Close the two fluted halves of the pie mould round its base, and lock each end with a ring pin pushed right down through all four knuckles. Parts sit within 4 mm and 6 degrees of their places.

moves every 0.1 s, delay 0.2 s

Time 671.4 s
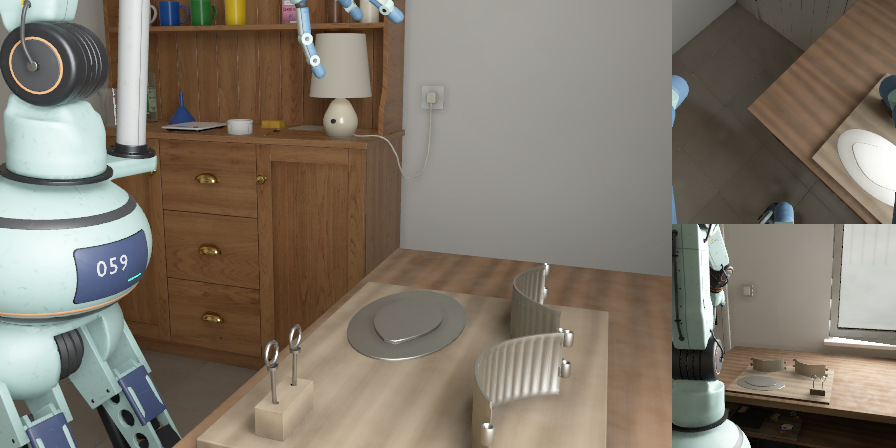C514 R507494521561573531498540409142t500418647i571541647m429541647e391411508

hold
B503502500
B510509500
B520517500
B528524500
B533528500
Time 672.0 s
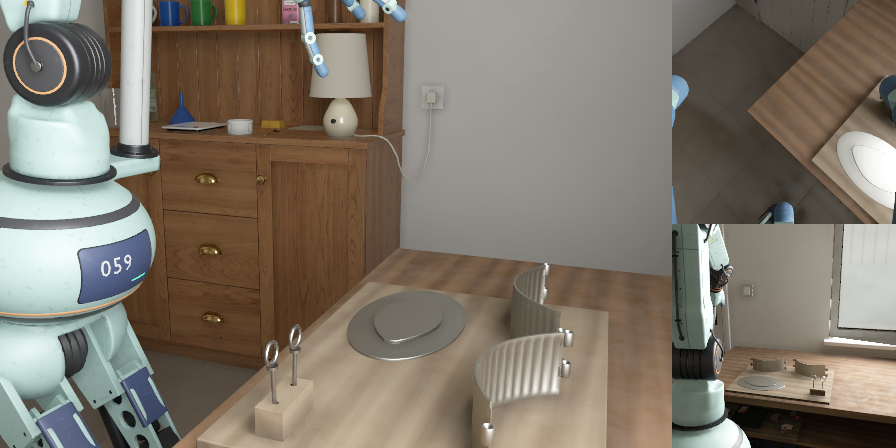C514 R512494522561573531498541409142t500418647i571541647m429541647e396411509

B534530500
B532528500
B527523500
B519516500
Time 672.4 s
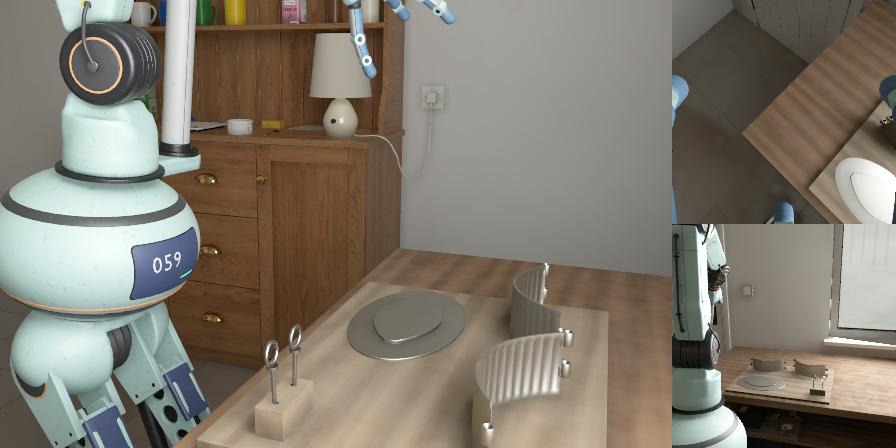C514 R532494527560573531498540409142t500418647i571541647m429541647e415411513

B509508500
hold
hold
hold
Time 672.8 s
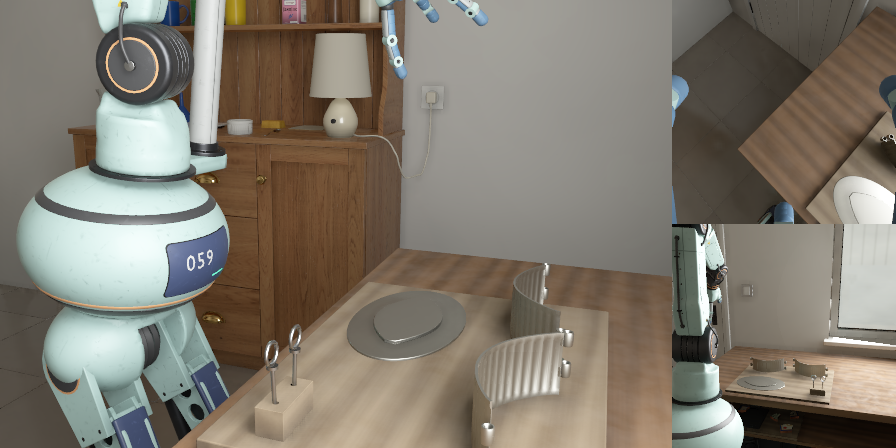C514 R539494528560573531498540409142t500418647i571541647m429541647e422411515

hold
hold
hold
hold
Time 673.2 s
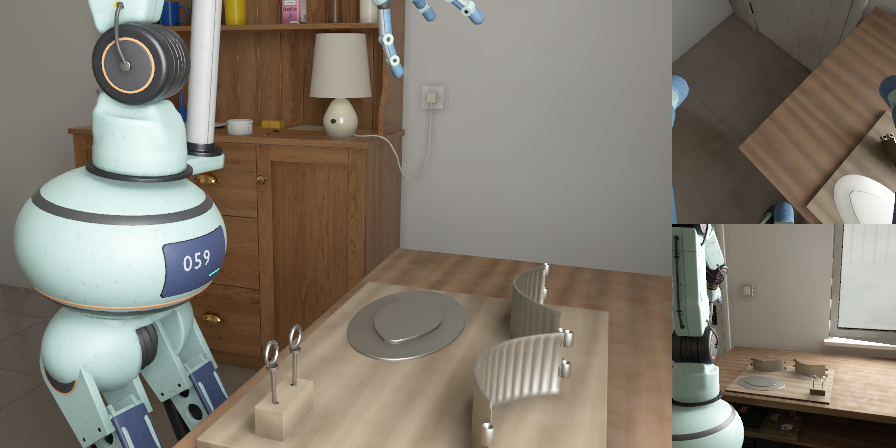C514 R538494528561573531498540409142t500418647i571541647m429541647e421411515

R499499492502502502500t500508500i493496500m507496500
R499500482505505504500t500512500i490494500m510494500
R499504472507509506500t500511500i490495500m510495500
R499510465509512508500t500508499i491495499m509495499
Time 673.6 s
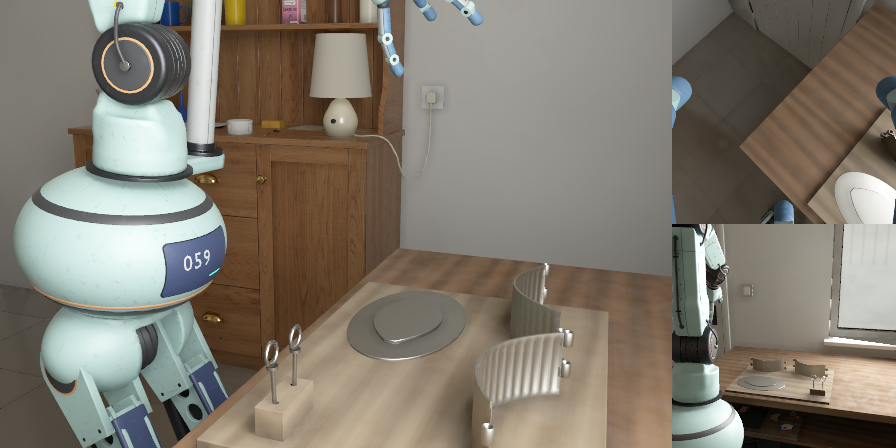C514 R538494523559574532491545411128t500428647i562536647m438536647e422411516

R499514461510513509500t500506500i491495500m509495500
R499516459510513509500t500505500i491494500m509494500
R498517459509513509500t500506500i490494500m510494500
R498518459509513509500t500507500i490494500m510494500
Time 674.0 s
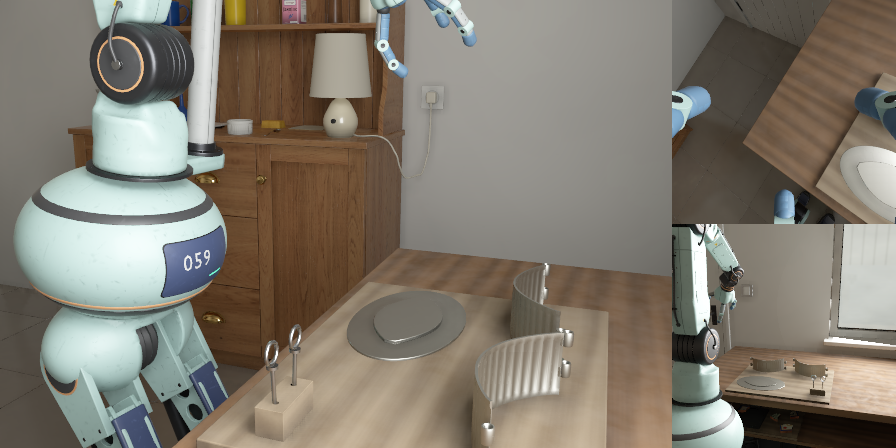C514 R537499508556577532471554421109t500435647i553531647m447531647e430411516

R498518460509513509500t500508500i490494500m510494500
R498519460509514510500t500508500i490494500m510494500
R499519459508514510500t500508500i490494500m510494500
R498519459508514509500t500508500i489494500m511494500
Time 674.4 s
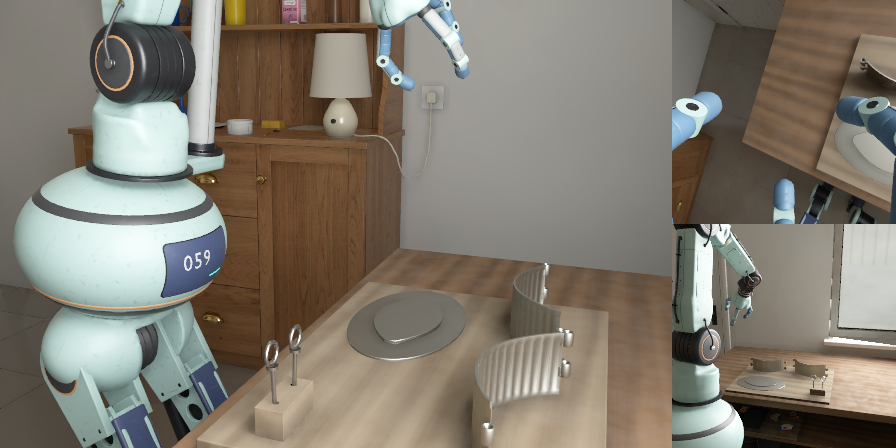C514 R536507490551579533449559437084t500444647i541523647m459523647e442413510

R498519460508514509500t500508500i489494500m511494500
R498519461508514509500t500511500i490495500m510495500
R498520460508515510500t500512500i495497500m505497500
R498520460508515510500t500512500i497498500m503498500
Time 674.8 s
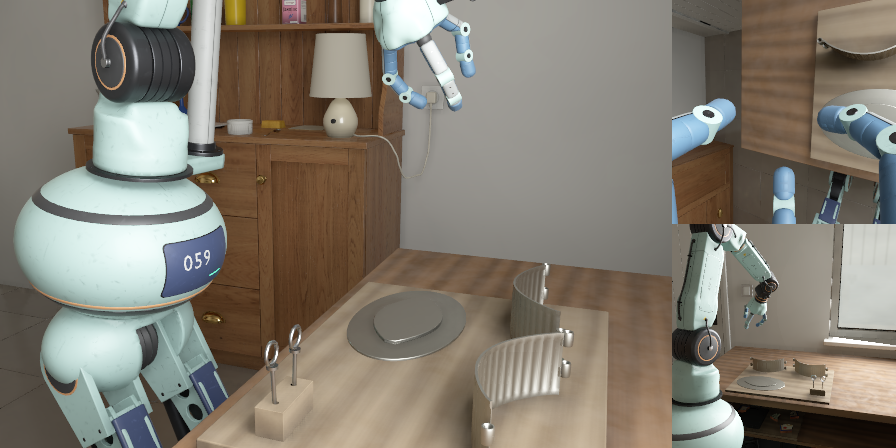C514 R535516472547582533429557458058t500455647i528517647m471517647e452416500

R498520460507514509500t500509500
R498519460507514509500t500506498i490494496m510494496
R499519460507515509500t500505500i499500500m501500500
R499520459506515509500t500506499i494496498m506496498
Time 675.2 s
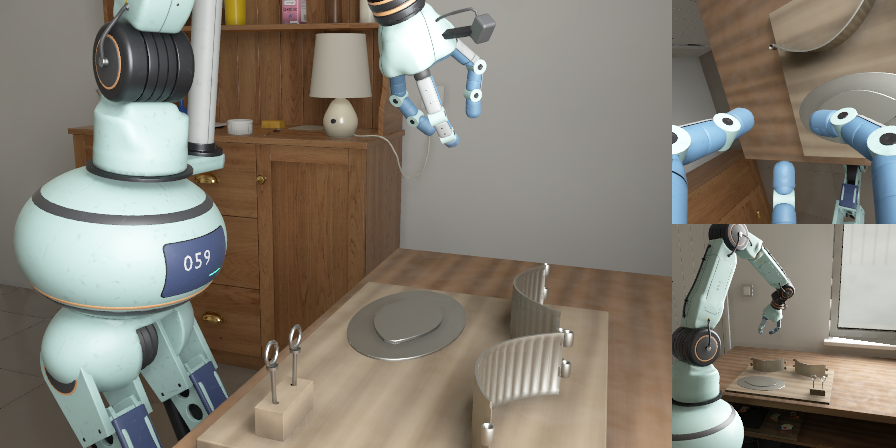C514 R535525455542585534415549482042t500468646i524514646m476514646e460423488

R498520460506514509500t500502501i504502502m496502502
R498520461506515510500
R498521461506515510500
R498521460506515509500i502501500m498501500
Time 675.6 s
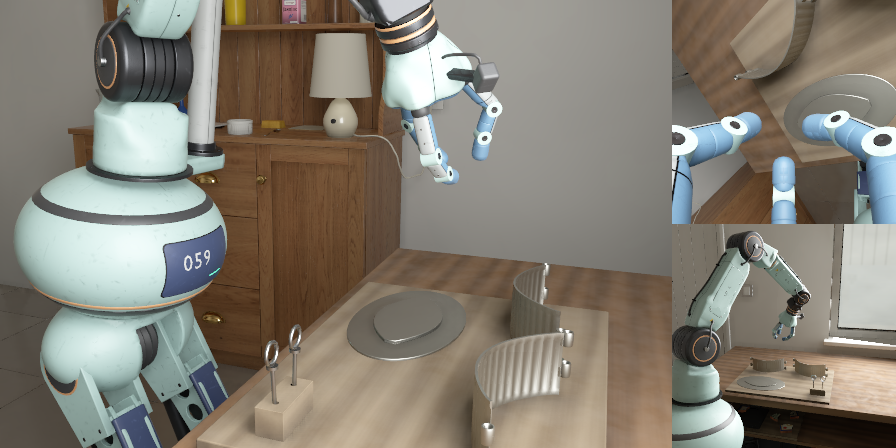C514 R534533437536587534407536507038t500472647i523513647m477513647e467433474

R498521460505515509500
R499521460505516509500
R499521460505516509500
R498521460505515509500
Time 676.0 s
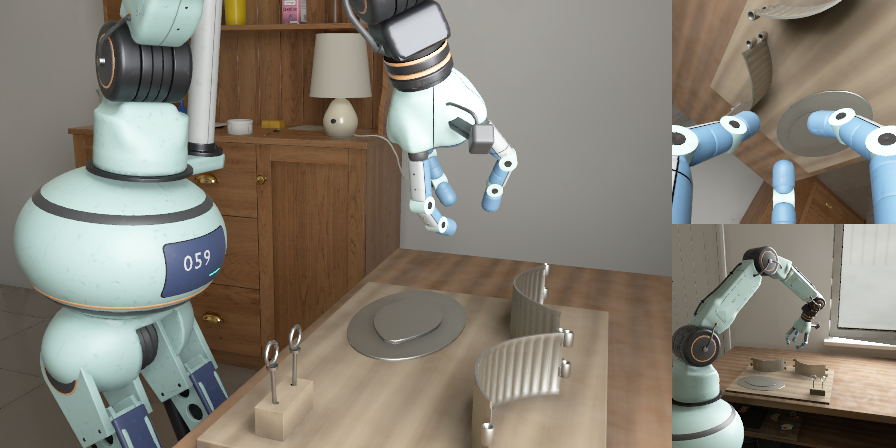C514 R533543419532589534407521531041t500471647i525514647m475514647e471445461

R498521461505515509500
R499521464504515509500
R499518471503512507500
R499513480502508505500
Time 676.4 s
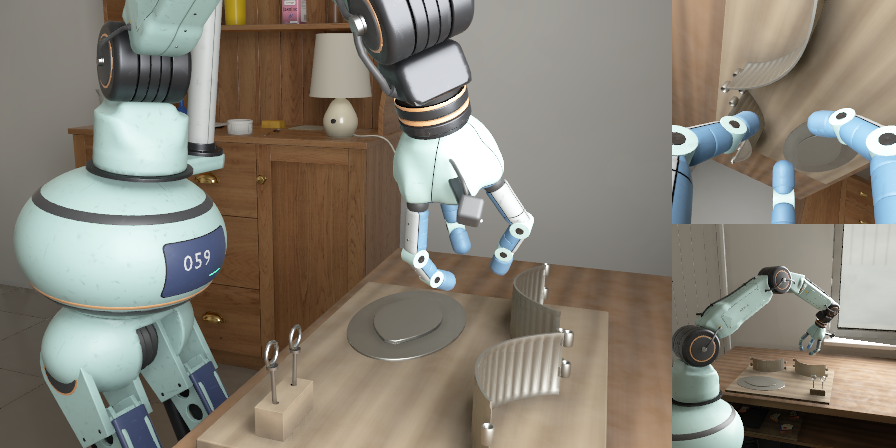C514 R532553401526590534416503555041t500471647i525514647m475514647e474463449

R500506490
hold
R500500500500501500500
hold
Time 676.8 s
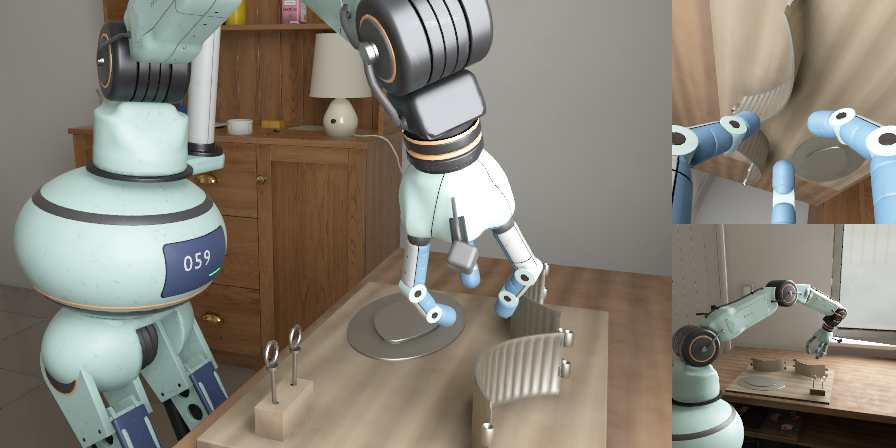C514 R532556396525591534419500559041t500471647i525514647m475514647e474471446

hold
R502508505t500505500i496498500m504498500
R504517510
R505525512t500506500i496498500m504498500
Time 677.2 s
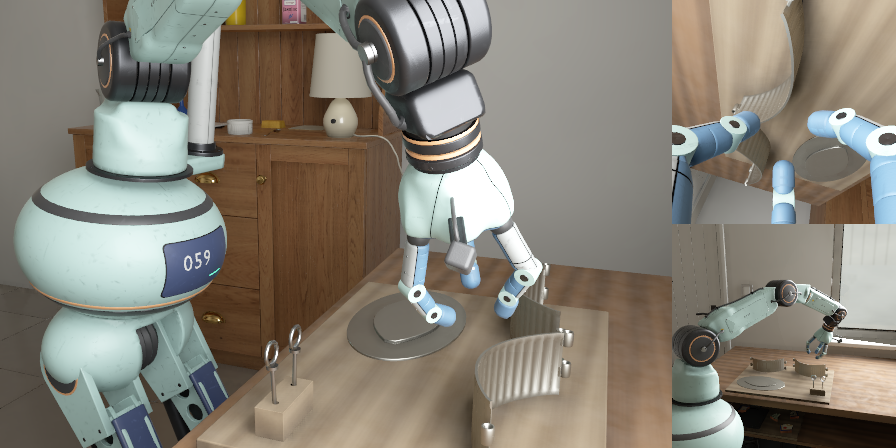C514 R533557397525591534420500559040t500472647i524514647m476514647e475471446

R506530513t500505500i496498500m504498500
R507530513t500505500i496498500m504498500
R508528512t500505500i496498500m504498500
R506523509t500505500i496497500m504497500
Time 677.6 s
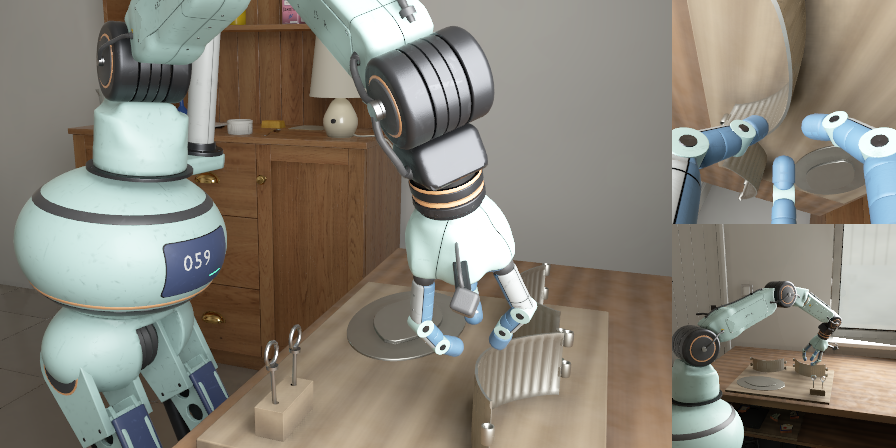C514 R535569403525591534419500559027t500480647i519511647m481511647e478473447

R504517506t500505500i496497500m504497500
R502508503500500500500t500505500i496497500m504497500
Rt500505500i495498500m505498500
R500500500t500505500i495498500m505498500
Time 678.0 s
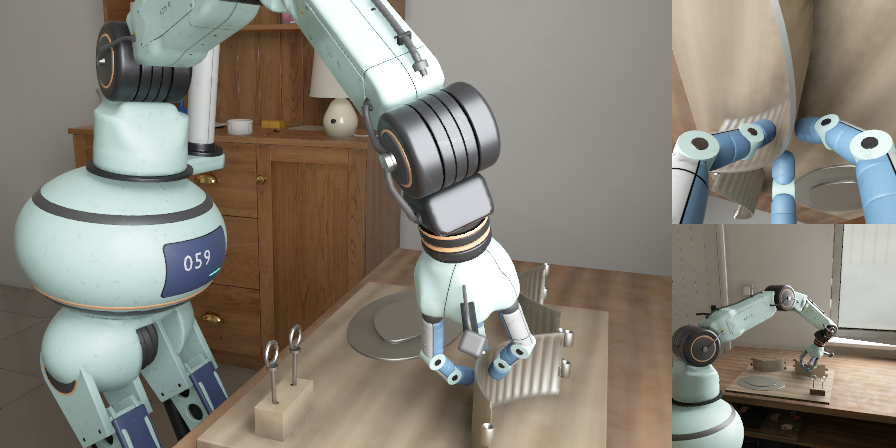C514 R537577406525591534419499559015t500487647i514508647m486508647e480476447

Rt500501500i495498500m505498500
Ri495497500m505497500
Ri495497500m505497500
Ri495497499m505497499
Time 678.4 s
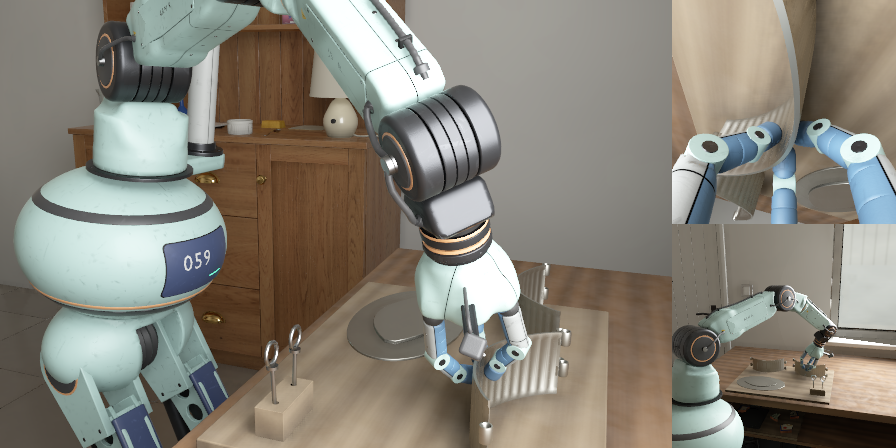C514 R537577406525591534419499559006t500488647i509506647m491506647e480476447

Rt500502499i498498499m502498499
Rt500512494i487492491m513492491
R500499500t500521488i476486481m524486481
R500494500t500526482i470482472m530483472
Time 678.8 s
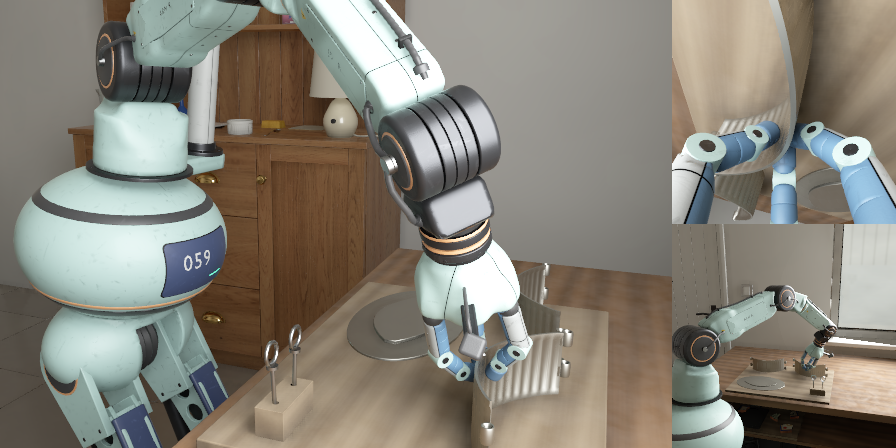C514 R537577406525591534419499559000t500490646i506504646m494504646e480476447

R500489500t500525483i471483473m529483473
R500487500
R500488500t500524484m528483474
R500493500
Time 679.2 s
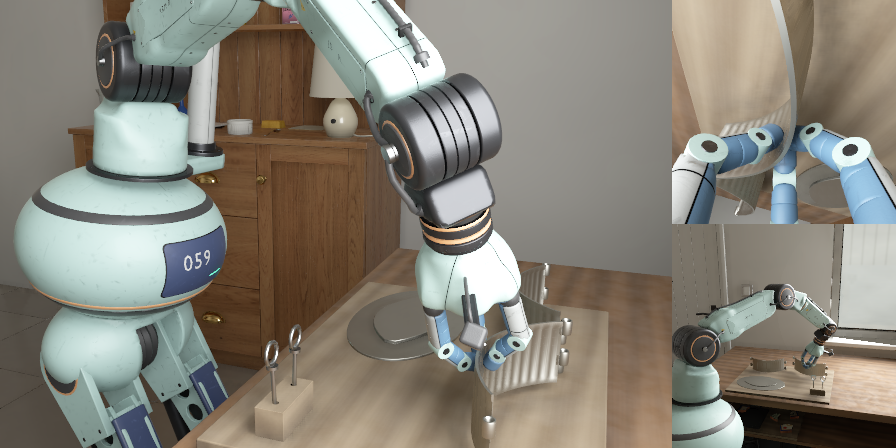C514 R537572406525591534419499559000t500491646i505504646m495503645e479474448

hold
hold
R500492502500496500500
R501486504500492500500
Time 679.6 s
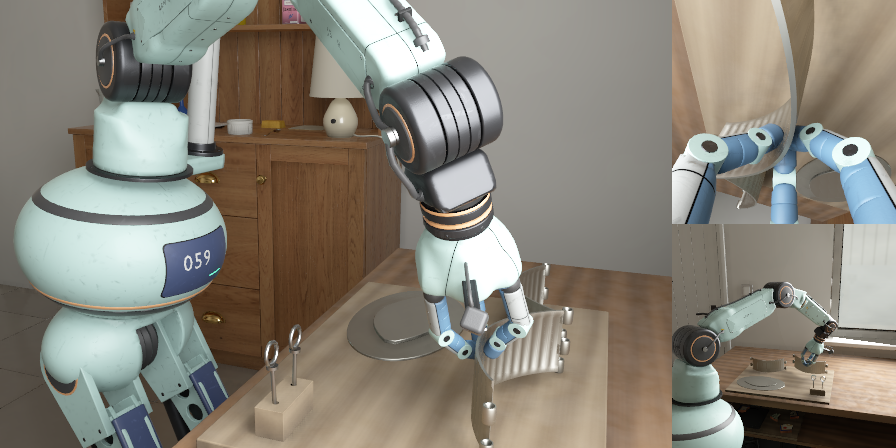C514 R537571406525591534419499559000t500491646i505504646m495503645e479473448

R502484507500488500500
R501486509500484500500
R501488510501482500500
R502490510501481500500
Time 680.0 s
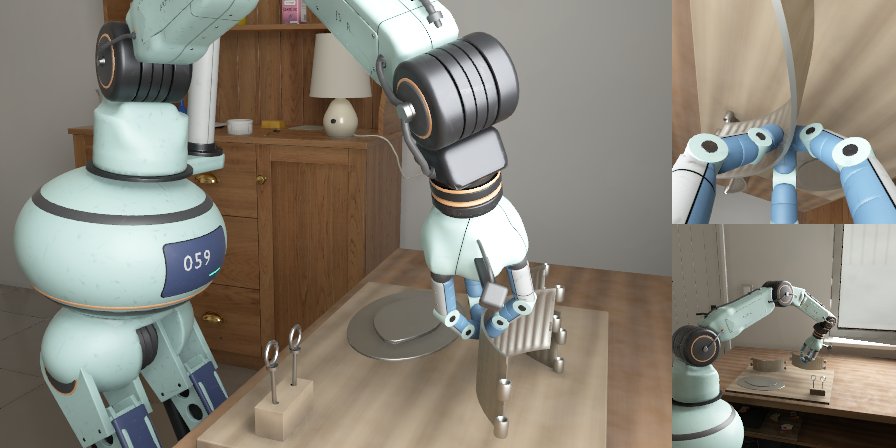C514 R537564409517591539409499541000t500491646i505504646m495503645e480472449

R502492511501481500500
R502492511500482500500
R502493510500482500500
R502494511500481500500
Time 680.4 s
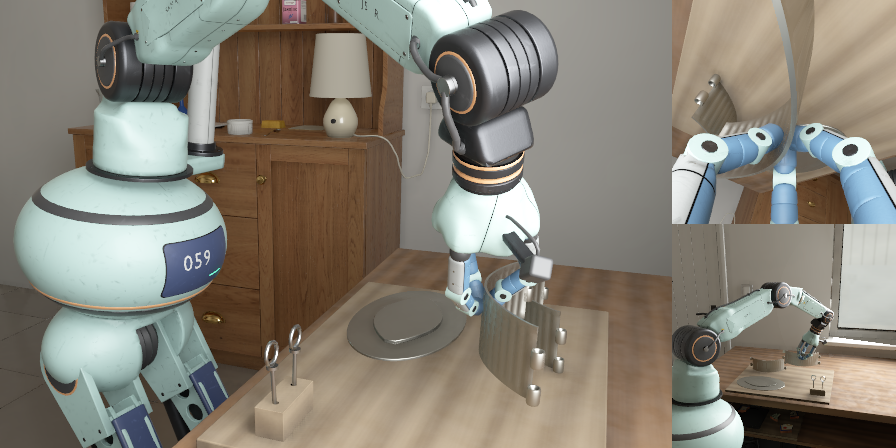C514 R538561414505590543401499514000t500491646i505504646m495503645e483474451

R501495511501481500500
R502494510501482500500
R502495511501482500500
R502495511500482500500
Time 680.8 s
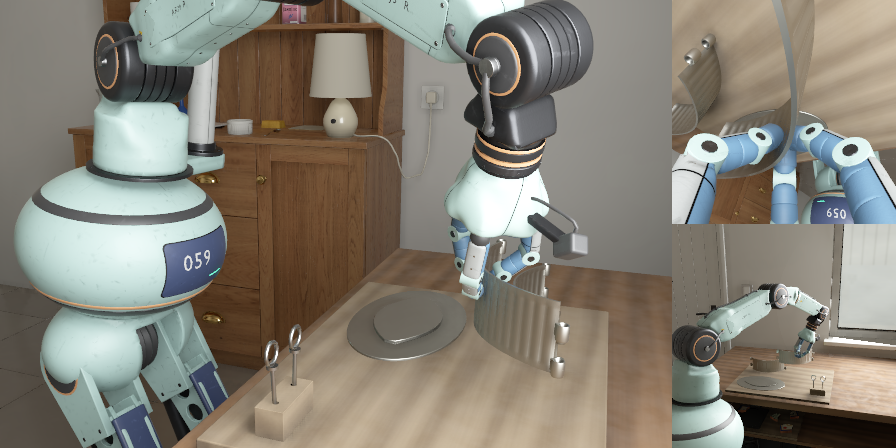C514 R538558419493590543401499485000t500491646i505504646m495503645e487476453

R502496511500481499500
R502496511501481499500
R502496511501482500500
R501496511500482500500
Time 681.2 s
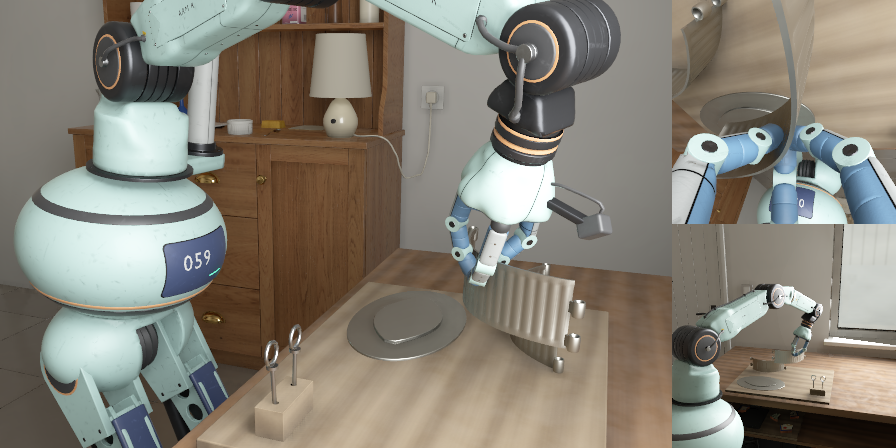C514 R539557424482590540409501458000t500491646i505504646m495503645e490476457

R502496511500481500500
R502497511500482500500
R502498512501482500500
R501498511501482500500
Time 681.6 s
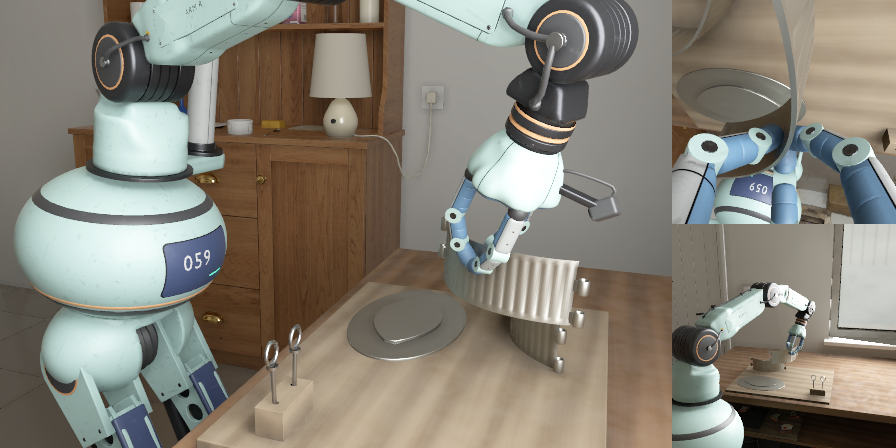C514 R539555428471590534425501434000t500491646i505504646m495503645e494474461

R501498511500481500500
R501497512500482499500
R502498512501481499500
R502498511501481500500
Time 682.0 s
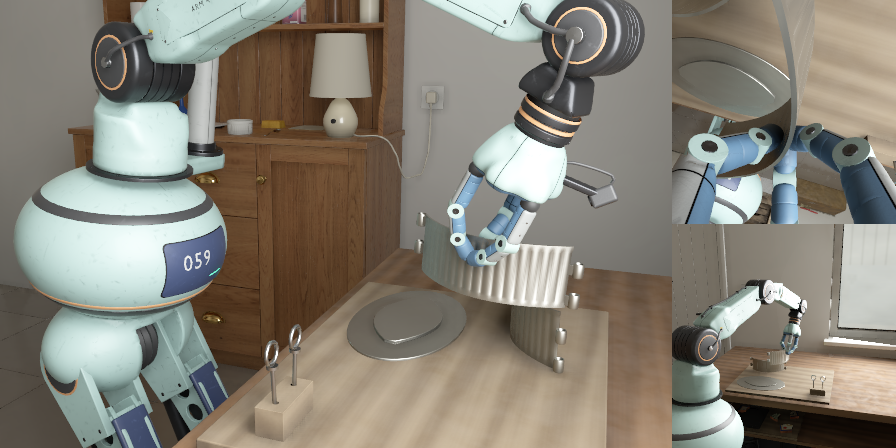C514 R539555433465590526443502418000t500491646i505504646m495503645e496470467

R502499511500482500500
R501498511500482500500
R501499511500483499500
R501500510500484499500
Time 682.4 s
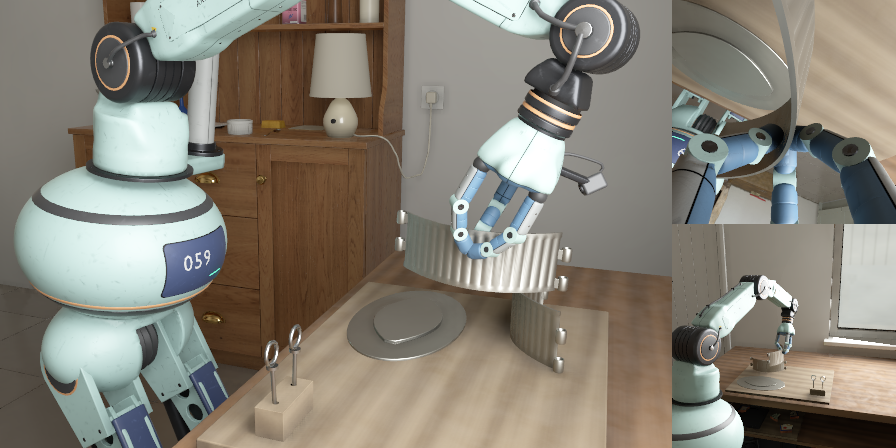C514 R540554437459590515469502405000t500491646i505504646m495503645e498466472

R501499509501487500500
R501499507501490500500
R501499503500494500500
hold
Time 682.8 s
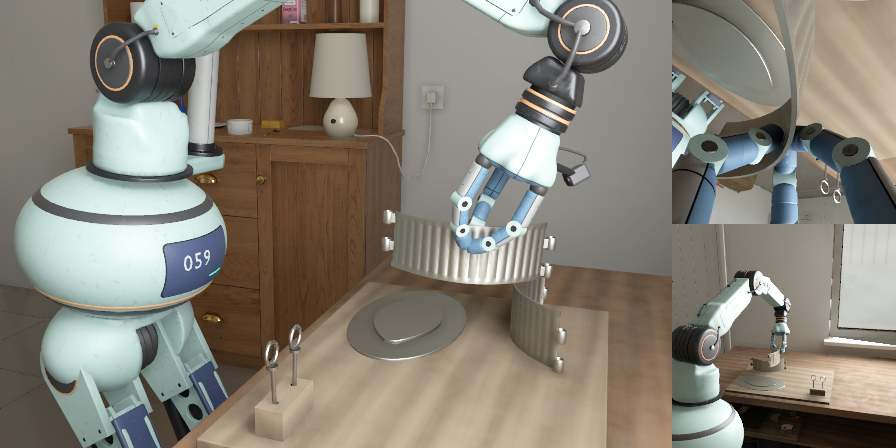C514 R540554441457590508489503401000t500491646i505504646m495503645e498462477

hold
R500500503500496500500
R500501507500491500500
R501500509501486499500
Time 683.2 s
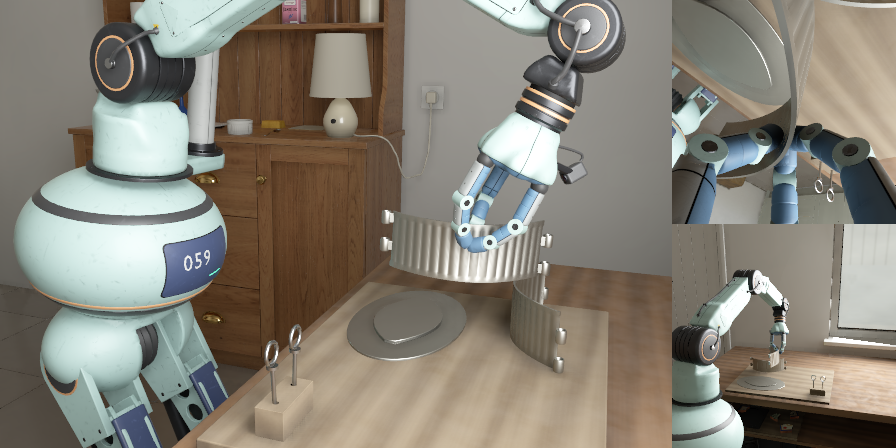C514 R540554441457590505494503400000t500491646i505504646m495503645e498461478

R501500510501484499500
R501501511500482499500
R501502512500481500500
R501501512500481500500
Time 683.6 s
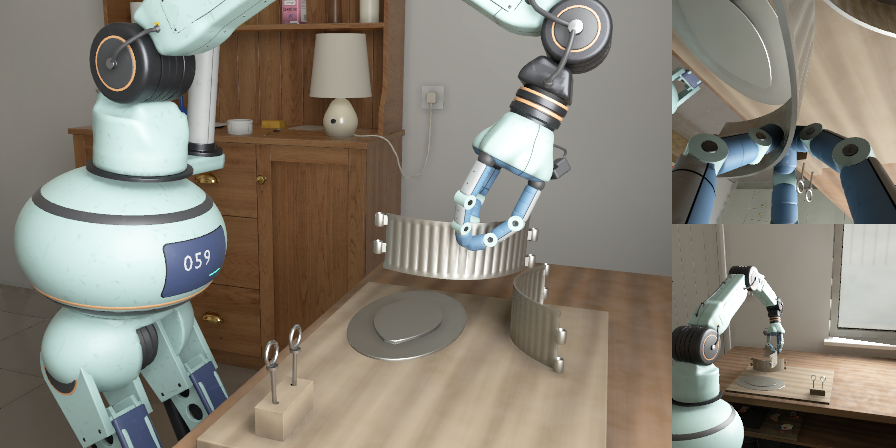C514 R540555446458591494521503402000t500491646i505504646m495503645e498457483

R501502512501481499500
R500503512501481499500
R500503512501482499500
R500504512500481499500
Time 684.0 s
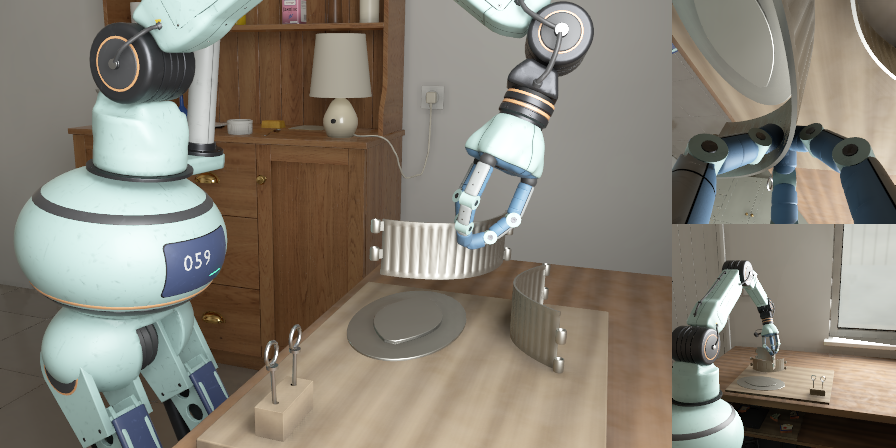C514 R540556450461591484545504411000t500491646i505504646m495503645e497451488

R500505512500481500500
R500506512501481500500
R501508512501481499500
R500510512500481499500
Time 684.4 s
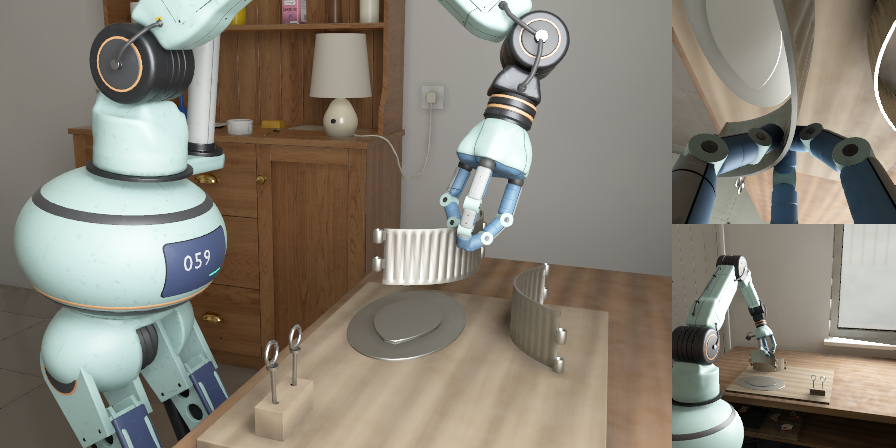C514 R540558456468591475569504428000t500491646i505504646m495503645e496447493

R499512512500482499500
R499516511501482499500
R499521511501482500500
R499524509501487500500
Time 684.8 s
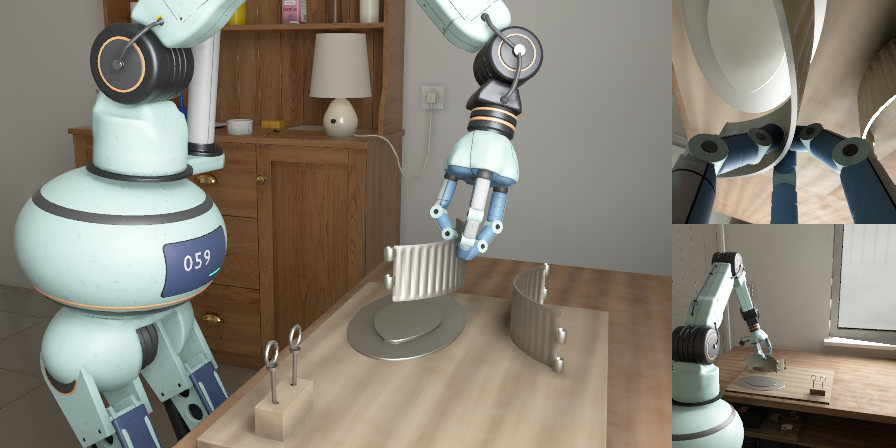C514 R540564460478592467587503450000t500491646i505504646m495503645e495445497

R499523505500493500500
R499514502500497500500
hold
hold
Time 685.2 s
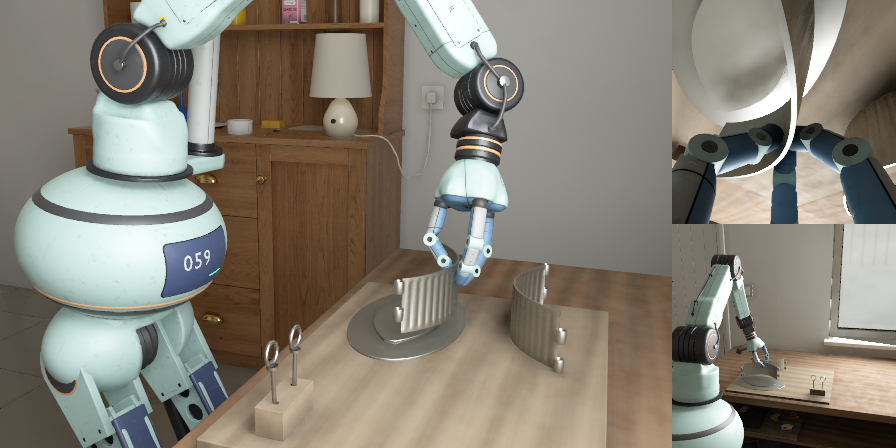C514 R540573463482592465593503463000t500491646i505504646m495503645e498448498

hold
hold
R497503500
R493507499
R492507499500499499500
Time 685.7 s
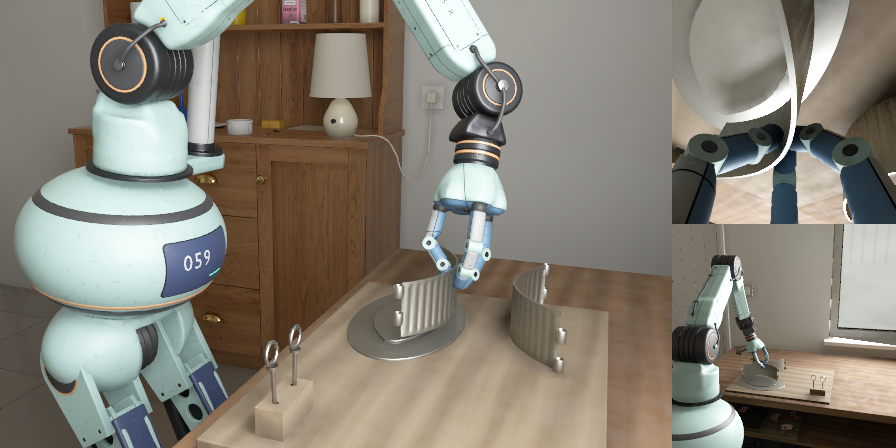C514 R540573463483592465593503462000t500491646i505504646m495503645e498448497

R493504500
R495501501500500500500
R496501501
R498500501
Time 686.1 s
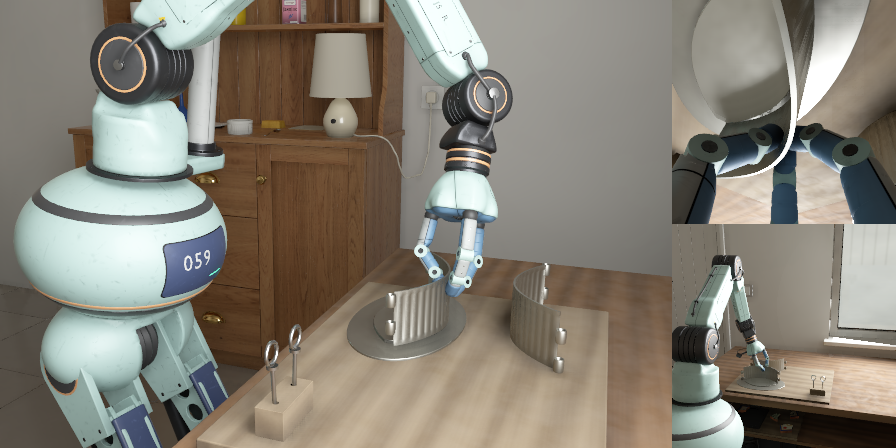C514 R537576463484592465593502463000t500491646i505504646m495503645e497447497

hold
hold
hold
R500500500t500513493i484490489m516491489
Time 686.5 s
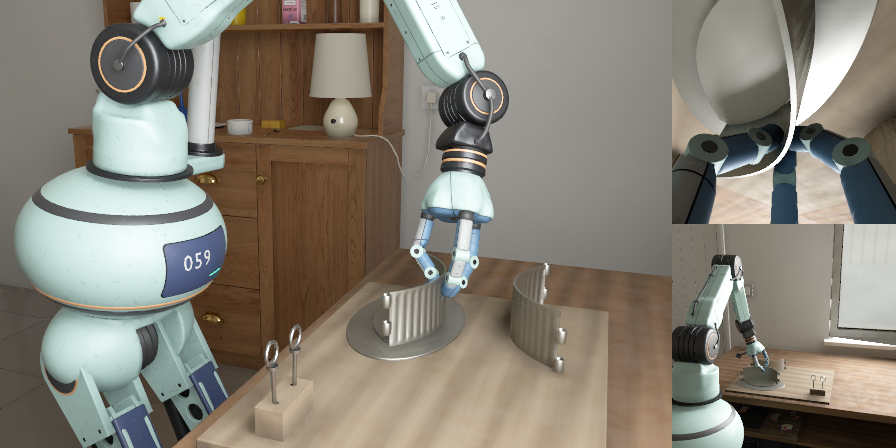C514 R536576463484592465593503463000t500491646i505504646m495503645e497447497

Rt500501500i499500500m501500500
Rt500498500i502501500m498501500
Rt500496500i503502500m497501500
Rt500490499i510505499m490505499
Rt500480500i517509500m482510500
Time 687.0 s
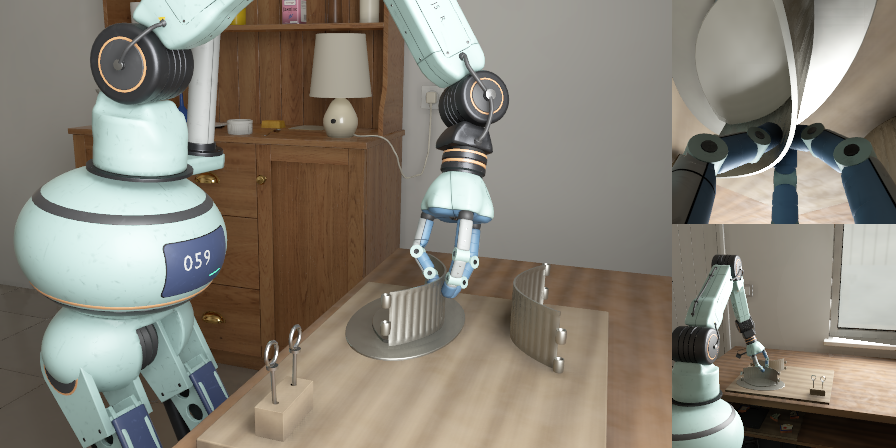C514 R536576463483592465593503463004t500488646i508506646m493505646e497447497

Rt500485500
Rt500492501m489505501
hold
hold
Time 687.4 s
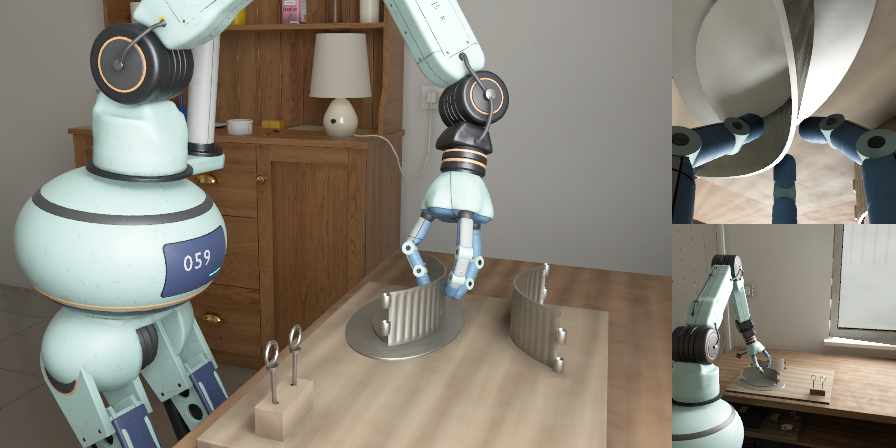C514 R536576463483592465593503463038t500471646i522513646m477514646e497447497

R500495500i501500500
R500487500
R501479500
R503474501
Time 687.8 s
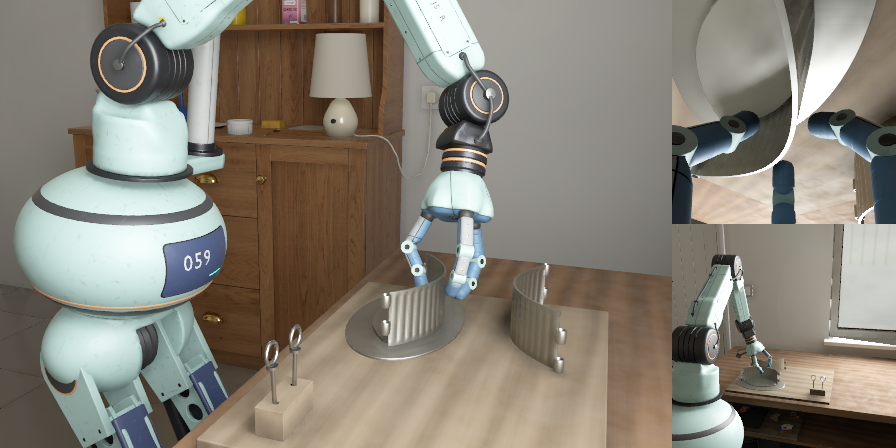C514 R536574463483592465593503463042t500471647i525515646m475514646e496446497

R513473502500497500500
R527475504499493499500
R537479505499491499500
R540482505499491499500
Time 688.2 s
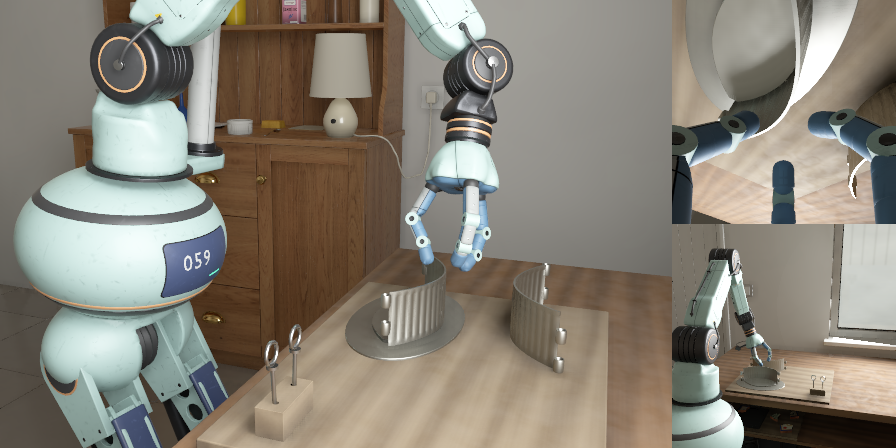C514 R540563464485592464594502466042t500471647i525515646m475514646e493441500

R535487504499492499500
R526493502499493499500
R516496500499496499500
R507499500
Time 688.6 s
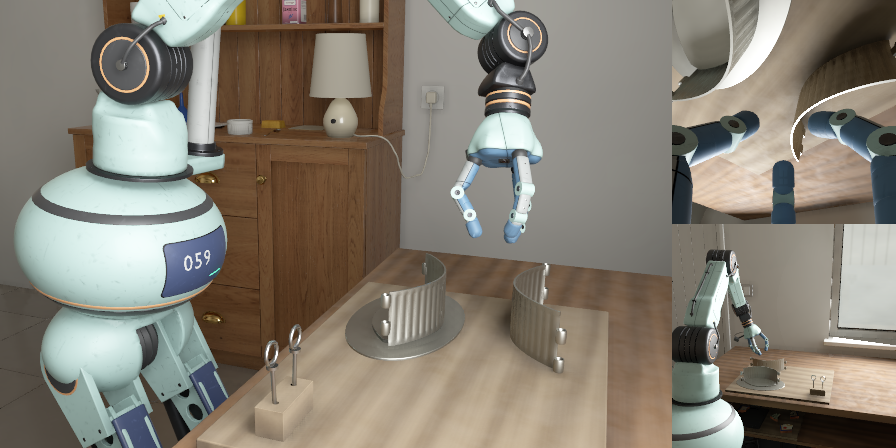C514 R558556466492592461598500480042t500471647i525515646m475514646e496444502

hold
hold
hold
R499508497t500506500i496498500m504498500
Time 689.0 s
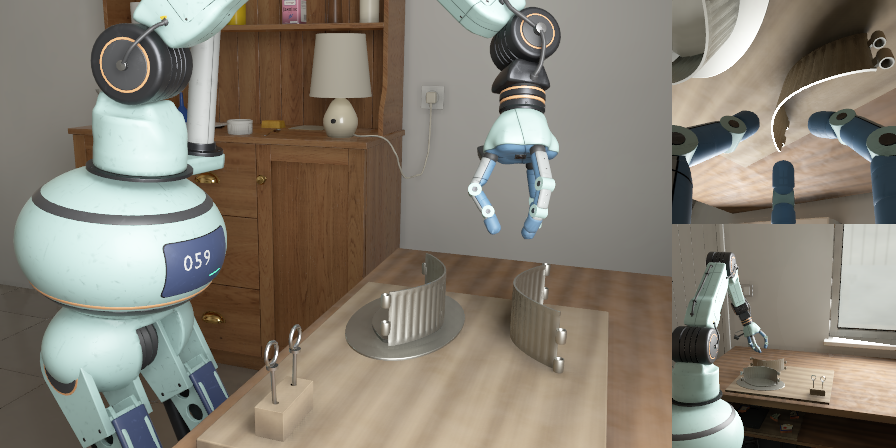C514 R559556466492592461598500481042t500471647i525515646m475514646e496445502

R499517493
R498525489t500506499i496498500m504498500
R498530487500499500500t500506500i496497500m504498500
R498530487t500505500i496497500m504498500
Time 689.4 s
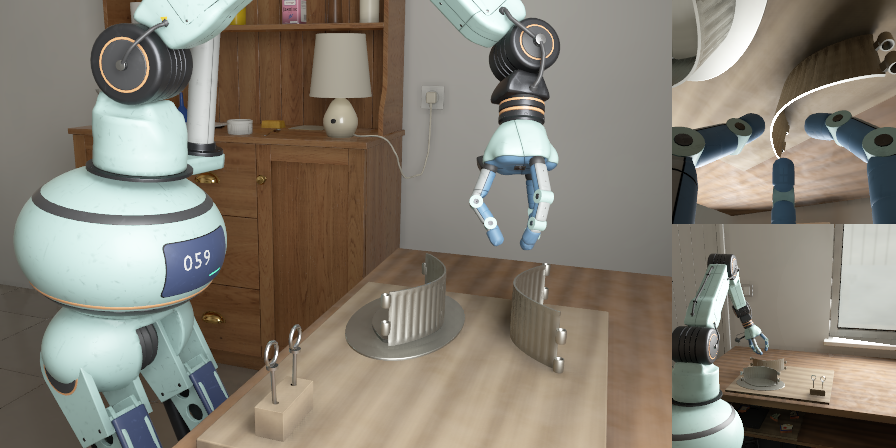C514 R559562463492592461598500481033t500477647i521513646m478512647e499448500

R498527489500500500500t500505500i496497500m504498500
R498522491t500505500i496498500m504498500
R498516493t500505500i496498500m504498500
R499508496t500505500i496498500m504498500
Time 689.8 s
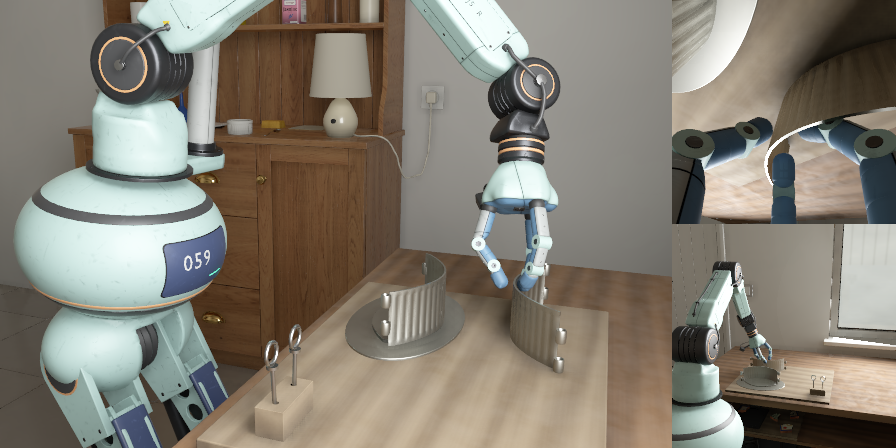C514 R558574458492592461598500481022t500483647i517510647m483510647e503455497

Rt500505500i496497500m504498500
Rt500505500i496497500m504497500
Rt500505500i496497500m505497500
Rt500500499i495497500m505497500
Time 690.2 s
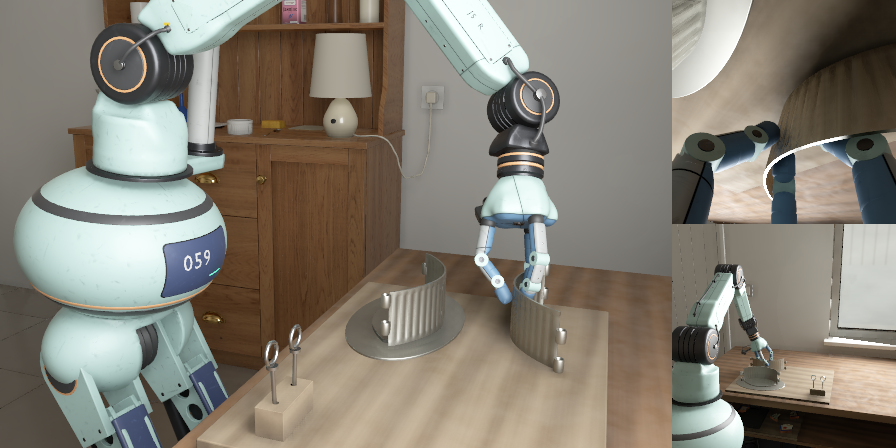C514 R558576457493592461598500481010t500489647i512507647m487507647e503456496

Ri495497499m505497499
Ri494496499m506496499
Rt500501500i495497500
Rt500501500i496497500m504497500
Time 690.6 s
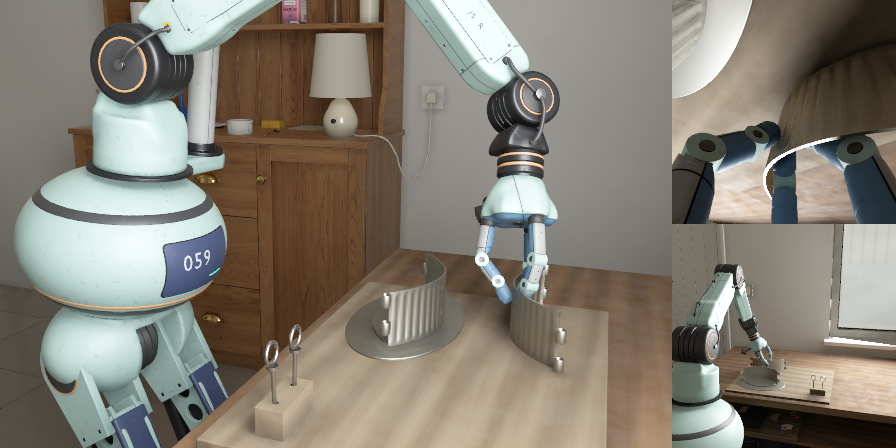C514 R558576457493592461598500481005t500488647i508505647m492505647e503456496

Rt500510495i488493492m511493492
R500495500t500520488i477487480m523487481
R500490500t500526482i470483471m530483471
R500487500m529483473
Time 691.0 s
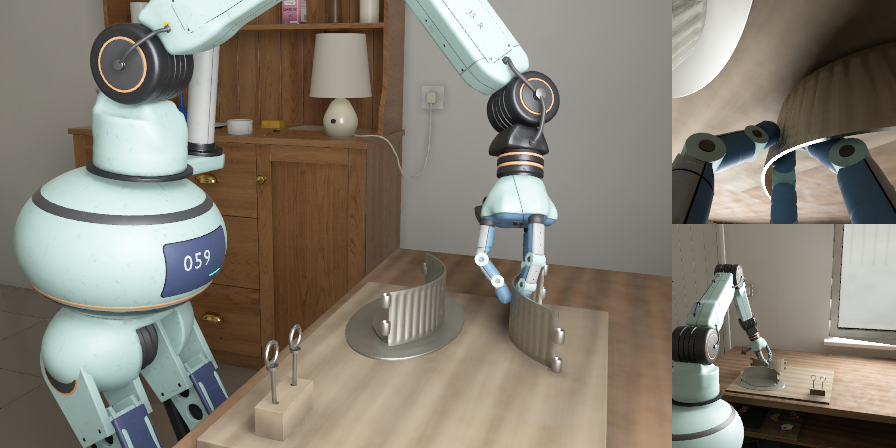C514 R558576457492592461598500481000t500489646i505503646m494503646e503456496

R500487501t500525484
R500492501
hold
hold
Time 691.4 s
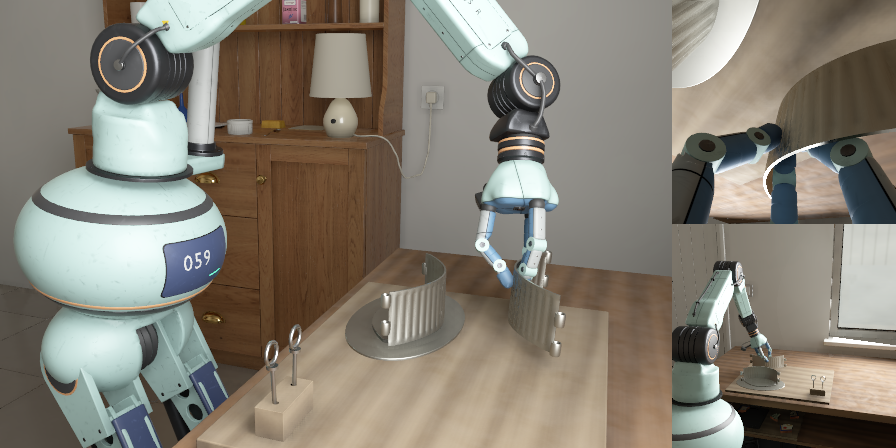C514 R558571457493592461598500481000t500490645i505503646m495503645e501453497

R495491501
R488482504500501499500
R477475508500503499500
R467473512500505499500
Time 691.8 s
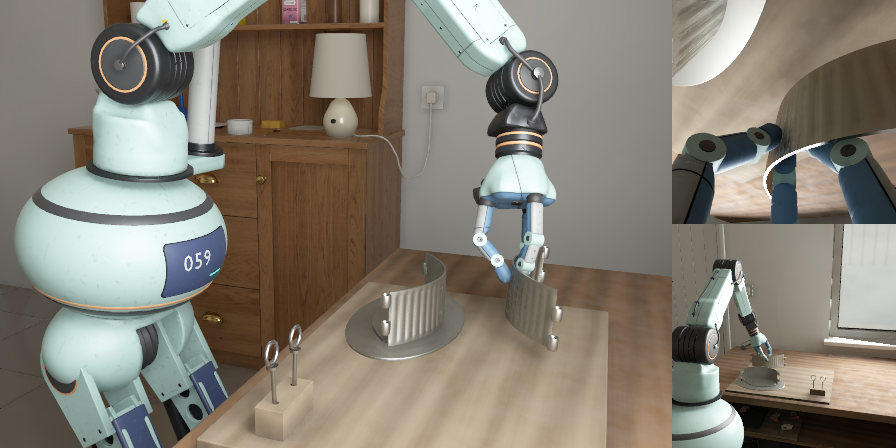C514 R554566458493592461598499480000t500490645i505503646m495503645e499449497

R461474514499505498500
R458477515499505498500
R456481516500505499500
R454485517500505499500
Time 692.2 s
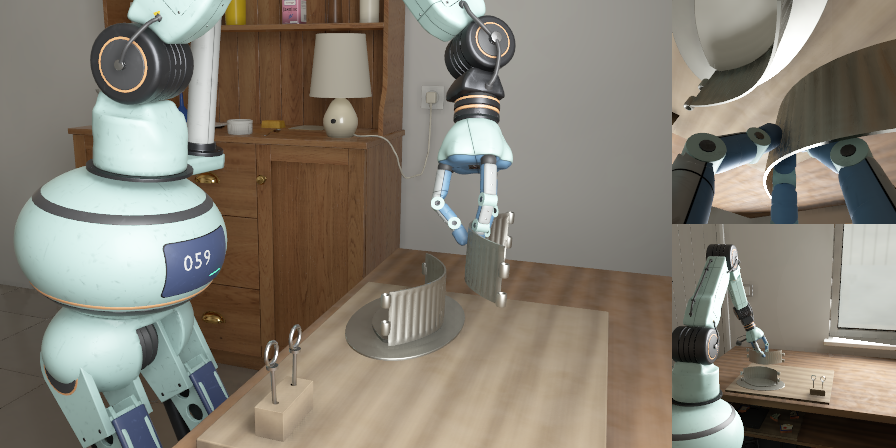C514 R537555464493592460596496473000t500490645i505503646m495503645e486435501

R452492517500505499500
R453500517500505499500
R456512515
R462524513500502500500
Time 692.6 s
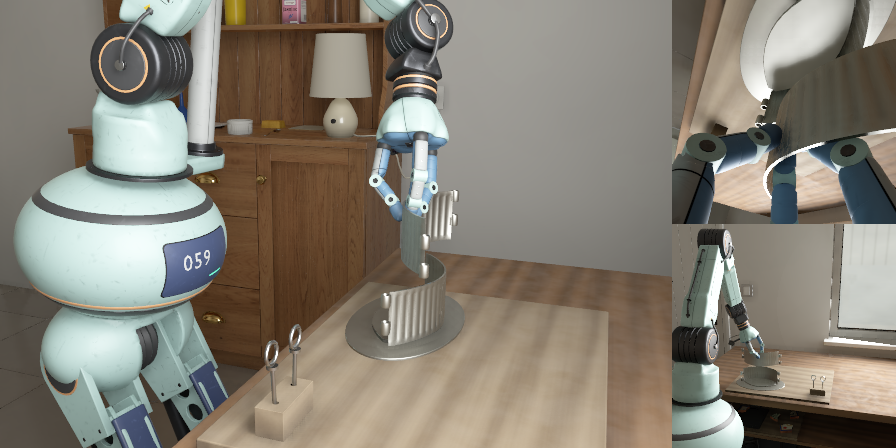C514 R516553471492592461594493467000t500490645i505503646m495503645e473425505

R474536509
R486542505
R495536502
R499526501
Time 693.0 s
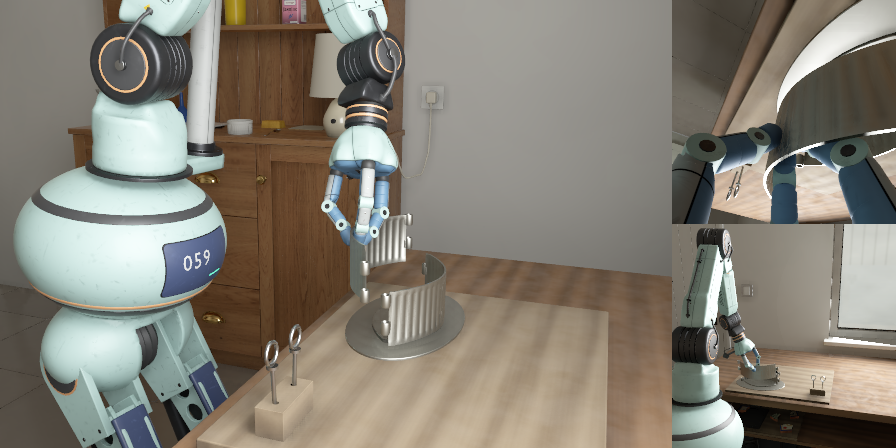C514 R506569475491592461594494466000t500490645i505503646m495503645e479429504

R500512500
R500503500
hold
hold
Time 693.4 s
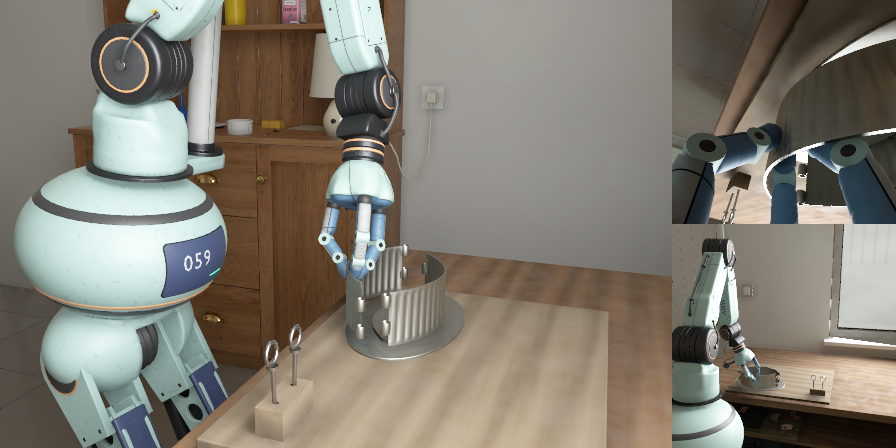C514 R506574475492592461594494465000t500490645i505503646m495503645e485433503

R505502497
R510503495
R511503495
R509502495
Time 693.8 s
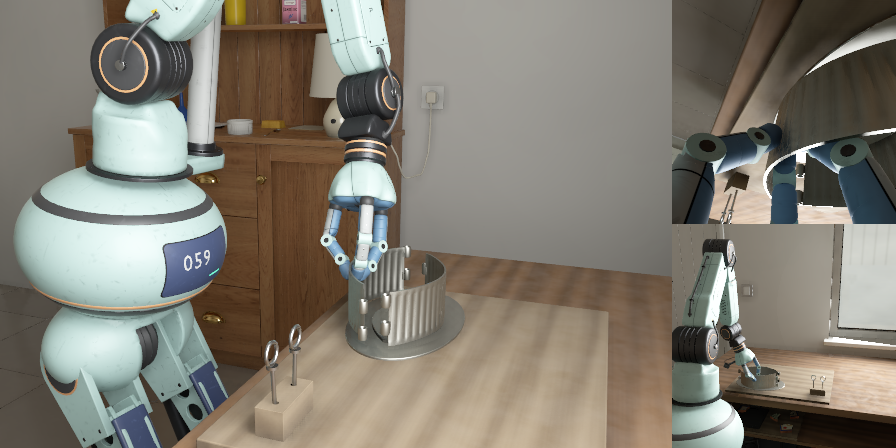C514 R509575473491592461594494465000t500490645i505503646m495503645e486435502

R508501496
R507500497
R507500497
R506500497
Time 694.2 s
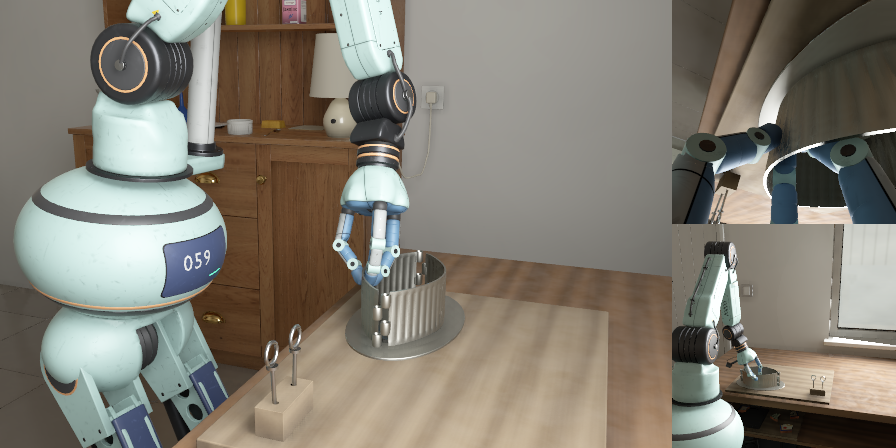C514 R512575472491592461594494465000t500490645i505503646m495503645e488436501

R503499499
R501499500
hold
hold
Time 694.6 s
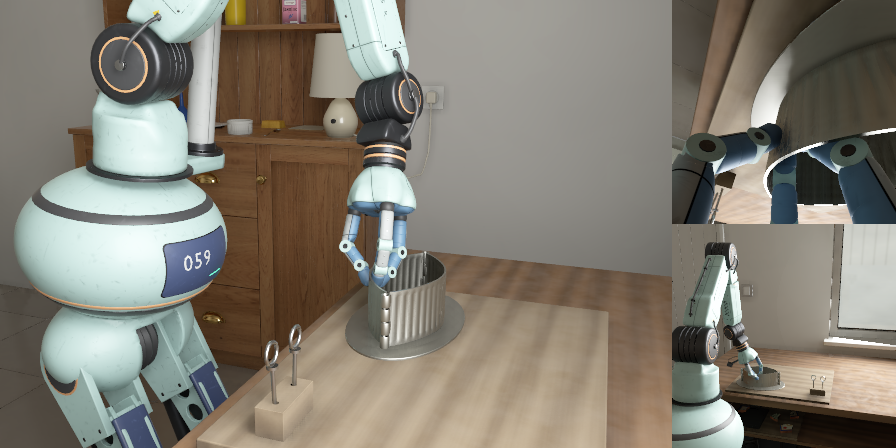C514 R513575471492592461594494465000t500490645i505503646m495503645e488437501

R500500500501500500500t500522486i474485477m526485477
Rt500512493i486492489m514492489
Rt500500499i502501498m498500498
Rt500496501i507504501m493504501
Rt500495501i507503501
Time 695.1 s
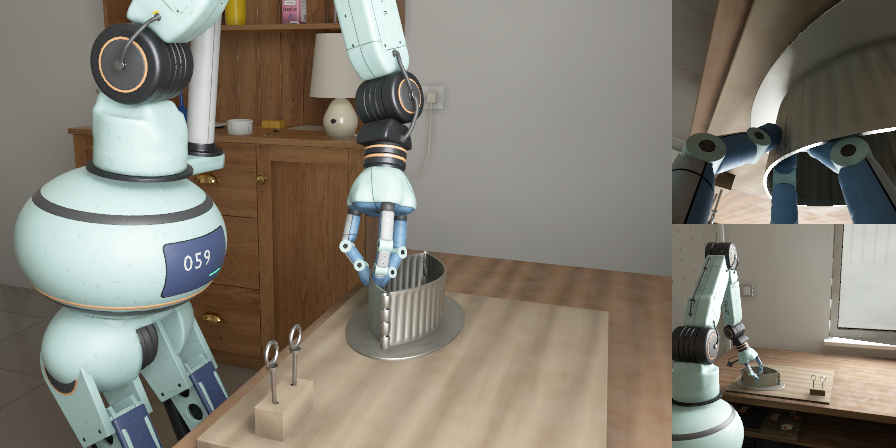C514 R514576471491592462594494466000t500490645i505504646m495504645e488437501

Rm494502502
R501496500m497501501
R501489499t500501500
R501484499t500501500
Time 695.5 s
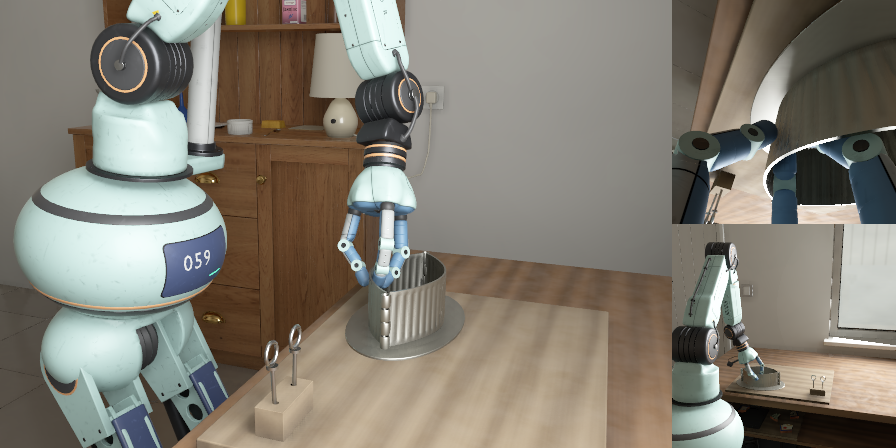C514 R514575471492592462594494465013t500485647i512507646m488507647e488436501

R500483500
R500487501
hold
hold
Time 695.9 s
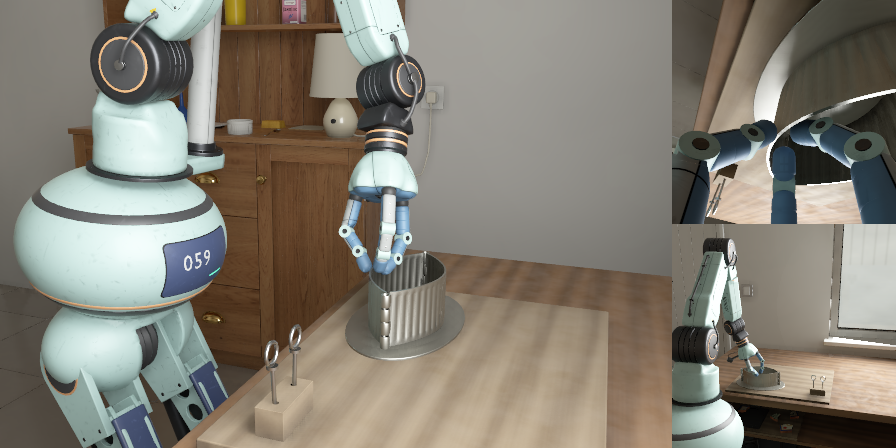C514 R514569471492592462594494465013t500485647i513507646m487507647e483432502

hold
hold
R497493493t500488500i510506500m490506500
R494487484i511507500m489506500
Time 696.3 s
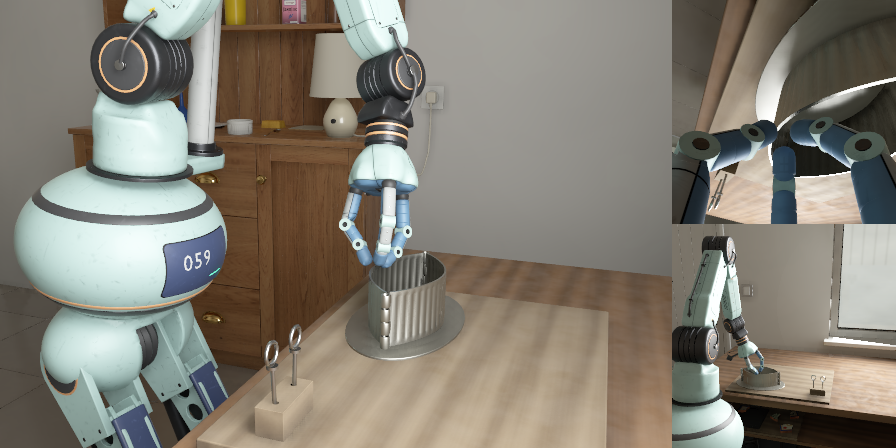C514 R514568471492592462594494465013t500485647i513507646m487507647e483432502

R489486472500500501500t500490500m491505500
R485487461
R483489455501500501500
R482491453501501501500
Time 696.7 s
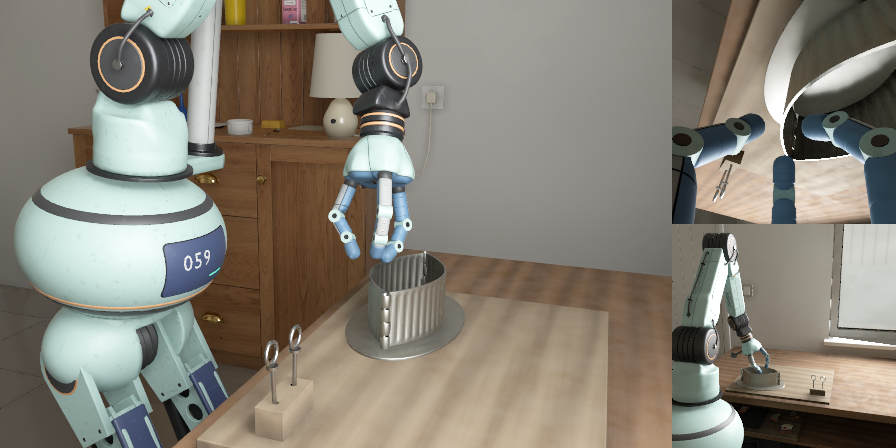C514 R511563462491592462594495466036t500474647i522513646m478513647e476428498

R483493453
R482494453500500501500
R482495453
R482495453500500501500
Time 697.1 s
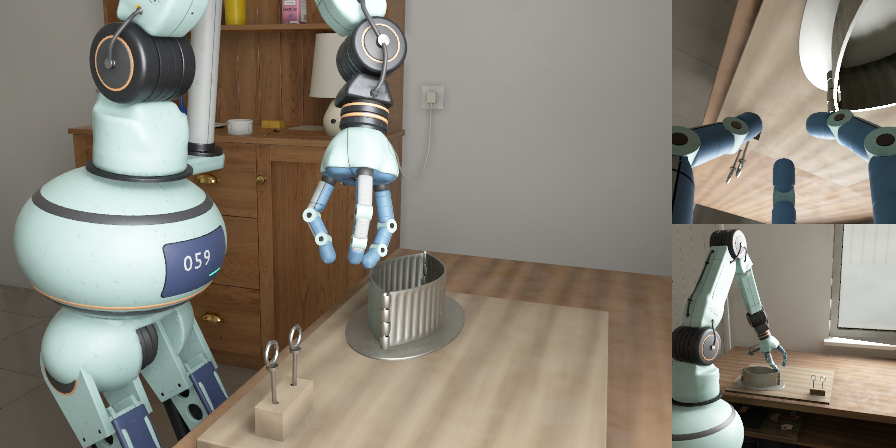C514 R502559439490593464594497465038t500473647i523514647m477513647e471428489

R482495452500500502500
R482497452501500502500
R482498454
R483499457500501501500
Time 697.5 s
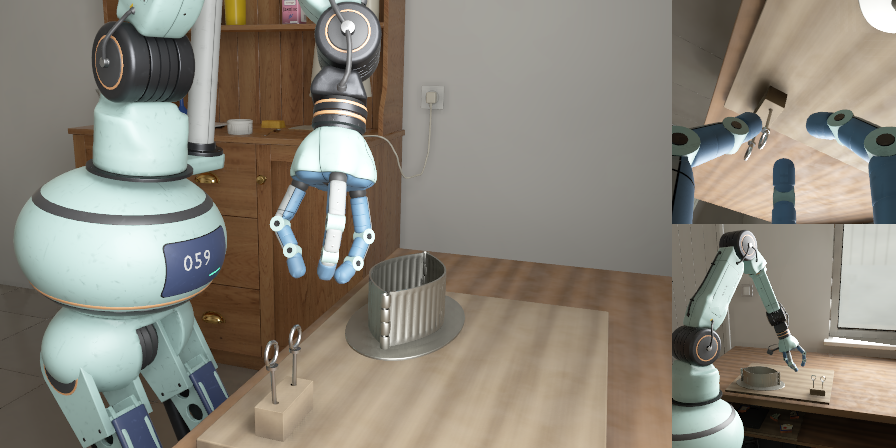C514 R495558421488593465594498465038t500473647i523514647m477513647e467430480

R487500466
R491501477
R495500488
hold
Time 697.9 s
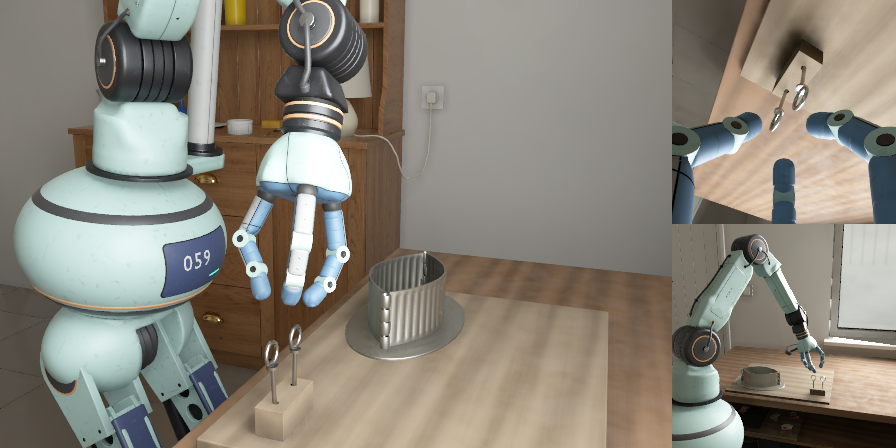C514 R488558403487593466593500464038t500473647i523514647m477513647e466433472

hold
hold
R500507498t500505500i496497500m505497500
R500515495
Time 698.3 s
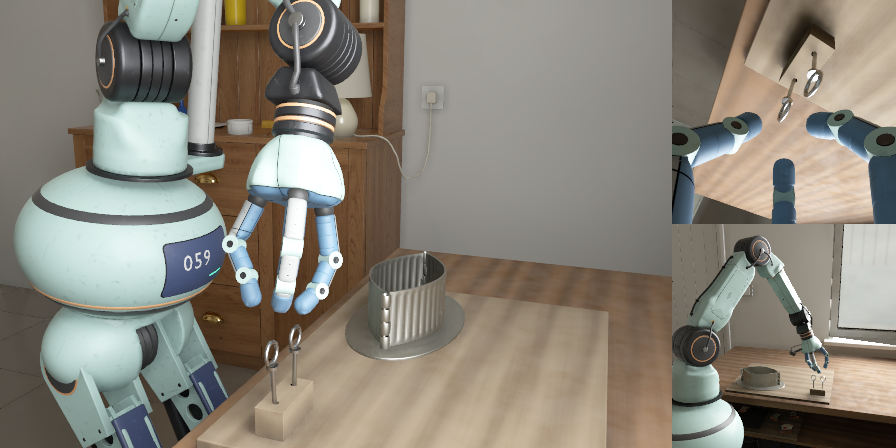C514 R488557402487593465593500464038t500473647i523514647m477513647e465434472

R499520492t500505500i496497500m505497500
R498522491t500505500i496498500m505497500
R497519493500499500500t500505500i496498500m505497500
R498514495t500505500i496498500m505497500
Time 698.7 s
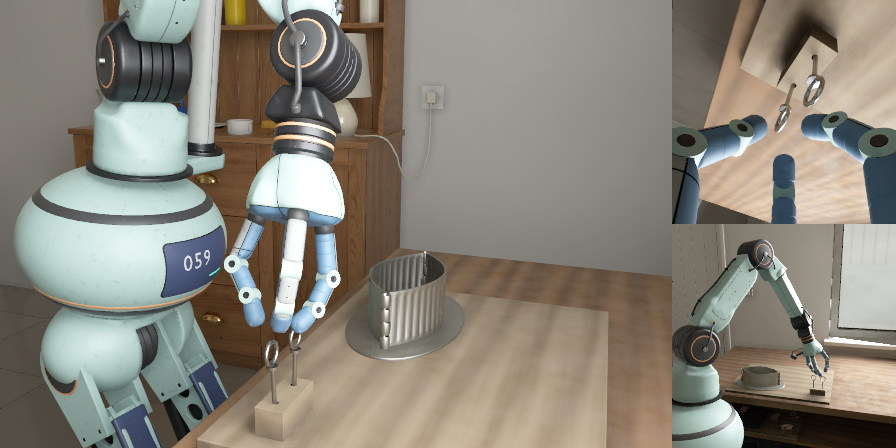C514 R488565399487593465593500464026t500479647i519511647m482510647e468439467

R499507497t500505500i496498500m505497500
Rt500505500i496498500m505497500
Rt500505500i496497500m505497500
Rt500505500i495497500m505497500
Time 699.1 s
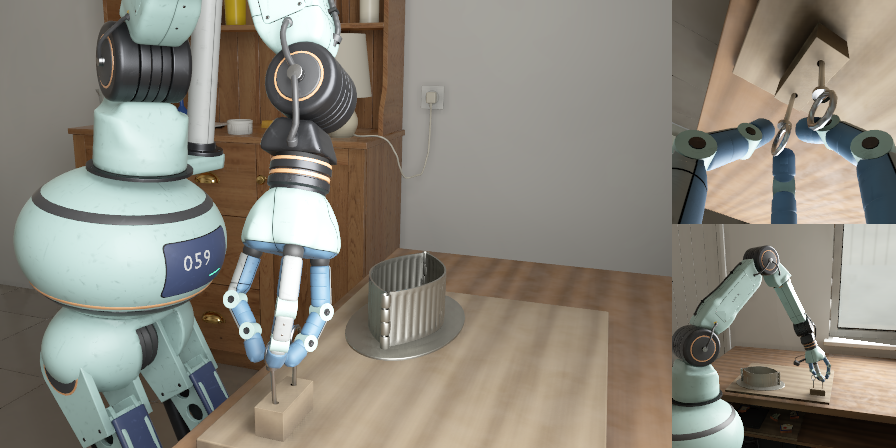C514 R487569397487593465594500465015t500485647i515509647m487507647e469441464

Rt500505500i495497500m505497500
Rt500505500i495497500m506497499
Rt500505500i495497500
Rt500500499i495497499
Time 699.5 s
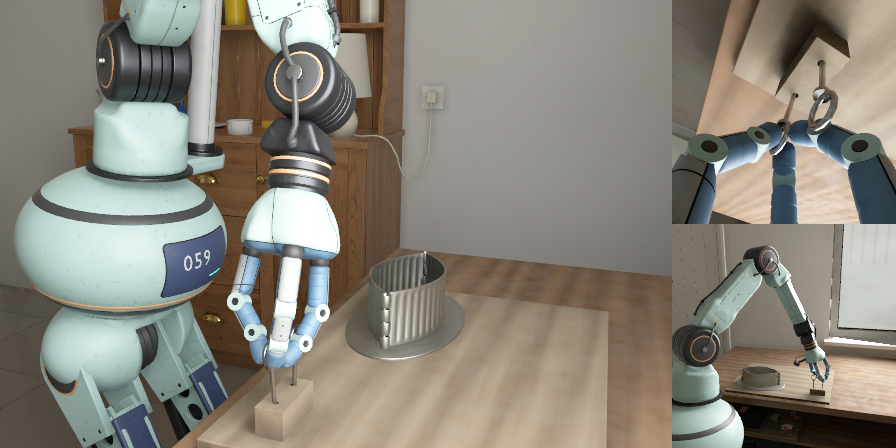C514 R487569397487593465594500465003t500491647i510506647m493504647e469441464

Rt500504498i495497497m504497497
R500499500t500510495i489493493m511493493
R500494500t500515492i482490487m518490487
R500488500t500515491i481488485m519489486
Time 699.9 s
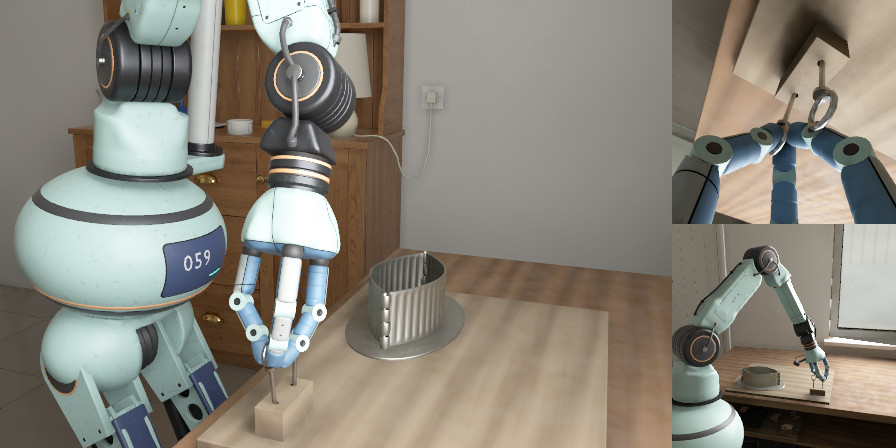C514 R487569397487593465594500465000t500492647i508505647m495503647e469441464

R499484500i481488486
R499482500t500512493i484489488m515491489
R500483500t500510495i487491491m512492492
R500485501
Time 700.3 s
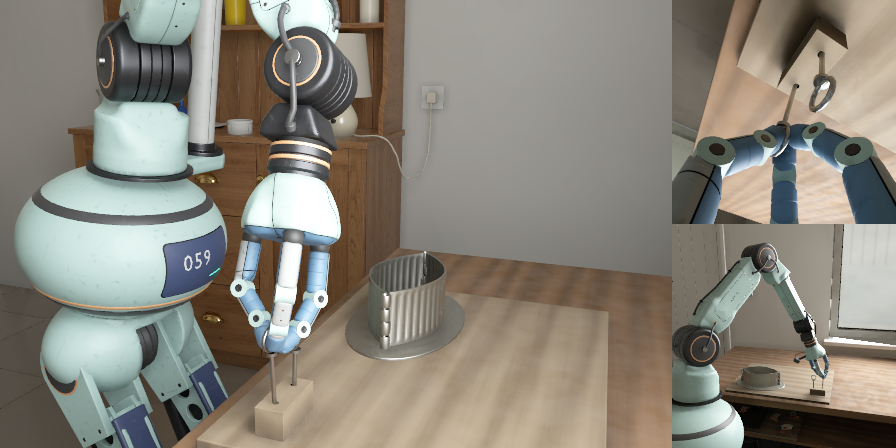C514 R487564397487593465594499465000t500494646i507506647m497502646e467438467

R500492500
R500497500t500510494i486491491m513492491
Ri486491490
Ri485491490m514492490
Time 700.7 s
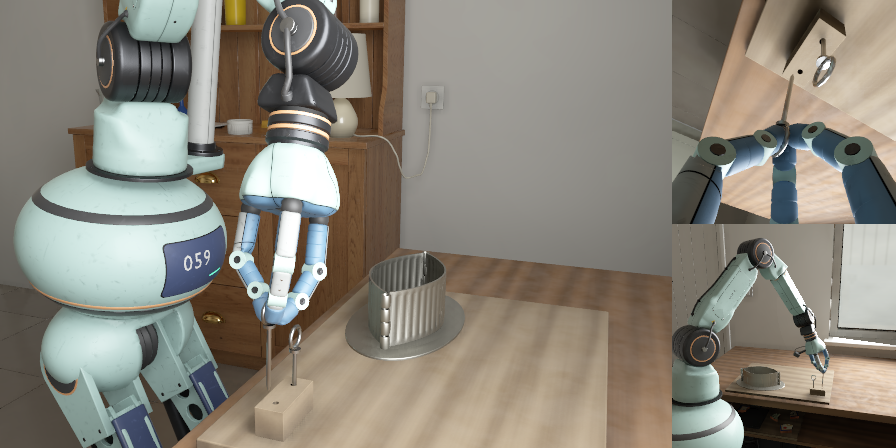C514 R487559397487593465594500465000t500495646i507505647m497502646e465435469

R500499500t500511494m514491490
R501491501i484490489
R502480502t500511493m515491489
R505469508t500512493
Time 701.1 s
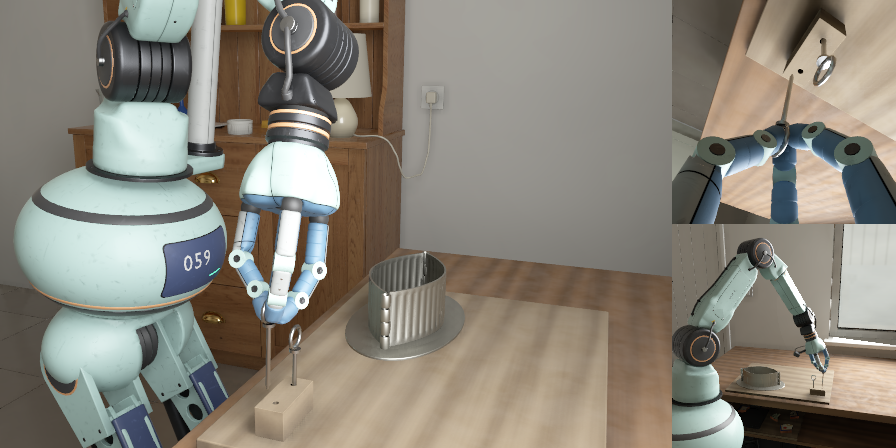C514 R487558398487593465594500465000t500494646i507505647m497502646e465435470

R509463516500499499500
R515466525500498499500i483490488m516490488
R520471532499498499500t500513492i482489487m517490487
R523480536499498499500t500514492i481489487
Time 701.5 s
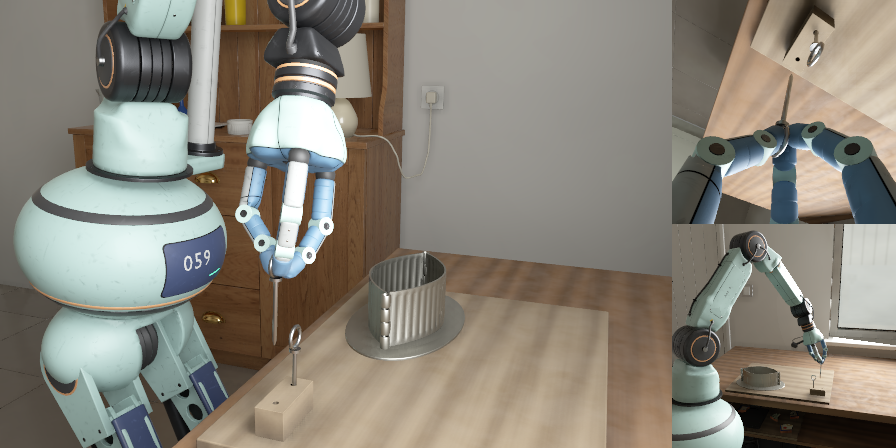C514 R490544402489593465594499466000t500494646i507505647m497502646e461427480

R525487540499498499500
R525494541499498499500
R525500540499497499500
R526506541499497499500
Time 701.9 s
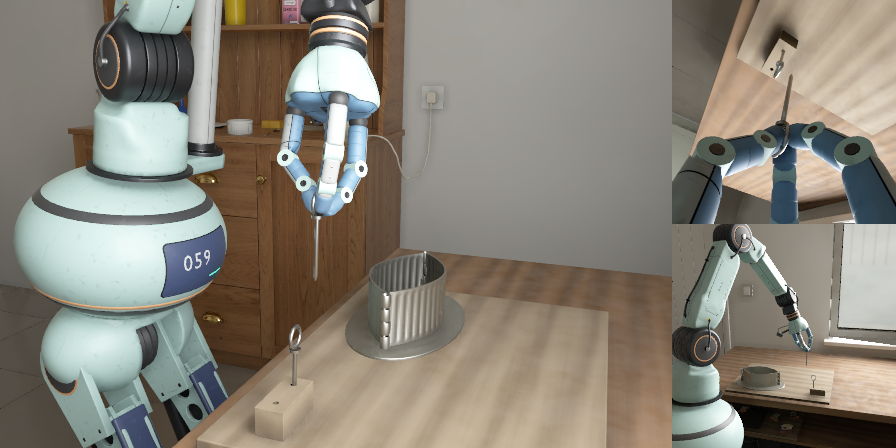C514 R500536419491592462595497469000t500495646i507505647m497502646e460422491

R526511540500498499500
R523518536500498499500
R520523532499498499500
R513523521
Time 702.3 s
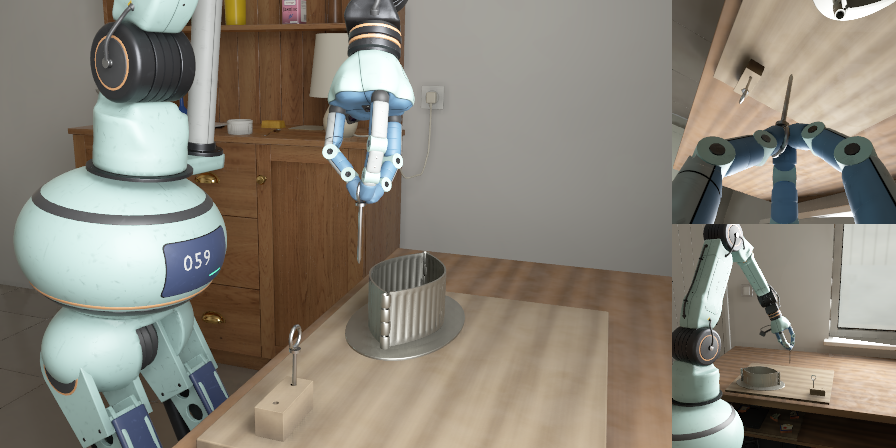C514 R511540437493592461596495472000t500495646i507505647m497502646e464422496

R507520511500499500500
R502512503501499500500
hold
hold
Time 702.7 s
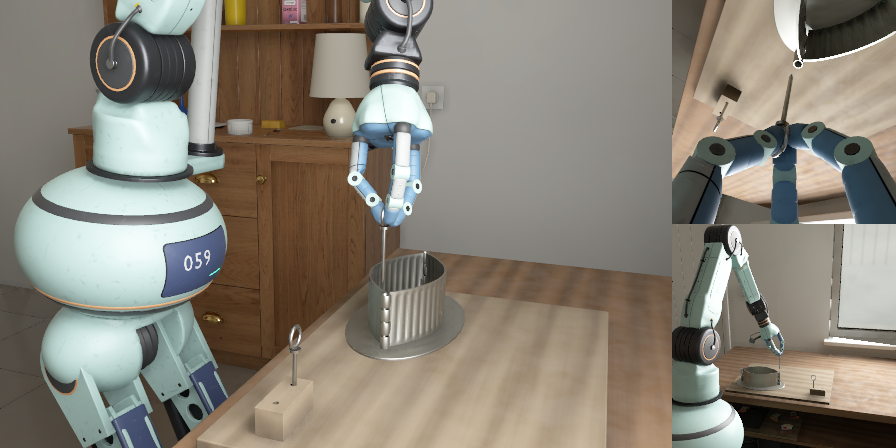C514 R516549445494591459596495474000t500495646i507505647m497502646e470425496

hold
R501502500500501499500
R501504500500502498500
R500506500
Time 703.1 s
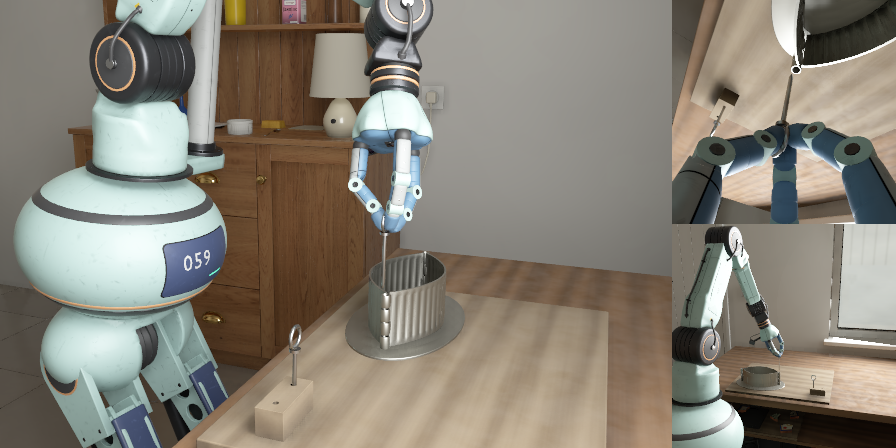C514 R516549445495592460596494474000t500495646i507505647m497502646e470425496

R500508500
R500511500
R500513500
R500517500i481488486
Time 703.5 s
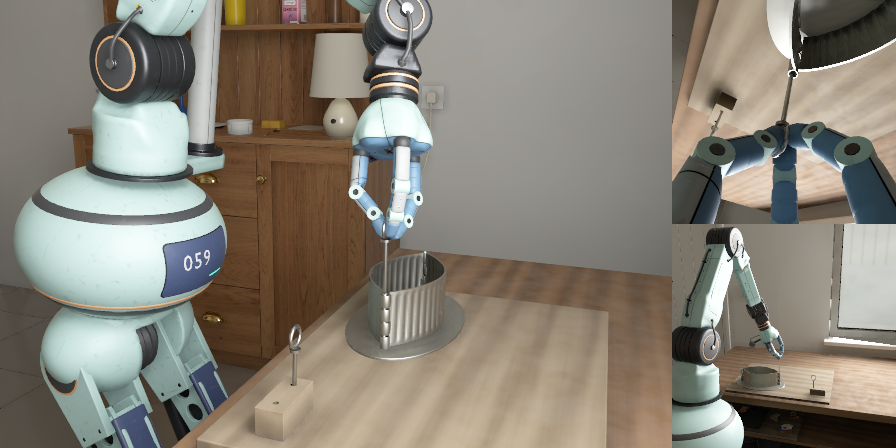C514 R516552445495592460596493473000t500495646i507505647m497502646e472426495

R500518500
R500518500
R500519500
R500518500
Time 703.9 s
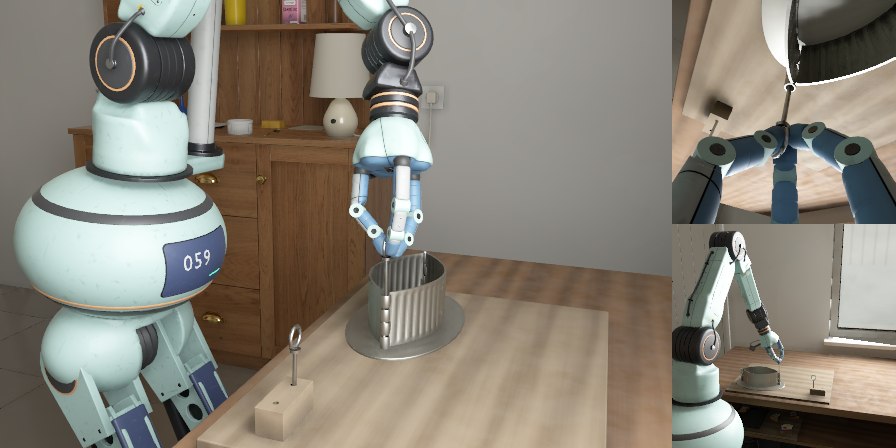C514 R516558445495592460596493473000t500495646i507505647m497503646e476430493

R499516500
R499513500
R500511499
R500509499
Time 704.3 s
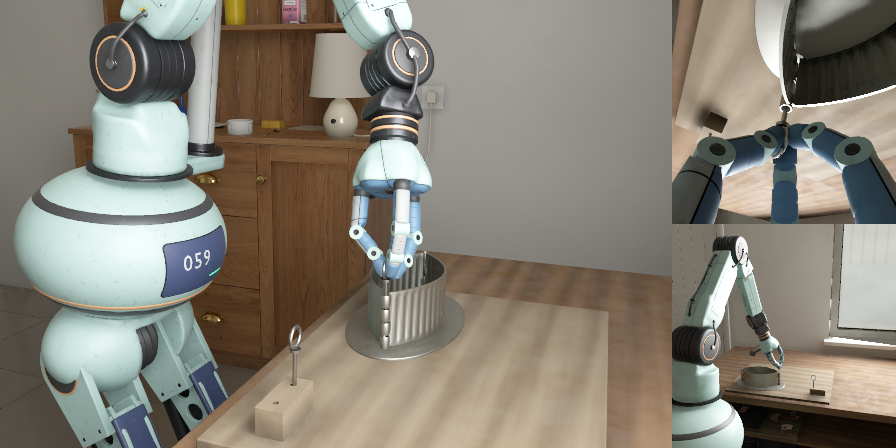C514 R516565445495592460596493473000t500495646i507505647m497503646e480433491

R500508500
R499505500
hold
hold
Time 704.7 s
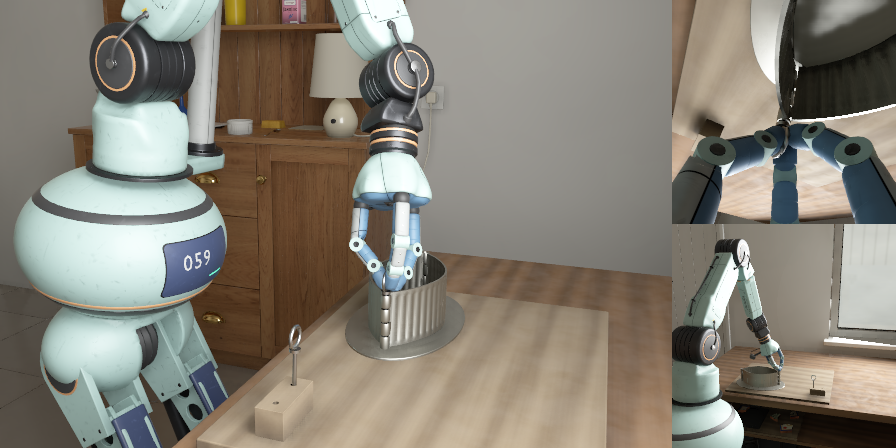C514 R516568445495592460596493473000t500495646i507505647m497503646e481435490

Rt500513492i482488487
Rt500506495i488492491m510493492
Rt500493499i501500497m495502498
R499500500t500485501i511505500m485508501
Rt500483502i511506501m485509502
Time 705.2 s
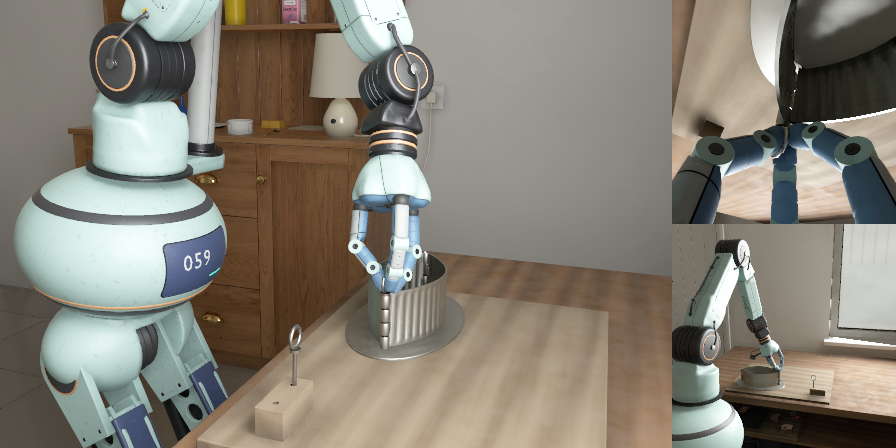C514 R516568445495592460596493473000t500491644i508505645m495503644e481435490

R499498500
R499491500t500496500i507504501
R500482501i506503501
R505478504t500501500i502501500
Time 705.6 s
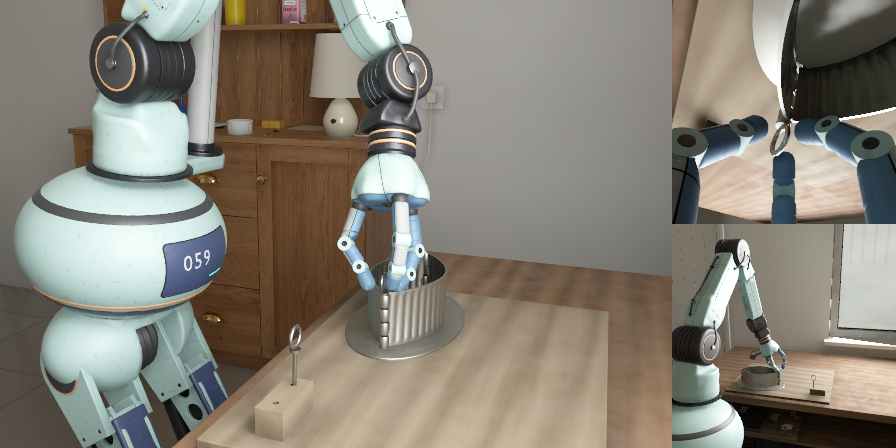C514 R516566445495592460596493473027t500477646i517510646m482511647e480433490

R512479510501501501500
R524490519502503502500
R534502527503505502500
R538512531503505503500
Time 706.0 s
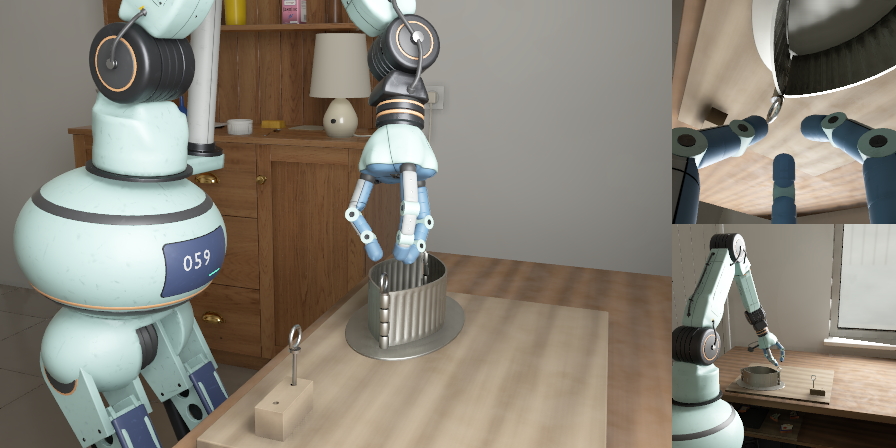C514 R523559451493592462595495470028t500478646i520512646m481511647e478430494

R535517529502504503500
R526523521502503502500
R515526511
R506525505
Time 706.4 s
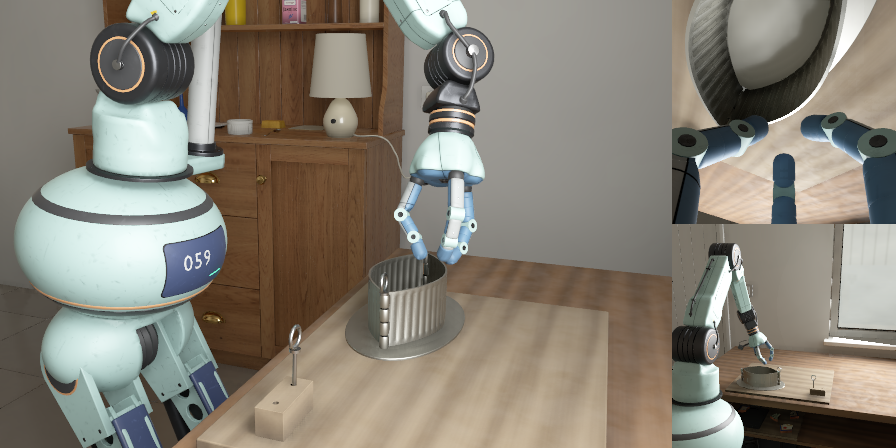C514 R535566461487593465593500464028t500478646i520512646m481511647e491440498

R501521502
R498513501
R495505501
R494501502
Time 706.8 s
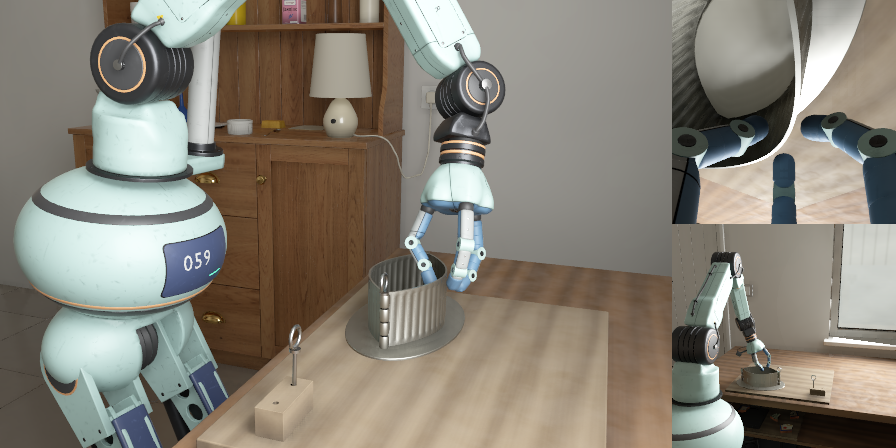C514 R536575463487593466593500464028t500478646i520512646m481511647e496445497

R494499503
R497493501
R501487499
R502483499500501500500
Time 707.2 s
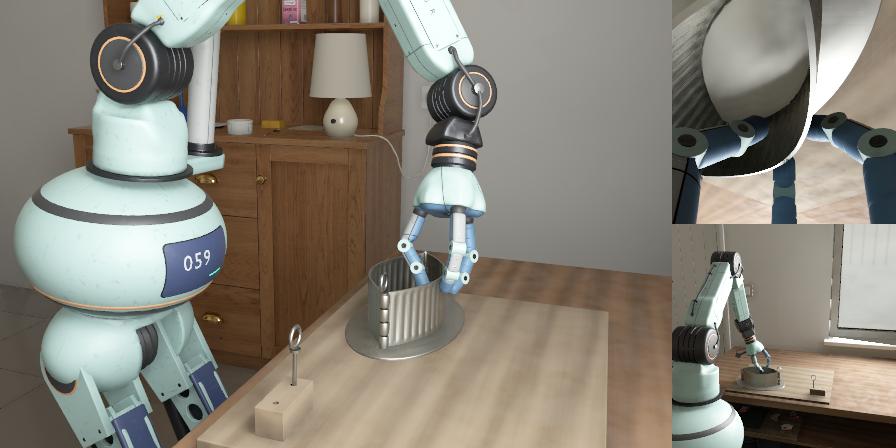C514 R534573464487593466593500464028t500478646i520512646m481511647e494444497

R501483500
R500490500
hold
hold
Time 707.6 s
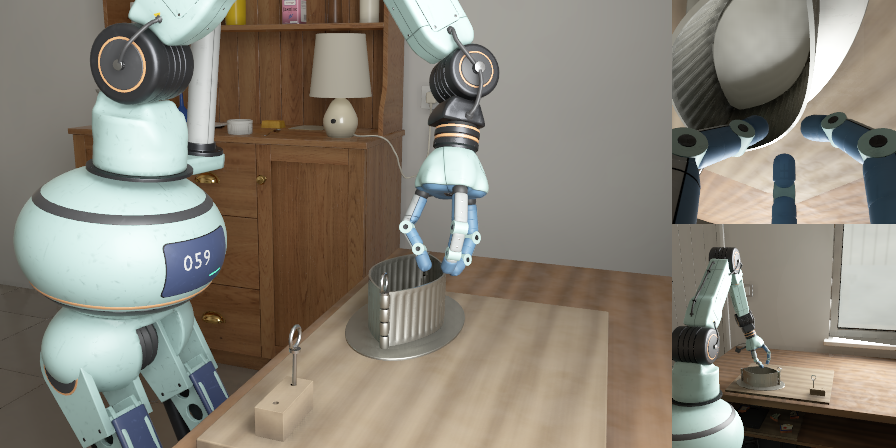C514 R535567464487593466593499464028t500478646i520512646m481511647e491440498

R495493494t500495500i504502500m496502499
R489485487
R480482476m496502500
R472484466
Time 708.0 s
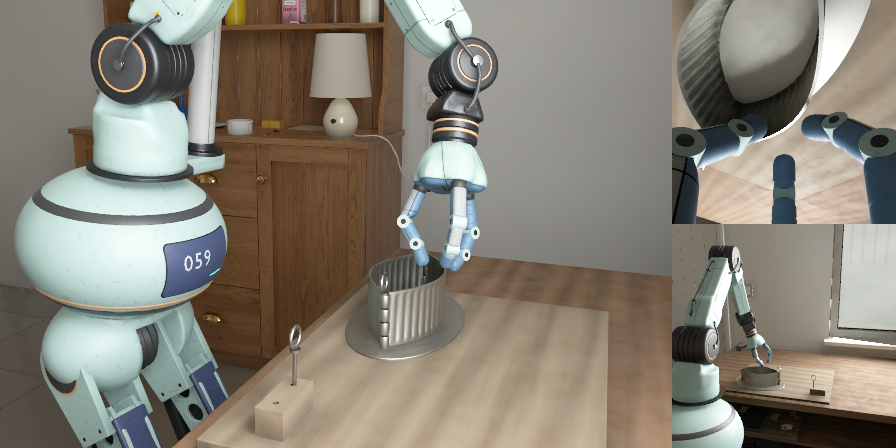C514 R532563460487593466593499464036t500474646i523513646m478513646e488438497

R467486460
R466488459
R466491459
R466493458
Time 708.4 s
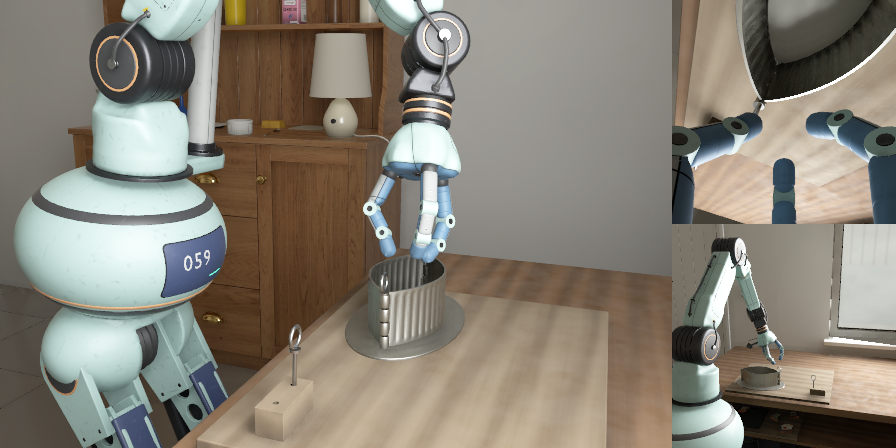C514 R519558444487593466593499464038t500473646i523514646m477513647e479432491

R466494458500499501500
R466495458
R467499459
R468502461
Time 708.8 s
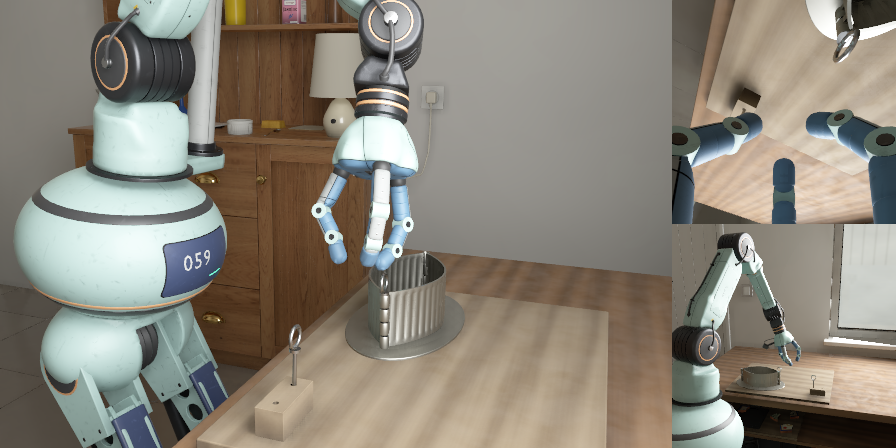C514 R505555426487593467594500465038t500473646i523514646m477513647e471430484

R476505470
R484507479
R493505490
hold
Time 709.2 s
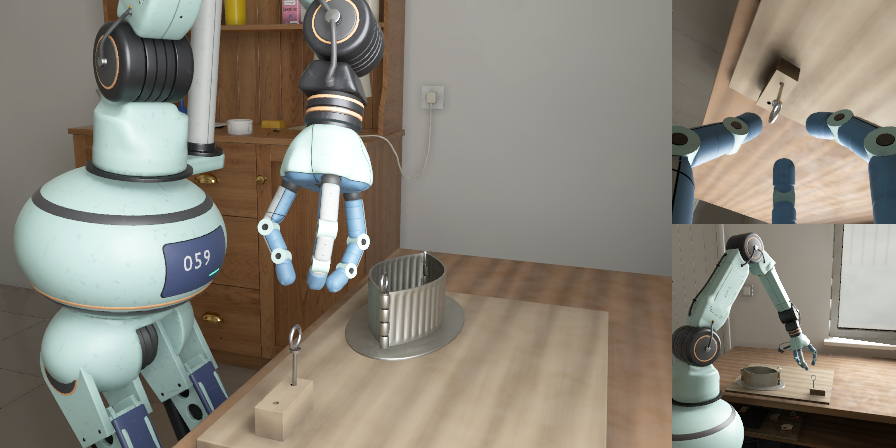C514 R494557412487593466594500465038t500473646i523514646m477513647e467432477

hold
hold
R499507497t500505500i496498500m504498500
R498515495
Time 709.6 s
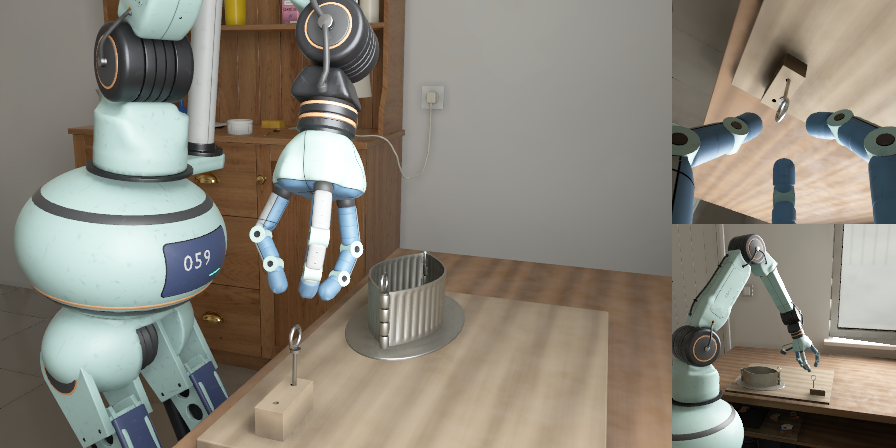C514 R493558411487593466593500464038t500473646i523514646m477513647e467432476

R498520493t500505500i496498500m504497500
R497522492t500505500i496497500m504497500
R497518493t500505500i496497500m504497500
R498514495t500505500i496497500m505498500
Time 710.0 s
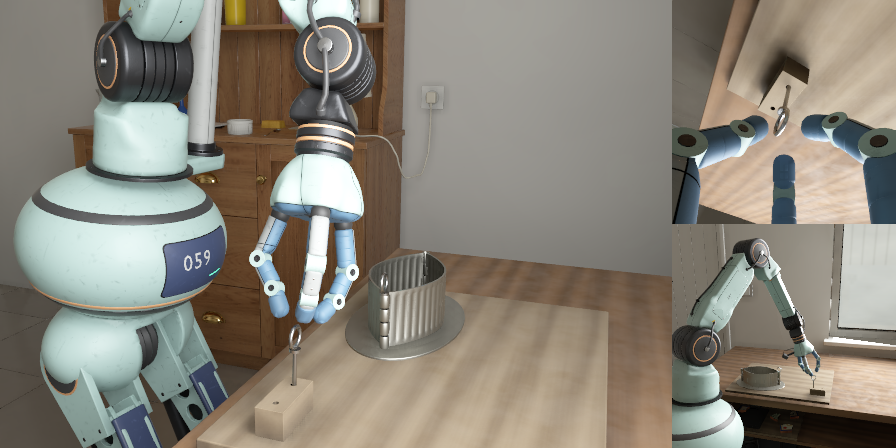C514 R492567408487593466593500464025t500480646i519511647m482510647e470437471

R499507497t500505500i496498500m505498500
R500502499t500505500i496498500m505498500
Rt500505500i495498500m505497500
Rt500505500i495498500m505497500
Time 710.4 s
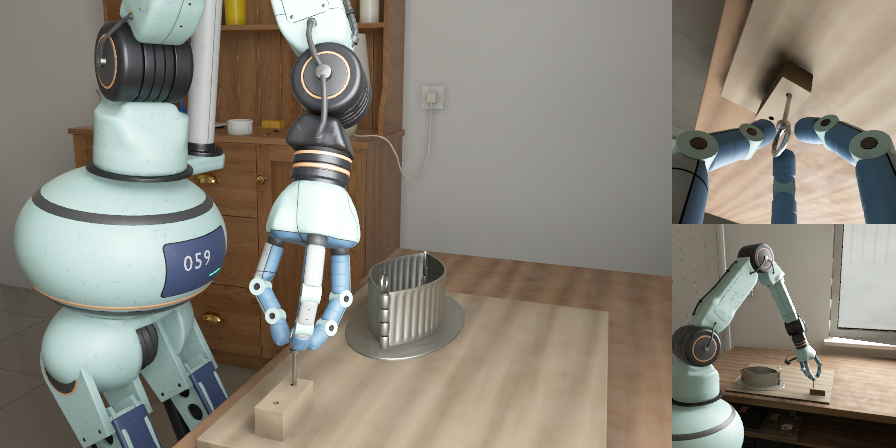C514 R492569407487593466593500464013t500487647i514508647m487508647e471439469

Rt500505500i495497500m505497500
Rt500505500i495497500m505497500
Rt500503500i495497500m505497500
Rt500499500i495497500
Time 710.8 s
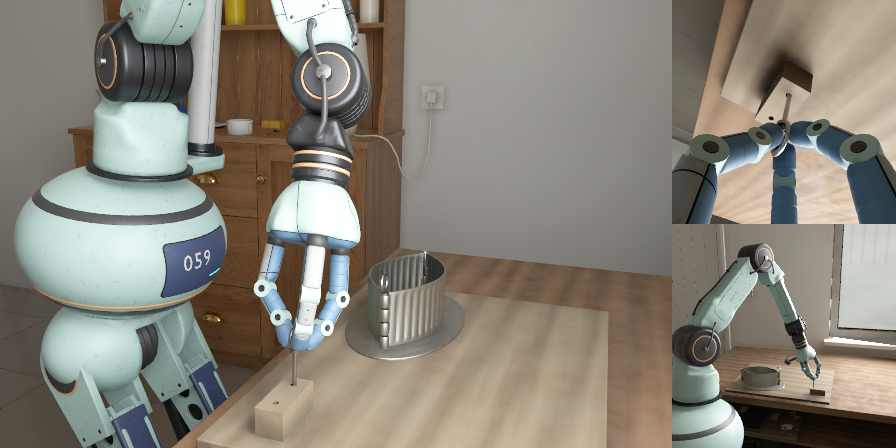C514 R492569407487593466593500464003t500492647i509506647m492505647e471439469

Rt500504498i495497497m505496497
R500499500t500511495i488493492m513492492
R500494500t500517492i482489487m519489486
R499488500t500516491i481488486m520489485
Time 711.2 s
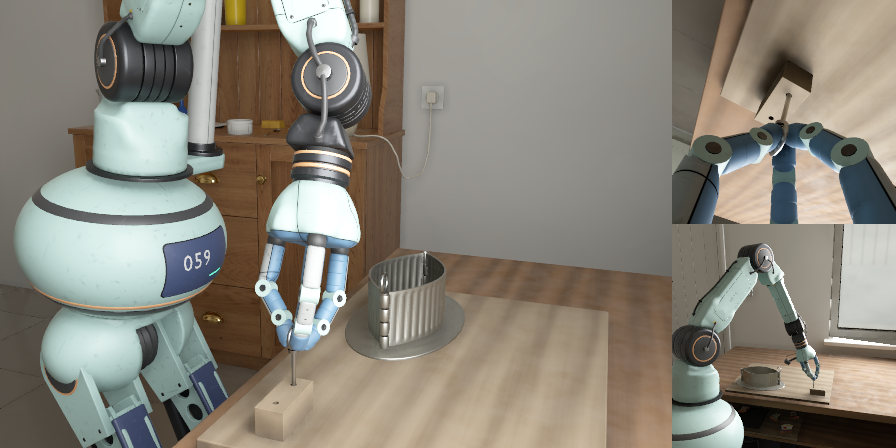C514 R492569407487593466593500464000t500493646i506504647m494503647e471439469

R499483500t500512493i484489488m516491488
R500481500t500510494i486491491m513492491
R500483500t500512493i484490489m515491489
R500486500500500500500t500513493i483489488m517490488
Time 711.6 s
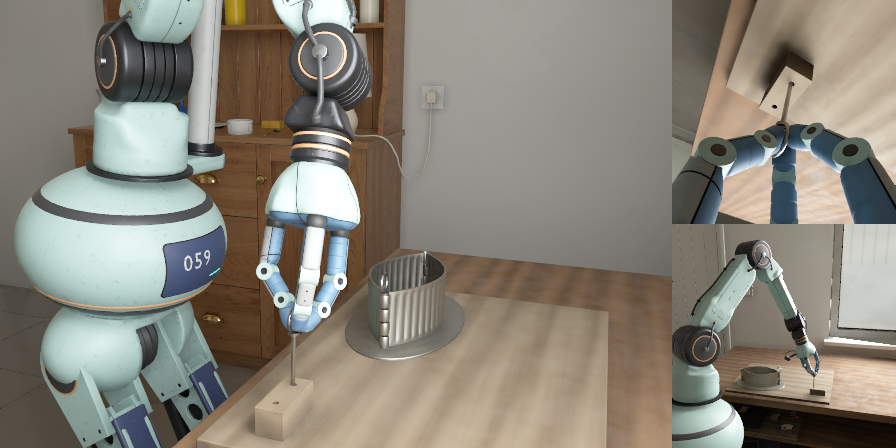C514 R492561407488593466593500465000t500495646i506505647m496503646e469435472

R500492500t500514491i481488486m519489486
hold
hold
R504494508t500511494i485490490m515491490
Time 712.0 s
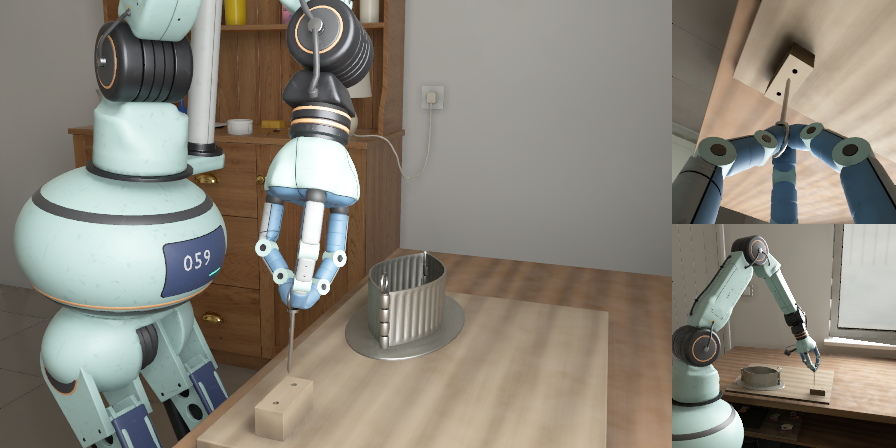C514 R492559407488593466593499465000t500495646i506504647m496503646e467433474

R509487518t500510495i486491491m513492491
R516484531500499499500
R521486541
R524488547501499499500t500511494i485491490m514492490
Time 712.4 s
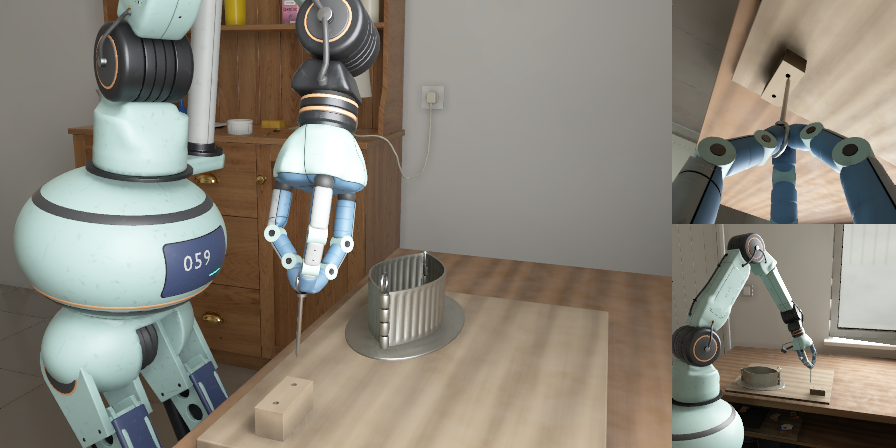C514 R497553417489593466594499465000t500495646i506504647m496503646e467430480

R525490549501499498500t500513492i483490488m516491488
R525491549501499498500t500514492i482489487m518490487
R525493549501499499500t500515491i481488486m518489486
R526494550501499499500
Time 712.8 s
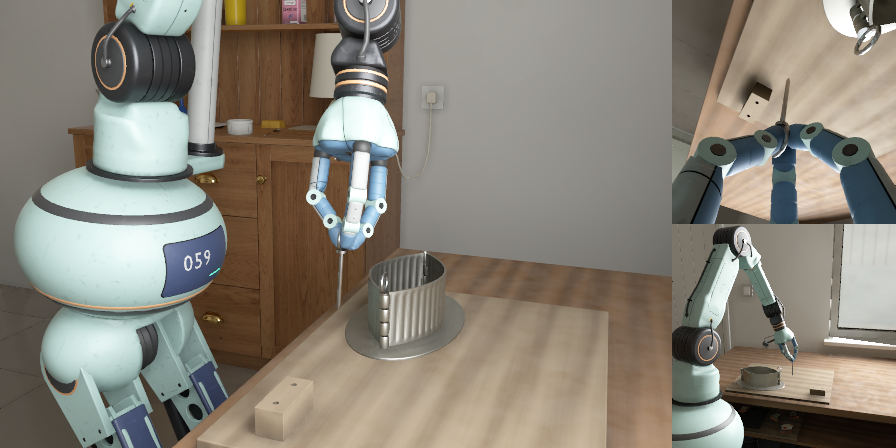C514 R506549436491594466594497466000t500495646i506504647m496503646e467425491

R526495549501499498500
R525496549501498498500
R525496550
R526497549501499499500
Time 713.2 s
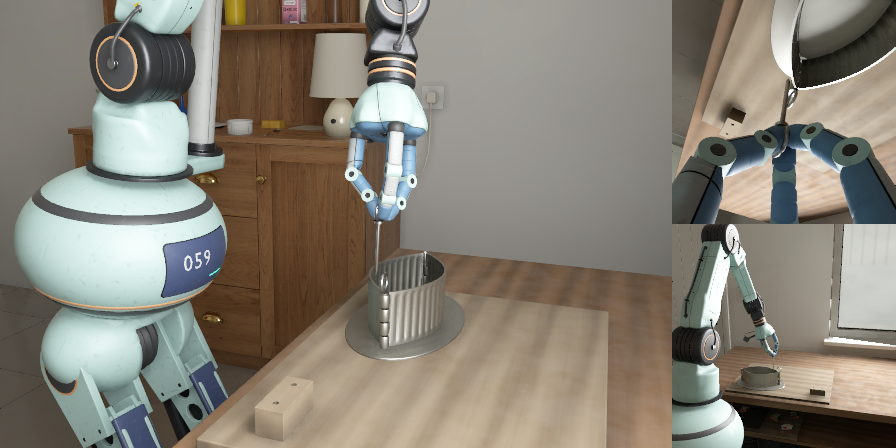C514 R518547460494594466595495469000t500495646i506504647m496503646e468423500

R526499549501499498500
R525501548
R524503547501499499500
R518507536501499499500
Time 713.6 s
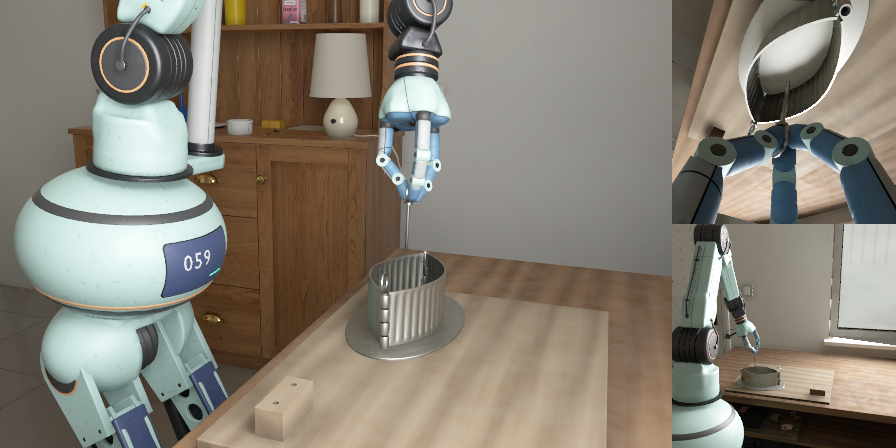C514 R528546479495594466595494470000t500495646i506504647m496503646e472424508

R512508523501499499500
R506506511
R502502503
hold
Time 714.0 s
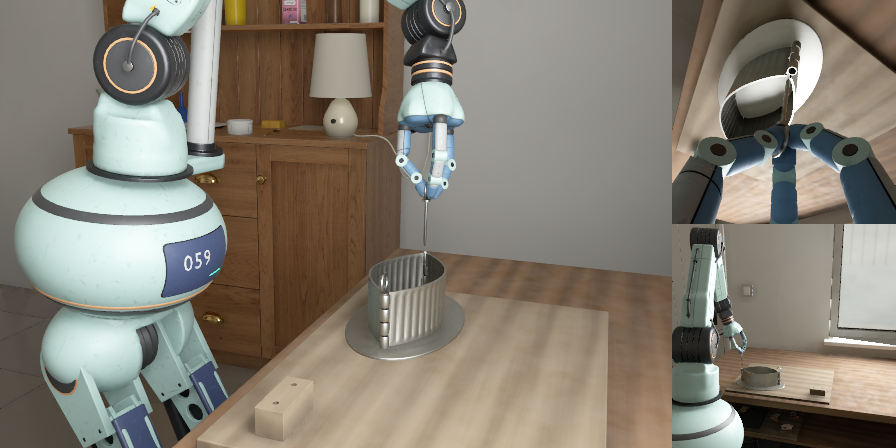C514 R534549491497594466595493471000t500495646i506504647m496503646e477426512

R500500500
hold
R500502499
R500505498501501499500
R500507499
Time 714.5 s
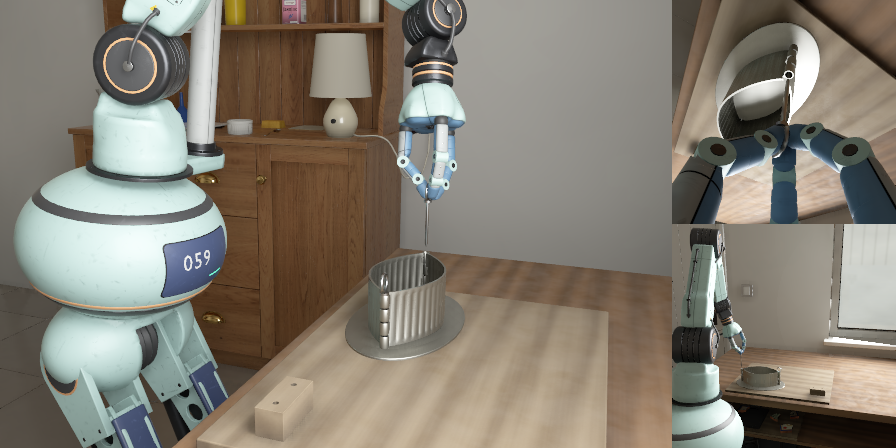C514 R534549491497594467595493471000t500495646i506504647m496503646e477426512

R500508500
R500511500
R500514500
R500517500
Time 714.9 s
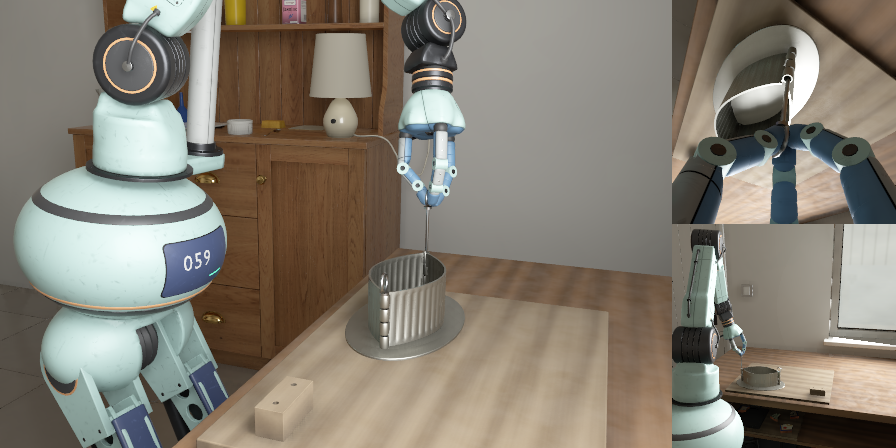C514 R534552490497595468595493470000t500495646i506504647m496503646e479427511

R500518500
R500518499
R500518500
R500517500
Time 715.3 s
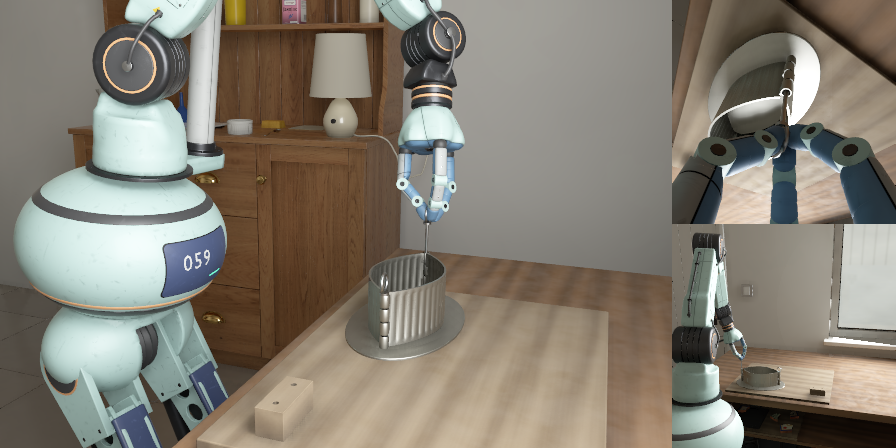C514 R534559490497595467595493470000t500495646i506504647m496503646e483431511

R500516500
R500513500
R500511500
R500509500
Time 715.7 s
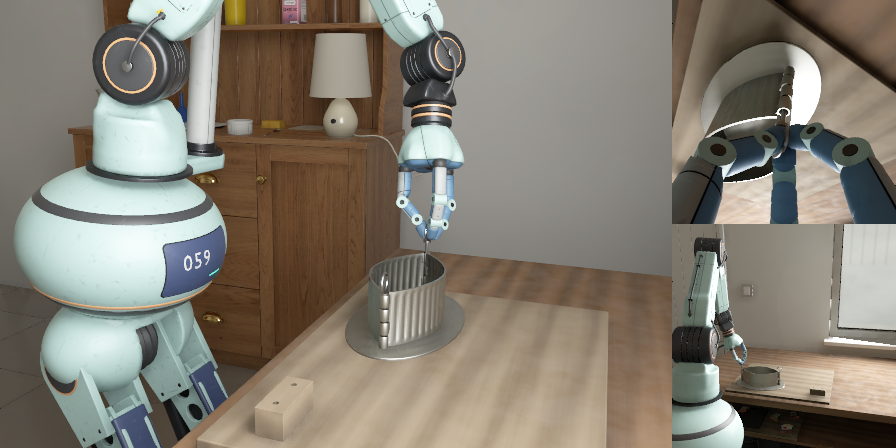C514 R534565490497595468595493470000t500495646i506504647m496503646e487434511

R500507500
hold
Rt500514492
hold
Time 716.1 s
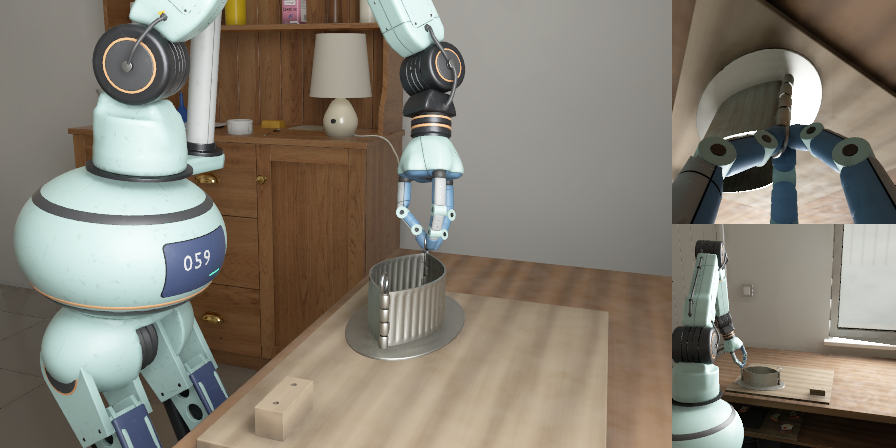C514 R534568491497595468595492470000t500495646i506505647m496503646e489435511

hold
Rt500511493i484490488m515491488
R499501500t500496498i498498495m501499496
Rt500483500i514507499m484509500
R499500500t500479501i520511501m479513501
Rt500479502m481511502
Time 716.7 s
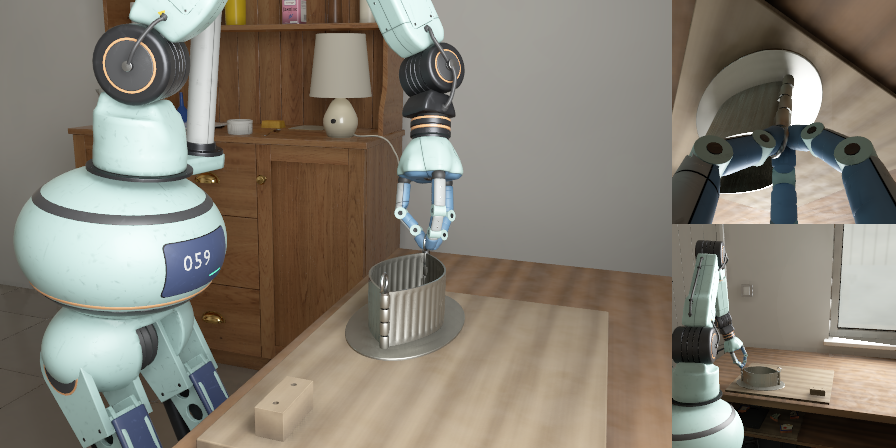C514 R534568491497595468595493470012t500485645i512507645m489506645e489435511

R499498500t500488501
R499491500t500495500
R499483500t500499500
R498474501
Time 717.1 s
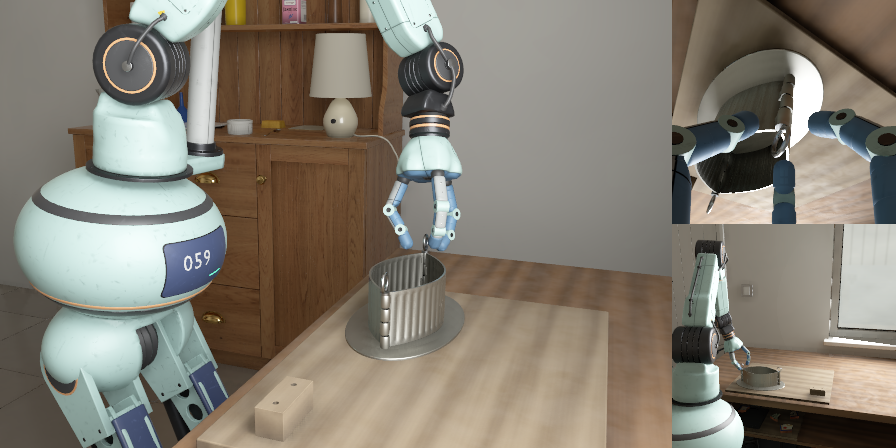C514 R533566490497595468595493470044t500469647i526515647m474515647e487434511

R495470502
R485469504
R475472507
R469476509
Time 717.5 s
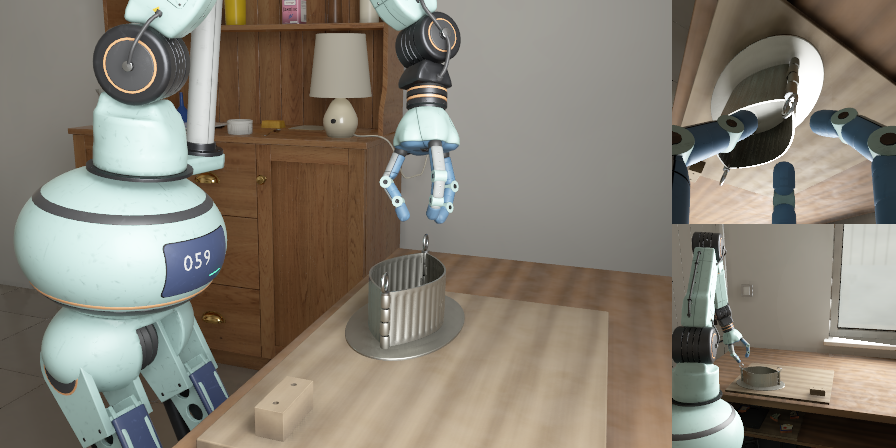C514 R528552492498595468595492470045t500469646i526515647m474515647e477426512

R467481510
R472487508
R480492506
R489497503
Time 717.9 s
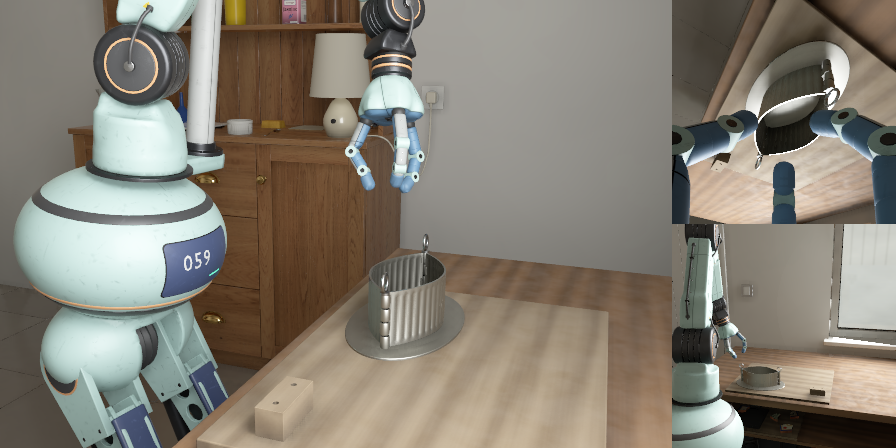C514 R517545495498595467595492470045t500469646i526515647m474515647e463419513

hold
hold
R501500500
hold
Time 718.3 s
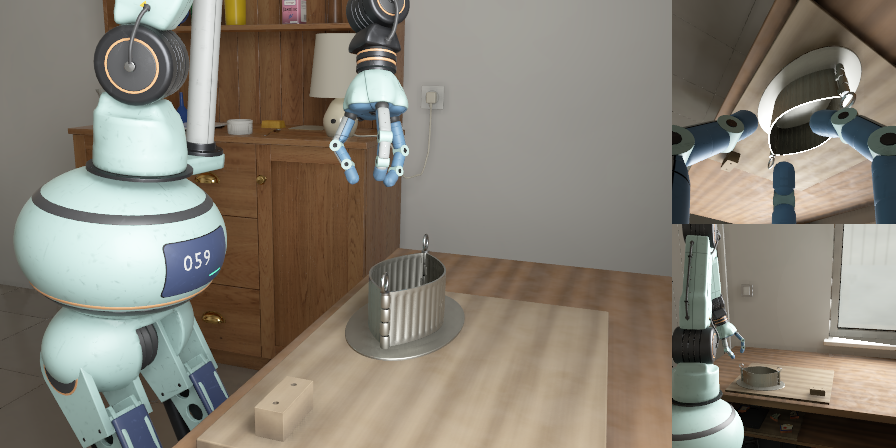C514 R514544496497595467595492470045t500469646i526515647m474515647e461418513

hold
hold
hold
hold
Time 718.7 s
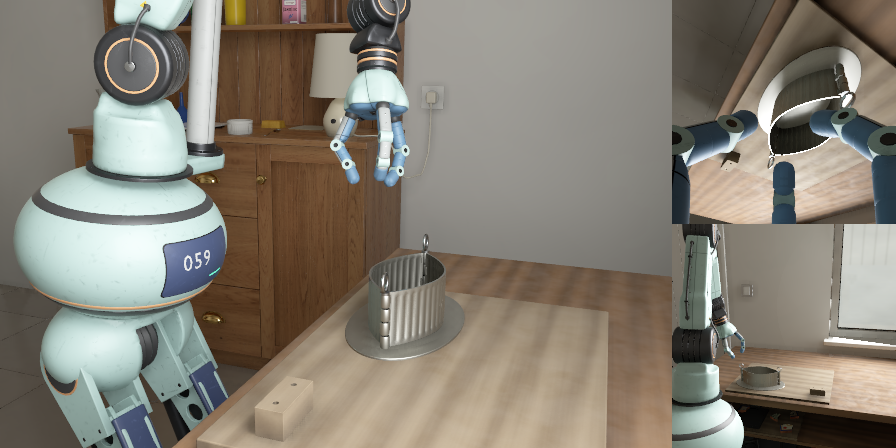C514 R514544496497595468595493470045t500469646i526515647m474515647e461418513

hold
hold
hold
hold
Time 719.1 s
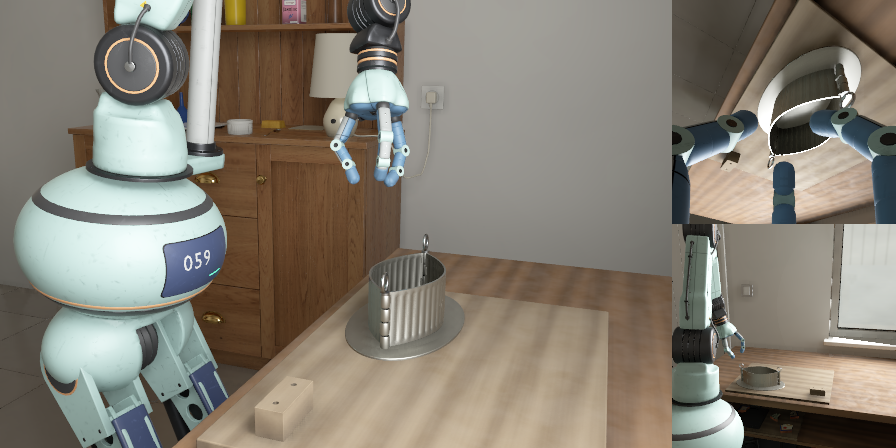C514 R514544496497595468595492470045t500469646i526515647m474515647e461418513

done
